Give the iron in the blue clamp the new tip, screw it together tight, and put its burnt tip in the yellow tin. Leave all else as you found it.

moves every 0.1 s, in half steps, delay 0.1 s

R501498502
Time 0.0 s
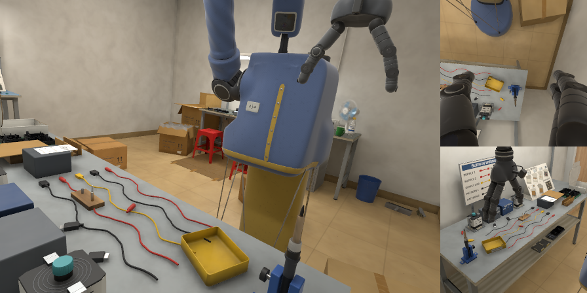C515 R564488386500600499582500442152t500408677i515590678m485590678e479390460

B500500506
B500500521
B500500538
B500500549
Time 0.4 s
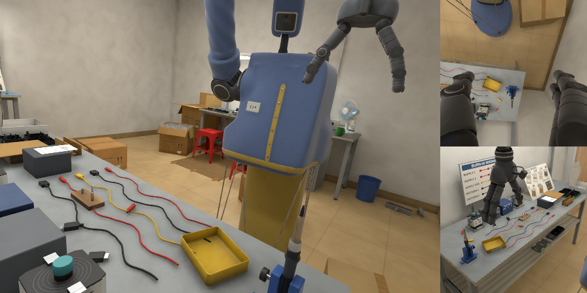C515 R572487387500600499585500447152t500408677i515590678m485590678e483390454

B500500551
B500500544
B500500529
hold
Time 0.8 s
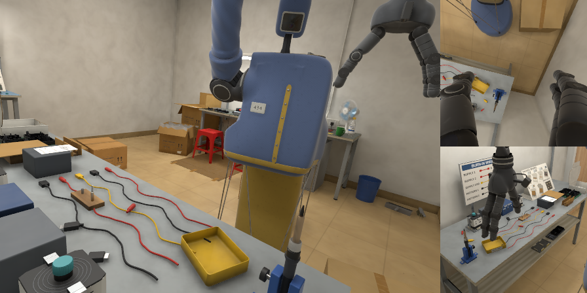C515 R589488389500600499591500458152t500408677i515590678m485590678e491390446

R500498503
hold
hold
hold
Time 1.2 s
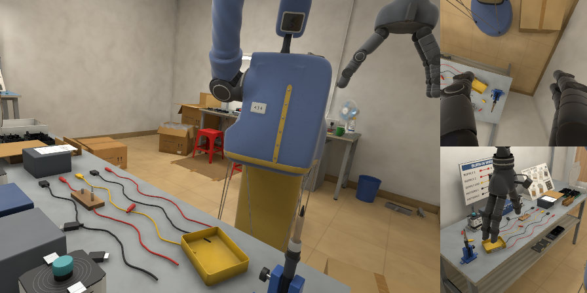C515 R590488389500600499591500459152t500408677i515590678m485590678e493390444

R495502494500502500500t500506500i500494500m500494500
R484504484500504500500t500512500i500488500m500488500
R470510470500508500500
R456516456500512500500t500510499i500490499m500490499
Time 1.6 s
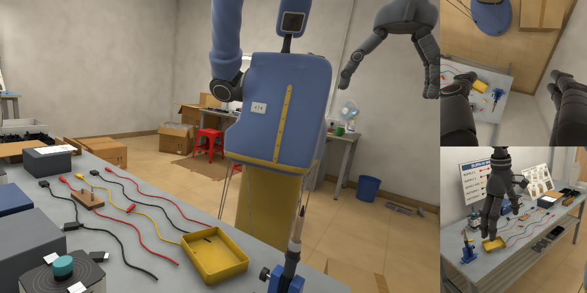C515 R587489385500600500590500456138t500419677i515580679m485580679e490391443

R443522440500518500500t500507500i500489500m500489500e473518483
R437524433500524500500t500506500i500489500m500489500
R433526431498528501500t500506500i500488500m500488500e480512491
R433528431498530501500t500507500i500489500m500489500e487504497
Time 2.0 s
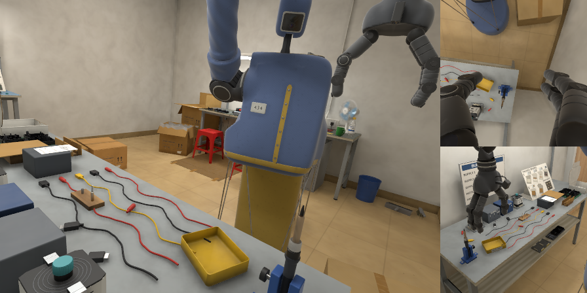C515 R573495370500600500581500441118t500427677i515567678m485567678e485395440

R432524429498532501500t500507500i500489500m500489500e485514489
R432524429498532501500t500508500i500488500m500488500e480526475
R430526428498534501500t500508500i500488500m500488500e479532471
R432526429498536501500t500509500i500488500m500488500e480534470
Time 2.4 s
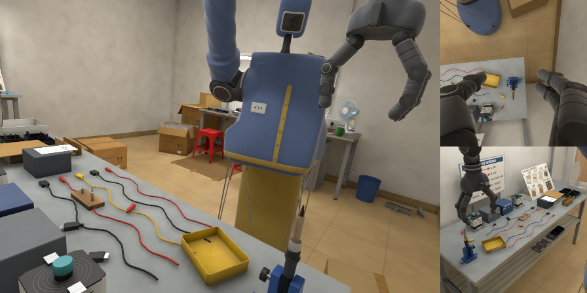C515 R559499357500600500566500425098t500434677i515555678m485555678e482397437

R433526431498536501500t500509500i500488500m500488500e483536470
R434526430498536501500t500509500i500488500m500488500e487536469
R436530431498536501500t500509500i500489500m500489500e489540465
R438538434498534501500t500509500i500495500m500495500e488546463
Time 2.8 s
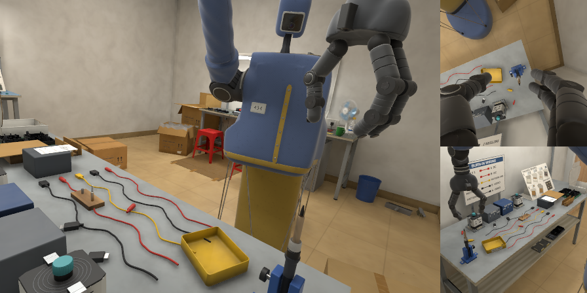C515 R542507339501600501540500408071t500446677i515540678m485540678e477407429

R446556444498532501500t500511500i500496500m500496500e485554460
R458574455498532501500t500512500e481560458
R474582472498528501500t500503500i500499500m500499500e478558461
R490580488498522501500t500504499i500494499m500494499
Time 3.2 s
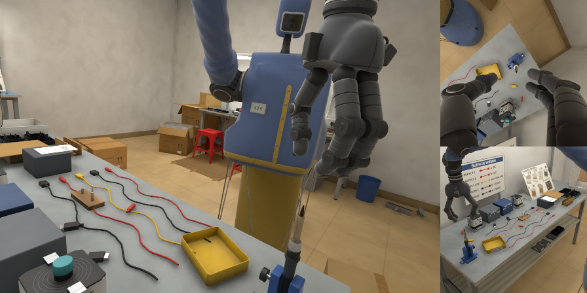C515 R532520328501600501520501402056t500458677i515537678m485537678e474416423

R500570497498518501500t500504500i500499500m500499500
R504562502498514501500t500506499i500497499m500497499
R505558503498512501500t500511498i500494499m500494499
R503554503498512501500t500501500i500501500m500501500
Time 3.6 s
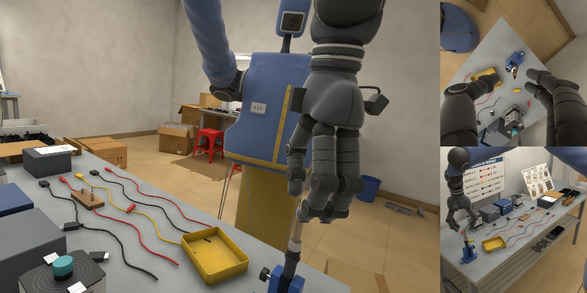C515 R531535327500600501507501400049t500462676i515534678m485534678e469426417

R501544502t500500501e491528486
R503528500499504498500t500497501e497518490
R504512502
hold
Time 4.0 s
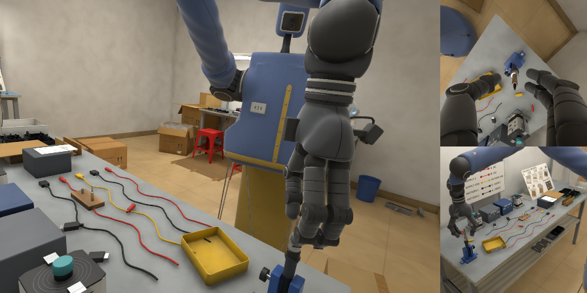C515 R531544327500600500501500400048t500463677i515534678m485534678e467432415

Ri500501500m500501500
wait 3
R504496502
R505494503
hold
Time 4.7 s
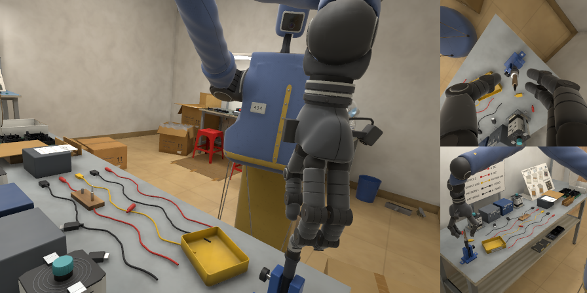C515 R531544327501600500501500400049t500463677i515535678m485535678e467432415

hold
hold
R503504500501506502500t500507500i500493500m500493500
R501512502501514502500t500512500i500488500m500488500
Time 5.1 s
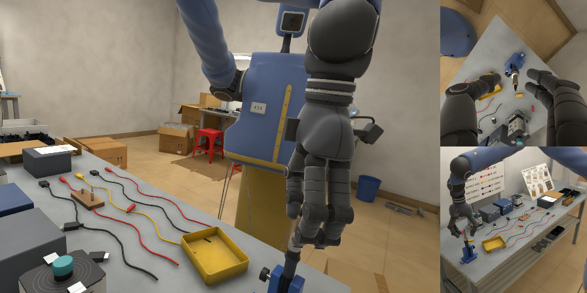C515 R531544328501600500501500400049t500463677i515535678m485535678e467432415

R500518500500524500500t500512500
R497522500498530501500t500501500i500499500m500499500
R498520501498526501500t500504499i500497499m500497499
R501514502500516500500t500501500i500499500m500499500
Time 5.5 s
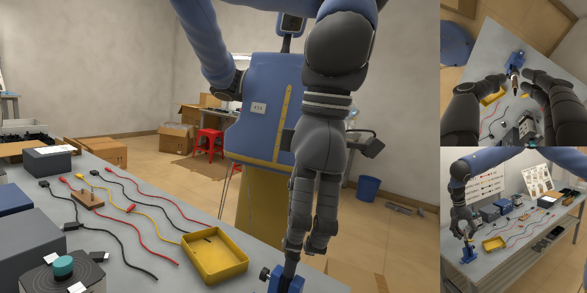C515 R530549327500600500481500402031t500473676i515526678m485526678e465437413

R503506503500508500500t500505499i500496499m500496499
Rt500506498i500495499m500495499
Rt500502501i500498501m500498501
Rt500500501i500501501m500501501
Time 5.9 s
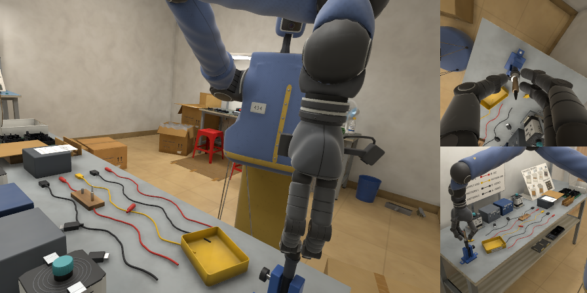C515 R531550327500600500477500403021t500478675i515522677m485522677e464438412

Rt500502500i500499500m500499500
Rt500504500i500495500m500495500
Ri500495500m500495500
Rt500503501
Rt500504500i500496500m500496500
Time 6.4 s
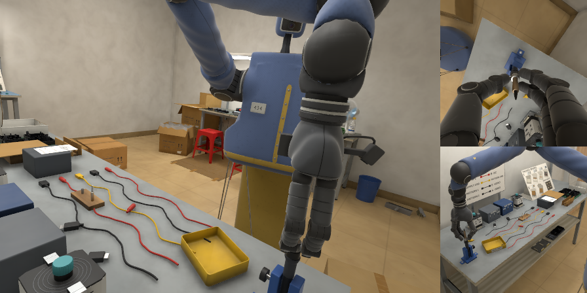C515 R530550327500600500477500403014t500482676i515518678m485518678e464438412

Rt500504500i500495500m500495500
Rt500505500
Rt500499500i500495500m500495500
Rt500502499i500499499m500499499
Rt500505498i500497499m500497499
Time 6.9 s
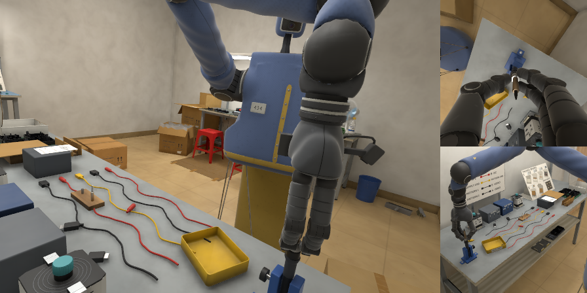C515 R530550327500600500477500403008t500484677i515514678m485514678e464438412

Rt500509497i500496498m500496498
Rt500509497i500495498m500495498
Rm500494498
Ri500494498
hold
Ri500495498
Rt500506498i500496499m500497499
Rt500502499i500499499m500499499
R503498500500498500500t500499500i500501500m500501500
R503502500t500498500i500502500m500502500
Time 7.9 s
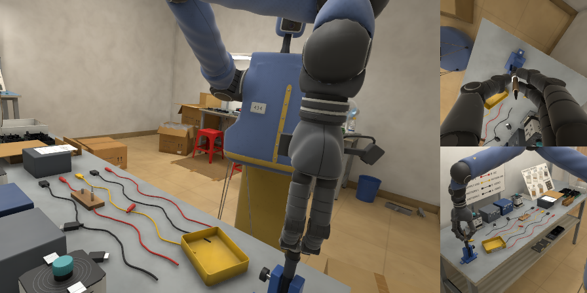C515 R531550327500600500477500403007t500485677i515514678m485514678e464438412

R504504499t500497500i500503500m500503500
R504502499501502502500t500497500i500504500m500504500
Rt500497500m500504500
R503498503m500502500
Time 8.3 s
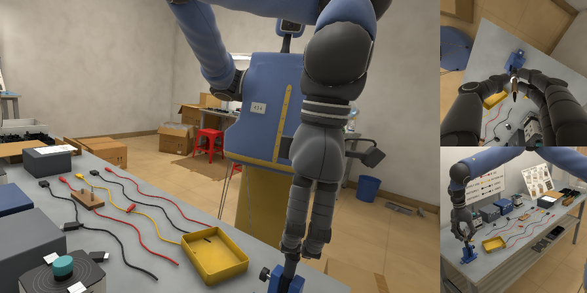C515 R531551327500600501477501403015t500481677i515518678m485518678e465439411

hold
Rt500506499i500496500m500496500
hold
R503498500t500506500i500496500m500496500
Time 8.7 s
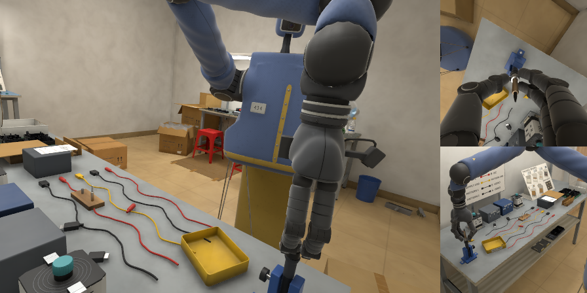C515 R531551327500600501477500403013t500482677i515517678m485517678e465439412

Rt500499500i500496500m500496500
Ri500496500m500501500
Ri500496500m500501500
Rt500502500i500501500m500499500
Rt500506498i500498499m500496499
Rt500508497i500497498m500494498
Rt500505498m500496499
Ri500497499m500496499
Rt500505498i500497499m500495498
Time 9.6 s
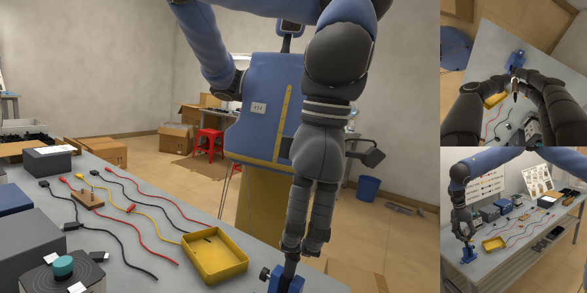C515 R531551327500600501477501403006t500484676i515512677m485514678e465439412

Rt500507498i500496499m500494498
hold
Rt500508497i500495498
Rt500512495i500492497m500491497
Rt500515493i500490495m500488495
R501498502500498500500t500515493i500490496
R501498502500496500500t500516493i500490496m500487495
R501496502498494501500t500517493i500490496
R501496502498492501500t500519492i500489496m500485494
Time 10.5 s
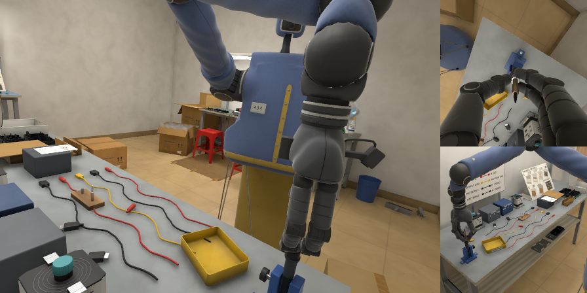C515 R531551327500600501479500402004t500485676i515510677m485513678e465439412

Rt500519491
Rm500483493
hold
hold
R500498500500494500500
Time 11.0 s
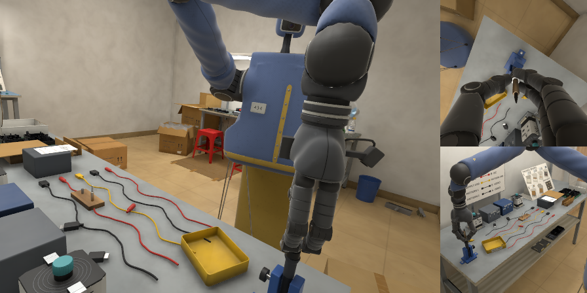C515 R531551327499600500482500402002t500486676i515508676m485514678e465438412

R500498500500484500500e506496501
R500496500499472498500
R500496500499460498500
R500498500500452500500e515486503
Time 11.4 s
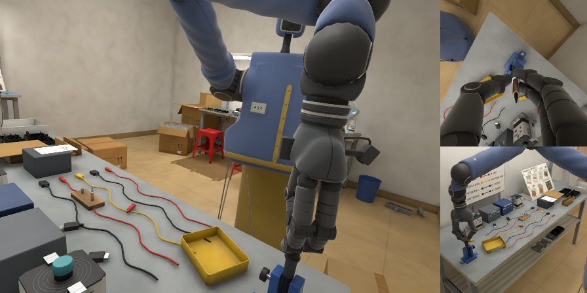C515 R531551328500600500497500400002t500486676i515508676m485513678e465437412

R500498500500450500500
R502498499500456500500
R502498499500466500500i500488494m500487494
R503498500500478500500e511492501
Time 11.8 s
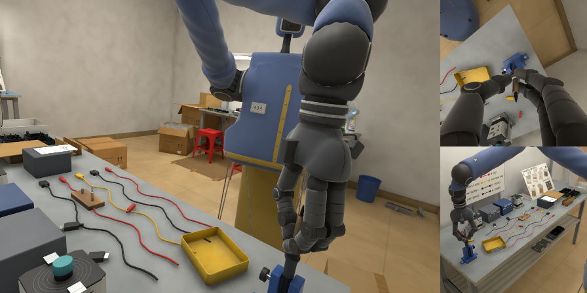C515 R530551327500600500533500406002t500486676i515510677m485511677e468433414

R503498500
hold
hold
R503498500500490500500
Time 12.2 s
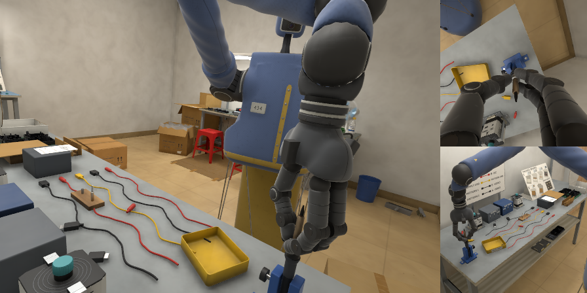C515 R530551327500600500537500407002t500486676i515510677m485511677e469432414

R503498500500480500500
R503498500500470500500
R503498500500464500500
R503498500500468500500
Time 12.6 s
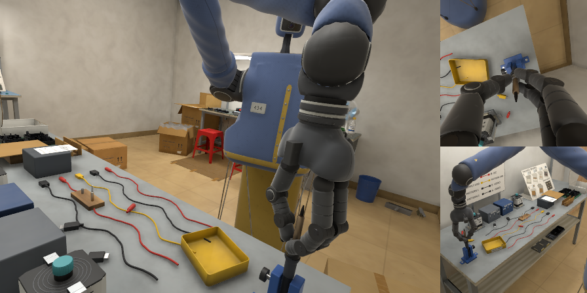C515 R530551327500600500552500415002t500486676i515510677m485511677e469431415

R503498500500476500500
R503498500500486500500t500513494i500492497m500491496
hold
Rt500515494i500491497m500490496
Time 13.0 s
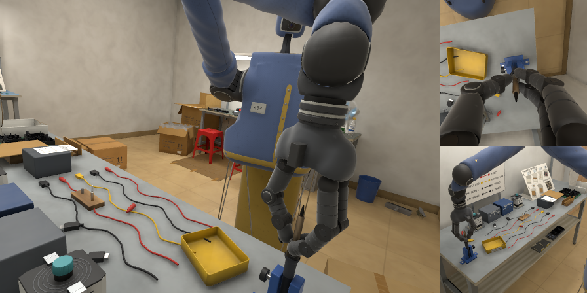C515 R530551327500600500564500423003t500486676i515510677m485512677e471429415

Rt500517492i500489495m500488495
R503498500500496500500
R503498500500476500500t500515493i500490496m500489496e513494500
R502498499500452500500t500513494i500492497m500491496
R502498499499424498500t500512495i500493498m500492497e529476507
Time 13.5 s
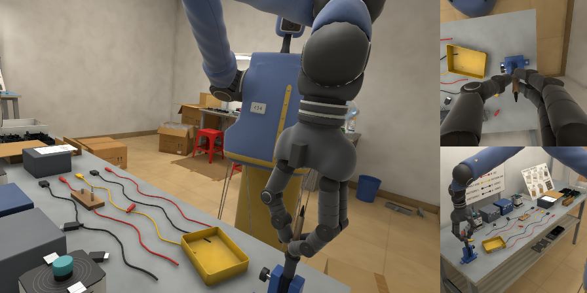C515 R530551327500600500570500429003t500486676i515510677m485512677e471428416

R503498497499402498500t500511495i500494498
R503498497499392498500m500493497e543466511
R503498497499390498500m500493497
R504500499499390498500t500511496i500495498
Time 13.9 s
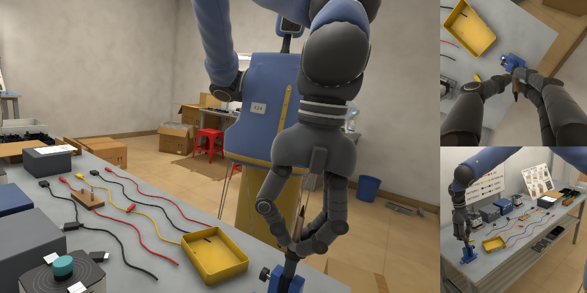C515 R529550327500600500599500488003t500485676i515510677m485512677e479420419

R504500499499388498500e553472511
R504498499499386498500t500510496m500494498
R507498499499386498500t500510496
R507500499499386498500e557480510
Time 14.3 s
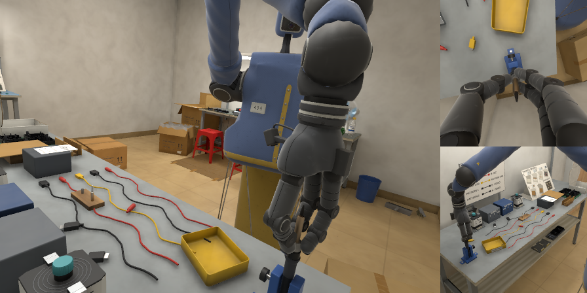C515 R530550326500600500567500575004t500485676i515510677m485512677e492412423

R507500502499386498500
R507500502499392498500
R505500503499402498500e533496502
R507500505499404498500e514502499
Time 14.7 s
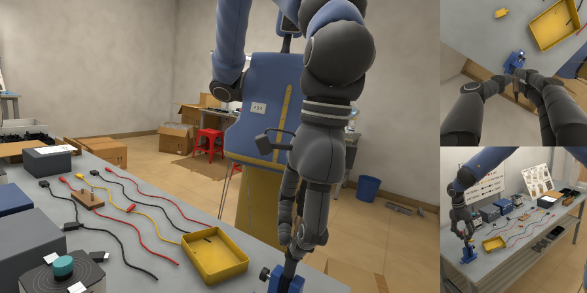C515 R530550325500600500499500600004t500485676i515510677m485512678e501408425

R507500505499406498500e502506496
R505500506499406498500e498506494
R505500506499406498500e498506494
R505500506502406499500e498508494
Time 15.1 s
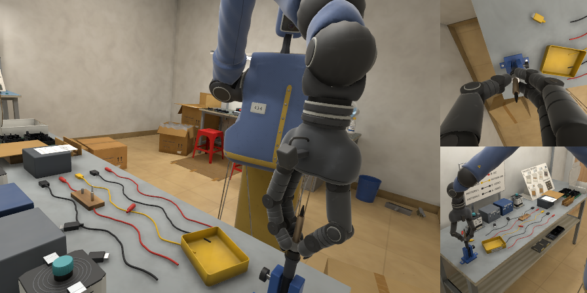C515 R531550326500600500426500568004t500485676i515510677m485512678e504407426

R504500505502404499500e496508493
R502500506499404498500e496506493
R502500506499406498500e496504495
R502500506500406500500e496508495
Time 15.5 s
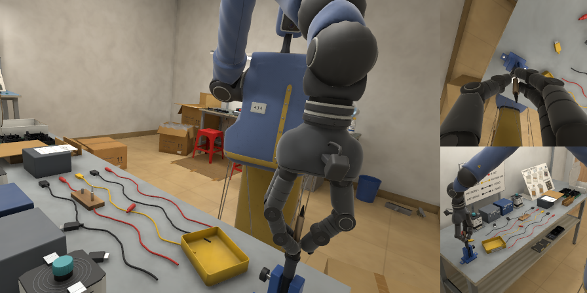C515 R531550326500600500401500510004t500485676i515511677m485512678e504407426

R502500506500406500500e495508494
R501500504500420497500e485510491
R500500503502436499500e473514489
R500500503500462500500
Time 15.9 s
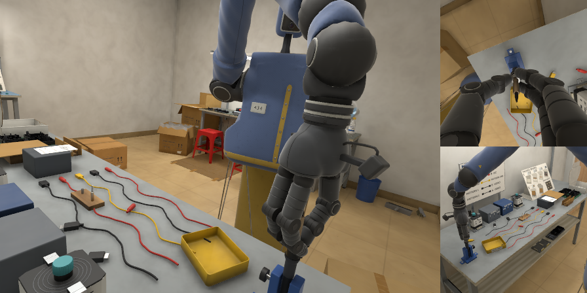C515 R531550327500600500416500446004t500486676i515511677m485513678e503407426

R500500503500486500500e488510492
hold
hold
Rt500507497i500495498e491510492
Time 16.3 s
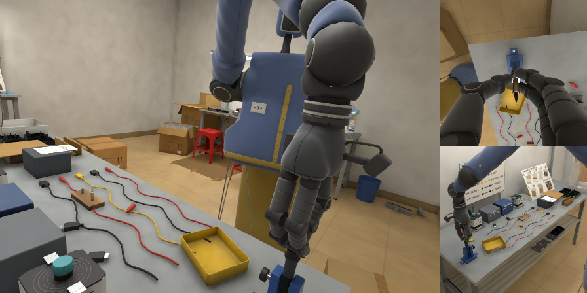C515 R531550327500600500427500432004t500486676i515511677m485513678e500407426

Rt500503499i500498499m500497499
R501500502500504500500t500499500i500501500m500501500e483514488
R501500502500508500500t500498500i500502500m500502500e473518486
R501500502500528500500t500497500i500503500m500503500e449532479
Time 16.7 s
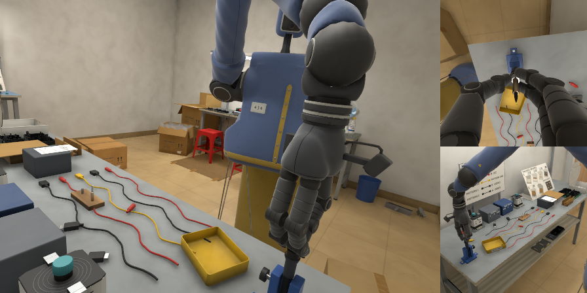C515 R531550327500600500426500432005t500485676i515511677m485513678e498408425

R503498500500552500500t500496500i500504500m500504500e430546472
R500498500501580502500i500504500m500504500
R500498500501600502500i500504501e450548474
R504498499500608503500i500502500
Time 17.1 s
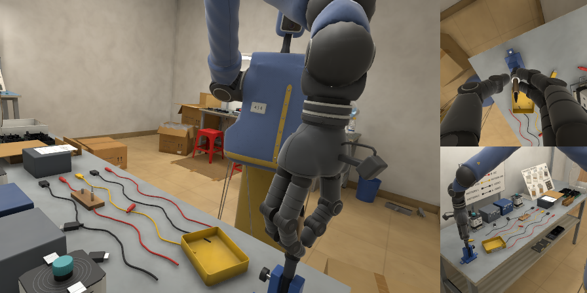C515 R531550327500600500404500473014t500480676i515516677m485518678e483417420

R503498497500610503500i500502500
R502498499501608502500i500502500
R500498500501610502500
R499498498501606502500t500499500
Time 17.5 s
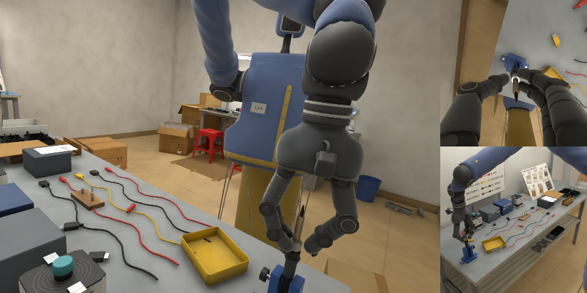C515 R531550326500600500410500544016t500480676i515518677m485519678e476424417

R502498499501604502500i500501501
R500498500501598502500
R501498502501588502500e493524488
R501498502501584502500
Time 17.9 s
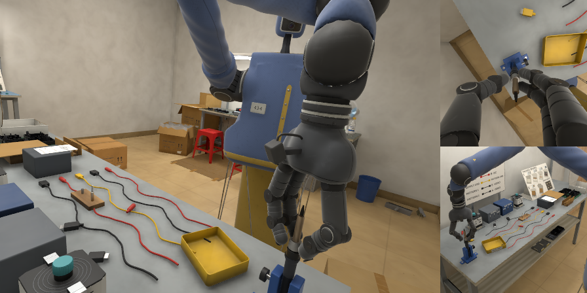C515 R530550326501600500468500595017t500479676i515519678m485519678e468433413

R501496502500586503500
R500500500501594502500e489536486
R500498500501598502500
R500498503501600502500
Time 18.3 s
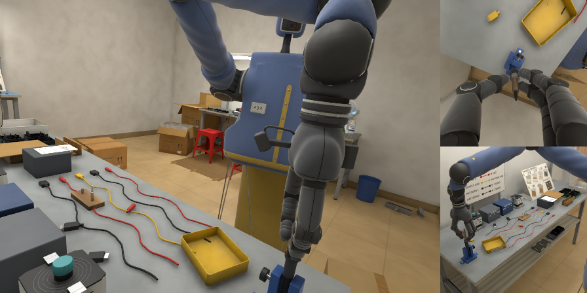C515 R530550326500600500543500590017t500479676i515519678m485519678e464440411

R500498503501600502500
R501500504501600502500
R503498503501600502500e491532489
R503498503501596502500
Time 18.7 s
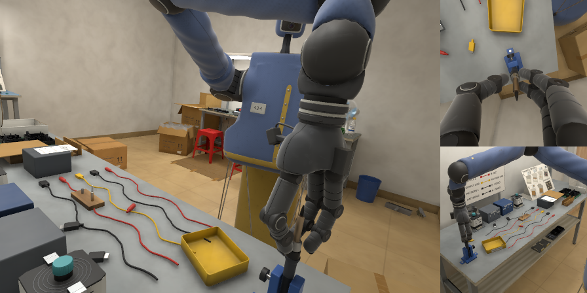C515 R530550326500600500590500544017t500479676i515519678m485519678e461447410

R503496503501594502500
R503500503501592502500
R503498503501590502500e496526493
R504498505500586503500e502504499
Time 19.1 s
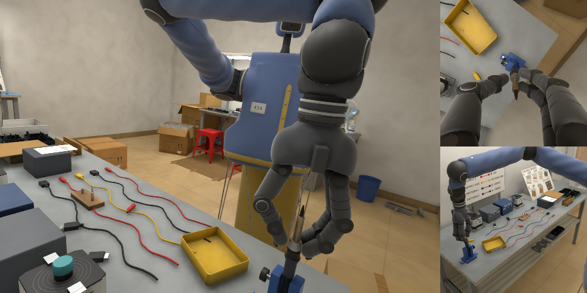C515 R530550327500600500594500465017t500479676i515519678m485519678e458454408

R505496503500584503500e504494502
R505498503500584500500
R505500503500586500500e503504497
R504500502501586502500e508492501
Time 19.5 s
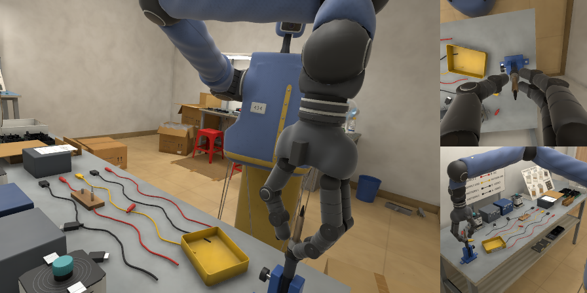C515 R530551327500600500553500415017t500479676i515519678m485519678e458453408

R504496502501584502500
R504498502500578500500t500505500i500494500m500495500e502508496
R504498502500568500500e502502499
R504496502500552500500i500494500m500495500
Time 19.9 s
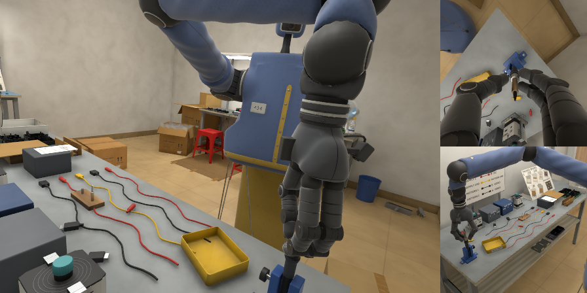C515 R530551327500600500501500400016t500480676i515518678m485519678e458453408

R503498500500526500500t500499500i500494500m500495500
Ri500499500m500495500
Rm500495500
Rt500503499i500497499m500499499
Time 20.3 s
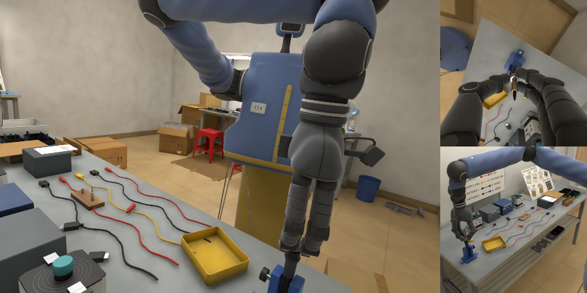C515 R530550327500600500477500403009t500481677i515513679m485512679e458454408

Rt500507498i500494498m500497498
R503498503500490500500t500509497i500492497m500495497
R503498503500468500500
R501498502500444500500
R501498502500424500500t500508497i500492497m500494498e511480504
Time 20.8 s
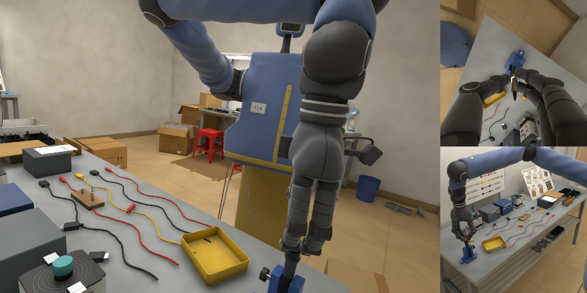C515 R530550327500600500494500400006t500483676i515511678m485512678e459452408

R501498502500410500500t500509497m500493498
R500498500499404498500t500510496i500491496m500492497
R500498500499402498500e512472508
R500498500500402500500i500492497
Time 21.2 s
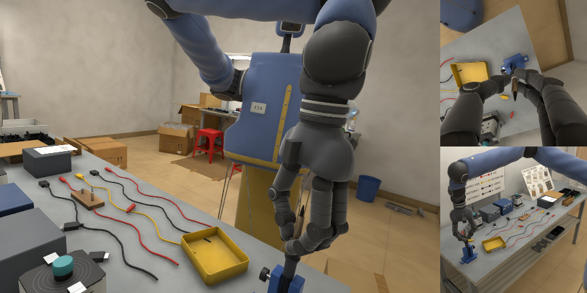C515 R530551327500600500559500419004t500484676i515511678m485511678e461446410

R500496500500400500500
R502498499499400498500e516470507
R502498499499400498500
R502498499499398498500
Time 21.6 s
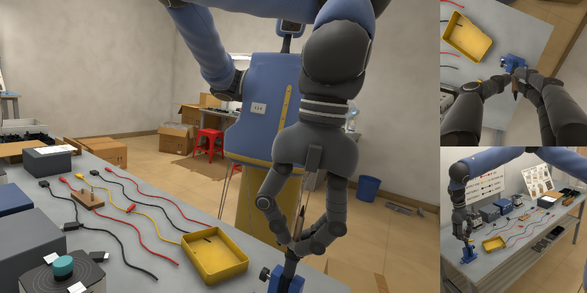C515 R530550327500600500598500482004t500484676i515511678m485511678e465438412

R503498497499398498500e528468508
R504498499499396498500
R504498499497396500500
R504498499499396498500e534466510
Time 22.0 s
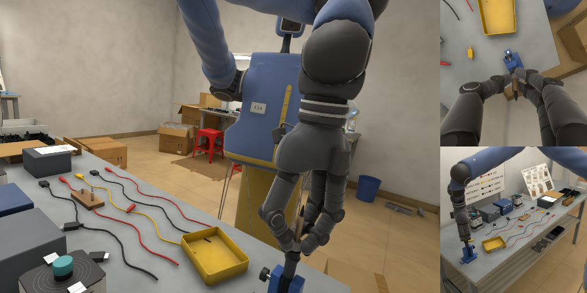C515 R530550326500600500583500556004t500484676i515511678m485511677e470430415

R504498499500394500500
R506498501499394498500
R506498501499392498500
R504498502499390498500e544466513
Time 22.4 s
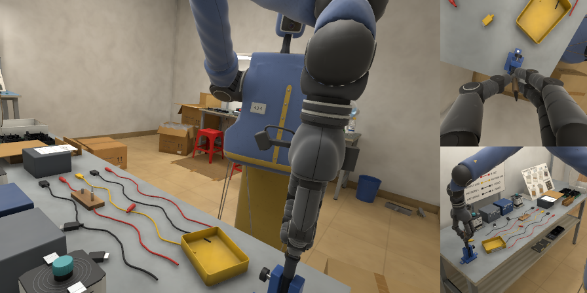C515 R530550326500600501527499596004t500484676i515511678m485511677e477424417

R507498502499390498500
R505498503499390498500
R505500503499386498500
R505500503499384498500e550472513
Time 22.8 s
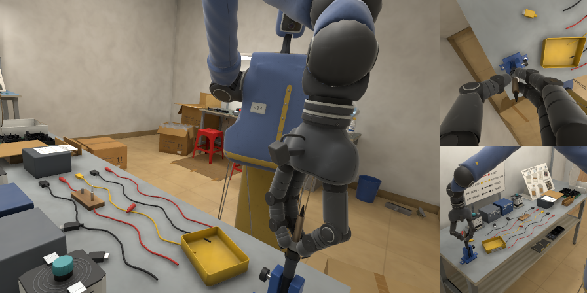C515 R531550326500600501446499584004t500484676i515511678m485511677e487416421

R504498505497386497500
R504500505499386496500
R504500505500390497500e553484511
R504498505499398498500i500491497m500494498e546488509
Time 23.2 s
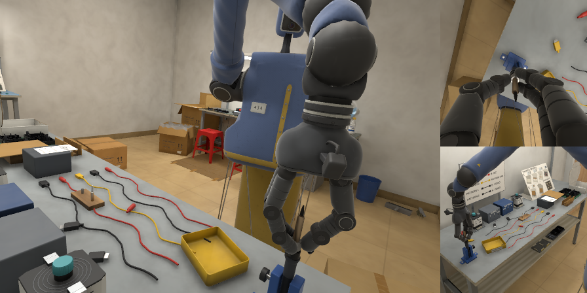C515 R531550326500600500400500501004t500484676i515511678m485511677e501408425

R502500506499404498500e517498502
R501500504499420498500e486508493
R501500504500440497500e470516489
R503500503502468499500e475514489
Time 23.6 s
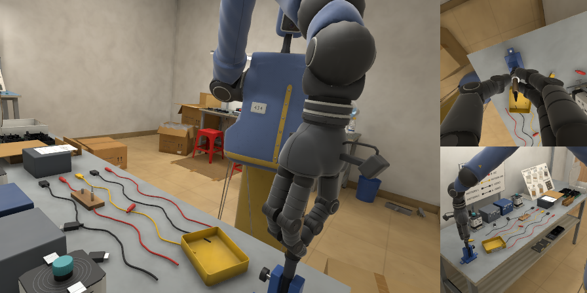C515 R531550327500600500418499443004t500485676i515511678m485511678e503406426

R503500503500490500500
hold
hold
R501498502500500500500
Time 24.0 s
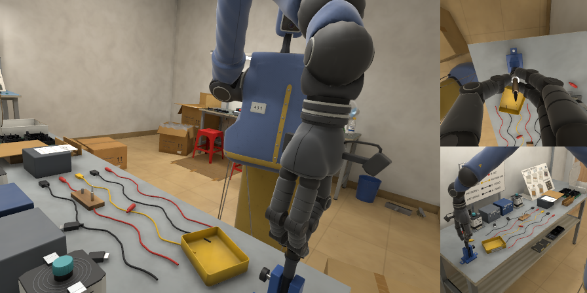C515 R531550327500600500427500431004t500485676i515511678m485511678e500407426

hold
hold
hold
R501498502500500500500t500508497i500490496
hold
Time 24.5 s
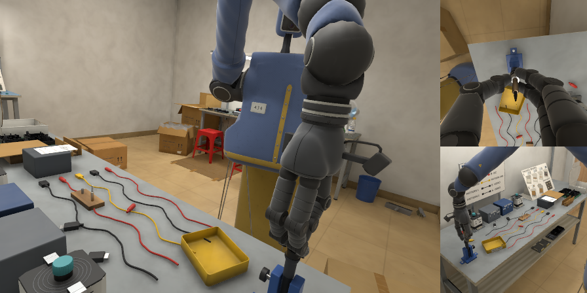C515 R531550327500600500428500431004t500485676i515511678m485511678e500407426

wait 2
Ri500491496
R504498502500502500500t500504499i500496498m500497499
R504500502500504500500t500499500i500501500m500501500e488514489
R504500502500504500500t500498500i500502500m500502500e481518487
R504500502500506500500t500497500i500503500m500503500e476518486
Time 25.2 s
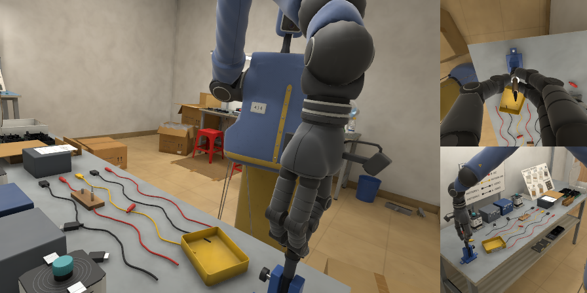C515 R531550327500600500426500432005t500484676i515512678m485512678e499407426

R504500502500526500500t500496500i500503500m500503500e454530478
R503498500501550502500i500507500m500506500e432546471
R502498499501578502500i500508500m500506500
R502498499501598502500
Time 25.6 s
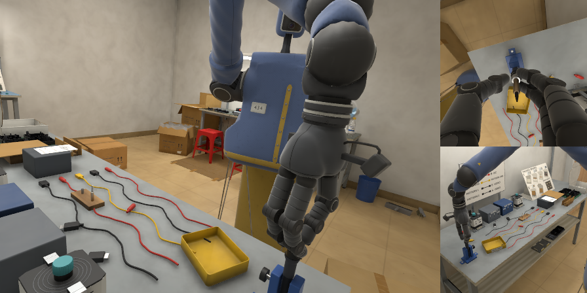C515 R531550327500600500414500448014t500480676i515516678m485517678e489413422

R504496499501608502500i500502500m500502500
R504498499500610503500i500499500m500499500
R502500499500608503500m500499500
R500498497501608502500
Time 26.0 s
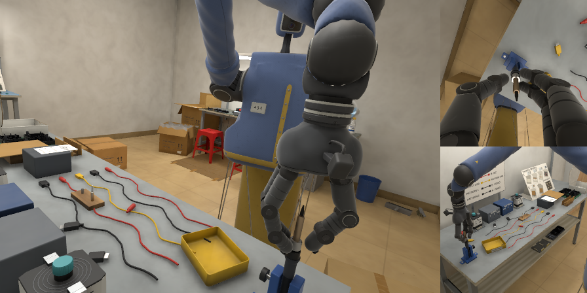C515 R531550326500600500403500525019t500479676i515521678m485521678e479421418

R499498498501608502500
R500498500501604502500
R500498500500598503500
R500498500500590503500e490528488
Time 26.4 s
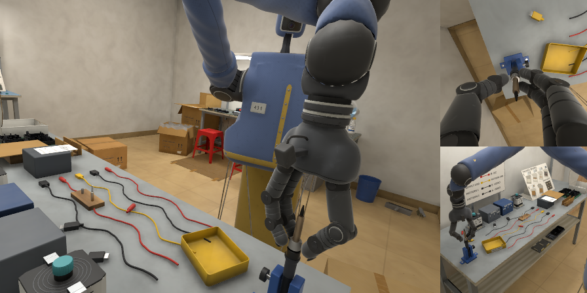C515 R531550326500600500460500592018t500479676i515520678m485520678e469433414

R501498502501584502500e497520490
R501496502501584502500
R501498502501594502500
R500500503501598502500
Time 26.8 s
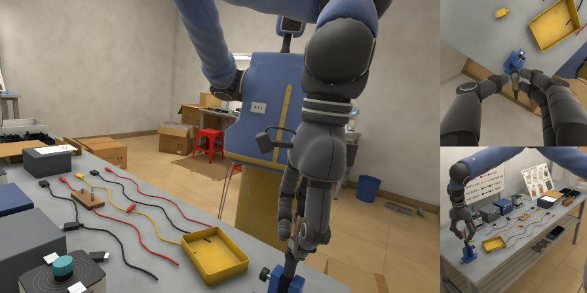C515 R530550326500600500517500599018t500479676i515520678m485520678e467436412

R498500501501598502500e484540487
R500498503501598502500
R503498503501600502500
R503498503500600503500e491532489
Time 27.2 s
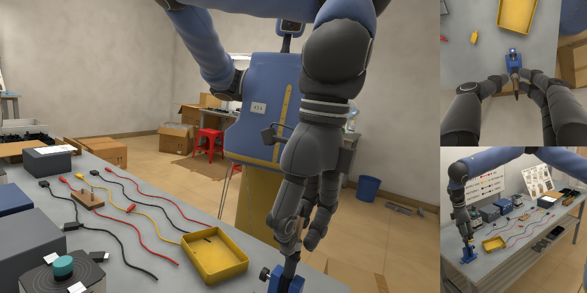C515 R530550326500600500585500552018t500479676i515520678m485520678e461446409

R501498504500596503500
R503496503501596502500
R503500503500594500500
R503500503500588500500e495528491
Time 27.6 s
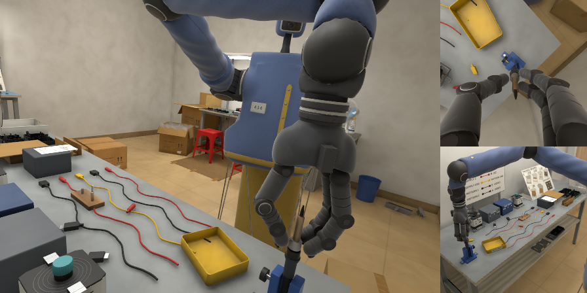C515 R530550327500600500599500490018t500479676i515520678m485520678e459451408

R504498505501586502500e506502498
R505496503501588502500e510492500
R505496503501592502500
R505500503500592500500e503508495
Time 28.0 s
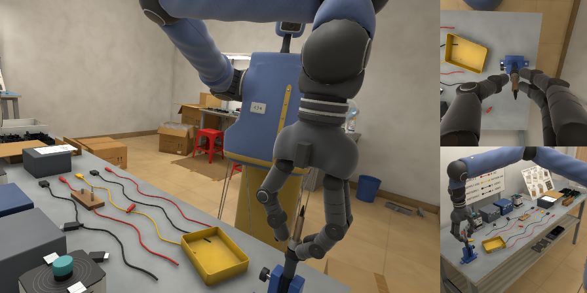C515 R530550327500600500571500430018t500479676i515520678m485520678e459452408

R504500502500590500500e504496499
R504496502498586501500i500499500m500499500
R504498502501578502500t500504500i500495500m500495500e506502498
R504500502501566502500
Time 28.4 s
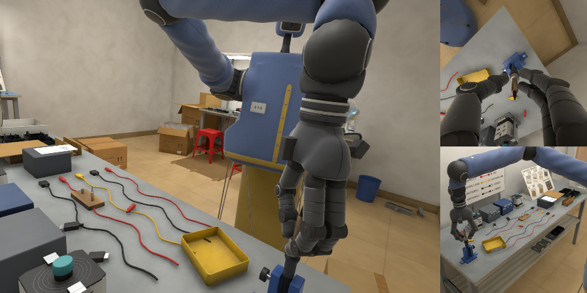C515 R530550327500600500504500400018t500479676i515519678m485519678e459452408

R506496501500542500500t500504500i500495500m500495500
R503498500500518500500t500504500i500495500m500495500
Rt500499500i500495500m500499500
Ri500495500
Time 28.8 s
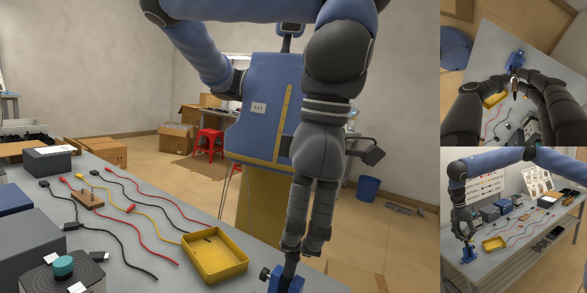C515 R531550327500600500477500403010t500482677i515514678m485515678e459453408

Rt500501499i500499499m500498499
Rt500506498i500497498m500495498
R503498503500484500500t500510497i500496497m500492497
R503498503500460500500t500506499i500497499m500495499
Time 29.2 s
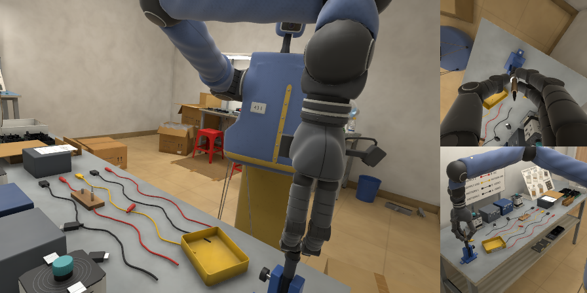C515 R531550327500600500479500402007t500483676i515512678m485514678e459453407

R501496502499438498500t500506498i500497499m500495498
R500498500499418498500t500507498i500496499m500494498e505480506
R500498500500406500500t500508497i500494498m500493498
R500496500500404500500t500510496m500493497
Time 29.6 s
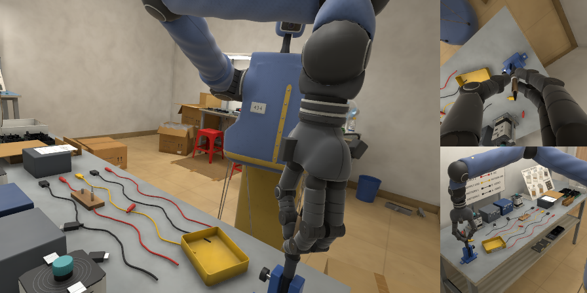C515 R530550327500600500531500405006t500484677i515512678m485513678e459450409

R500498500499402498500t500510496i500493497m500492497e514472507
R500498500499400498500
R502498499499400498500
R503498497500398500500t500510496e524468507
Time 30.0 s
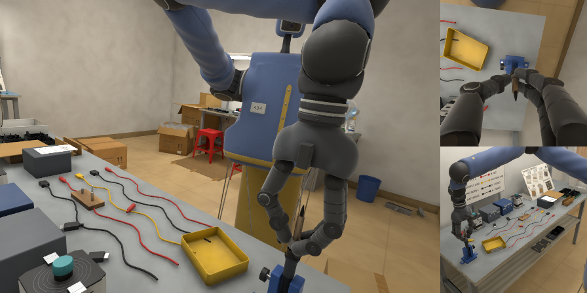C515 R530550327500600500587500451005t500484676i515511677m485512678e462443411

R503498497500400500500
R504498499499400498500
R504498499499398498500e526468510
R504498499499396498500
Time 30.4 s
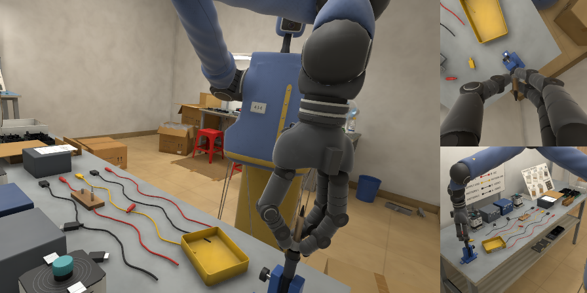C515 R530550326500600500594500535004t500484676i515511677m485511678e468433413

R504498499499396498500e534464510
R506498501499396498500
R507498499499394498500
R506498501499392498500
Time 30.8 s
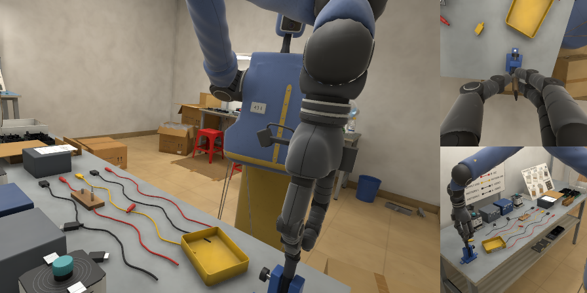C515 R530550326500600500540500592004t500484676i515511677m485511677e475425416

R507498502499390498500e544466513
R507498502499390498500
R507498502499390498500
R505500503499388498500
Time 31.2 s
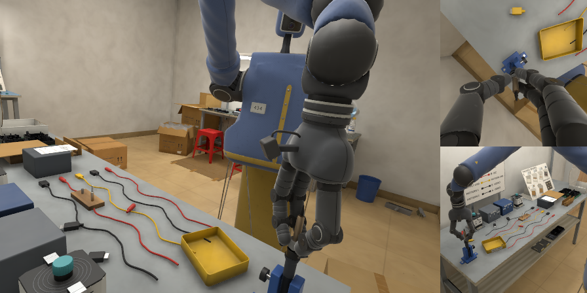C515 R531550326500600500458500591004t500485676i515511678m485511678e485417420

R507500505499386498500e550470513
R507498505499388498500e553472514
R505498506499386498500e551478512
R504500505500386497500e550482513
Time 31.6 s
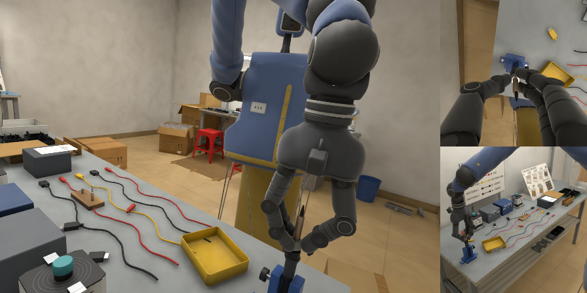C515 R531550326499600500403499526004t500485676i515512678m485511678e497409424

R502500506500392497500
R502500506499398498500e527494504
R501498504499410498500e500502497
R501500504500428497500e480512491
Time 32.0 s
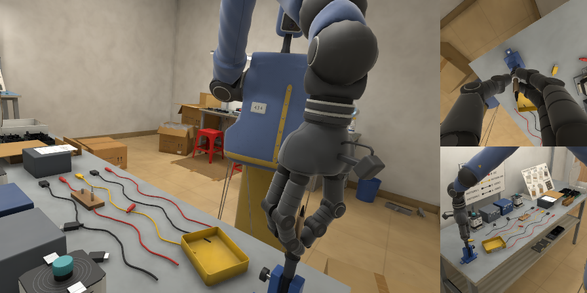C515 R531550327499600500413499451004t500486676i515512678m485512678e504406427

R501500502500448497500e471516487
R501498502500474500500
hold
R504500502500500500500
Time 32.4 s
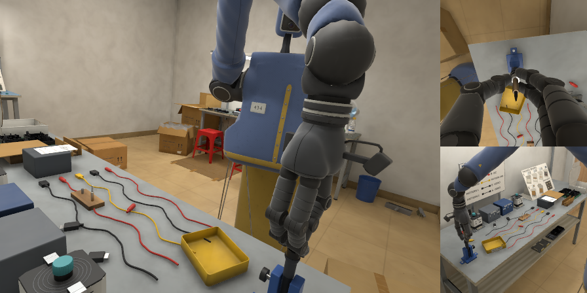C515 R531550327499600500427500432004t500485676i515512678m485512678e501407426

hold
Rt500505498i500495499m500496499e491510492
R503498500500502500500t500501500i500499500m500499500
Rt500499500i500501500m500501500e481514490
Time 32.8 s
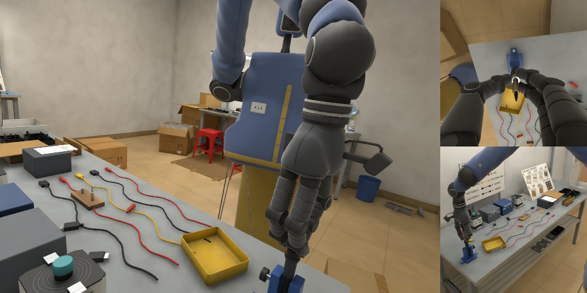C515 R531550327500600500427500432005t500485676i515512678m485512678e500407426

R504500502500502500500t500498500i500503500m500503500
R503500500500512500500t500496500i500504500m500503500e470520486
R503500500500534500500t500496500i500504500m500504500e441536476
R502498499500558500500t500498500i500503500e429548470
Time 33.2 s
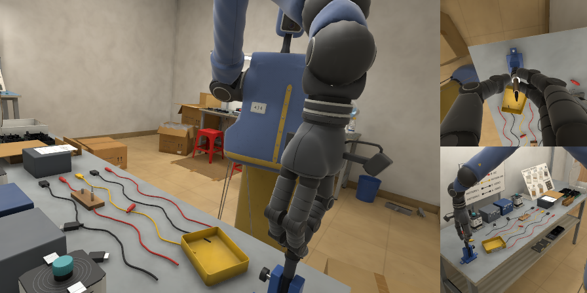C515 R531550327500600500419500441012t500481676i515516678m485516678e492411423

R502498499501586502500i500503499m500503499
R503498500501604502500i500501500
R504496499500610503500t500499500i500502500
R502496499500608503500m500501500
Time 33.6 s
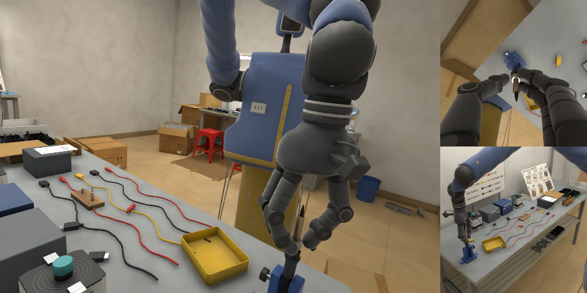C515 R531550327501600500400501500015t500481676i515518678m485519677e482418420

R502498499501608502500m500501501
R499500498501608502500t500499500
R500498497501608502500
R502498499501602502500
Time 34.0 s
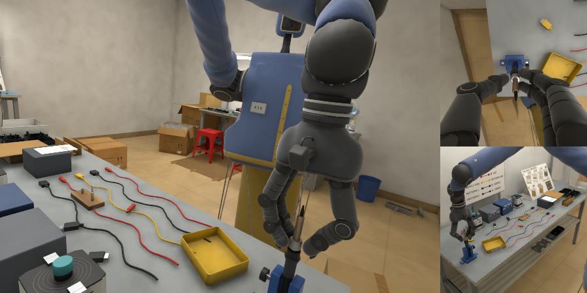C515 R531550326501600500440501580018t500479676i515519678m485520678e471429415

R500498500501594502500
R500498503501586502500e494522489
R501498502501584502500
R501498502500588503500
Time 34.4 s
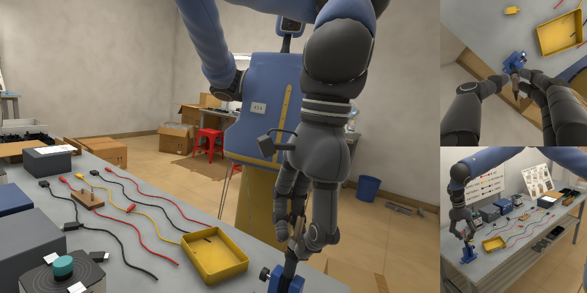C515 R531550326500600500505500600018t500479676i515519678m485520678e467435413

R498500501501596502500
R498498501501600502500e486538486
R501498502501600502500
R503498503501598502500
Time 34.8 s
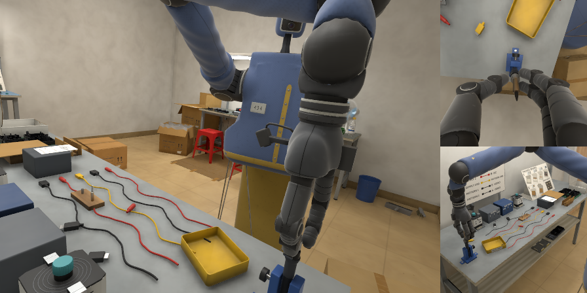C515 R530550326500600500571500570018t500479676i515519678m485520678e463442411

R501500504501598502500
R503498503501598502500e492530491
R503498503501598502500
R504496505501596502500
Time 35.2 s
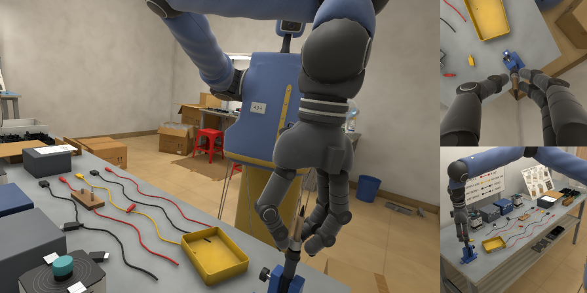C515 R530550327500600500600500502018t500479676i515519678m485520678e460449409

R503498503501590502500
R503498503501586502500e496524493
R504500505500586503500e504498499
R505498503500584503500e506494501
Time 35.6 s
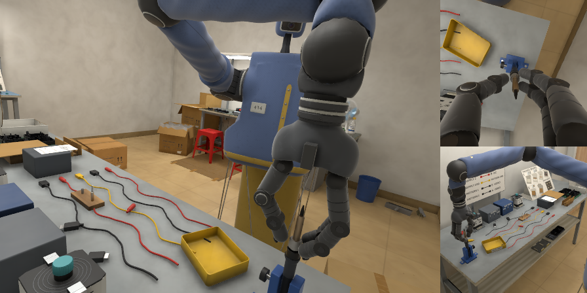C515 R530550327500600500584500446018t500479676i515519678m485520678e458454408

R507496502500584500500
R504498502500584500500e504500499
R501500502500584500500e507494499
R505496503500584500500m500499500
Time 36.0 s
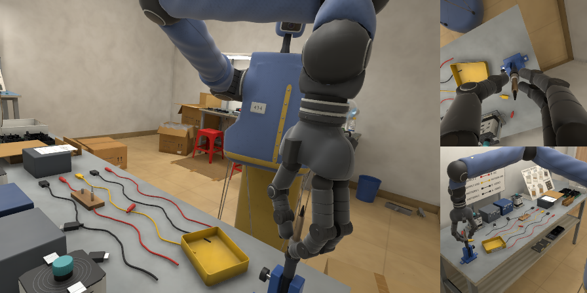C515 R530550327500600500535500406018t500479676i515519678m485520678e459452408

R504498502500578500500t500504500i500496500m500495500e505504496
R503500500501564502500
R504496502501544502500t500504500i500496500m500495500
R504498502500518500500t500499500i500495500m500494500
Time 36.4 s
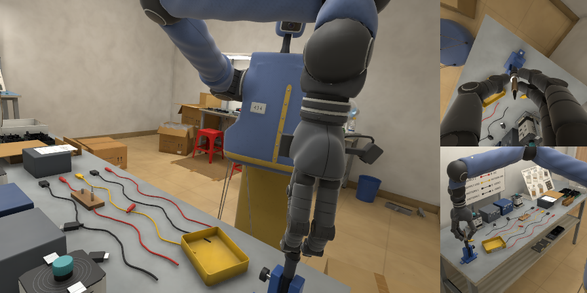C515 R531550327500600500481500402012t500482676i515516678m485516678e459452408

Rm500494500
Ri500495500m500500499
R504498502500500500500i500499500m500501499
Rt500504499i500498499m500496498
R501498502500486500500t500508498i500495498m500492498
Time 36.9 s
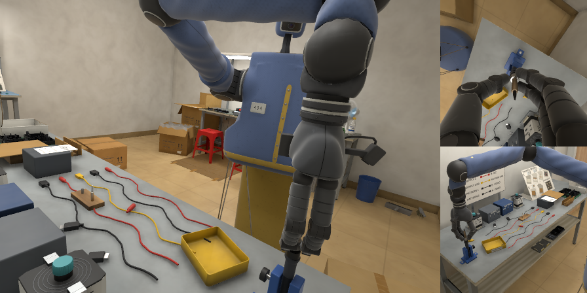C515 R531550327500600500477500403011t500481677i515513678m485515678e459453408

R501498502500462500500t500511496i500492497m500489497
R501498502500436500500t500508497i500494497m500492497
R501498502500416500500t500506498i500496498m500494498e509478505
R501498502499406498500t500507497i500495498m500493497
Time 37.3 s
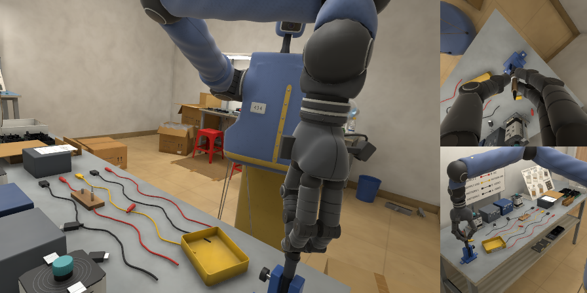C515 R530550327500600500522500403005t500483676i515511677m485511678e460450408

R500496500499404498500t500509497i500494498m500492497
R500498500500402500500e516472507
R500498500500400500500t500509496
R502498499499400498500e519470508
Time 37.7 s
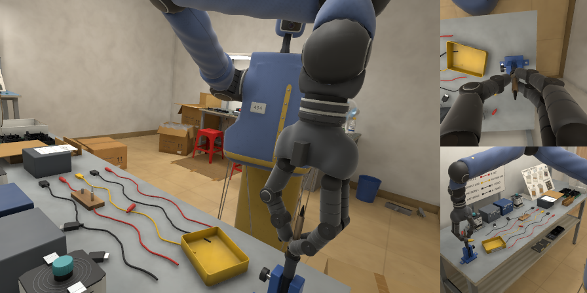C515 R530550327500600500577500436005t500484676i515511677m485511678e461445410

R502498499499400498500
R502498499499402498500
R503498497500400500500e526468507
R504498499500398500500
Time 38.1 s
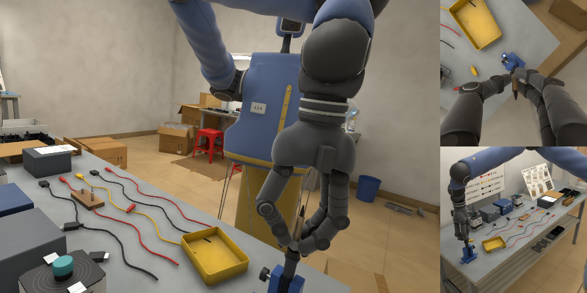C515 R530550326500600500600500506005t500484676i515511677m485511678e465438412

R504496499499396498500
R504498499499396498500e530466511
R504498499499396498500
R506498501499394498500
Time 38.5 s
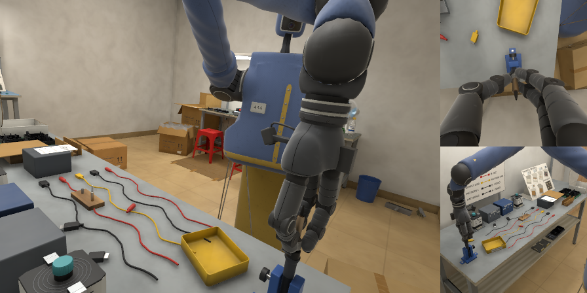C515 R530550326500600500565500576005t500484676i515511678m485510678e471429415

R506498501499392498500e539466512
R506498501499392498500
R507498502499392498500
R507498502499390498500e545468514
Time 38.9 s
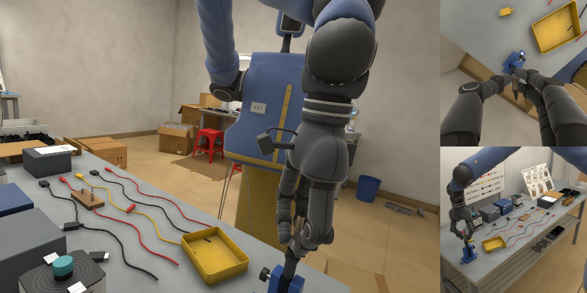C515 R531550326500600501479499598004t500484675i515511678m485510678e482419419

R505498503499388498500
R505498503499384498500
R505500503499384498500
R504500505497386497500e550476513
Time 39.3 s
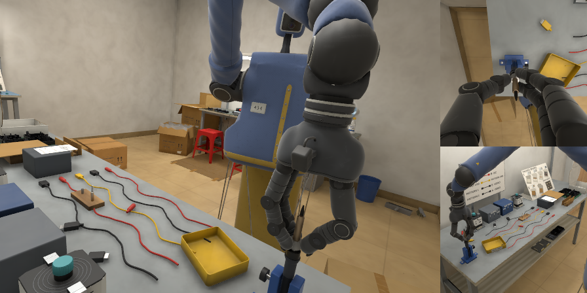C515 R531550326499600501417499556004t500484675i515512678m485510678e490413422

R504498505499386496500t500508497i500492497
R504500505499392498500
R504500505499400498500e532494505
R503498503499410498500e503502497
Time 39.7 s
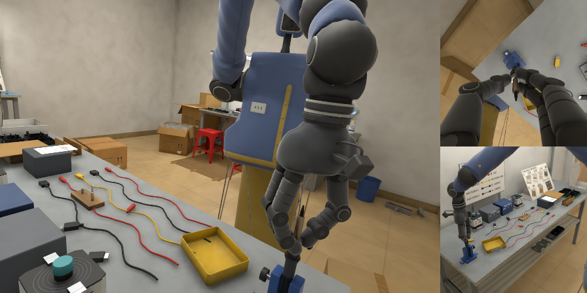C515 R531550327499600500406499467004t500485675i515512678m485511678e504406427

R501500504500426497500e478512489
R503498503502446499500e471516487
R503498503500474500500
hold
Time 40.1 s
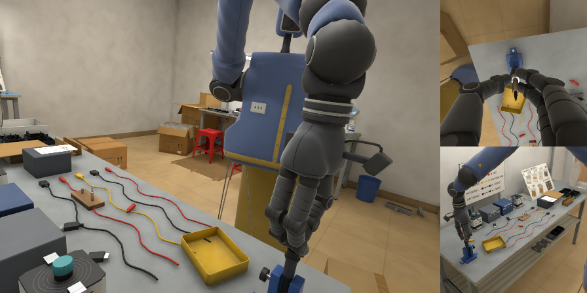C515 R531550327500600500427500432004t500485675i515512678m485511678e500407426

R504498502
hold
R501498502500500500500
hold
hold
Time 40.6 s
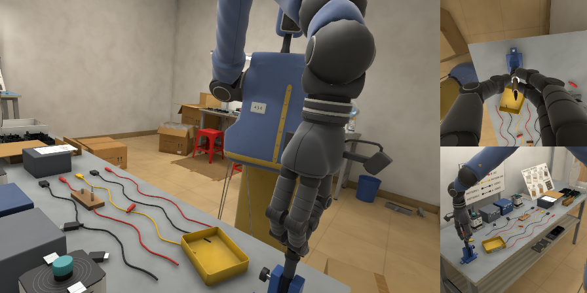C515 R531550327500600500427500431004t500485675i515512678m485511678e500407426

hold
R501498502500500500500
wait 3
R504498502500502500500t500506498i500494497
R504500502t500502499i500498499m500497499e484514490
R504500502500502500500t500499500i500501500m500501500e477516488
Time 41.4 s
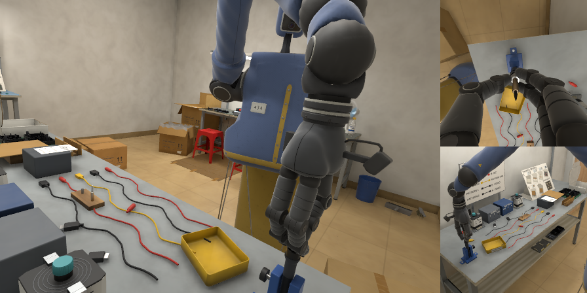C515 R531550327499600500427499432004t500484675i515512677m485511678e500407426

R504498502502508499500t500498500i500502500m500502500e476518486
R504498502500526500500t500497500i500503500m500503500e454530478
R504500499500550500500t500496500i500503500m500503500e432546471
R502500499500578500500t500499500i500503500
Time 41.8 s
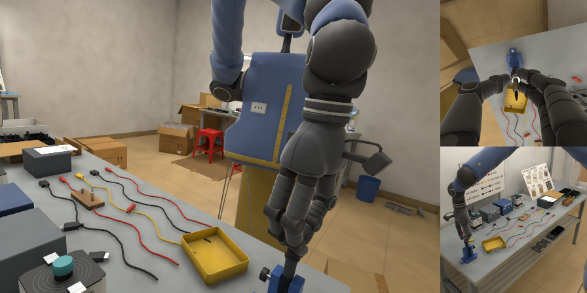C515 R531550327500600500414500448011t500481676i515515678m485515678e489412422

R502498499501598502500t500501500
R504496499501606502500m500500499
R504498499500610503500
R502498499500610503500
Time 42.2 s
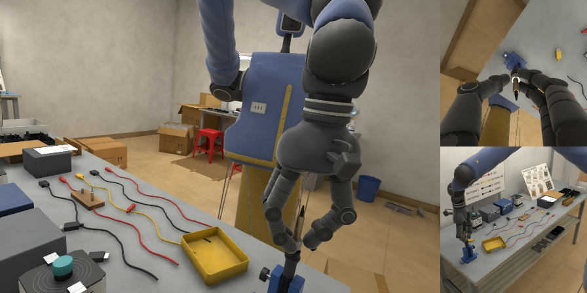C515 R531550326500600500403500524012t500482676i515517678m485516678e479421418

R502498499501608502500
R499498498501606502500
R500498500501604502500i500501500m500502500
R500498500501598502500t500499500i500502500m500503500
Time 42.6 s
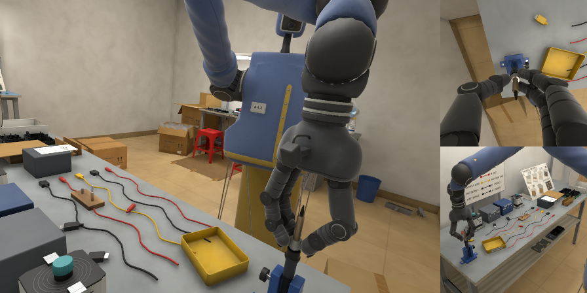C515 R531550326500600500451500587012t500482676i515517678m485516677e470430415

R500498500501590502500e490532485
R501498502501584502500
R501498502501588502500t500499500e493528488
R501500502501594502500t500498501m500501501
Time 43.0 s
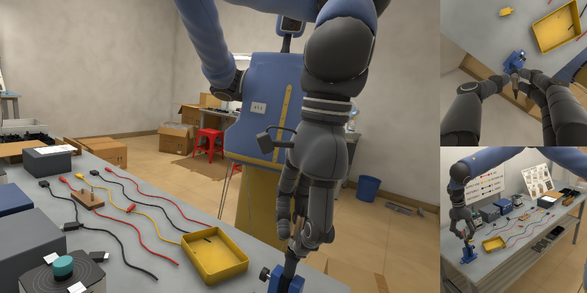C515 R530550326500600500517500599015t500481676i515519678m485519677e467436413

R501498502501598502500
R498498501501598502500
R500498503501598502500
R501498504501600502500e490534488
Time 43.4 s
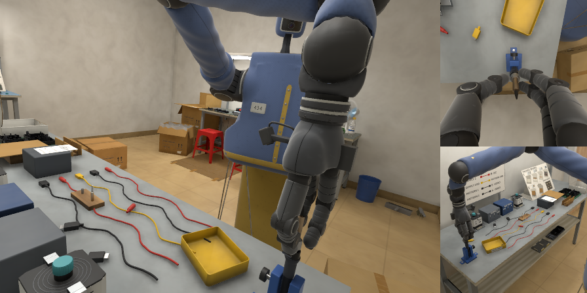C515 R530550326501600500574500568017t500479676i515519678m485520678e463442411

R501498504500598503500
R503498503501598502500
R503498503501598502500
R503500503501594502500e497528490
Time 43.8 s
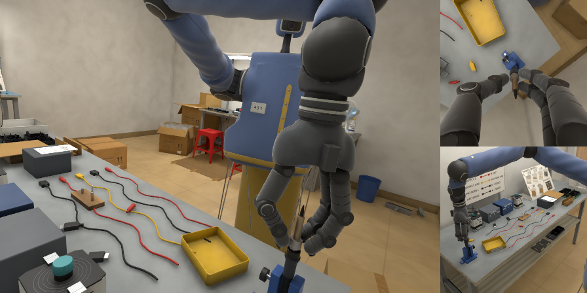C515 R530550326500600500600500499017t500479677i515519678m485519678e459449409

R504498505501588502500
R505498503501584502500e503506497
R505498503501588502500e507498499
R504496502500592503500
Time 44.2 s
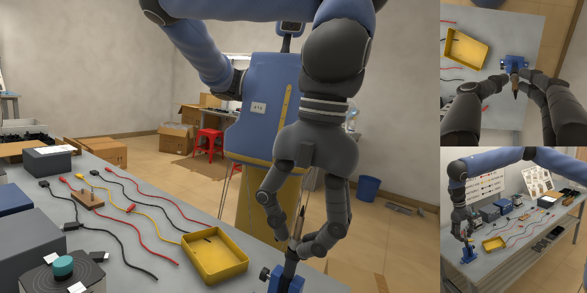C515 R530550327500600500572500430017t500479677i515519678m485519678e459452408

R504498502498594501500e502508496
R504500502500590500500e503496500
R504496502500586500500t500501500m500499500
R505498503500576500500t500505500i500496500m500494500e504498499
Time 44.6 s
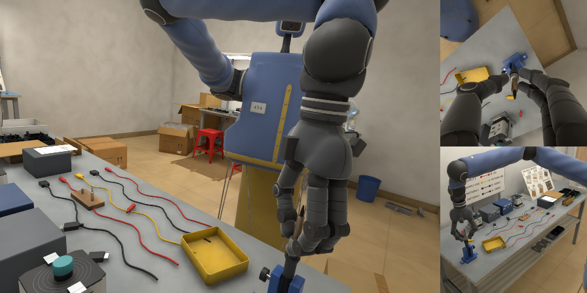C515 R530550327500600500519500402017t500479677i515519678m485519678e459452408

R504500502500564500500
R504496502500542500500t500505500i500496500m500494500
R503498500500520500500t500499500i500496500m500494500
Ri500496500m500499499
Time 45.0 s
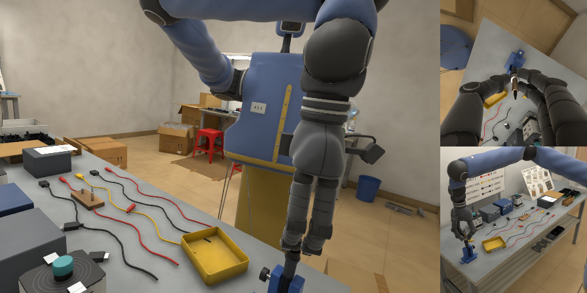C515 R531550327500600500478500402010t500483677i515515678m485515679e458452408

Ri500496500
Ri500495500m500501499
Rt500503499i500499499m500497499
R501498502500484500500t500507497i500497498m500493498
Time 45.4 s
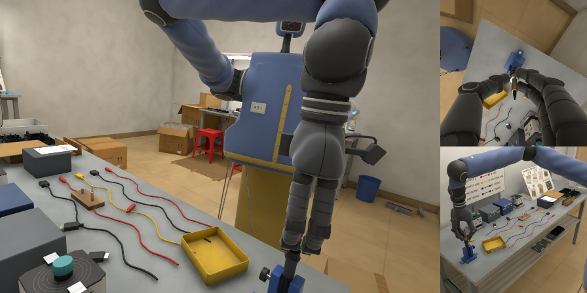C515 R531550327500600500477500403009t500481677i515512678m485514678e459453408

R501498502500460500500t500511496i500494497m500490497
R501498502500436500500t500509497m500492498
R501498502500416500500t500510496i500493497
R500496500500404500500m500493497e512476505
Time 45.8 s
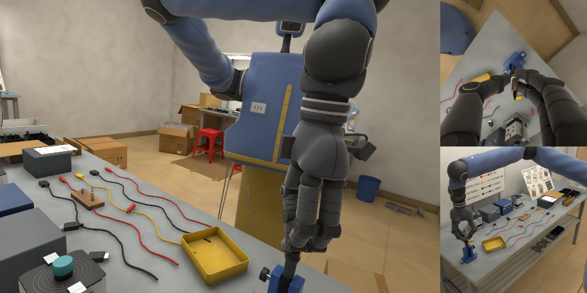C515 R530550327500600500513500401006t500483676i515511677m485512678e459451408

R500496500500404500500m500492497
R500498500499402498500i500494498e512470508
R500496500499400498500
R502496499500400500500
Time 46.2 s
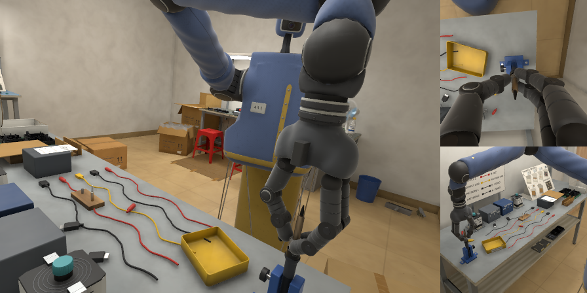C515 R530550327500600500583500444005t500484676i515511677m485511678e462443411

R502498499500402500500e524470507
R502498499499402498500
R503498500499402498500
R504498499500400500500e529470507
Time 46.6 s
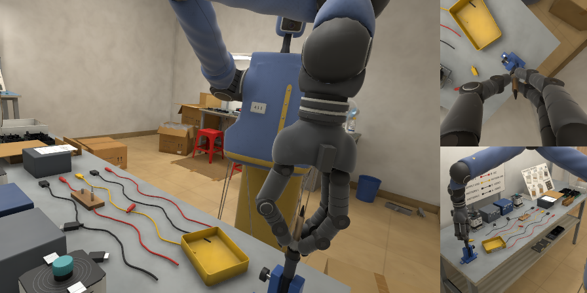C515 R530550327500600500599500515005t500484676i515511677m485511678e466436413

R504498499500398500500e534462510
R504498499499396498500
R504498499499396498500
R504498499499396498500e537466511
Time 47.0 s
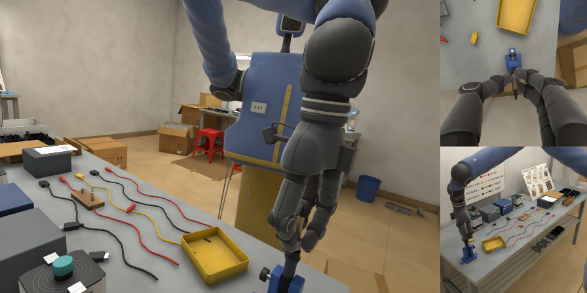C515 R530550326500600500559500581004t500484676i515511677m485511678e473427416

R506498501499394498500
R507498502499392498500
R506498501499394498500
R506500501499390498500e547468513
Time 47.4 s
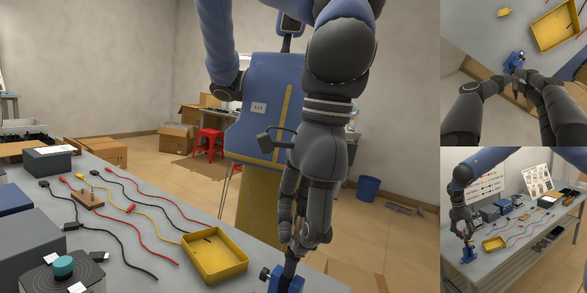C515 R531550326500600500482500598004t500484676i515511677m485511678e481419419

R505498503499388498500
R505498503499388498500
R505500503499386498500
R504500505499386498500
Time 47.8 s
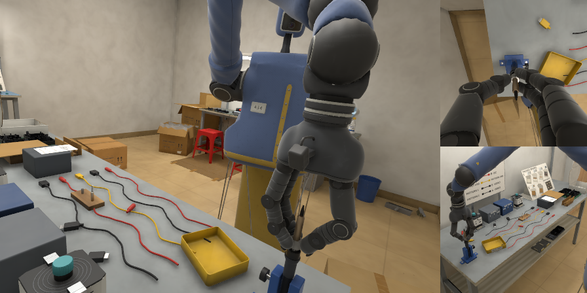C515 R531550326499600500420499560004t500484676i515511677m485511678e490413422

R504498505500390497500e550480513
R504500505500396497500
R502498506499400498500
R501498504499412498500e507500499
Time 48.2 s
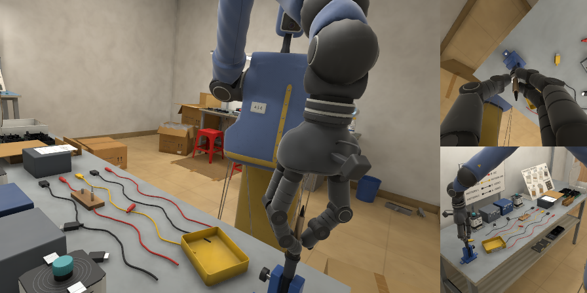C515 R531549327499600500404499472004t500485675i515512678m485511678e504406427

R503500503500430497500e473514489
R501500502500452497500e467516488
R501498502499478498500
R503498503500494500500
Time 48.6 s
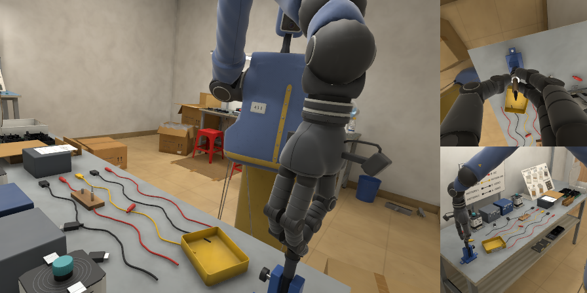C515 R531550327500600500421500438004t500485675i515512678m485511678e500407426

hold
Rt500506498
Rt500504499i500496499m500496498
R503498500500504500500t500501500i500499500m500499500e485514489
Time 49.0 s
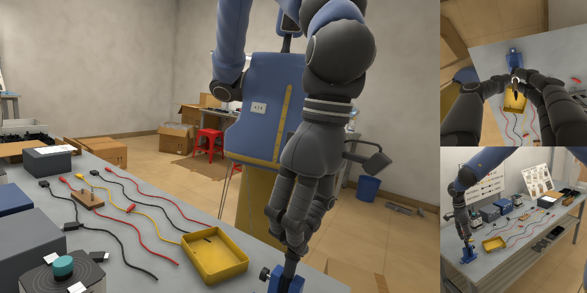C515 R531549327500600500422500438004t500485676i515512678m485511678e501407426

Rt500499500i500501500m500501500e477516488
R503500503500504500500t500498500i500503500m500502500
R501498502500512500500t500496500i500504500m500503500e473518486
R503496500498530501500t500495500i500507500m500508500e451530481
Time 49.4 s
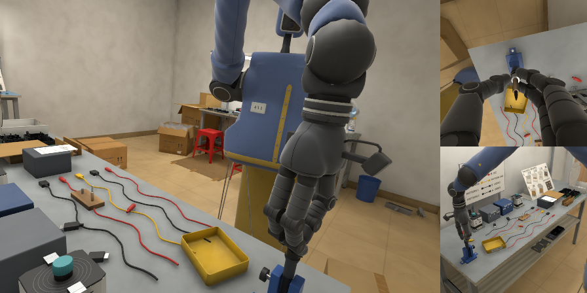C515 R531549327500600500419500442010t500482676i515515678m485514678e496409425

R503494500498552501500i500507500m500508500e436540475
R501492502500574503500i500506500m500508500
R501488502500584503500i500502500m500503500
R504490502500582503500m500499500
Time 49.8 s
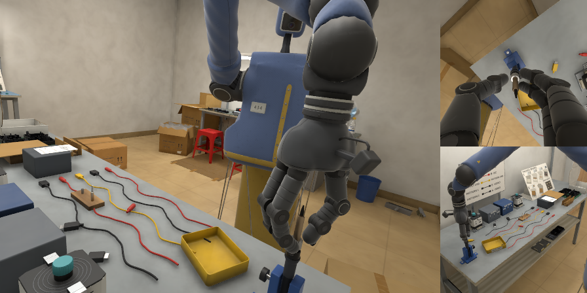C515 R531549327499600499402499481021t500478676i515521678m485522678e486414422

R504490502498580504500m500498500e489522486
R503490500501586504500e493524485
R506488501501592504500
R504490499501594504500
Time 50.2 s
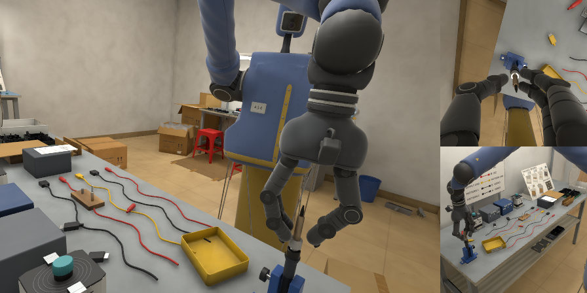C515 R531546327497600500414498552020t500478676i515521678m485521678e480419419

R504490499501594504500
R504490499501594504500
R506490498503594503500
R505490496503596503500
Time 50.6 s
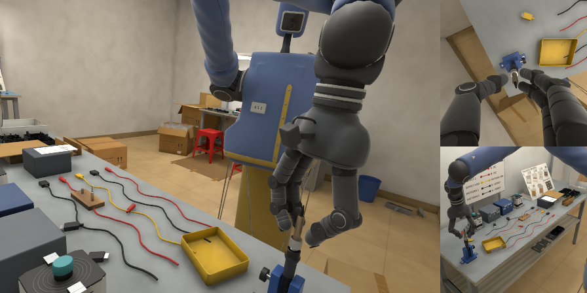C515 R532544327497600503470496595020t500478676i515521678m485520678e476427415

R503490495504596505500
R502490496504594502500e496536480
R502490496504590502500e493532485
R500490497503576503500e499516493
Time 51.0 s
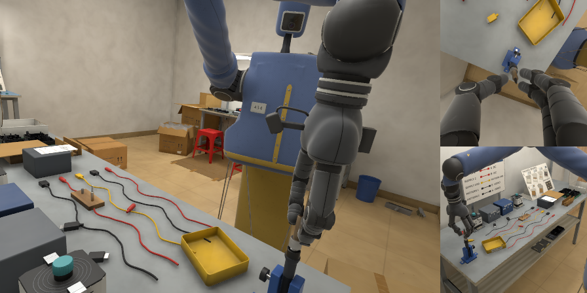C515 R532543325499600506533494594020t500478676i515521678m485521678e474433412

R502494499501556502500e510496500
R503494500501530502500
Rt500502501i500497500m500497500
Rt500504501i500495500m500495500
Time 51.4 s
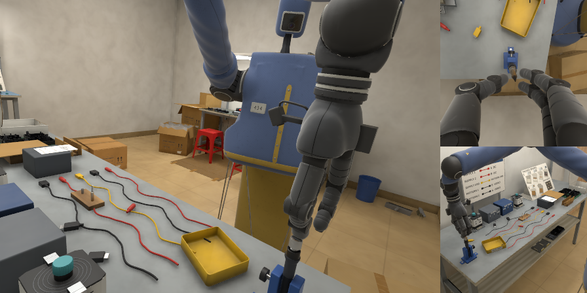C515 R532542325501600507564494577019t500478676i515520678m485520678e474433412

Rm500495500
Rt500505500i500495500m500495500
R501498502t500506500i500495500m500495500
Rt500506500i500495500m500495500
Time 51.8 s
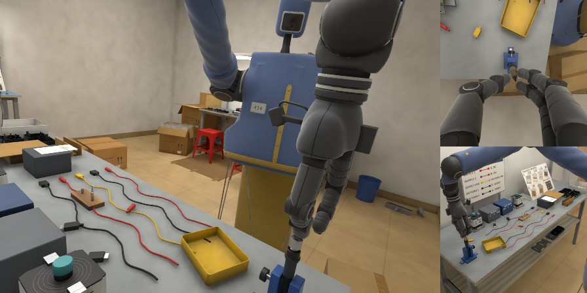C515 R532542325501600507563494577008t500484677i515515678m485514678e474433412

Rt500506500i500495500m500495500
Rt500501500i500499500m500495500
Rt500502499i500498499m500499499
Rt500505498i500495498m500498499
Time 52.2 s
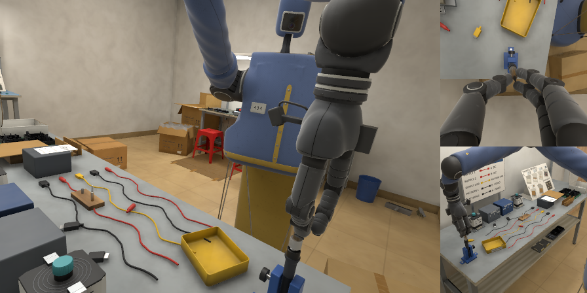C515 R532542325501600507563494577002t500487677i515513679m485509678e474433412

Rt500509496i500493497m500496498
Rt500509496i500492497m500495498
Rt500509496i500491497
Rt500507497
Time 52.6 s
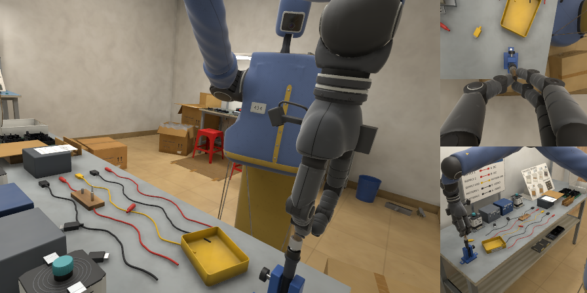C515 R532542325501600507563494577000t500490676i515513678m485505676e474433412

hold
Ri500490496
hold
hold
R503488500
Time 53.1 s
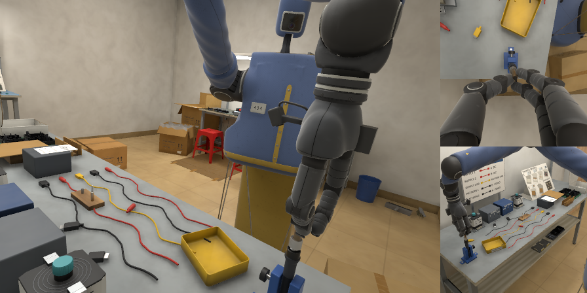C515 R532542325501600507563494577000t500490676i515513678m485505676e474433412

R503476500e508490504
R503466503e517472512
R503462503e524462517
R501458502e523468515
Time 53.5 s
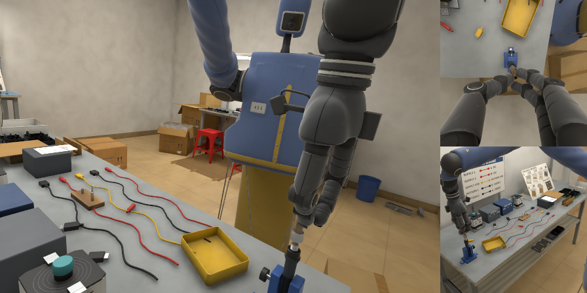C515 R532537325501600507563494577000t500490676i515513678m485505676e476429414

R503456500e517478512
R501446502
R500434500
R494426505
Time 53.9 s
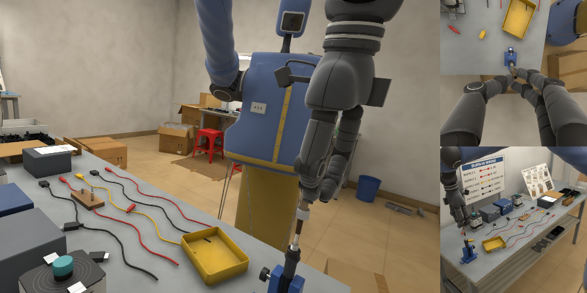C515 R532524325501600507563494577000t500490676i515513678m485505676e481420418

R484430516
R463452528
R444480539
R424502549e420488532
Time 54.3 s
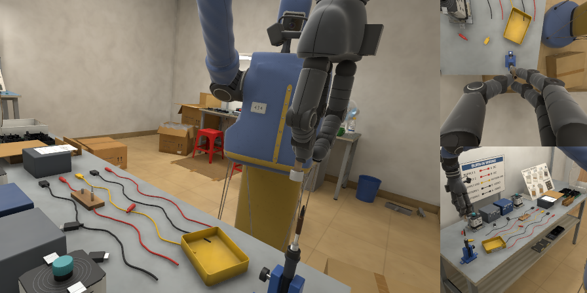C515 R524514330501600507563494577000t500490676i515513678m485505676e474413425

R416516556e408492536
R416520559e407500538
R416522559e411504540
R415522557e415504541
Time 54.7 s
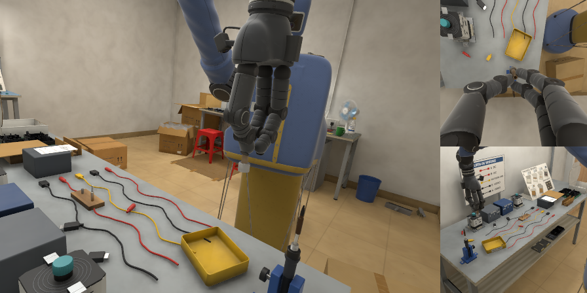C515 R505519342501600507563494577000t500490676i515513678m485505676e453412434

R418522557e418506542
R418522557e422508543
R416522556e426508548
R416520556e428510548
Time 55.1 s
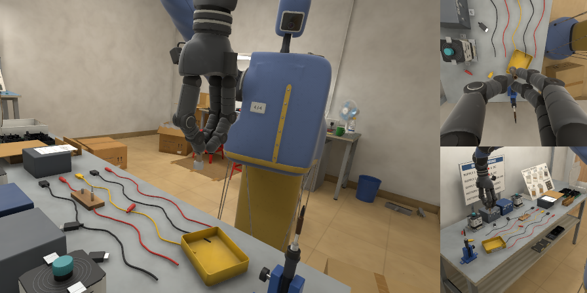C515 R488524353501600507563494577000t500490676i515513678m485505676e439412443

R418520557e431510552
R418520557e434510552
R418520557e435512553
R415522557t500506498i500489495e438514556
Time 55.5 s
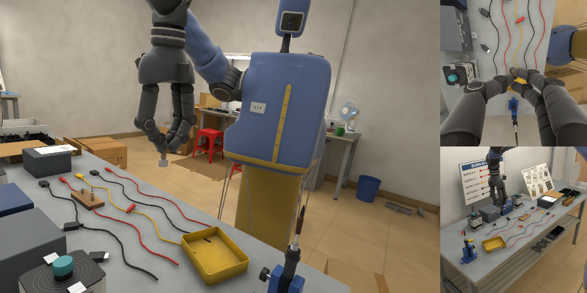C515 R466530367501600507563494577000t500490676i515513678m485505676e419414458

R415522557
R415522557e432530556
R418520557500500500500e433532557
R416522556e443526560
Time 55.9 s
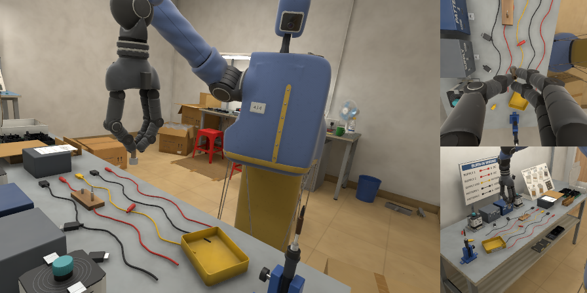C515 R447535380502600507563494577000t500489677i515512678m485505676e405419472

R418522557e453520559
R418520557
R416520556
R416522556e459524560
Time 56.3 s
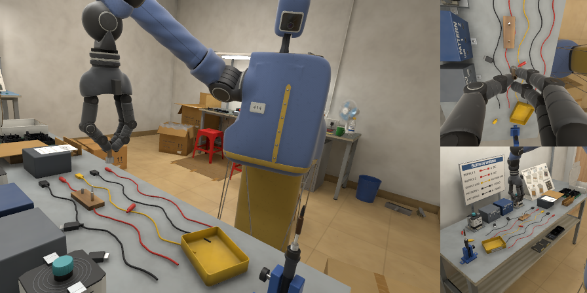C515 R428540392502600507563494577000t500489677i515512678m485505676e394424487

R415524557e463522562
R419526556e465526558
R425532551e467530551
R444546539
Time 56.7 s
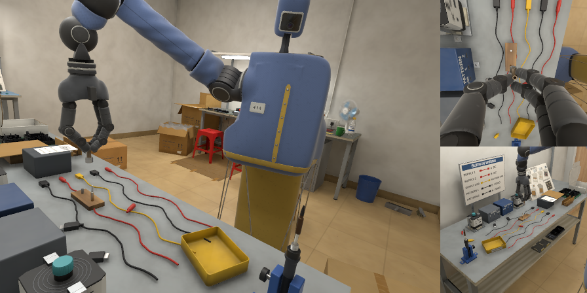C515 R411546403502600507563493577000t500489677i515512678m485505676e388428498

R466556525
R486548511
R497530505
R503512503
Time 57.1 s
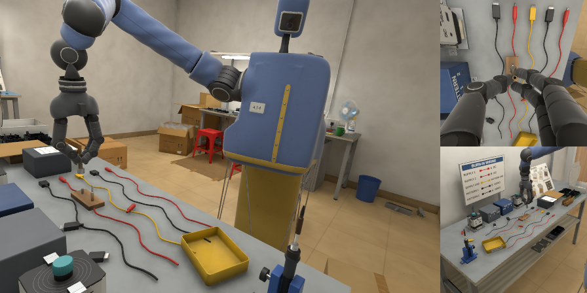C515 R404557407502600507563493577000t500489677i515512678m485505676e382435502

hold
R503496500
hold
hold
hold
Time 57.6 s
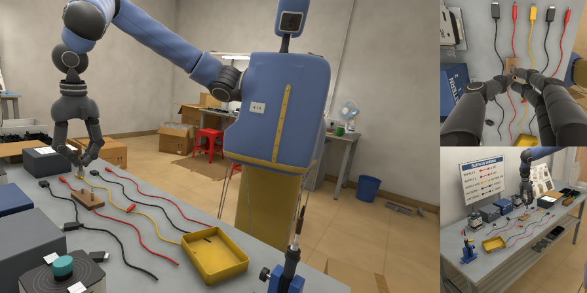C515 R404559407501600507563494577000t500489677i515512678m485505676e382436502

R503508500
R504520499e488528492
R504534499502500499500e481546487
R504542502e483546486
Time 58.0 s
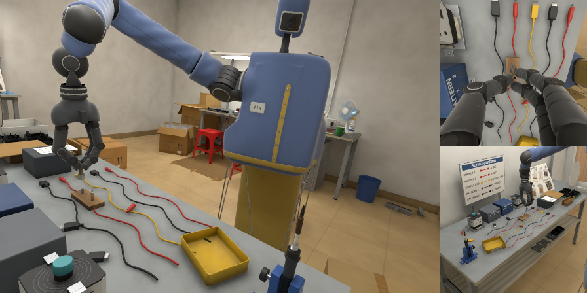C515 R404563407502600508563493577000t500489677i515512678m485505676e380441500

R504536502
R504524502500500500500
R504518502
R503518500
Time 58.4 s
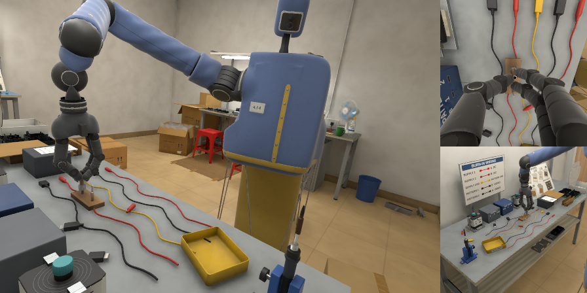C515 R404570407502600508563492577000t500489677i515512678m485505676e379445499

R503518500
R503516500
hold
hold
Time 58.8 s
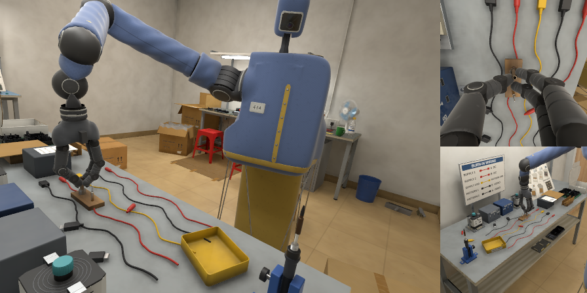C515 R404574407502600509563492577000t500489677i515512678m485505676e378447497

hold
R501498502
R501498502
R501498502
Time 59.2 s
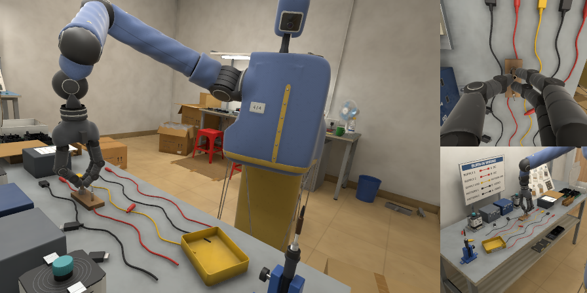C515 R404574407502600508563492577000t500489677i515512678m485505676e378447498

hold
hold
Rt500503499i500495498
Rt500501500i500499500m500499500
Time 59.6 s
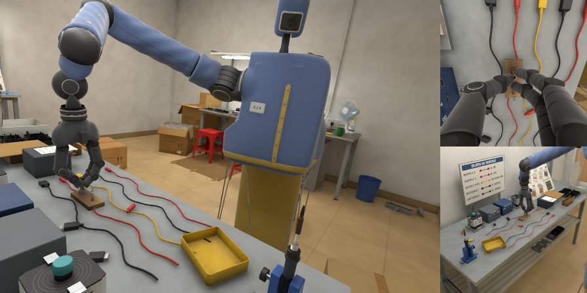C515 R404574407502600508563492577000t500489677i515512678m485505676e378447498

Rt500498500i500501500m500502500
Rt500497500i500503500m500504500
Rt500496499i500503499m500505500
Rt500491500i500508500m500510501
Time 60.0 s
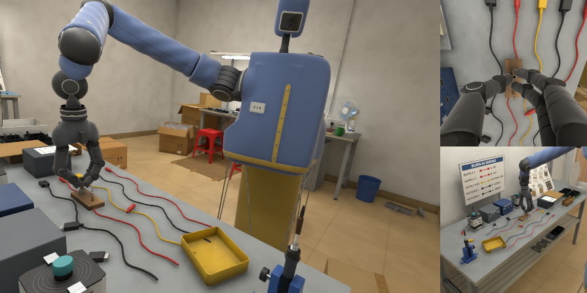C515 R404574407502600508563492577003t500486677i515515678m485508676e378447498

Rt500490500i500509500m500513502
Ri500506500m500512502
Ri500502500m500508501
hold
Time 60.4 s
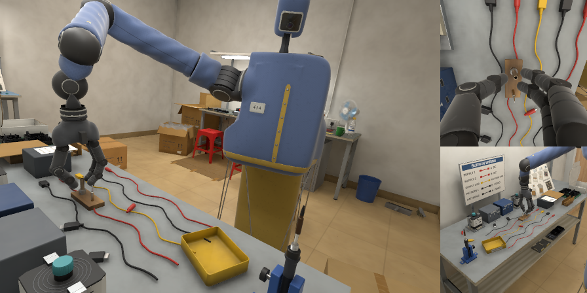C515 R404574407502600508563492577022t500477677i515523678m485519678e378447498

R501492502m500502500
R501480502
R503460500
R506438498e511470507
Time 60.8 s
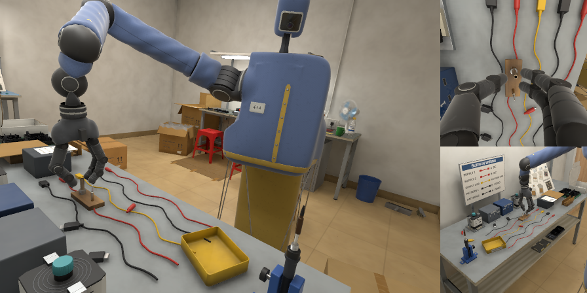C515 R404570407502600508563492577024t500476677i515522678m485522678e378446499

R518426490
R538424477
R559438465
R576456453e533472442
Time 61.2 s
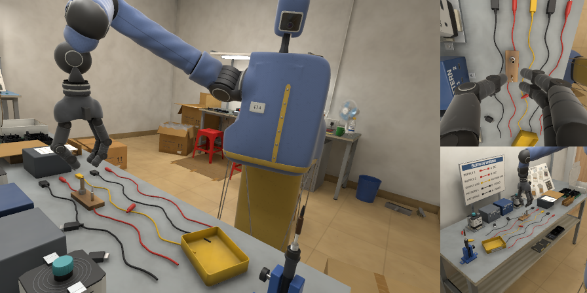C515 R410556403502600508563493577024t500476677i515522678m485522678e381439498

R585468446e538474433
R588472446e538480430
R589472448e538484433
R589472448e541486433
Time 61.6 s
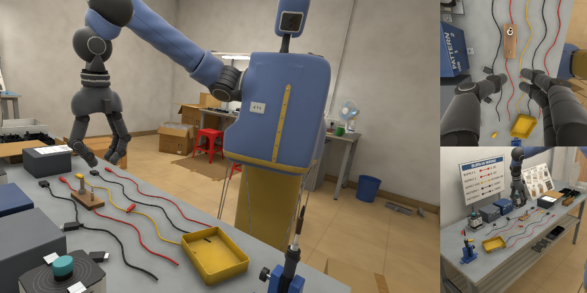C515 R430549390502600509563492577024t500476677i515522678m485522678e392431481

R588472446e543486433
R589472445
R589472445
R588474446
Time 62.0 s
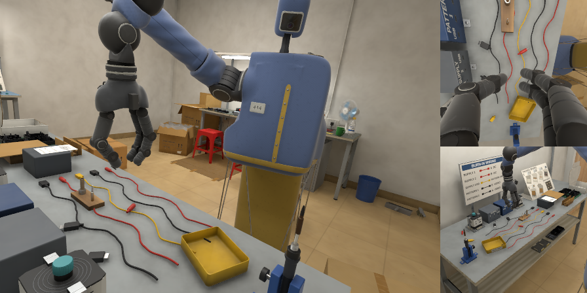C515 R447544379502600509563492577024t500476677i515522678m485522678e400428470

R589472445e556488436
R589472445e560486438
R589472445e560490438
R588474446e561494439
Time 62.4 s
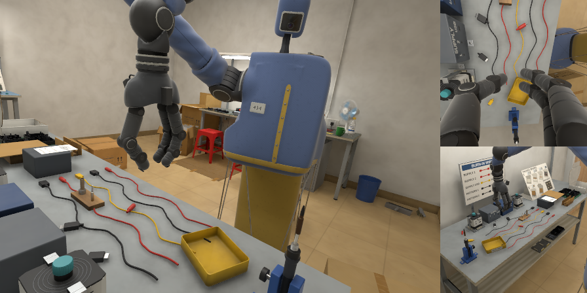C515 R469538365502600509563492577024t500476677i515522678m485522678e417424452

R588474446
R588474446e578480447
R591472446e593466452
R592470445498500501500e590478452
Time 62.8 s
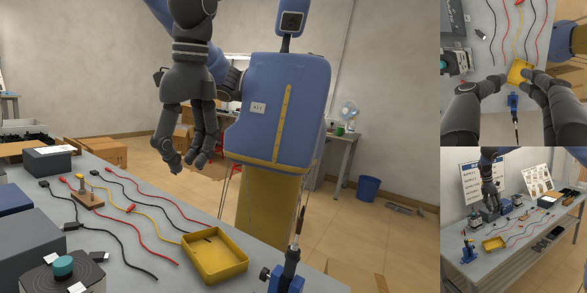C515 R488532353502600509563492577024t500476677i515522678m485522678e435418440

R588472446e579496451
R585474446e577502452
R586474447e581504454
R589472445e587504455
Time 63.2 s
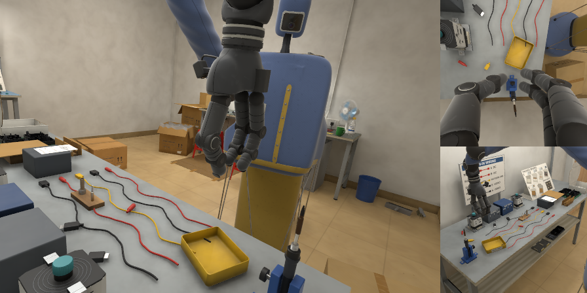C515 R504528342501600509563492577024t500476677i515522678m485522678e449417432

R591472446e591506456
R589476448e595510458
R580490452e585518461
R564508461e565524465
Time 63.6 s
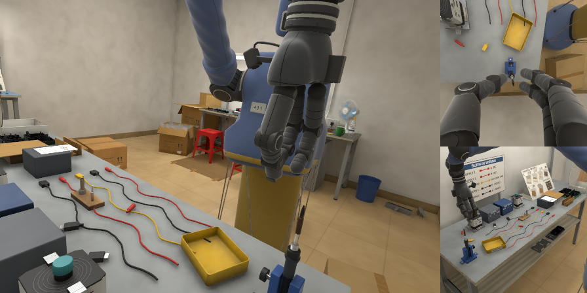C515 R524522330501600509563492577024t500476677i515522678m485522678e469418423

R542532473
R525552487
R510558497
R503554500
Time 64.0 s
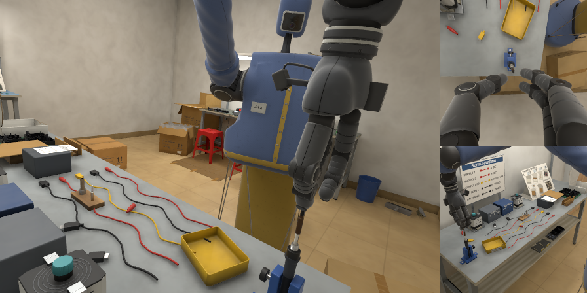C515 R532531325501600509563493577024t500476677i515522678m485522678e479423416

R503546503
R503532503
R503518503
R501506502
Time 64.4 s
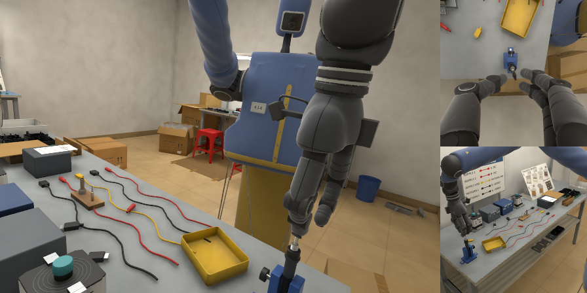C515 R532540325501600508563493577024t500476677i515522678m485522678e476429413

hold
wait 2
R504498502
R504496502t500505500i500496500m500496500
Rt500506500i500495500
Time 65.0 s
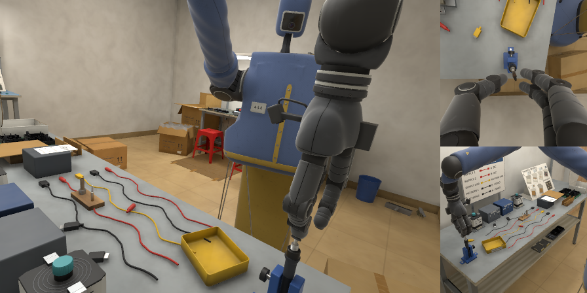C515 R532541325501600508563493577023t500477677i515522678m485522678e476430413

Ri500495500m500496500
Rt500506500i500495500m500496500
Rt500505500i500495500m500496500
Rt500505500i500495500m500496500
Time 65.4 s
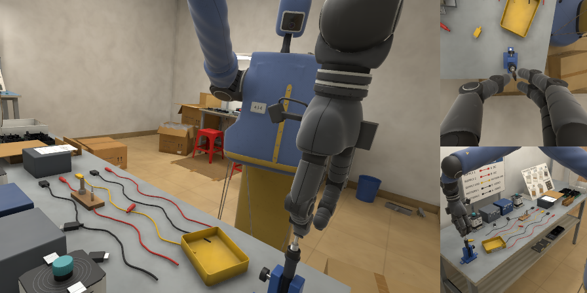C515 R532541325501600508563493577011t500483677i515517678m485517678e476430413

Rt500506500i500495500m500496500
Rt500505500i500495500m500496500
Rt500505500i500495500m500496500
Rt500500499i500500499m500496500
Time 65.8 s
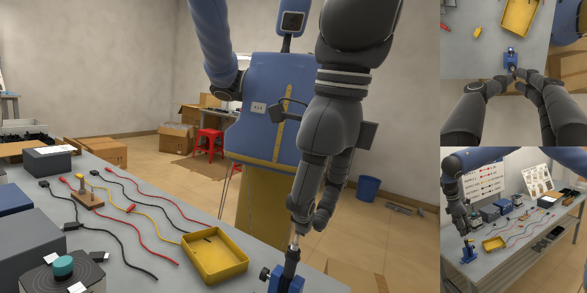C515 R532541325501600508563493577001t500489677i515512679m485513678e476430413

Rt500500499i500500499m500495500
hold
Rt500505498i500495499m500500499
Rt500508497i500493498m500499498
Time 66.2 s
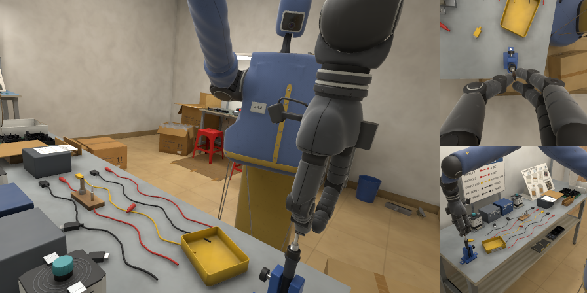C515 R532541325501600508563493577000t500489676i515513678m485508678e476430413

hold
Rt500506498
Ri500493498
hold
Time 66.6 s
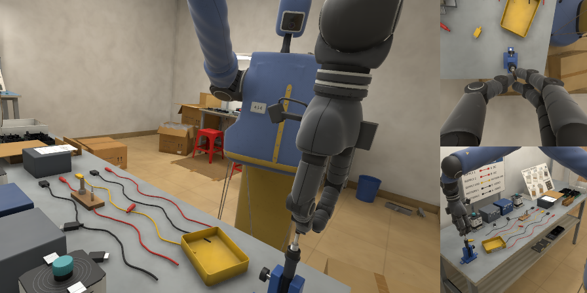C515 R532541325501600508563493577000t500491676i515512678m485508676e476430413

hold
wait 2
R504498502
hold
hold
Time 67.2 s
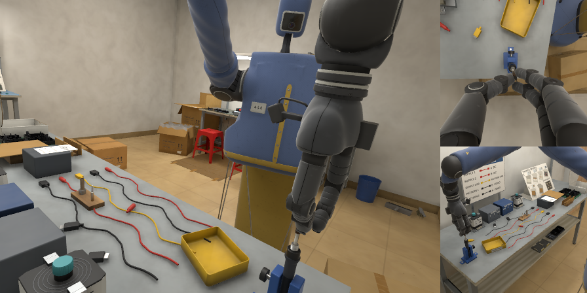C515 R532541325501600508563493577000t500491676i515512679m485507676e476430413

R503488503
R503476503
R504466502
R501462502
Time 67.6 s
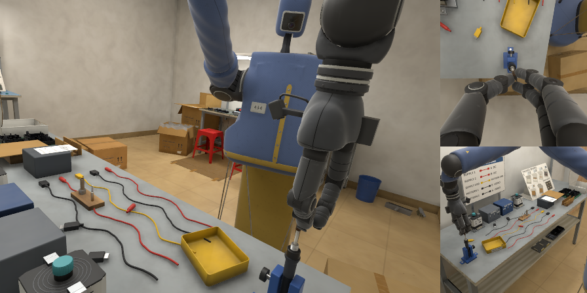C515 R532538325501600508563493577000t500491676i515512679m485507676e477428414

R498454504501500502500
R492450509503500503500
R484466521504500505500e511476514
R473492533505500506500e497480515
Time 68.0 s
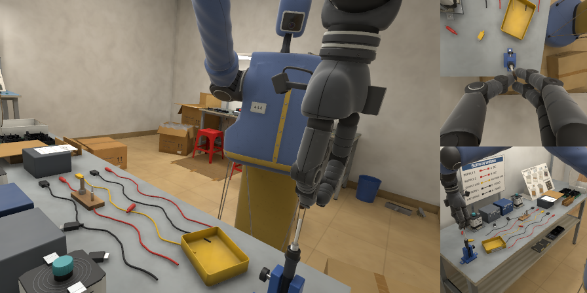C515 R531528326500600509563493577000t500491676i515512679m485507676e478422418

R460522546506500508500e493478516
R449544555509500511500e487488513
R446558560510500512500e481504502
R443560560511500514500e482512497
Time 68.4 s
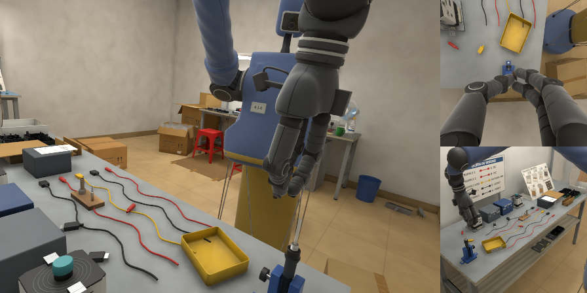C515 R522533335495599513564493577000t500491676i515512679m485507676e476418421

R441560561511500514500e485514494
R446560560511500514500
R449566560511500514500
R454572554511500514500t500504498i500492496
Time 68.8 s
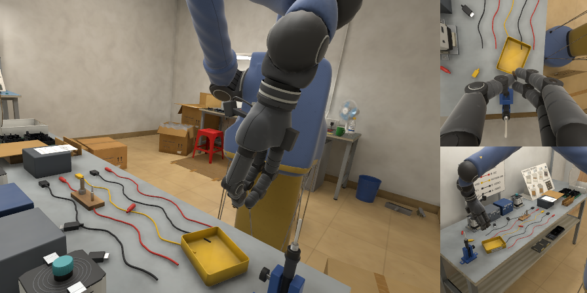C515 R509547348485597521565493576000t500491676i515512679m485507676e471420421

R466572538509500511500
R482568522506500508500
R493552511
R499532506503500503500
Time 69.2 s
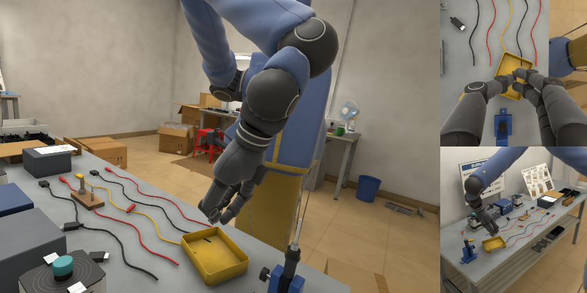C515 R500565357478594528565493575000t500491676i515511678m485507676e468430415

R503510503
R504500502
hold
hold
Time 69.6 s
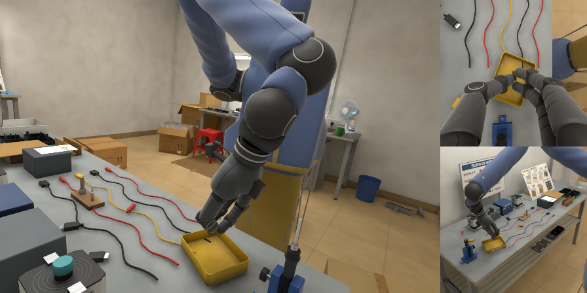C515 R500567357477593528565493575000t500491676i515511678m485507676e469431415

R504508499
R507522499e510516487
R507536499498502501500
R506544501
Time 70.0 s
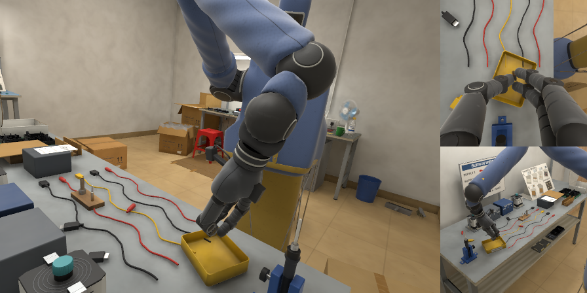C515 R501571357477593528565493575000t500491676i515511678m485507676e470434413

R501542502500502500500
R501530502
R501522502
R504514502
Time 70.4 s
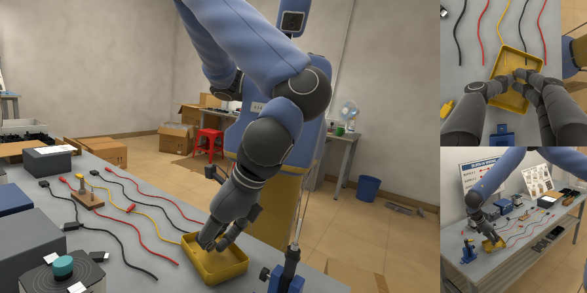C515 R501579357477593529566493574000t500491676i515511678m485507676e469439410

R504506502
hold
R501498502
hold
Rt500504499i500495498
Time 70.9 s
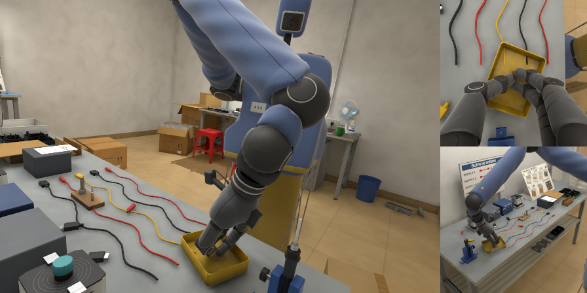C515 R501581357477593528566493575000t500491676i515511678m485507676e468440410

Rt500501499i500498499
R503498500t500499500i500501500m500501500
Rt500498500i500502500m500503500
Rt500497500i500503500m500504500
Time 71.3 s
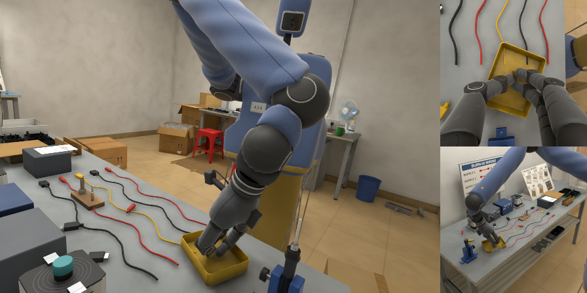C515 R501581357477593528566493575000t500490676i515513678m485508676e468440410

Rt500496500i500504500m500505500
Rt500487500i500510500m500512502
Rt500489500i500508500
hold
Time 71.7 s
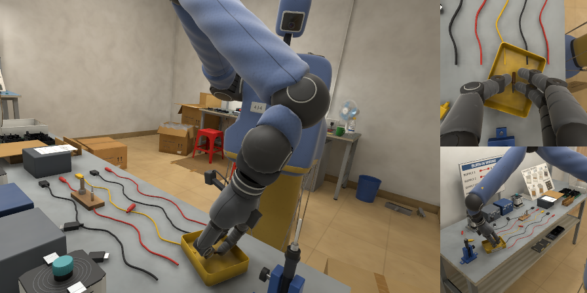C515 R501581357477593528566493575013t500482677i515519678m485516677e469440410

Rm500505501
Rm500505501
R501488502m500505501
R501474502m500505501
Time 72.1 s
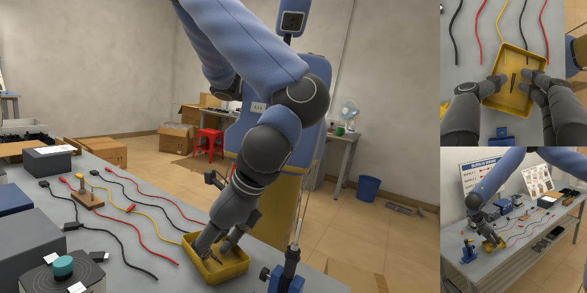C515 R501581357477593529566493575023t500476676i515523678m485522678e468440410

R503452500m500502500
R500434503m500499500
R488426507499502498500e490452529
R473428514497500497500
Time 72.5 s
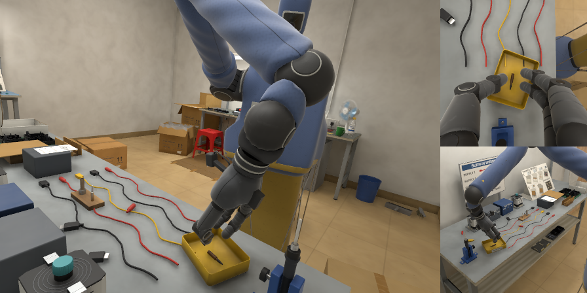C515 R500570357477593528566494574024t500476676i515523678m485524678e468434413

R450446528496500495500
R430468537496500495500
R415482541495500494500
R412488544495500494500e407484561
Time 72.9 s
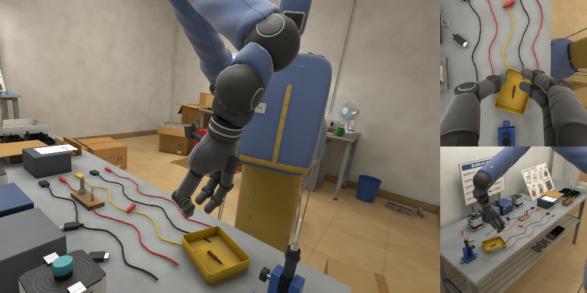C515 R488560364481595525566494575024t500476676i515523678m485523678e456424423

R412490547495500494500e410486564
R413490545494498492500e408490568
R410490545494498492500e408494573
R410492545494500492500e410500576
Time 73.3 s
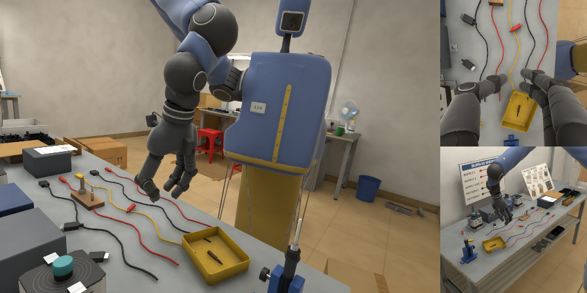C515 R468559373486597520565494576024t500476676i515523678m485523678e435420438

R409490546494500492500e412500582
R412490547494500492500e418502583
R410490545494500492500e422506585
R410490545494500492500e427508588
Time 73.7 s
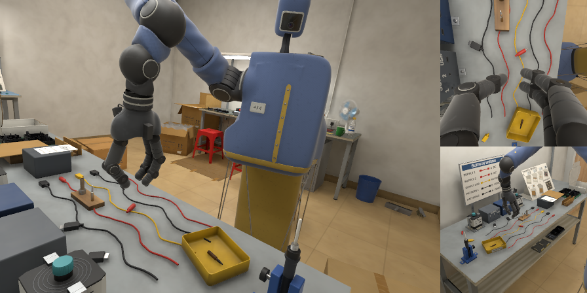C515 R445557384493599514564494576024t500476676i515523678m485523678e411420462

R409492546494500492500e433512586
R410492545495498494500e433518586
R419500540496498495500e423550576
R430510537496500495500e417580569
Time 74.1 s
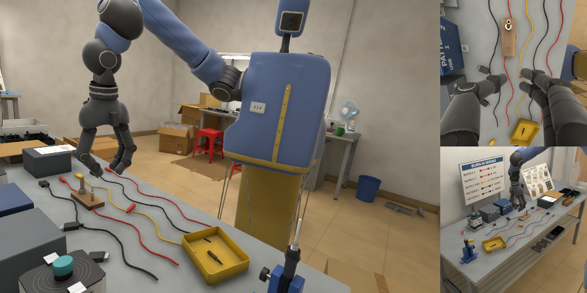C515 R425557394499600510563493577024t500476676i515523678m485523678e395425481

R448530528497500497500e428584548
R467544517499500498500e447582523
R488540507
R498526504498500501500
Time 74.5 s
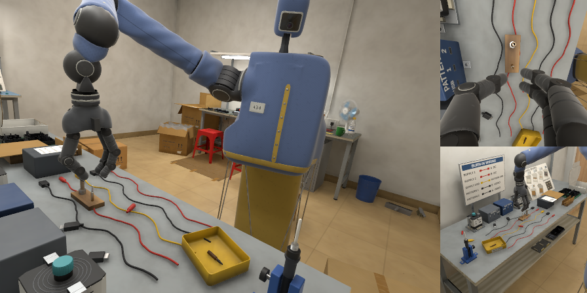C515 R416565398502600508563492577024t500476676i515523678m485523678e384441488

R504508502
hold
hold
hold
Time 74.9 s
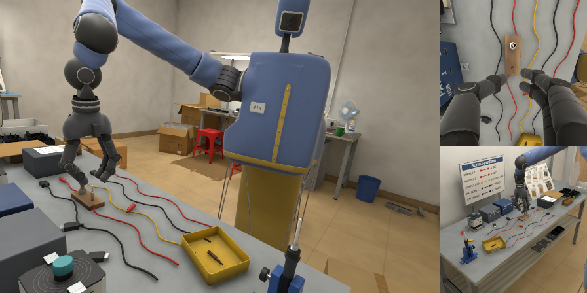C515 R416567399501600507563494577024t500476676i515523678m485523678e383442489

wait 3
R503496500
hold
hold
R503498500
hold
R503500500
R503506500
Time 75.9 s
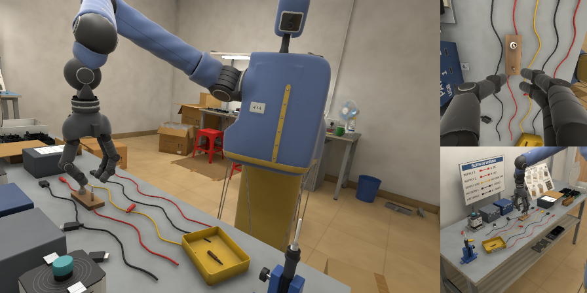C515 R416567398501600507563494577024t500476676i515523678m485523678e383442489

R504518502
R504530502
R504536502
R503534500
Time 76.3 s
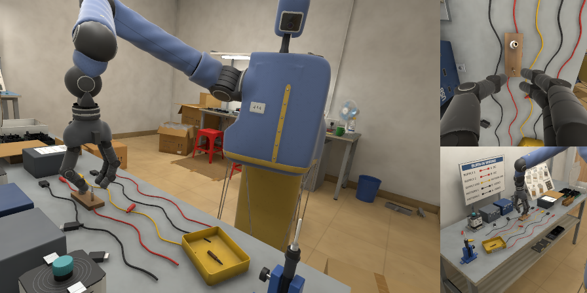C515 R416573398501600508563493577024t500476676i515523678m485523678e382445487

R503528500
R504520502e491528495
R503510503e490526500
R501502502
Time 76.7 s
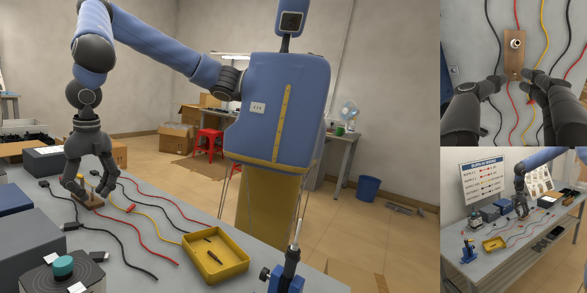C515 R416579398501600508563493577024t500476676i515523678m485523678e381450486

hold
hold
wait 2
R501498502t500504500i500495500m500495500
Rt500505500i500494500
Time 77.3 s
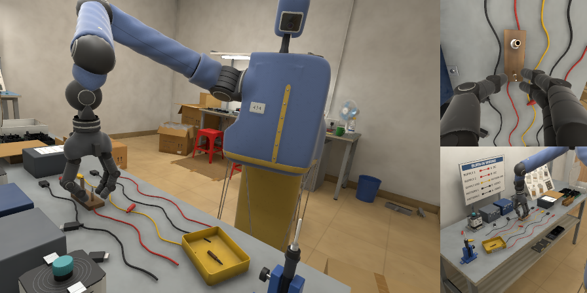C515 R416579398501600507563494577023t500477676i515522678m485522678e381450486

Rm500495500
Rt500505500i500494500m500494500
Rt500505500i500494500m500495500
Ri500494500m500494500
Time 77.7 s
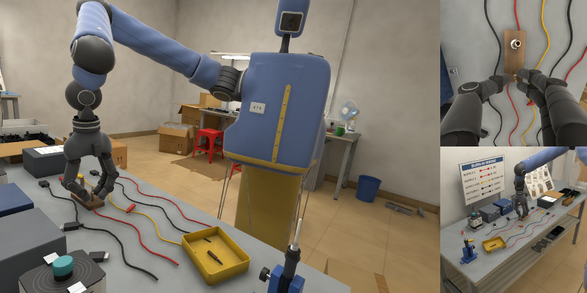C515 R416579398501600507563494577009t500483676i515515679m485515678e381450486

Rt500505500i500494499m500494499
Rt500505500i500494499m500494499
Ri500499500m500495500
Rt500501500i500499500m500499500
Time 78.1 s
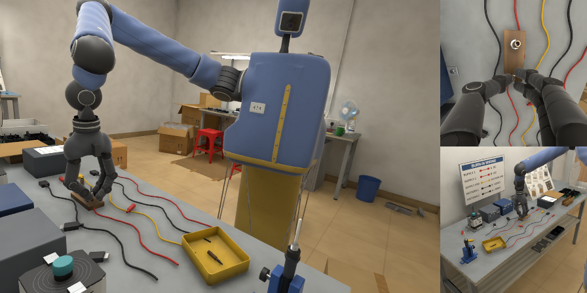C515 R416579398501600507563494577000t500488677i515511679m485509678e381450486

Rt500503498i500496498m500499499
Rt500504497i500494497m500498498
hold
Rt500505499i500493498m500498500
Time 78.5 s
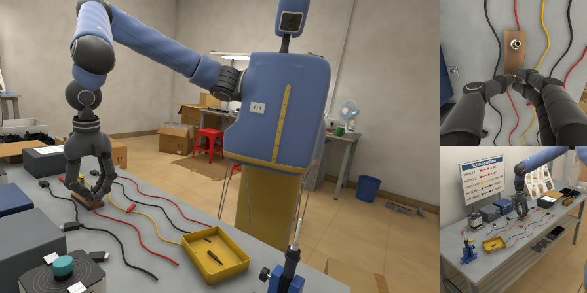C515 R416579398501600507563494577000t500489676i515510678m485507677e381450486

Rt500504499m500498500
hold
hold
R504488502
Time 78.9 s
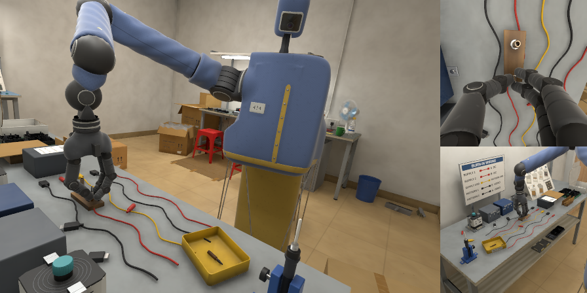C515 R416579398501600507563494577000t500489676i515510679m485505676e381450486

R504476502
R501466502
R503458500502500499500
R511440494
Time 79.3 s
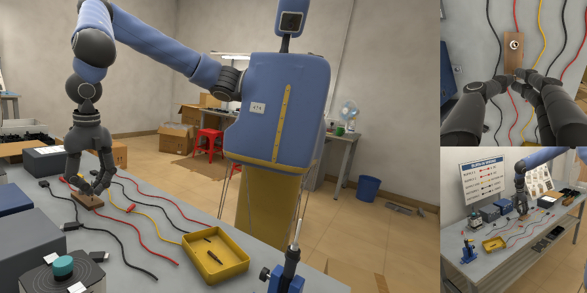C515 R416573398502600507563493577000t500489676i515510679m485505676e381447488

R523426487e517462496
R545428473e527460476
R568440460e534468454
R582454448e540474439
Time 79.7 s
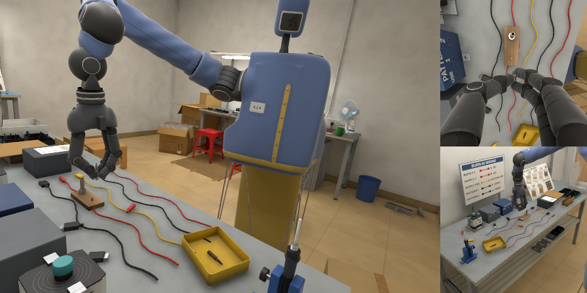C515 R426558393502600508563493577000t500489676i515510679m485505676e387439483

R585464446e542480434
R588466446e545482432
R589466445e546484433
R591466446e549484434
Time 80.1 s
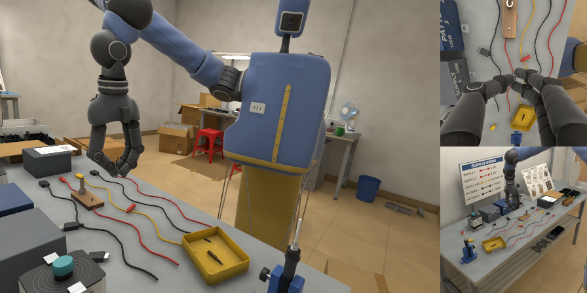C515 R442552382501600508563493577000t500489676i515510679m485505676e395435472

R591466446e552486434
R589466445e554486437
R588468446e556488439
R591468446e571472442
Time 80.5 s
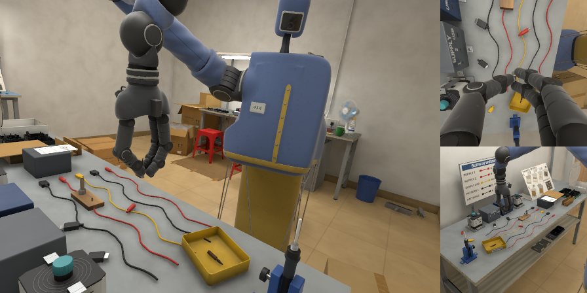C515 R464544368502600508563493577000t500489676i515510679m485505676e411429454

R588468446e582460448
R591466446e579472448
R591464446e572486446
R589466445e572494446
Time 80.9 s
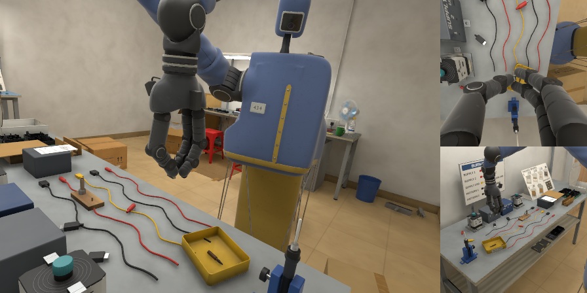C515 R483537356501600508563493577000t500489676i515510679m485505676e429422442

R588468443e575496446
R589468445
R591466446
R591466446e590494455
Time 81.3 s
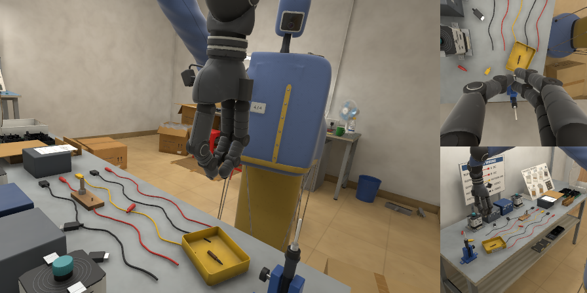C515 R500531345502600508563493577000t500489676i515510679m485505676e442421433

R589466445e610478464
R588466446e611480468
R589470448e603498465
R577484452
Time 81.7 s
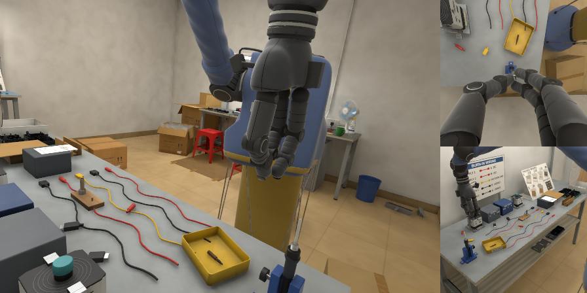C515 R519524333502600508563493577000t500489676i515510679m485505676e465417425

R564504461
R545530473
R527548486
R513544497
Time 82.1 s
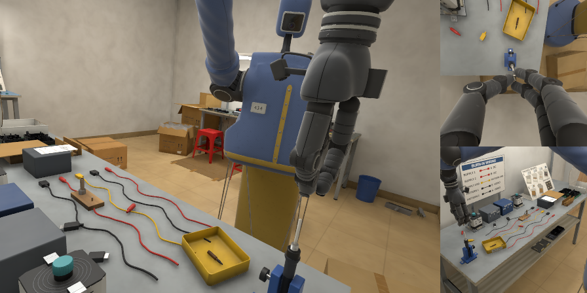C515 R531529325502600508563493577000t500489676i515510679m485505676e480422417

R505530503t500503499i500492497
R501512504
hold
hold
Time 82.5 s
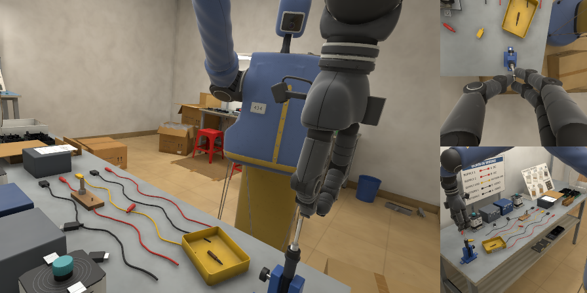C515 R532533325502600508563493577000t500489676i515510678m485505676e479425416

hold
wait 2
R498498501
hold
hold
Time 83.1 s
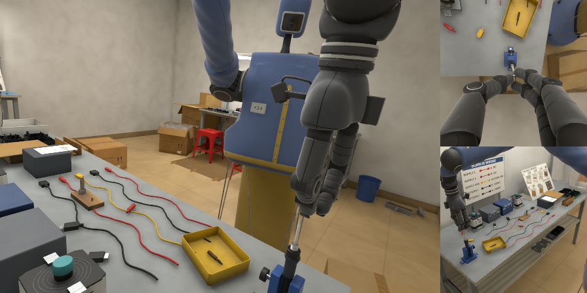C515 R532533325502600508563493577000t500489676i515510678m485505676e478425416

hold
R505500503501500502500
R505502503504500502500
R505504503
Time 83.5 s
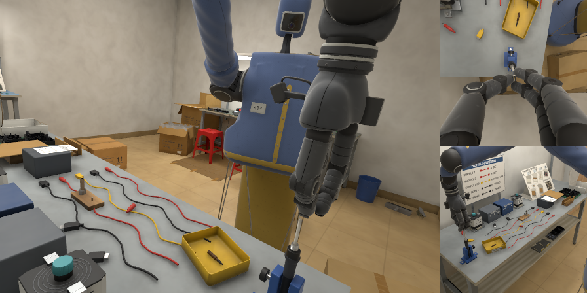C515 R532534325501600508563493577000t500489676i515510678m485505676e479425416

R504504502
hold
hold
hold
hold
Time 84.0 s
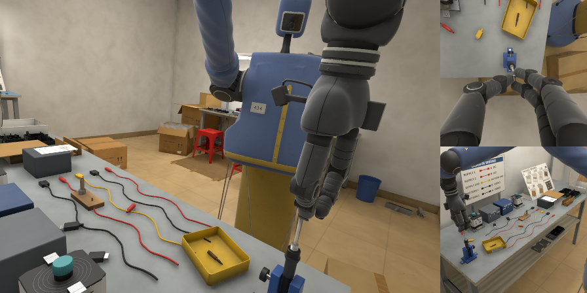C515 R532535325501600509563492577000t500489676i515510678m485505676e480425415

R503498503
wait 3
R504498502
R504500502499502498500
hold
R501500502500500500500
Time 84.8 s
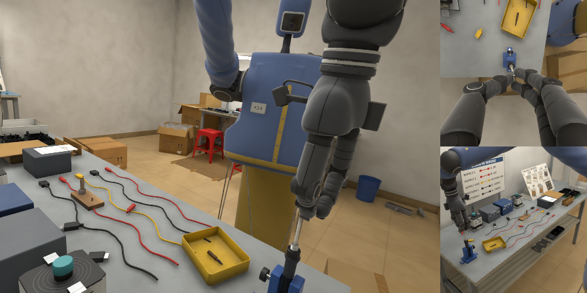C515 R532535325502600509563492577000t500489676i515510678m485505676e479426415

R501502502
R503502503
R503502503
R501502502
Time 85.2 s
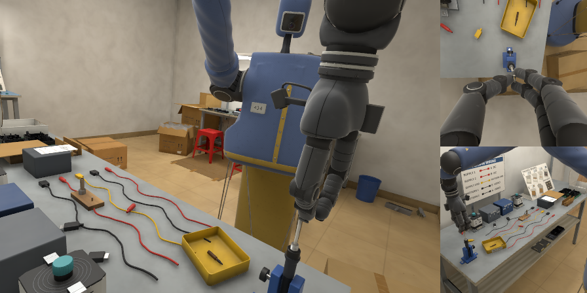C515 R532536325502600509563492577000t500489676i515510678m485505676e479426415

R501502502
R503502500
R503502500
R501504502
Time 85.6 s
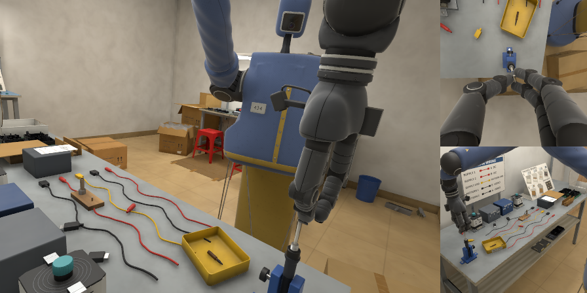C515 R532537325502600509563492577000t500489676i515510678m485505676e479427415

R503506503
R503508503
R501508502
R503508500
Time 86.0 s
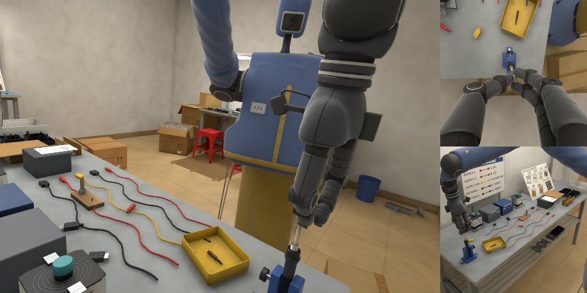C515 R532538325502600509563492577000t500489676i515510678m485505676e478428414

R504508502
R503508503
R503496500
R503490500
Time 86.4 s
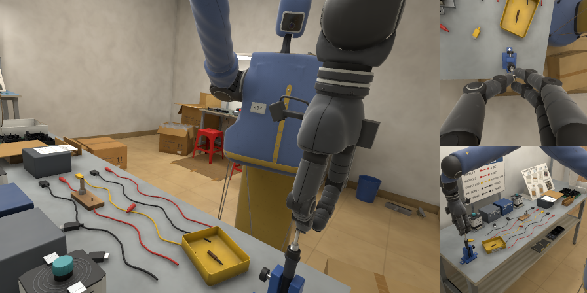C515 R532540325502600509563492577000t500489676i515509678m485505676e478429414

hold
hold
hold
hold
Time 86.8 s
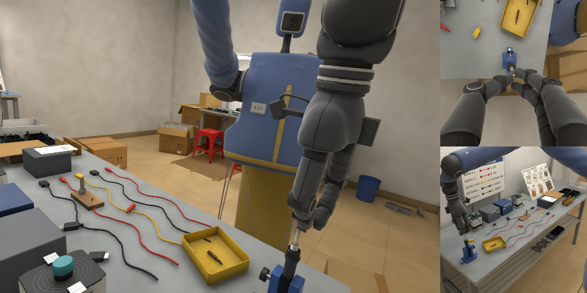C515 R532539325502600509563492577000t500489676i515509678m485505676e478428414

hold
R503498503
R503500503
R503502503
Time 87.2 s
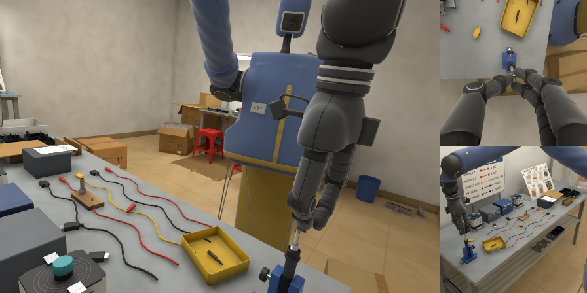C515 R532539325502600509563492577000t500489676i515509678m485505676e478428414

R503504503
R501506502
R501506502
R504506502
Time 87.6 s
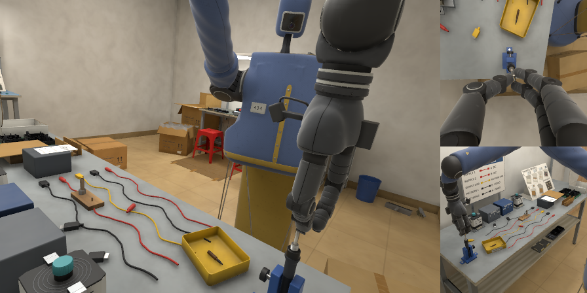C515 R532541325502600509563492577000t500488676i515509678m485505676e477429413

R504504502
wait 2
Rt500503499i500496498
Rt500501500i500499500
Rt500499500i500501500m500501500
Rt500497500i500502500m500503500
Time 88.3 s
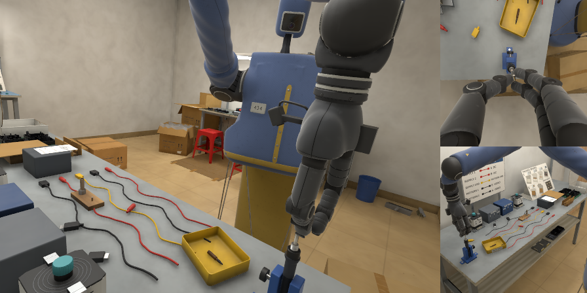C515 R532542325502600509563492577000t500488677i515510679m485505676e477430413

Rt500496500i500504500m500504500
R501498502t500495500i500507500m500507501
Rt500489500i500512500m500514501
Rt500492500
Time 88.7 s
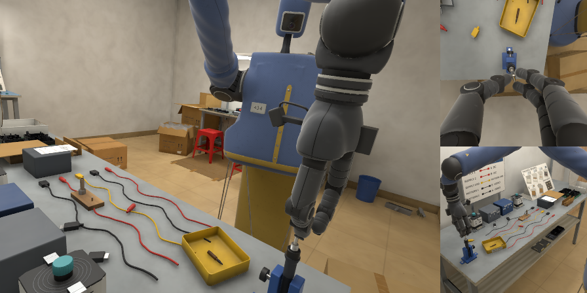C515 R532542325502600509563492577010t500482677i515516678m485512677e477430413

Ri500506500m500510501
hold
R501494502
R501486502
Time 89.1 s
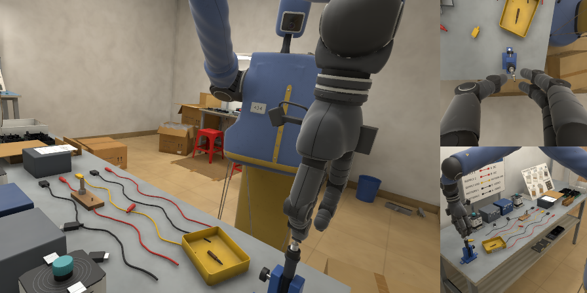C515 R532542325502600509563492577023t500476677i515522678m485522678e477430413

R501470502
R501446502
R500428503
R490426510
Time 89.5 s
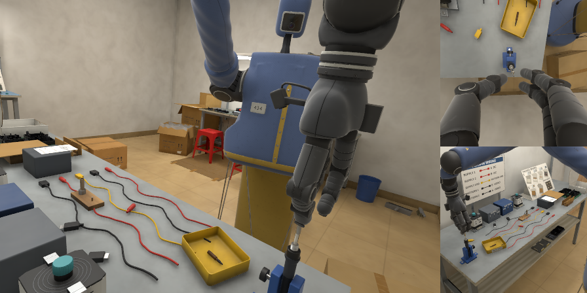C515 R532531325502600509563492577023t500476677i515522678m485522678e479424416

R475438520
R453464531
R435490543e436484529
R424510552e419490533
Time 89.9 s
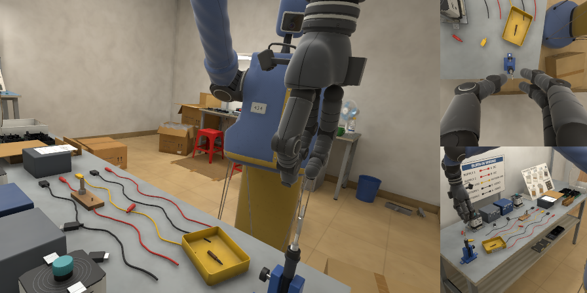C515 R522523332502600509563492577023t500476677i515522678m485522678e470418423

R418518557e410498535
R416522559e410502538
R418522557e415504539
R418520557e418504542
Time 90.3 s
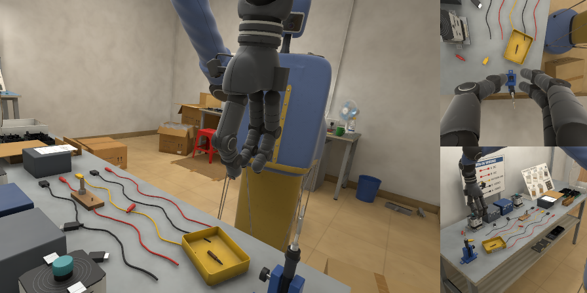C515 R506528342502600509563492577023t500476677i515522678m485522678e454417430

R418522557500500500500e422506543
R416522556
R416520556
R418520557501500502500
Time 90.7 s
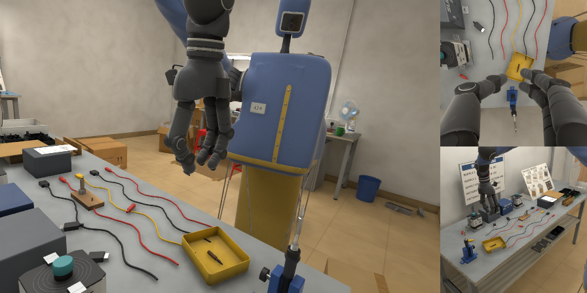C515 R487533355502600508563492577023t500476677i515522678m485522678e435417441

R416522559e435508551
R416522559e436508555
R419520556e438512554
R418520557e438514556
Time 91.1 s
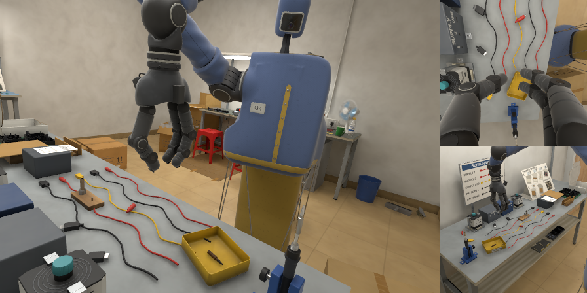C515 R465539369502600508563492577023t500476677i515522678m485522678e416419457

R416520556498500501500e442514558
R416522556e445516559
R418522557e447518559
R419520556e450518559
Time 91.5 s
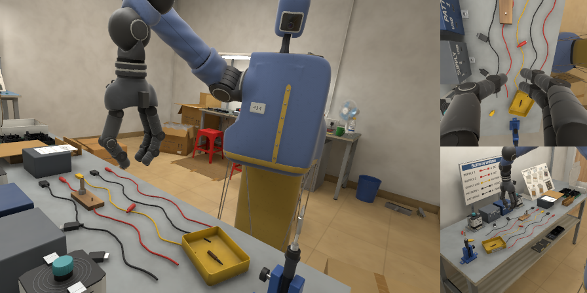C515 R448544380502600507563493577023t500476677i515522678m485522678e406421467

R418520557e453520559
R416520556e454520561
R418522557e457522561
R418522557
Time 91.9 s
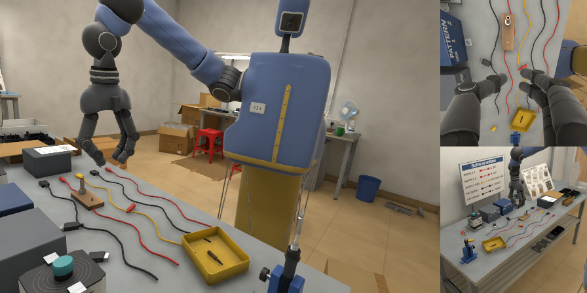C515 R429549392502600507563493577023t500476677i515522678m485522678e395425482

R419522556e447548562
R423526551e446558560
R430538547
R453550534500500503500
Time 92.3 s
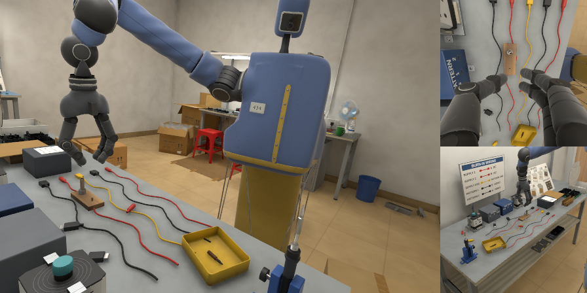C515 R409557405502600507563493577023t500476677i515522678m485522678e383436499

R474554522
R489542509
R498524504
R504508502
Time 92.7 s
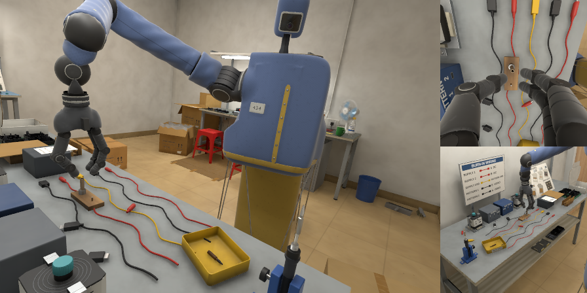C515 R405567408502600507563493577023t500476677i515522678m485522678e380442500

hold
R503496500
hold
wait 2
R502496499
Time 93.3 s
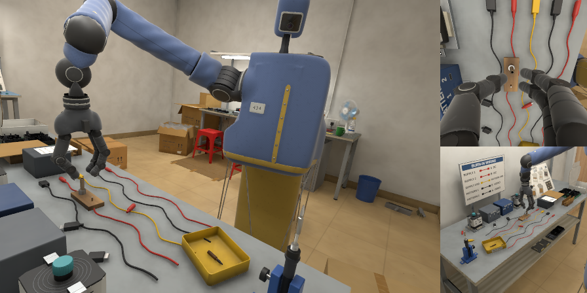C515 R405567408501600507563494577023t500476677i515522678m485522678e379442500

hold
hold
R503504500
R501512502
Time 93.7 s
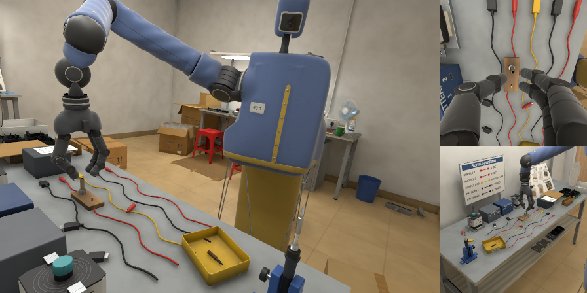C515 R405567407501600507563494577023t500476677i515522678m485522678e379442500

R500522500e489528493
R500528500e482544497
R501524502e486538496
R501514502
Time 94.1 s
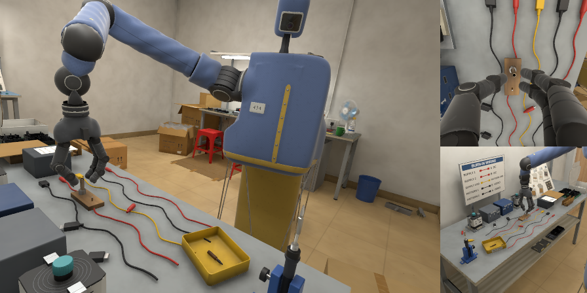C515 R405573407501600507563493577023t500476677i515522678m485522678e378447499

R504504502
R504500502
hold
hold
hold
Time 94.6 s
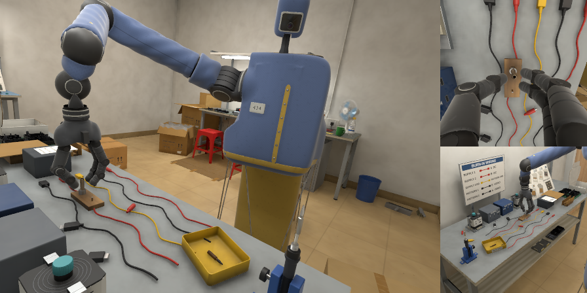C515 R405574407501600507563494577023t500476677i515522678m485522678e377449499

R501496502
Rt500505500i500495500m500496500
Rt500506500i500494500m500495500
R501498502
Rt500506500i500494500m500495500
Rt500506500i500494500m500495500
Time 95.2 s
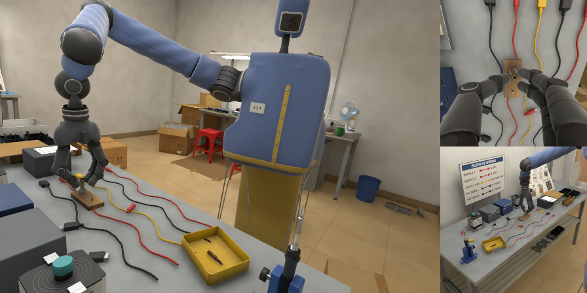C515 R405574407501600507563494577014t500481677i515517679m485518678e377449499

Rt500506500i500494500m500495500
Rt500506500i500494500m500495500
Rt500501499i500499499m500495500
Rt500500499i500499499m500495500
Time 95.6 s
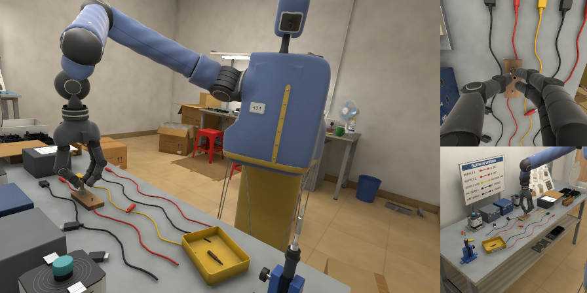C515 R404574407501600507563494577003t500487677i515513679m485512678e377449499

Rt500502499i500496499m500498500
Rt500506498i500494498m500499499
Rt500509497i500492497m500497498
Rt500511496i500490496m500496497
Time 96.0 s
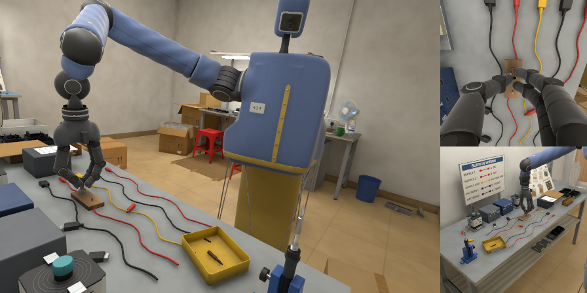C515 R404574407501600507563494577001t500487677i515512679m485509678e377449499

hold
Rt500508497m500498499
Ri500489496
hold
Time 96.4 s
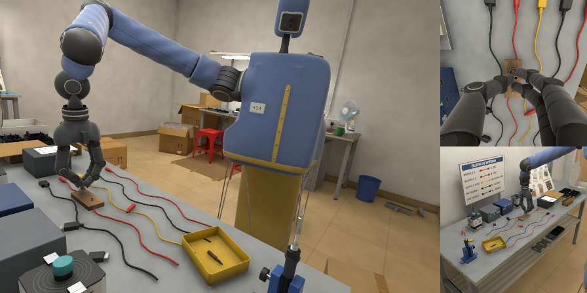C515 R404574407501600507563494577000t500490676i515513679m485506675e377449499

R503494500
R503486500
R503476500
R503466500
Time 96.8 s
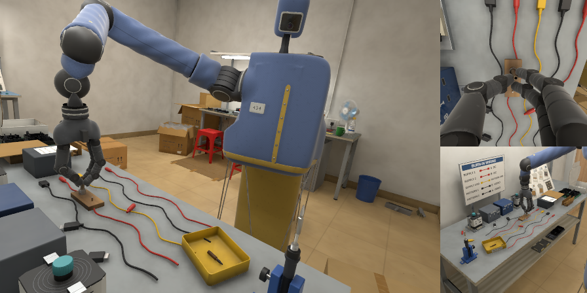C515 R404573407501600507563494577000t500490676i515513679m485505676e377449499

R503458500
R509442495
R520430489e516466494
R541430474e524460475
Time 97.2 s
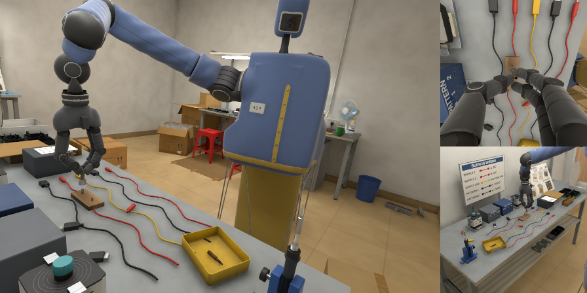C515 R406563407501600507563494577000t500490676i515513679m485505676e378446501

R562438462e528464456
R577452452e533470442
R585462446e536474434
R588466446e537480431
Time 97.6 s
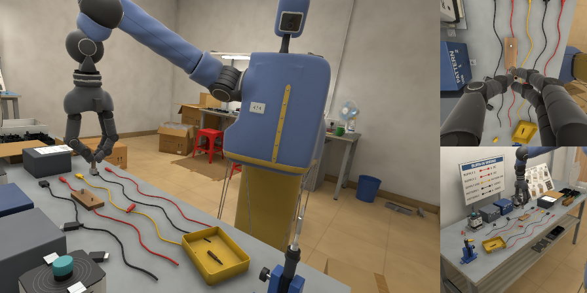C515 R422550396501600507564494577000t500490676i515513679m485505676e387435489

R586466447e538480433
R586468447e542480434
R588468446
R586466447
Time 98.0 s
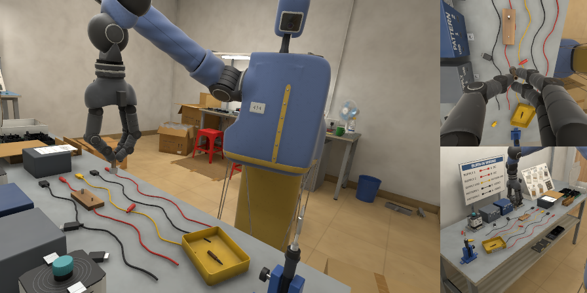C515 R440543384501600507564494577000t500490676i515513679m485505676e397429474

R588466446e553478436
R588466446e571456439
R589464445e574456442
R588466446t500507497i500488495e565476444
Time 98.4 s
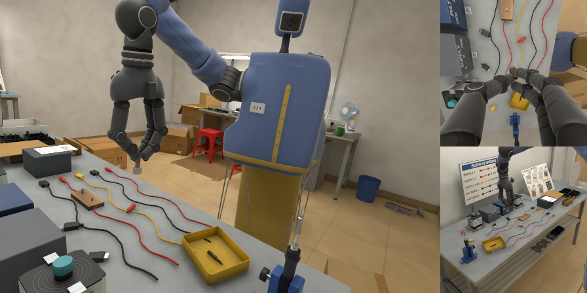C515 R457537373501600508563494577000t500490676i515513679m485505676e407423464

R583468447e560490443
R583466447e561492442
R588466446e564492442
R588468446e568494444
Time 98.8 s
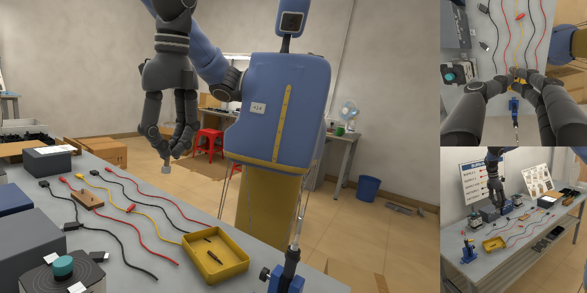C515 R476530361501600508564494577000t500490676i515513679m485505676e423418451

R588468446e572494446
R586466447e586480453
R588466446e598472458
R586466447e595482458
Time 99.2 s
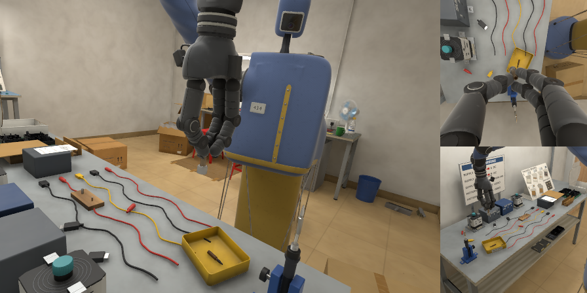C515 R495523349501600508563493577000t500490676i515513679m485505676e440414440

R586468447e588496456
R586468445
R585468446500500500500
R585470449
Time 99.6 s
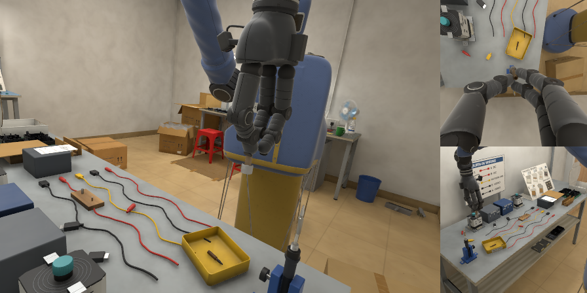C515 R515516335501600508563493577000t500490676i515513679m485505676e467411429

R583476450
R568498460
R551522471
R529542484
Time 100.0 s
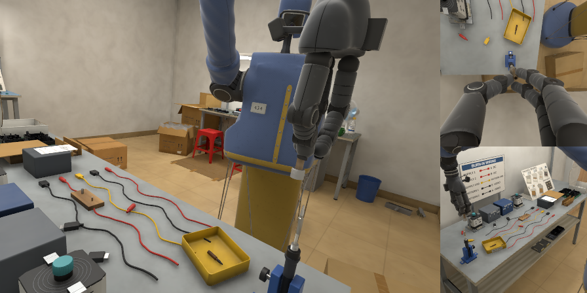C515 R530515326501600508563493577000t500490676i515513679m485505676e483415422

R513550494
R504540499
R503526503
R501510504
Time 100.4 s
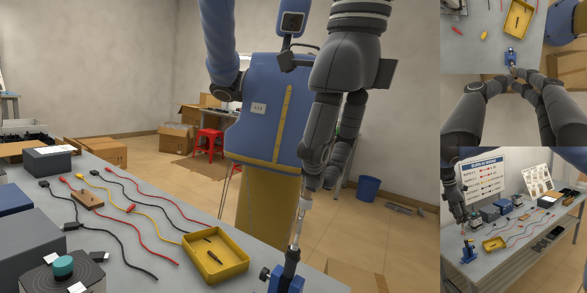C515 R532524324501600508563493577000t500490676i515513679m485505676e482420418

hold
R501498502
hold
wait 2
R503498503
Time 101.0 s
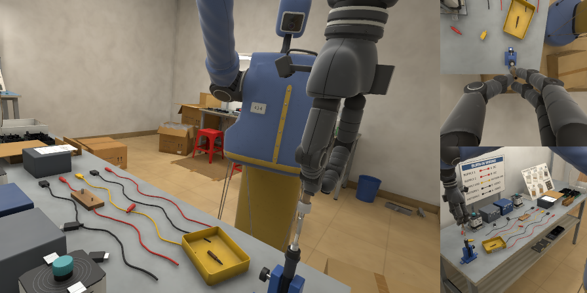C515 R532525325501600508563493577000t500490676i515513679m485505676e481421418

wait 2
R501500502
hold
R501498502
hold
R501498502502500499500
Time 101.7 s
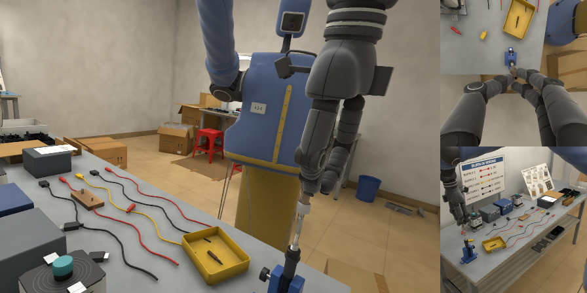C515 R532525325501600508563493577000t500490676i515513679m485505676e481421418

R501500502506500498500
R501504502506500498500
R504508502504500499500
R501508502t500506498i500487495
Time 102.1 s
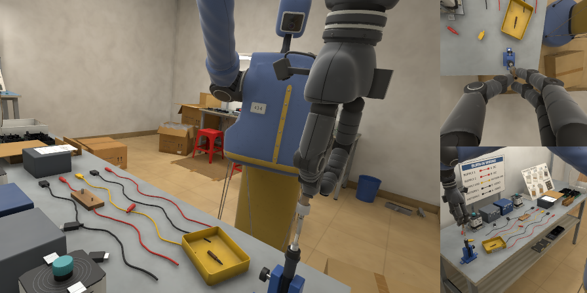C515 R532526325503599511563490577000t500490676i515513679m485505676e482422417

R501508502e506504495
R501508502
R503508503
R501508502
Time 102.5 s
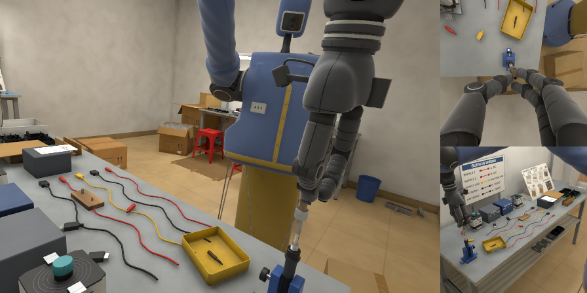C515 R532529325503599512563489577000t500489677i515512679m485505675e482423416

R501508502
R501508502
R503508503
R503508503
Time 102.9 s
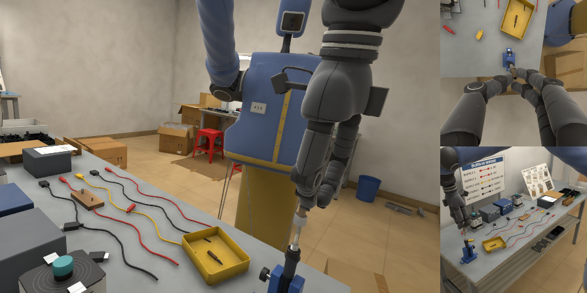C515 R531531325503599511563489577000t500489677i515512679m485505675e482424416

R503510503
R501510502
R503508500
R503508500
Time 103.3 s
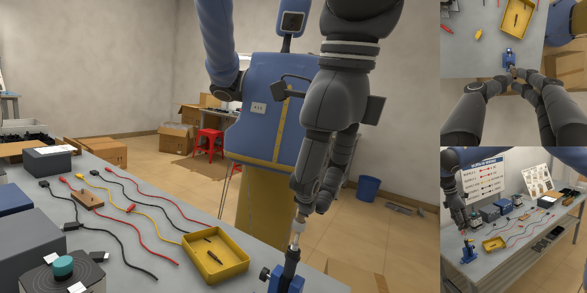C515 R531533325503599512563489577000t500489677i515512679m485505675e481425415

R501508502
R501508502
R503508503
R503508503
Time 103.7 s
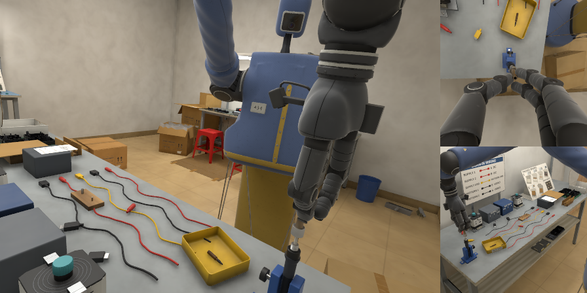C515 R532536325503599511563489577000t500489677i515512679m485505675e480426414

R501508502
R501508502
R501508502
R504508502
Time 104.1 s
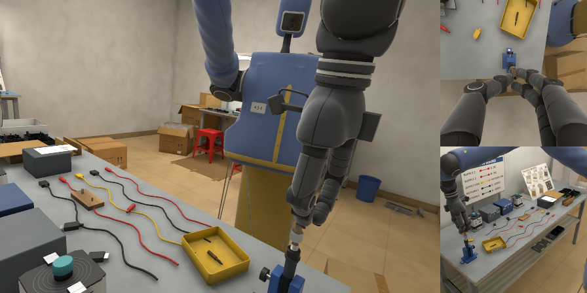C515 R531538325503599512563489577000t500489677i515512679m485505675e479428414

R504510502
R501510502
R501508502
R503508503
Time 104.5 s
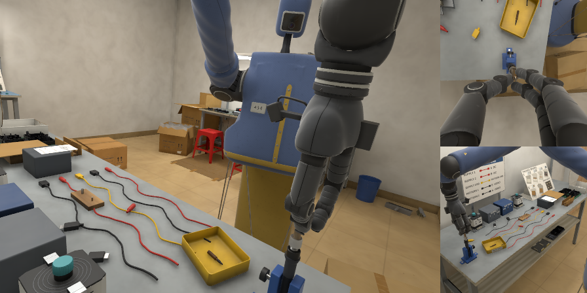C515 R531541325503599512563489577000t500489677i515512679m485505675e479429413

R504508502
R503504500
hold
R501498502
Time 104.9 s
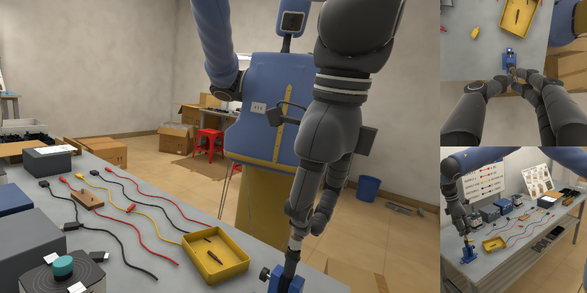C515 R531542325503599511563489577000t500489677i515512679m485505675e479430412

hold
hold
hold
hold
hold
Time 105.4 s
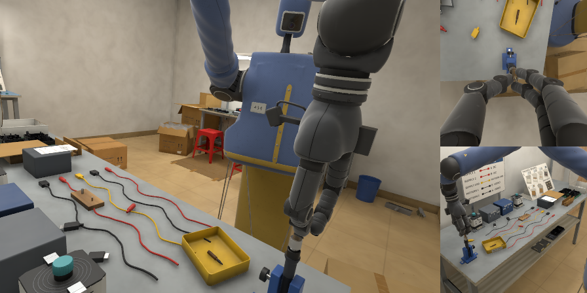C515 R531542325503599511563489577000t500489677i515512679m485505675e479430413

Rt500504499i500494498
Rt500501500i500499500
Rt500498500i500501500m500502500
Rt500497500i500502500m500503500
Rt500496499i500503499m500505500
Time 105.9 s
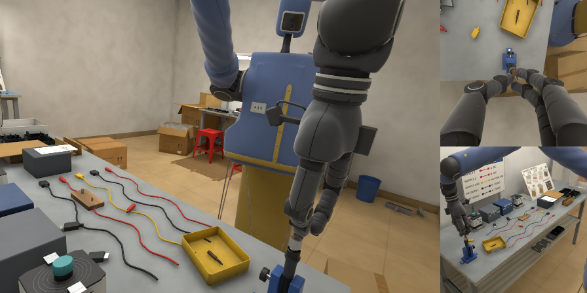C515 R531542325503599511563489577000t500488677i515514680m485505675e478430413

Rt500491499i500507499m500510501
Rt500491500i500508499m500511502
Ri500505499m500509502
Rt500497500m500506501
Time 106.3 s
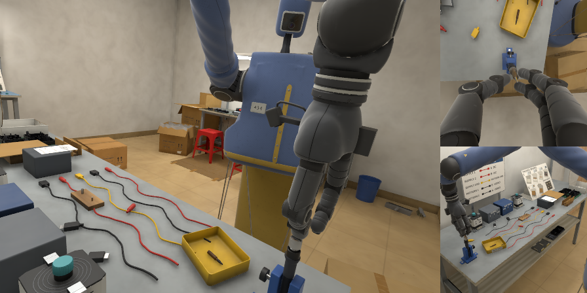C515 R531542325503599511563489577014t500480676i515519679m485514676e478430413

Rm500503501
R503500503498498501500i500499500m500502501
R503506503496494501500
R501512504493488501500
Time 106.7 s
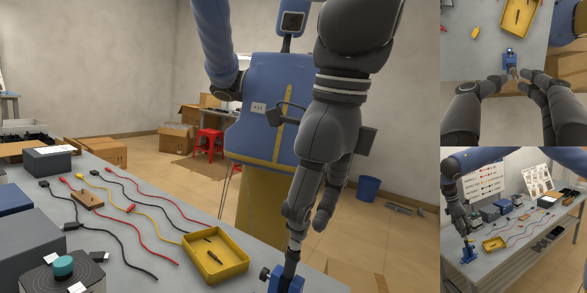C515 R531542325502599511563490577020t500478676i515521678m485520678e478430413

R498516507493484501500
R498520507490482500500
R497522505488480502500
R497518505490482500500
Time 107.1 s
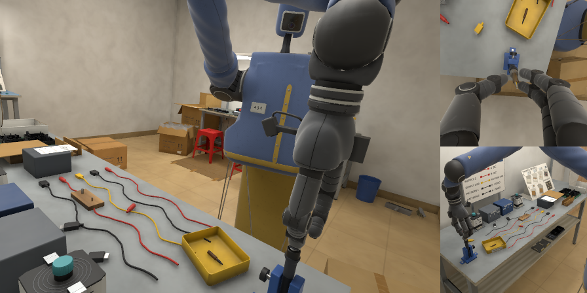C515 R531547325500600505552496585020t500478676i515520678m485520678e474430414

R499514506493488501500
R501508504494492499500
hold
hold
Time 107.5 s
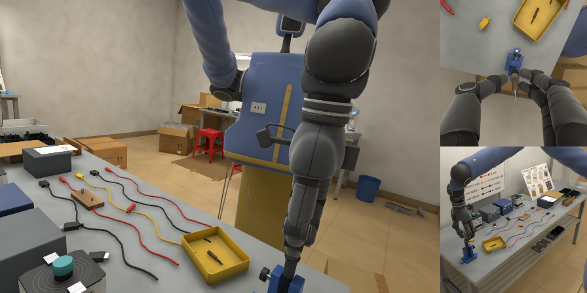C515 R530550326500600500544500590020t500478676i515520678m485520678e471429415

hold
Rt500505500i500495500m500495500
hold
Rm500495500
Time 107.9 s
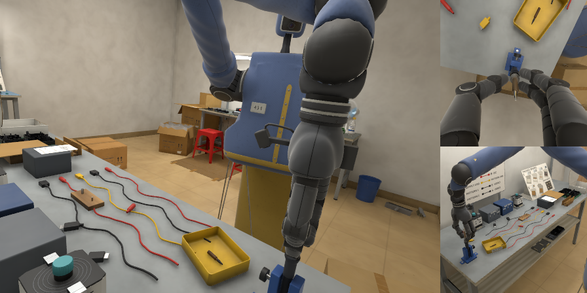C515 R530550326500600500545500590014t500481676i515517678m485517678e470429415

Rt500505500i500495500m500495500
Rt500505500i500495500m500495500
Rt500499500i500495500m500495500
Rt500502499i500499499m500498499
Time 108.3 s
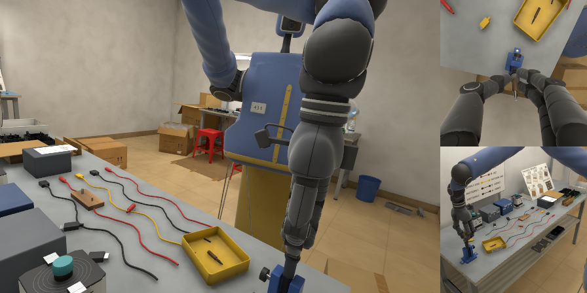C515 R530550326500600500545500590008t500482677i515514679m485513679e470429415

Rt500507497i500496498m500496498
Rt500512496i500494497m500494497
Rt500512495i500493497m500493497
Ri500492497m500492497
hold
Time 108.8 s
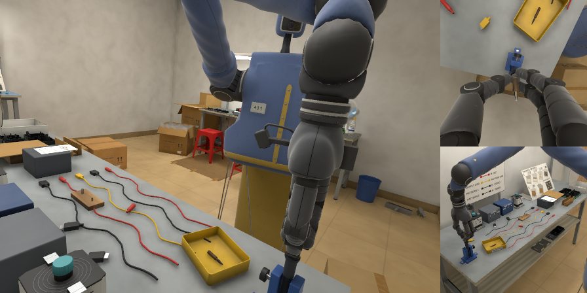C515 R530550326500600500545500590005t500485676i515513678m485512678e470430415

hold
R501496502500524500500
R501496502501550502500
R500498503501576502500
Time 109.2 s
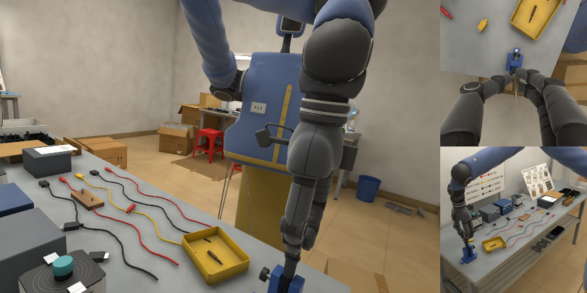C515 R530550326500600500560500580005t500485676i515512677m485512678e469432414

R501496504500594500500e479536487
R501496504500602500500
R501496504501602502500
R503496503501600502500e487540485
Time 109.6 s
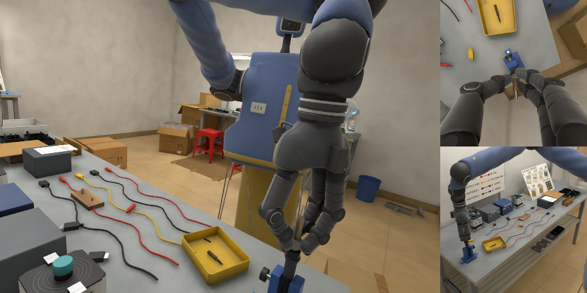C515 R529550326500600499596500528005t500485676i515512677m485512678e464437412

R503496503501598502500
R503496503501596502500
R503496503501598502500e491534489
R504496502500598500500
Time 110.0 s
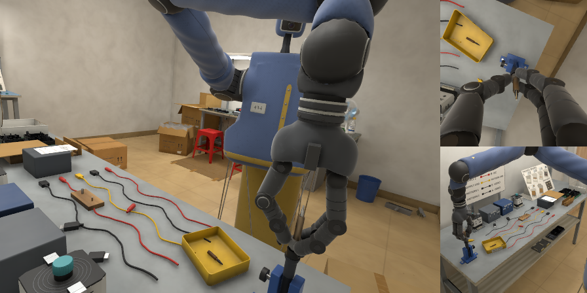C515 R530550327500600500584500446005t500485676i515512678m485512678e460447410

R504496502500598500500
R504496502501598502500e498530488
R504496502501598502500
R504496499501594502500
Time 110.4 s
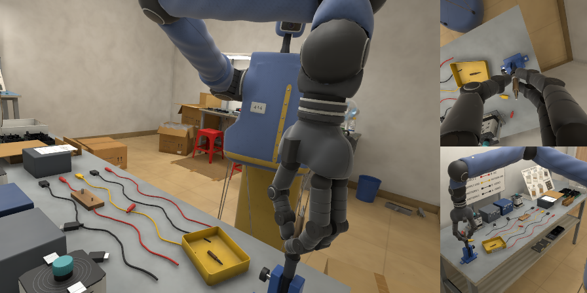C515 R530550327500600500535500406005t500485676i515512678m485512678e458452408

R504496499501588502500e507506496
R504496499500572500500e515470506
R504494502498552501500e518458509
R501494502498526501500
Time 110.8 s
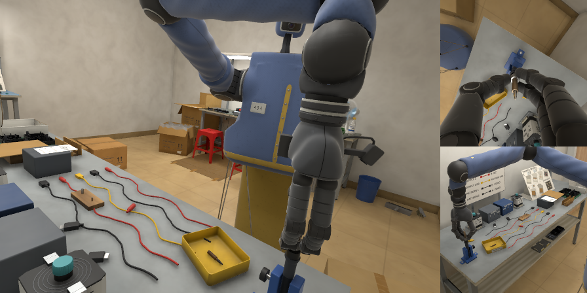C515 R530550327500600500475500403005t500484676i515512677m485511678e459452408

R502496499500506500500
hold
hold
R501498502500500500500
hold
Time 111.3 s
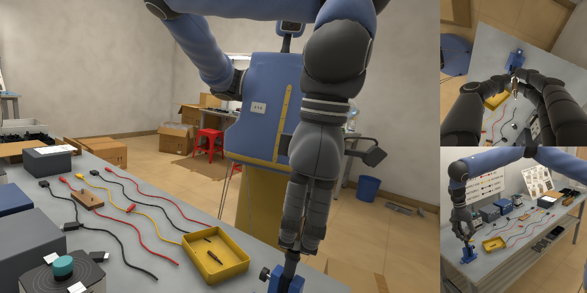C515 R531550327500600500468500405004t500485676i515512677m485511678e460449409

hold
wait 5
Rt500509497i500496499m500495498e507496499
R503496500500498500500t500503499i500498499m500498499
R501494502500496500500t500499500i500501500m500501500e510490500
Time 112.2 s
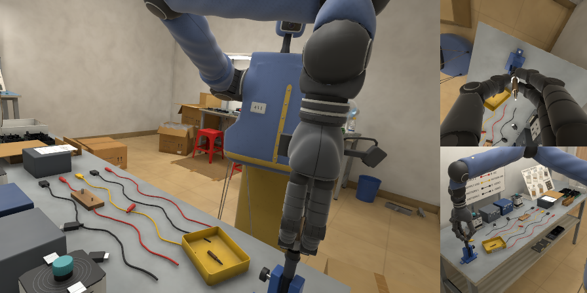C515 R531550327500600500469500405005t500484676i515512678m485511678e460448409

R501496502500494500500t500498500i500502500m500502500
R501496502498474501500t500497500i500503500m500503500
R500496500500450500500t500496500i500504500m500504500
R501496502500428500500m500504500e509482505
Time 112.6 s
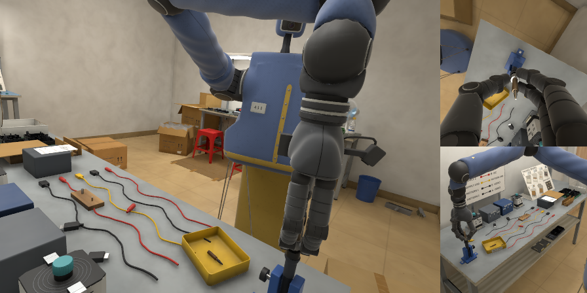C515 R530550327500600500483500401010t500481677i515515678m485514678e461445410

R501500502499410498500
R501498502499402498500t500501500i500502500m500504500e518468509
R500498500500402500500t500501500i500502500
R501498502500400500500m500502500
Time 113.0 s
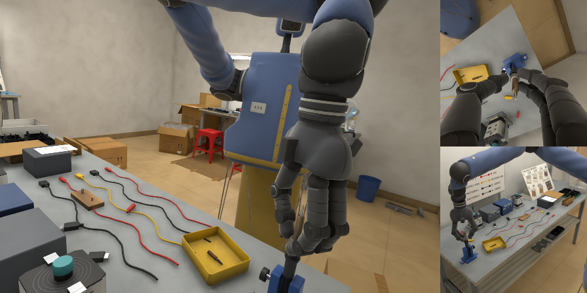C515 R530550327500600500549500413016t500479677i515518678m485518678e465438412

R503498500499400498500t500499500e523468509
R499498498499402498500i500501500
R500496500499400498500
R502498499499396498500e532466510
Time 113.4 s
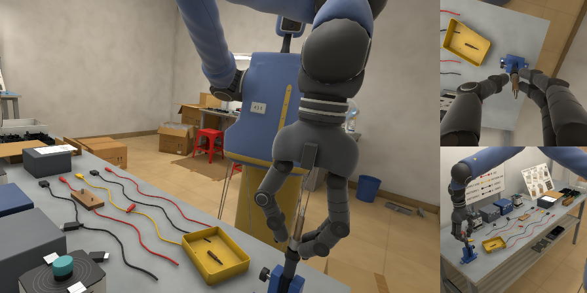C515 R529550327500600500596500471018t500479677i515519678m485519678e469430415

R503498497499396498500
R504496499499396498500
R503498500499394498500e540468511
R503498500497394500500
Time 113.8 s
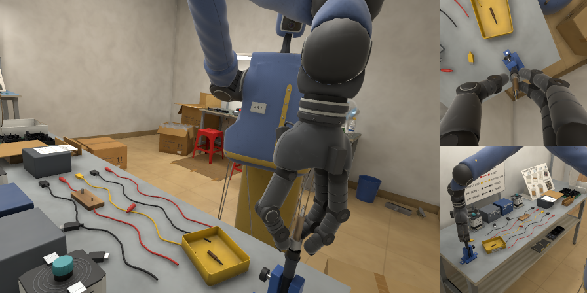C515 R530550326500600500592499539018t500479677i515519678m485519678e475424417

R504496499497392500500
R506498501499392498500e547472510
R504498502499390498500
R504496502499388498500
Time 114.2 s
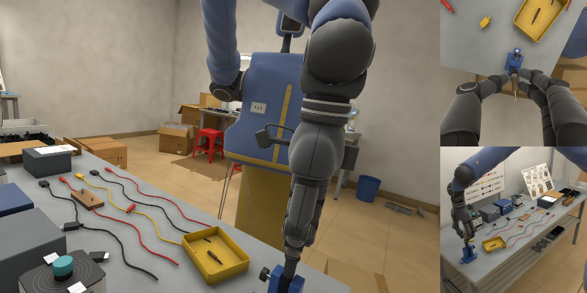C515 R530550326500600500524500597018t500479677i515519678m485519678e488414422

R504498502499386498500e553476511
R504498502499388498500
R504496502499390498500
R504498505499398498500
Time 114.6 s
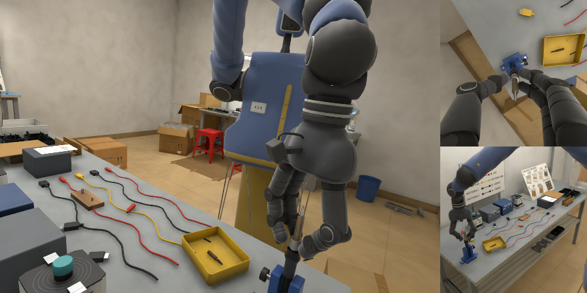C515 R531550326500600500442500581018t500479677i515519678m485519678e500408425

R503498503499404498500e527496504
R501498504499406498500e507502499
R500498503499406498500e497504497
R501498504499406498500e496506495
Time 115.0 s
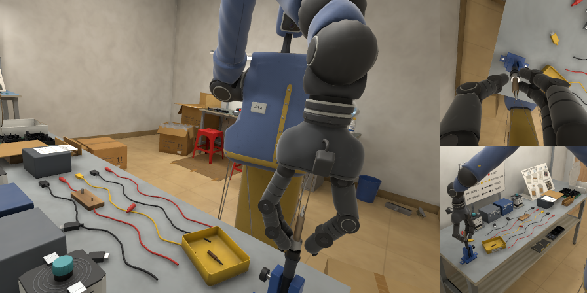C515 R531550326500600500404500529018t500479677i515519678m485519678e504406426

R501498504499406498500e496506495
R501496504499412498500t500505500i500495500m500495500e492508494
R501496504500426500500e480510491
R501498504500446500500t500505500m500495500e474514488
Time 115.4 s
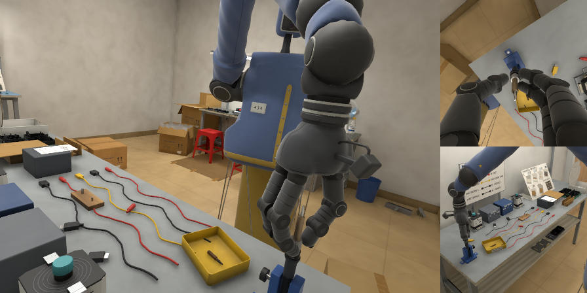C515 R531550327500600499411500454014t500481677i515518678m485518678e501406426

R501498502500474500500t500505500i500495500m500495500
Rt500501500i500501500m500495500
Ri500501500m500495500
Rt500504498i500497499m500498499
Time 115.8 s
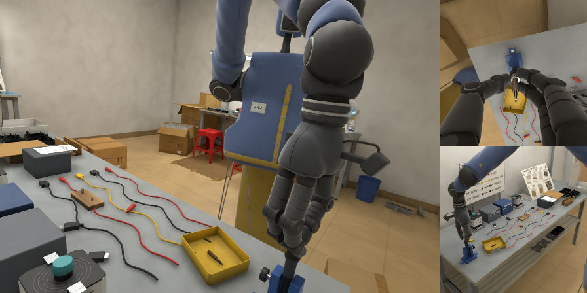C515 R531550327500600500421500439008t500483677i515516679m485513679e500407426

Rt500508497i500493498m500496498
R503498500500510500500t500506498m500497498
R503498500500532500500t500507498m500496498e494510492
R503498500500558500500t500507497i500494498m500495498
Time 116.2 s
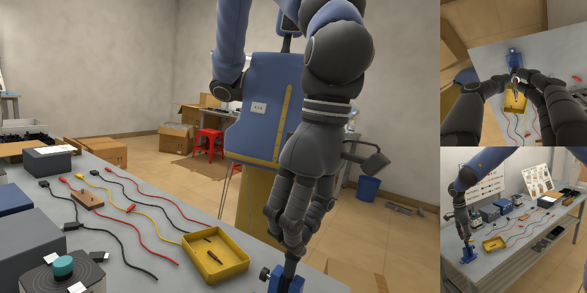C515 R531550327500600500417500444007t500485677i515514678m485513678e499407426

R502498499501588502500t500509497i500494498m500494498
R500498497501608502500t500509496i500492497m500493497
R500496497501612502500t500510496i500491497m500493497
R499496498501612502500m500493497
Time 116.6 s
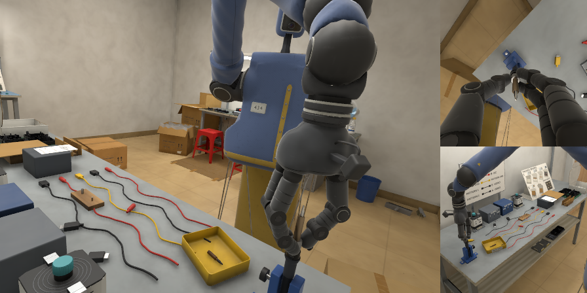C515 R531550326500600500400500499006t500485677i515514678m485512678e492411423

R500498500500612503500t500511495
R500496500500610503500i500493497e462538479
R500496500501608502500
R498496501501610502500
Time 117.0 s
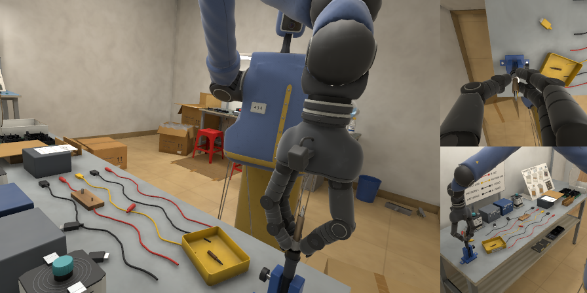C515 R531550326500600500433500575005t500485676i515513678m485512678e481418419

R498496501501608502500
R498496501501608502500e471542480
R500496503501606502500
R498496504501604502500
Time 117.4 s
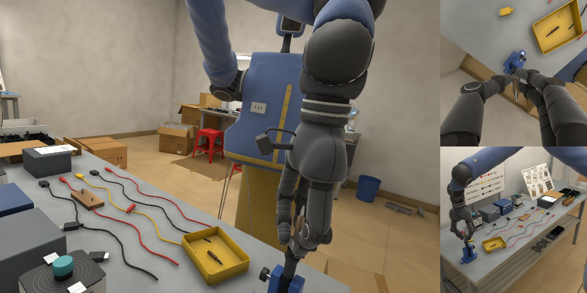C515 R530550326501600500511500599004t500485676i515513678m485512678e472427416

R500496503501602502500
R501496504501602502500e484538484
R501496504501600502500
R501496504501600502500
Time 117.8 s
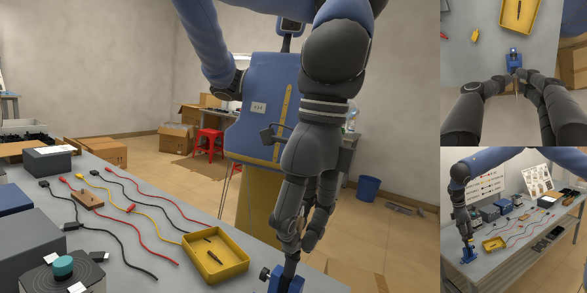C515 R529550326500600500584500555005t500485676i515513678m485512678e464437412

R501496504501600502500
R503496503501600502500e490536488
R504496505501600502500
R505496503501596502500
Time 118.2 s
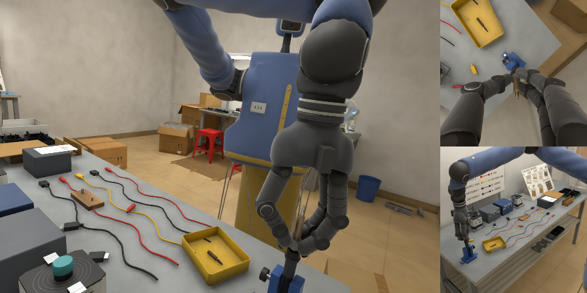C515 R529550327500600500600500491004t500486676i515513678m485512678e461444411

R504496502501596502500e494532489
R504496502500596500500
R506496501500594500500
R506496501501594502500e500530490
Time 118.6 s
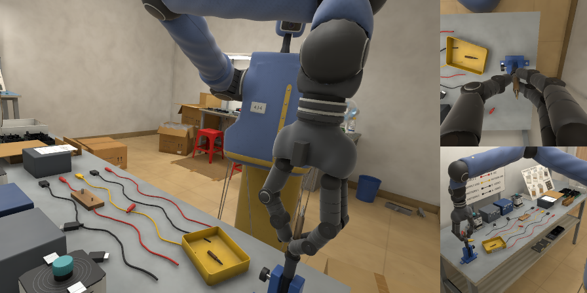C515 R530550327500600500568500426004t500486676i515513678m485512678e458450409

R506496501501592502500e505508496
R504496499501586502500e510492500
R504496499500580500500e511484501
R504496499498568501500e515470506
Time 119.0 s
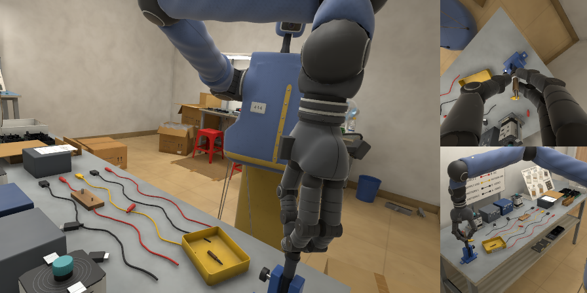C515 R530550328500600500505500400004t500485676i515513678m485511677e458453408

R504496499498550501500e519464508
R502496499500524500500
R502496499
hold
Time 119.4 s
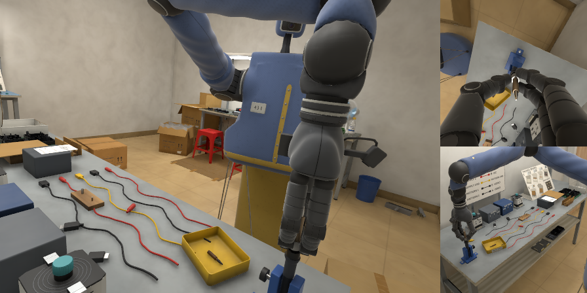C515 R531550328500600500468500405004t500485676i515513677m485511677e460447409

hold
R501498502500500500500
hold
hold
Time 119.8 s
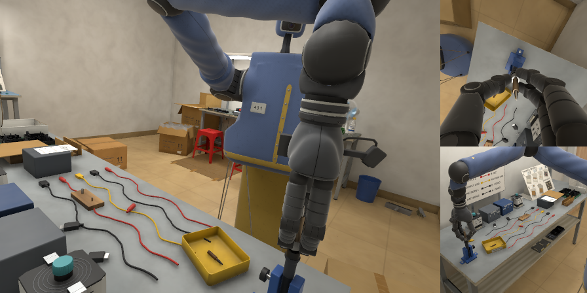C515 R531550328500600500468500405004t500485676i515513677m485511677e460447409

hold
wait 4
R503496500t500508497i500495498m500495498e507496499
R502496499498498501500t500503499i500498499m500498499e511486501
R502496499498496501500t500499500i500501500m500501500e513484503
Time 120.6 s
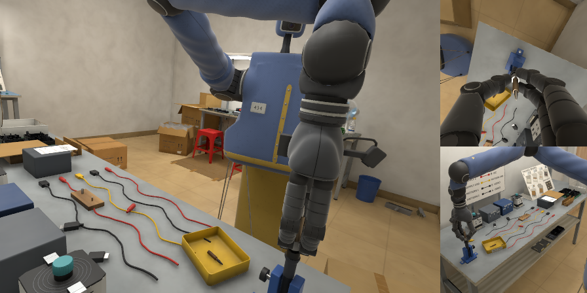C515 R531550327500600500468500405005t500485676i515513677m485511677e461445410

R503496500500492500500t500498500i500503500m500503500e513484503
R501498502500474500500t500498499i500504500m500504500e511484504
R501498502500452500500t500497499i500504500m500505500
R501498502500426500500i500504500
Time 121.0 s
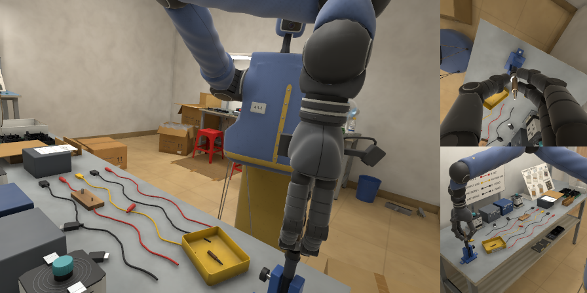C515 R530550327500600500482500402011t500482677i515516678m485514677e463441411

R501498502499408498500t500498500i500502500m500502500e518470509
R501496502499408498500m500503500
R501496502500412500500i500501500
R500498500500416500500
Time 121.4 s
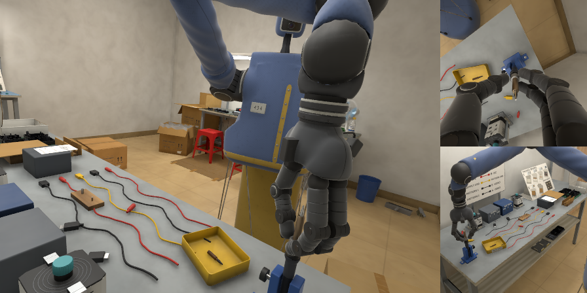C515 R530550327500600500546500411016t500480676i515518678m485518677e467434414

R500500500499410498500m500501501
R500498500499402498500
R502496499499396498500
R502498499500396500500e535470508
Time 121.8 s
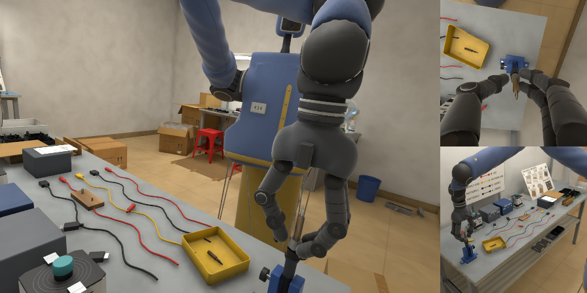C515 R529550327500600500593500463017t500480676i515519678m485519678e471428416

R502498499500396500500
R503498497499392498500e541466513
R504498499499392498500
R503496500499390498500
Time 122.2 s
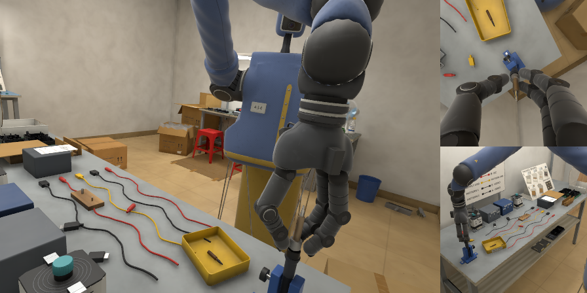C515 R530550326500600500591500542017t500479676i515519678m485519678e480419419

R503498500499392498500e544470513
R503498500499388498500
R506496501499388498500
R506498501499386498500e551478512
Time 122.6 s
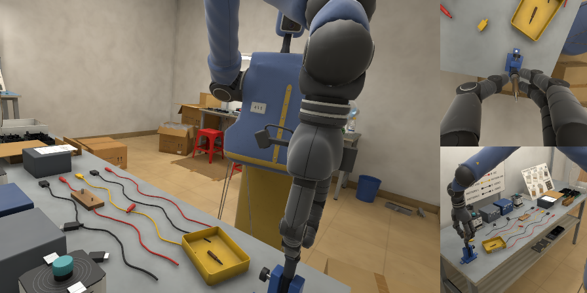C515 R530550326500600500529500596017t500479676i515519678m485519678e491412422

R504498502499386498500
R504496502499388498500
R504498505499392498500
R503498503499398498500e524496504
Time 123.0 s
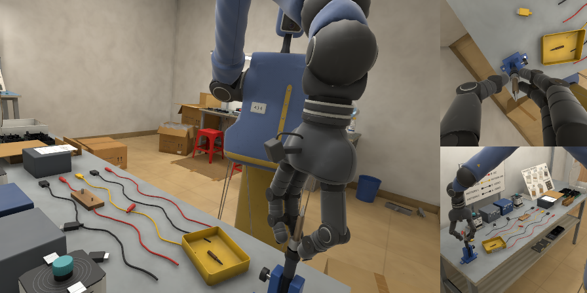C515 R531550326499600500446499584017t500479676i515519678m485519678e503407426

R503496503499404498500e503502497
R501498502500406497500e496504495
R501498504500404497500e496504495
R501498504499406498500e497504497
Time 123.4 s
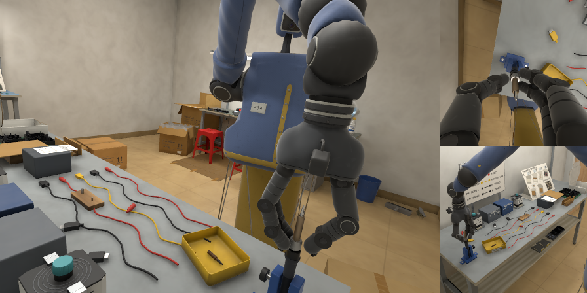C515 R531550326500600500406500534017t500479676i515519678m485519678e504407426

R503496503499406498500e497504497
R503498503499408498500t500503501i500497501m500495500e495508494
R501498504499422498500t500504501i500496501m500494500e482510491
R501498504500440500500t500504500i500496500e474514490
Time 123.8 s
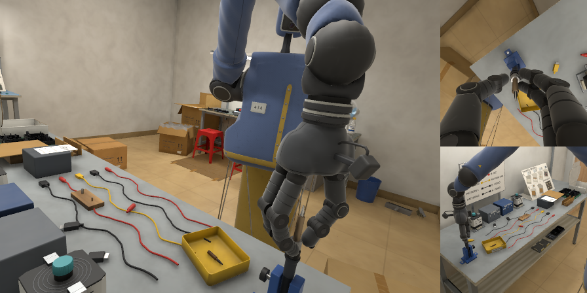C515 R531550327500600500410500457015t500481677i515518678m485517678e502407426

R500496503500466500500t500506500i500494500m500494500
R501498502500488500500t500506500i500494500m500499500
Rt500502499i500498499m500498499
Rt500506497i500496498m500496498
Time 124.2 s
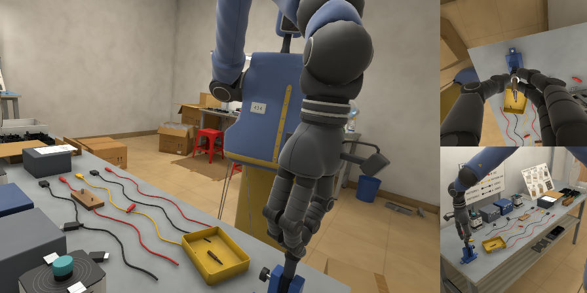C515 R531550327500600500421500439007t500484678i515514679m485514679e500407426

Rt500509495i500493496m500491496
R501498502500504500500t500511495i500492496
R501496502500524500500i500492497m500491497
R503496500500550500500e484512490
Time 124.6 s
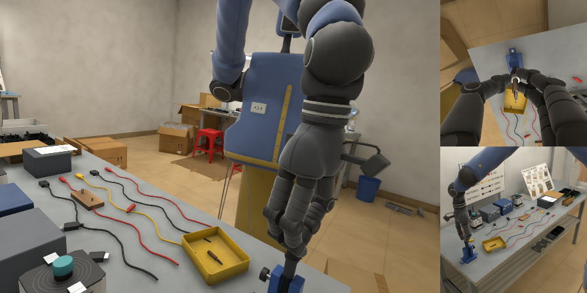C515 R531550327500600500420500440005t500485676i515514678m485512678e500407426

R502496499501582502500
R502496499500604503500
R500496497500612503500
R502496499501614502500
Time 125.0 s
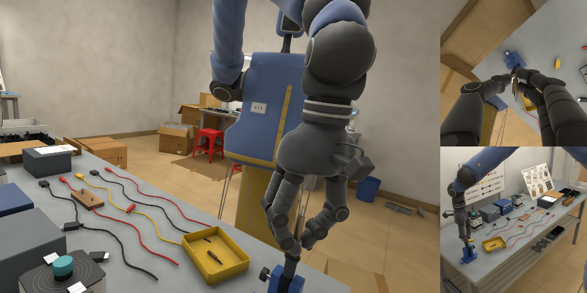C515 R531550326500600500400500492005t500485676i515513678m485512678e493410424

R500496500501614502500
R499496498501612502500
R500496500501608502500
R498496501500608503500
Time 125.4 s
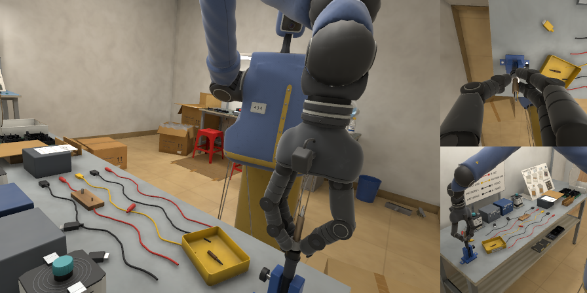C515 R531550326501600500429500571005t500485676i515513678m485512678e482418419

R498496501500610503500e469540481
R498496501501610502500
R500496503501606502500
R500496503501604502500
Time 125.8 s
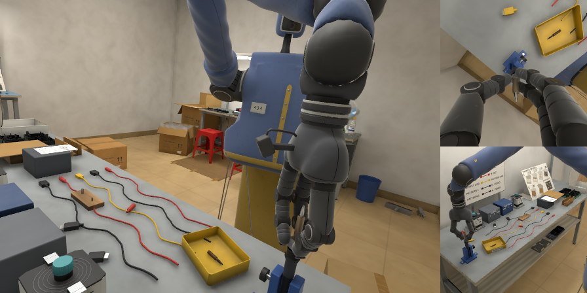C515 R530550326500600500505500600005t500485676i515512678m485512678e473427416

R500496503501602502500e479540484
R500496503501600502500
R501494504501600502500
R501496504501600502500e483540486
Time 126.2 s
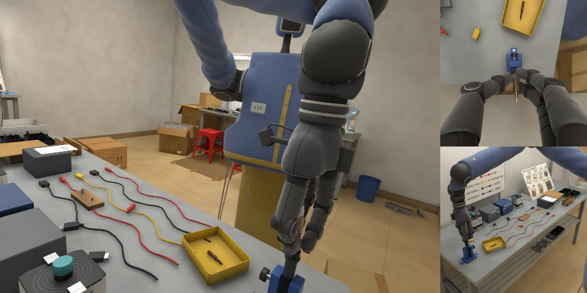C515 R530550326500600500580500560005t500485676i515513678m485512678e465438412

R501496504501598502500
R503494503501598502500e490534488
R503496503501600502500
R503496503501598502500
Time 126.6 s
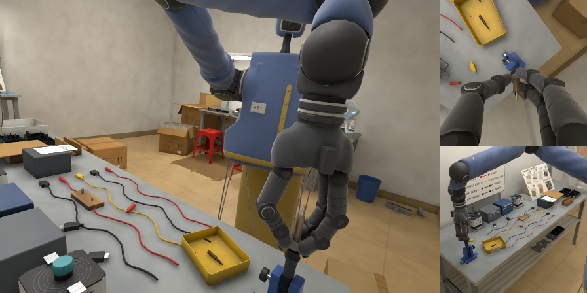C515 R529550327500600500600500497005t500485676i515513678m485512678e462443411

R504496502500596500500e491534489
R504496502500596500500
R504496502501596502500
R504494502501594502500e500528490
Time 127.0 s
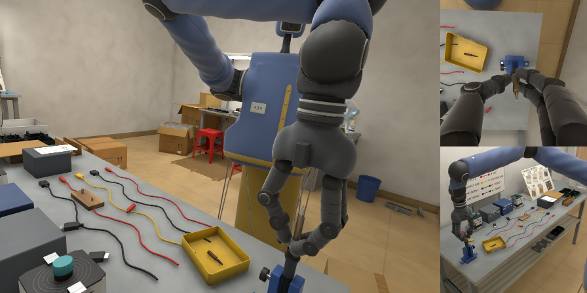C515 R530550327500600500572500430004t500485676i515513678m485512678e458450409

R506496501501592502500e502516493
R506496501500588500500e507494499
R504496499498582501500e508490501
R503494500500572503500e514476504
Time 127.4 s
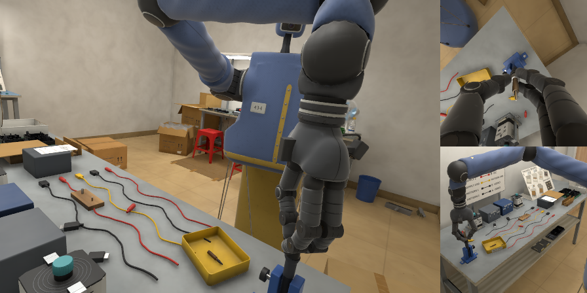C515 R530550327500600500502500400005t500485676i515513678m485511678e458452408

R504496499500558500500e519462508
R503496500500532500500
hold
hold
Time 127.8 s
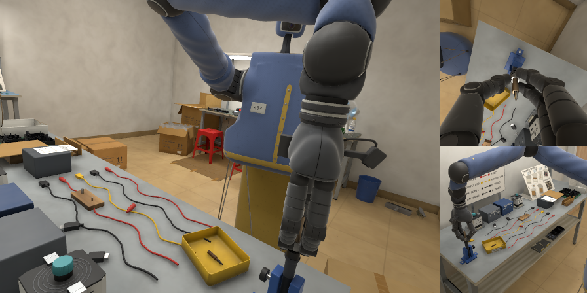C515 R531550327500600500468500405004t500485676i515512678m485511678e460447409

Rt500508497i500496499m500495498e507488502
R503496500500498500500t500502499i500499499m500498499e511480504
R503496500500496500500t500499500i500501500m500501500e513482503
R501496502500492500500t500498500i500502500m500502500e511484504
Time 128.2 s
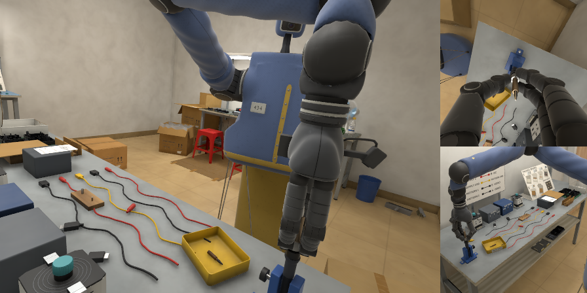C515 R531550327500600500468500405005t500484677i515513678m485511678e461445410

R501496502500474500500t500497500i500504500m500504500e511484504
R501496502500450500500t500496500i500505500m500506500
R501498502499426498500t500496500i500505500m500508500
R501498502499410498500t500498500i500503500m500505500e518472509
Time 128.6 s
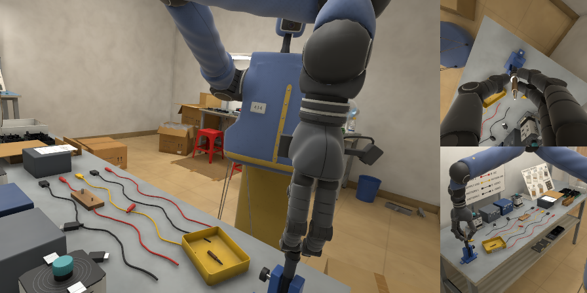C515 R530550327500600500489500401012t500481677i515516678m485515678e463440411

R498498501498408501500
R500498500498414501500
R500498500499416498500
R500498500500410497500
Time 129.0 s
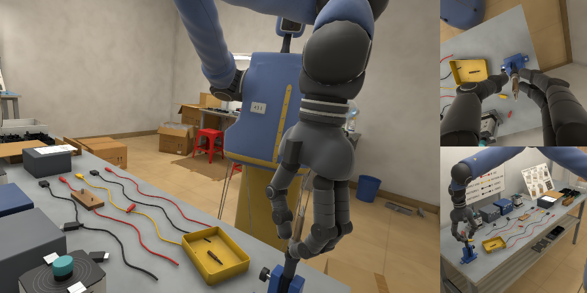C515 R530550327499600500553500415018t500479677i515519678m485520678e467433414

R500498500499400498500m500499500
R503496500499396498500
R504496499500398500500e539468509
R503498497500394500500
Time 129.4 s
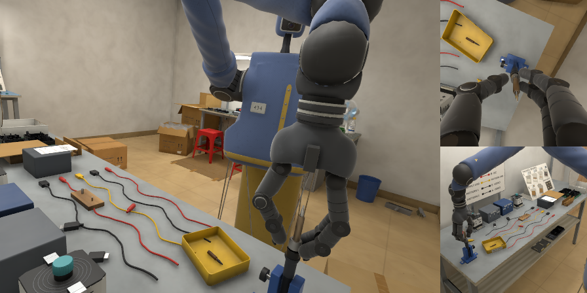C515 R529550327500600500596500473018t500479677i515519678m485520678e471428416

R503498497499394498500e540468511
R502498499499392498500
R502496499499394498500
R506498501499390498500e547470513
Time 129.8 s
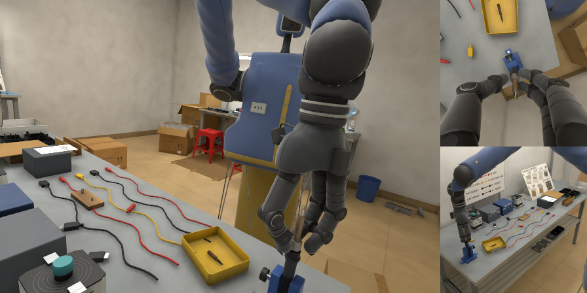C515 R530550326500600500586500551018t500479677i515519678m485519678e480419419

R504498502499388498500
R504496502499388498500
R504498499497386497500e551478512
R504498502499390498500
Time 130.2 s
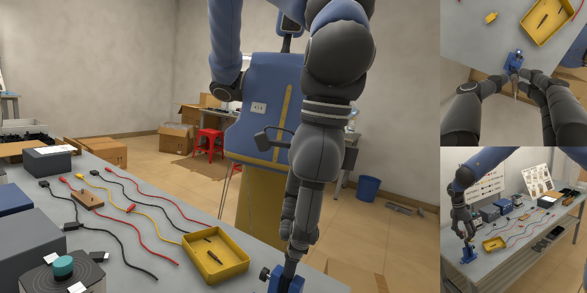C515 R530550326500600500507500600018t500479677i515519678m485519678e495410423

R504496502499398498500
R504498502499404498500
R503500503499406498500e520498502
R503496503499406498500e500502497
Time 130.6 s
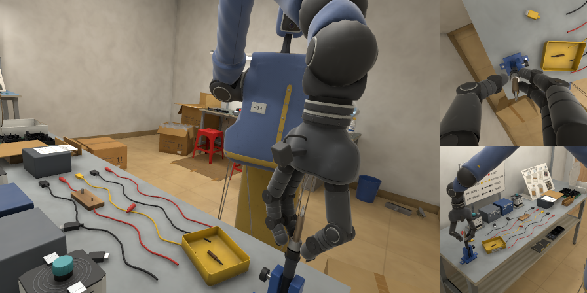C515 R531550326499600500435499576018t500479677i515519678m485519678e504407426

R501496504499404498500e495504497
R501498504499406498500e497504497
R503498503499406498500e499506496
R503496503499404498500e498506494
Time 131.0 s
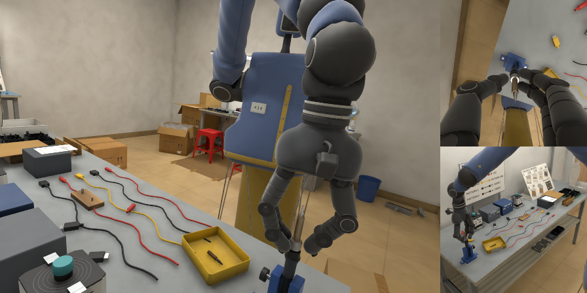C515 R531550326500600500403500522018t500479677i515519678m485519678e503407426

R501498504500406500500t500502500i500499500m500498500e496506495
R501498504500416500500t500506500i500495500m500495500e488508492
R501498504500432500500m500495500e475514489
R500498503500458500500t500506500i500495500m500494500
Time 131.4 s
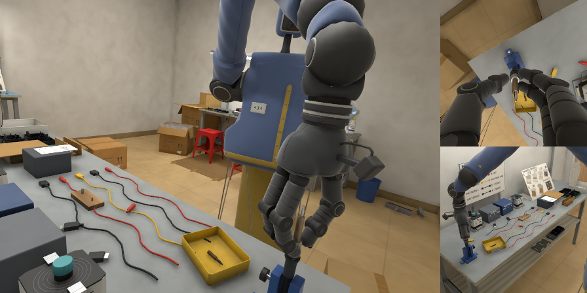C515 R531550327500600500411500455015t500480677i515518678m485518678e502407426

R501498502500484500500t500503500i500495500m500494500
Rt500501500i500501500m500494500
Rt500503498i500499499m500498499
R501498502t500507497i500496498m500495497
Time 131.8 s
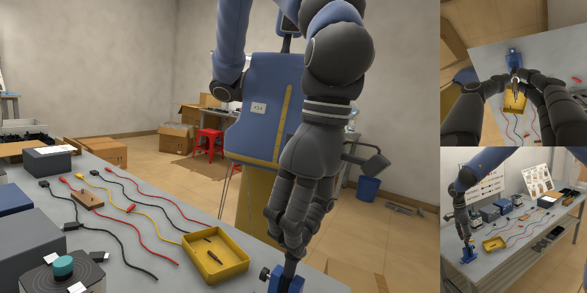C515 R531550327500600500421500439008t500483678i515515678m485513679e501407426

Rt500510496i500493498m500494497
R501498502500518500500m500494497
R503496500500542500500
R502496499500572500500e470518486
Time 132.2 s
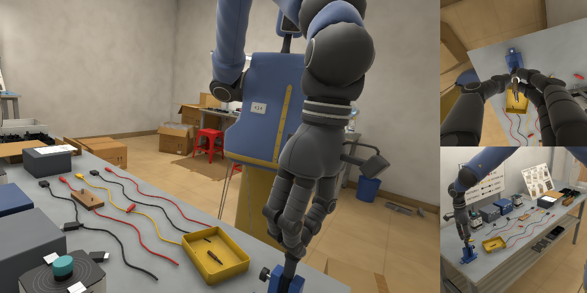C515 R531550327500600500415500447006t500485677i515514678m485512678e500407426

R502498499501598502500i500494497m500493497
R502496499501612502500t500510496i500493497m500492497
R500496497501616502500t500511496
R499496498501614502500
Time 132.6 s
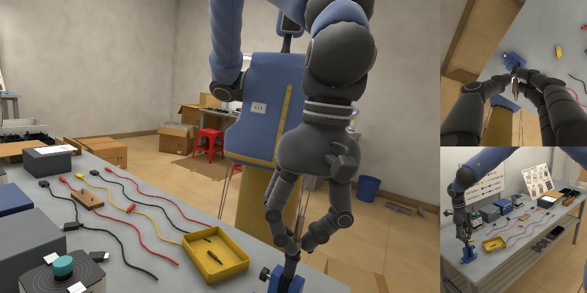C515 R531550326501600500404500529005t500485677i515513678m485512678e488414422

R500496500500610503500
R500496500500608503500
R498496501501608502500e465540480
R498496501501608502500
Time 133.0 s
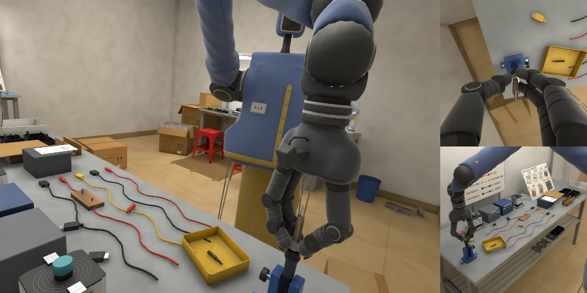C515 R531550326501600500458501591005t500485677i515513677m485512678e478422418

R498496501501606502500
R500496503501604502500
R500496503501602502500e478540482
R500496503501604502500
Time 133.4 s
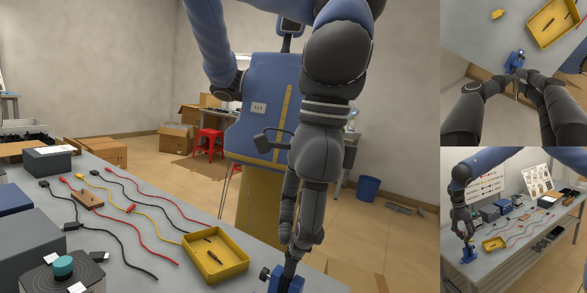C515 R530551326501600500536500593005t500485677i515513677m485512678e470430415

R501496504501602502500
R501496504501602502500
R501496504501600502500e486538486
R503496503501600502500
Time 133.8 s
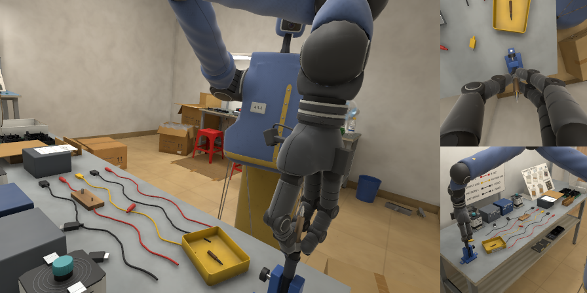C515 R529551326500600499587500550005t500486677i515513678m485512678e465437412

R504494505501598502500
R504496505501600502500e485538489
R504496502500600500500
R504496502500596500500e491532489
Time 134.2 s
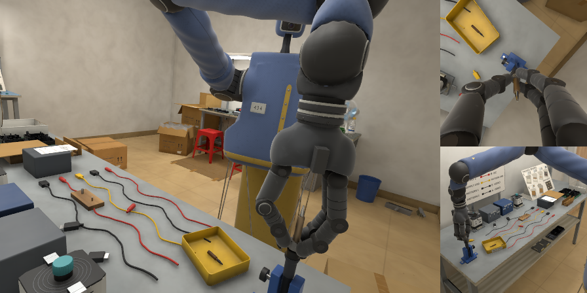C515 R529551327500600500595500468005t500486677i515513678m485512678e460446410

R504496502501596502500
R506494501501596502500
R506496501500596500500
R506496501500594500500e496526493
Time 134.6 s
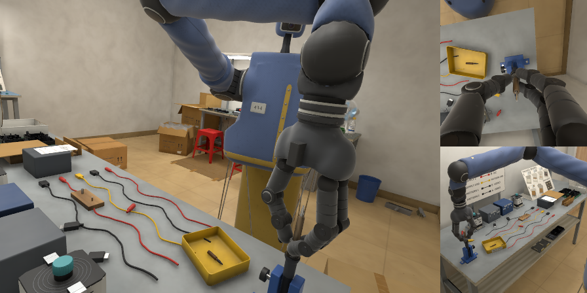C515 R530550327500600500557500418005t500485677i515513678m485512678e459451408

R504496499500590500500e510496497
R504496499501588502500e510492500
R504496499501576502500e511486501
R504496499500564500500e516466507
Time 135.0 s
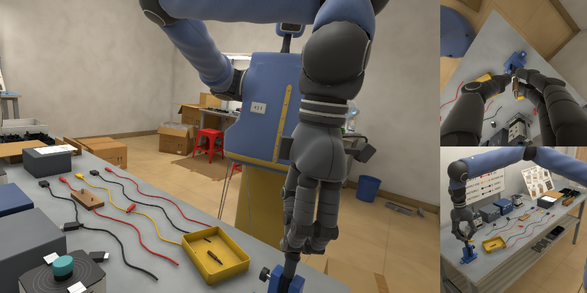C515 R530551328500600501493501400004t500485677i515513677m485511678e458453408

R503496500498540501500e515464509
R502496499498516501500
R502496499
hold
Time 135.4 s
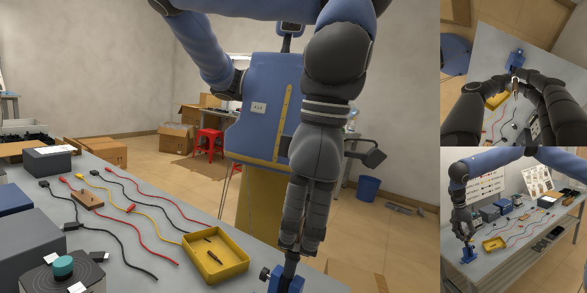C515 R531551327500600500468500405004t500485677i515513677m485511678e461447409

Rt500510495i500495498m500494497
Rt500505498i500498499m500497499e506496501
Rt500499500i500501500m500501500e508488504
R502496499500498500500t500498500i500502500m500502500e511484504
R503496500500496500500t500498500i500503500m500503500e511484504
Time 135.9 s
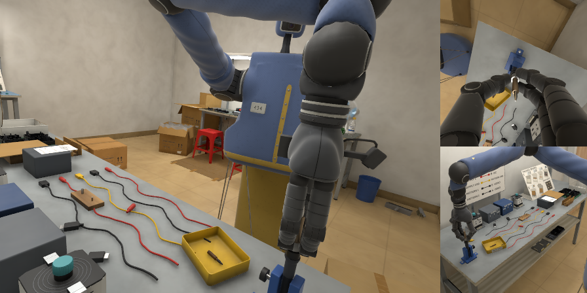C515 R530551327500600500468500405007t500483678i515513677m485512678e462444410

R501498502500480500500t500497500i500504500m500504500e508486504
R500498503500458500500t500496499i500506500m500507500
R500498503499432498500i500506500e512478505
R501498502499414498500t500498499i500503500m500504500
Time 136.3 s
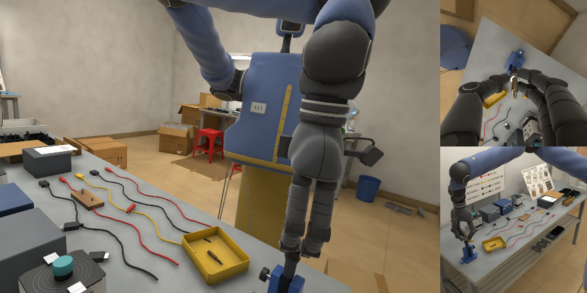C515 R530550327500600500491500400016t500479677i515518677m485517678e464439412

R500496500499408498500i500500501
R500498500500412500500t500501500e521474506
R500498500498418501500e518482503
R502496499499414498500
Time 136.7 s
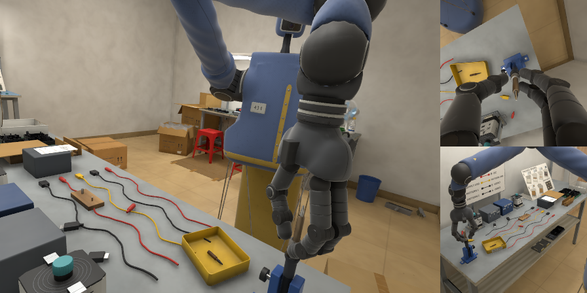C515 R530550327500600500555500417018t500479677i515520678m485520678e467433414

R502498499499406498500e524476507
R502498499499398498500
R503498500500394500500e537466511
R502498499500394500500
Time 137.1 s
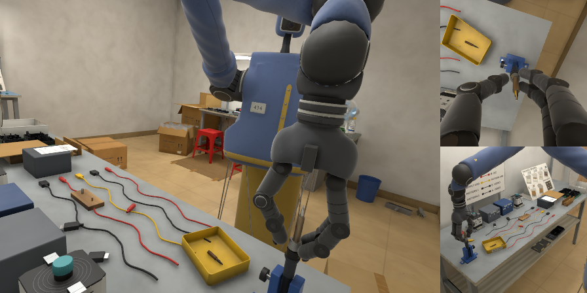C515 R530550327500600500594500465018t500479677i515519678m485520678e471428416

R503496497499392498500e540466511
R504498499499392498500
R503496500499390498500
R503498500499388498500e547470513
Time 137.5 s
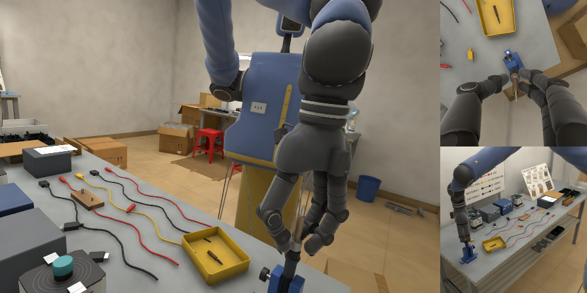C515 R530550326500600500584500555018t500479677i515519678m485520678e482418419

R504498499499388498500
R507498502499388498500
R504498502499388498500e550476513
R504498502499388498500
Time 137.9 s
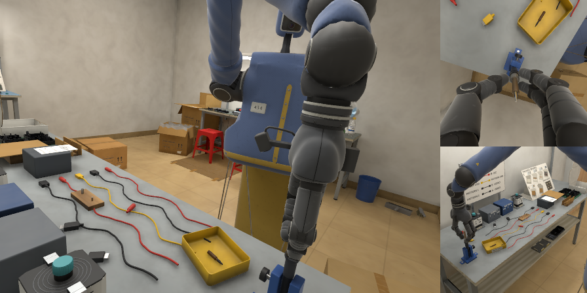C515 R530550326500600500513500599018t500479677i515519678m485520678e494411423

R504496502497392497500
R504498505499394498500
R501498504499400498500e529494504
R503498503499406498500e506502498
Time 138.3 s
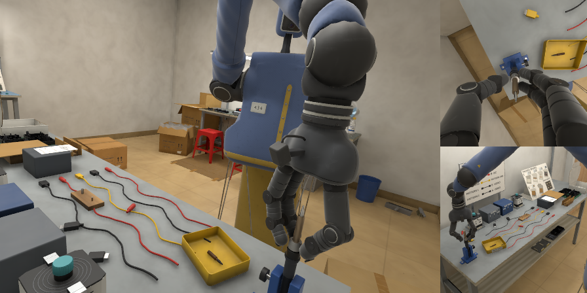C515 R531551326499600500436499577018t500479677i515519678m485520678e503407426

R501496502499406498500e496504495
R503498503500406497500e496506495
R501498504499406498500e497506497
R501496504499406498500e497504497
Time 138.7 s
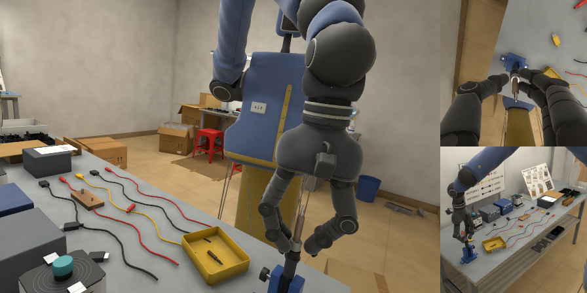C515 R531550326500600500403500525018t500479677i515519678m485520678e503407426

R501496504500406500500e496506495
R501498504500420500500e485510491
R500498503500438500500t500503500i500496500m500497500e473514489
R498498501500464500500t500505500i500494500m500496500
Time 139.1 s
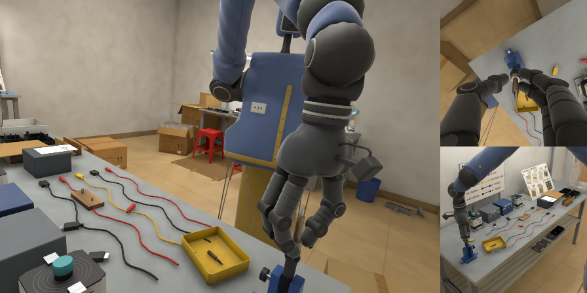C515 R531550327500600500409500459018t500479677i515519678m485520678e502407426

R501498502t500505500m500496500
Rt500502500i500494500m500496500
R504496502500500500500t500499499i500499499m500496500
R501498502t500499500i500499499m500496500
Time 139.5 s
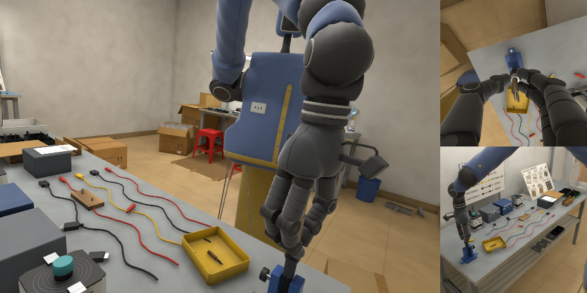C515 R531550327500600500417500445010t500483677i515515679m485515678e500407426

Rm500495500
Rt500504499i500495498m500499499
Rt500508497i500492498m500497498
Rt500507497i500493498
Ri500493498m500496499
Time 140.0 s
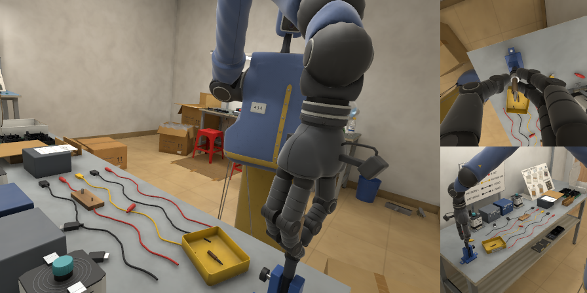C515 R531550327500600500417500445006t500484676i515514678m485512677e500407426

Rt500506498m500496499
hold
Ri500493497
hold
R503496503500502500500
R504496502500522500500e462522485
R503498500500548500500i500492497e429540473
R502498499500578500500t500507498i500491497m500495498e427546472
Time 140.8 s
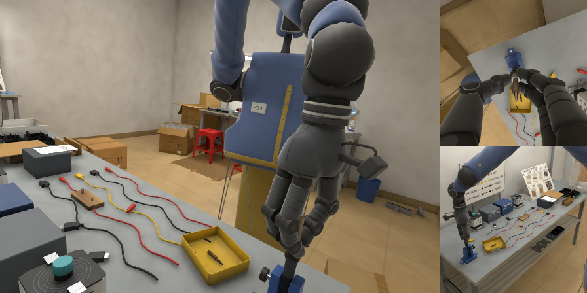C515 R531550327500600500411500455006t500484676i515514678m485513678e497409425

R502496499501600502500t500508497i500491497m500494497
R503496500501610502500t500509496
R503496500500610503500
R502496499500610503500t500510496i500492497m500493498
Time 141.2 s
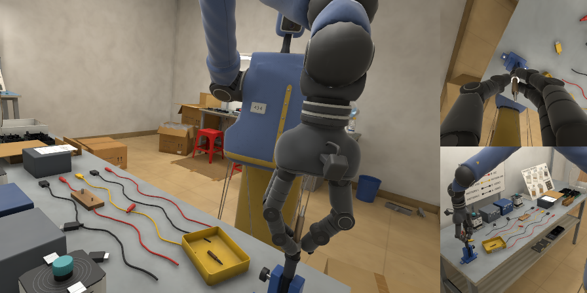C515 R531551326501600500404501528005t500484676i515512678m485512677e483417420

R502496499501610502500
R500496500501608502500
R500496500501604502500
R500496500501604502500
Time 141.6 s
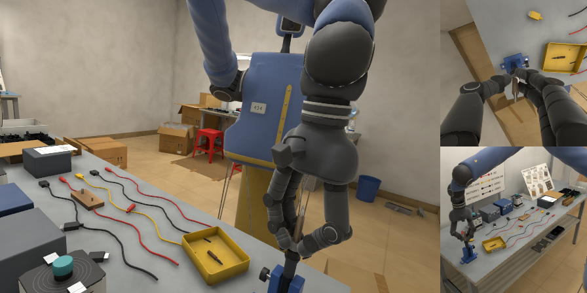C515 R531551326500600499456501590004t500485676i515511678m485512678e474426416

R501496502501602502500e480540482
R501496502501598502500e490528488
R501496502501592502500
R501496502501584502500e490528488
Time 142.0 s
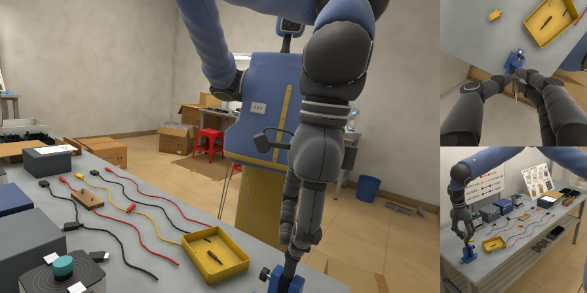C515 R530551326500600500538500593004t500485676i515511678m485512678e467435413

R501496502501586502500
R501496502501594502500
R500496503500598500500
R500496503500598500500e485536489
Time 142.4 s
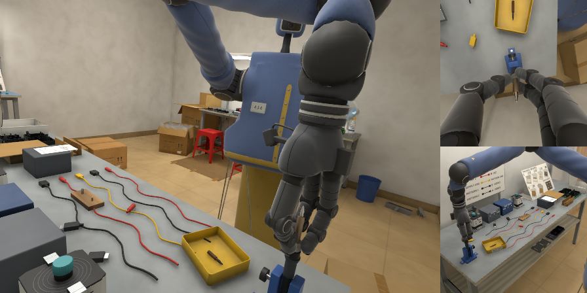C515 R530551326500600500584500555004t500485676i515512678m485512678e464440411

R501496502501600502500
R503496503501600502500
R503496503501598502500e491534489
R501496502501588502500e505506496
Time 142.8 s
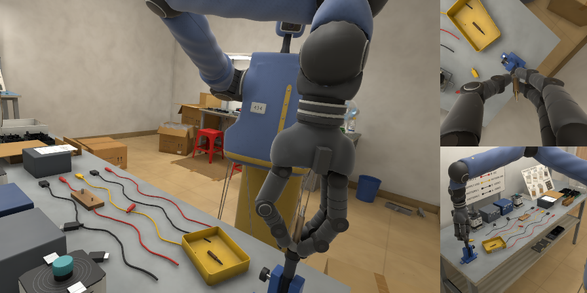C515 R529551327500600500598500482004t500485676i515512678m485512678e460448409

R503498500501572502500e517474504
R503496500500546500500e518468506
hold
hold
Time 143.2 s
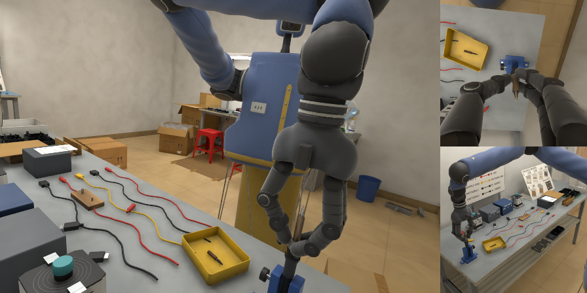C515 R530551327500600500580500441004t500485676i515512678m485511678e461444410

hold
Rt500511495i500489495m500492496
Rt500518492i500485493m500488494
Ri500484493m500487494
R501496502498502501500t500519491
R501496502498510501500e511488501
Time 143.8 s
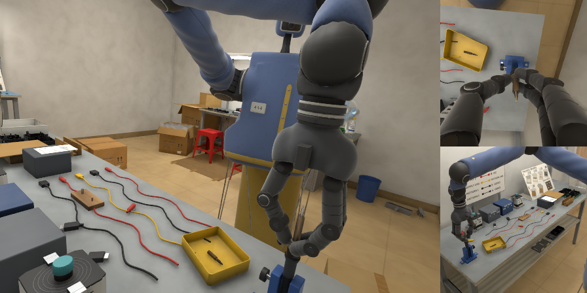C515 R530551327500600500580500440003t500485676i515511678m485510677e461444410

R503496500500518500500e517478504
R503496500500530500500e522472505
R501496502500540500500e513484503
R501496502500544500500e507496499
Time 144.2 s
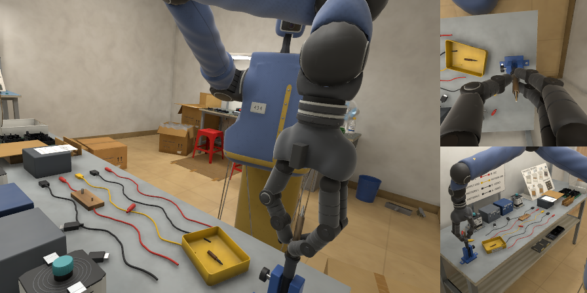C515 R530551327500600500568500427003t500485676i515511678m485510677e463440412

R503496500500546500500e511490501
R503496500500546503500
R503496500500546503500
R501496502500546500500
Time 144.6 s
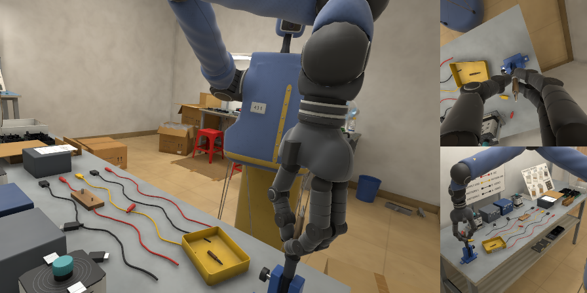C515 R530551327500600500539500408003t500485676i515510677m485511677e465438412

R501496502500544500500e502502499
R501496502500536500500e515484503
R501496502498526501500
R500496500500514500500
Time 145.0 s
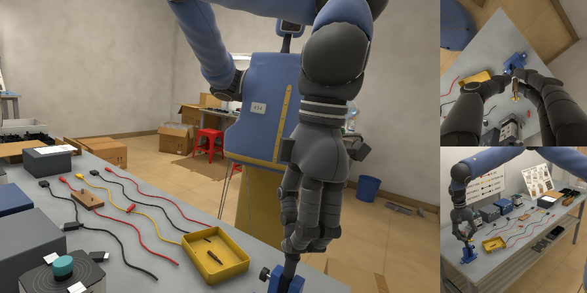C515 R530551327500600500510500401003t500485676i515510677m485511677e464438412

R500496500
hold
hold
R501498502
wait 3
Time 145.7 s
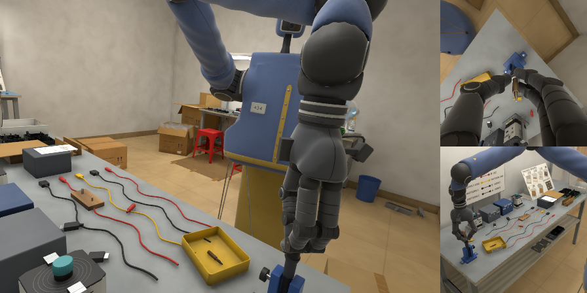C515 R530551327501600500506500400004t500484677i515510678m485512678e464438412

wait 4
Rt500514494i500490496m500490496
Rt500504499i500497499m500497499
Rt500499500i500501500m500501500
R501498502t500498500i500502500m500502500
Rt500497500i500503500m500503500
Rt500496500i500505500m500504500
Rt500491500i500513500m500510500
Rt500494500i500514500m500510500
Rm500507500
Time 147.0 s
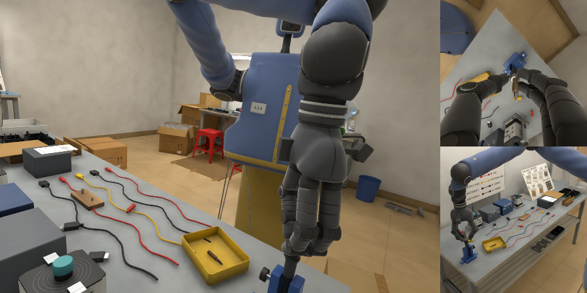C515 R530551327501600500506500400019t500477677i515519678m485519678e464438412

Ri500503500m500502500
R504496502t500495500i500504500m500505500
R503486500t500487500i500511500m500513500
R502472499t500479500i500520500m500521500
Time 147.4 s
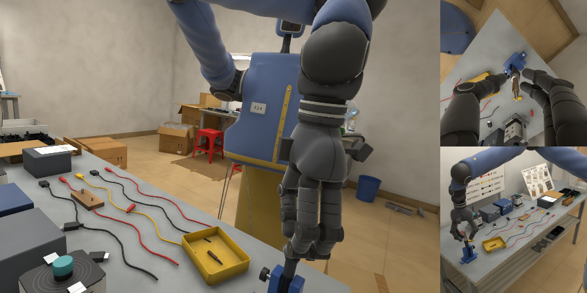C515 R530550327501600500506500400031t500473677i515527678m485526678e464438412

R501450502t500474500i500525500m500526500
R501432502t500476500i500524500m500524500
R503418500e525452518
R503414500e541430528
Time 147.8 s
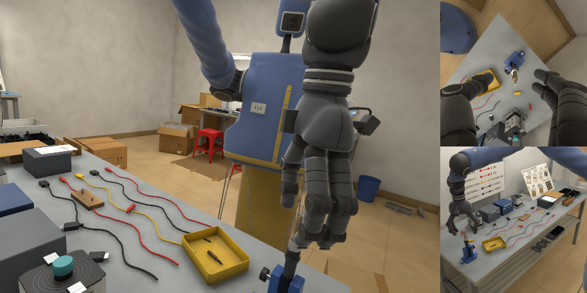C515 R530536327501600500506500400090t500443677i515555678m485555678e466430416

R503412500e541434528
R503414500e532454523
R500422500e528464518
R501432502e534460519
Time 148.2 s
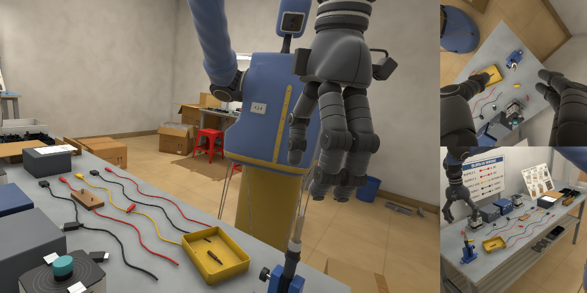C515 R530520327501600500506500400095t500440677i515558678m485558678e471419422

R503448500e532464517
R504468502e526478510
R503486500
hold
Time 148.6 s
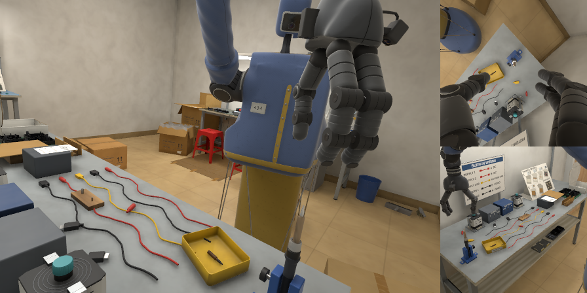C515 R530511327501600500506500400095t500440677i515558678m485558678e477411426

hold
hold
hold
hold
R503498503
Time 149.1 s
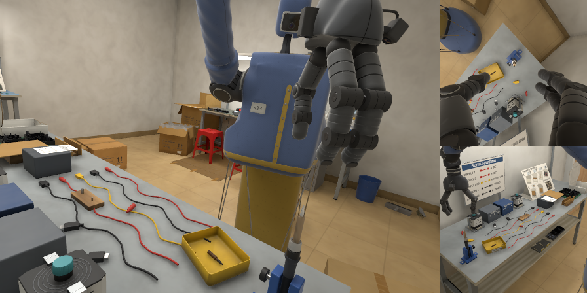C515 R530511327501600500506500400095t500440677i515558678m485558678e477411426

hold
hold
hold
hold
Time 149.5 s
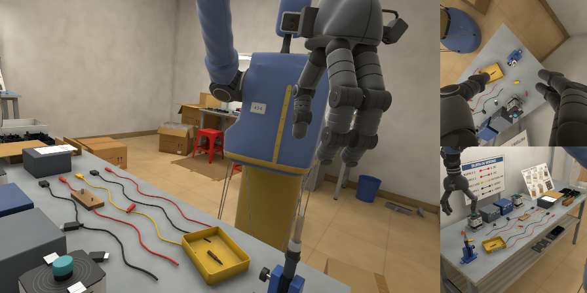C515 R530511327501600500506500400095t500440677i515558678m485558678e477411426

hold
hold
hold
hold
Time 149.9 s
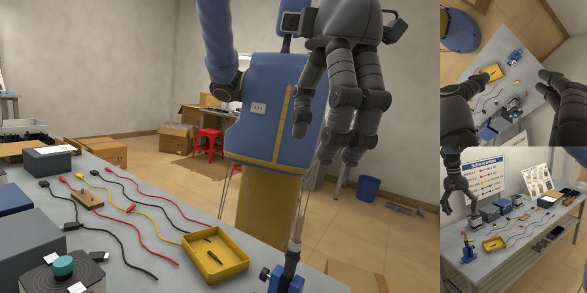C515 R530511327501600500506500400095t500440677i515558678m485558678e477411426

done
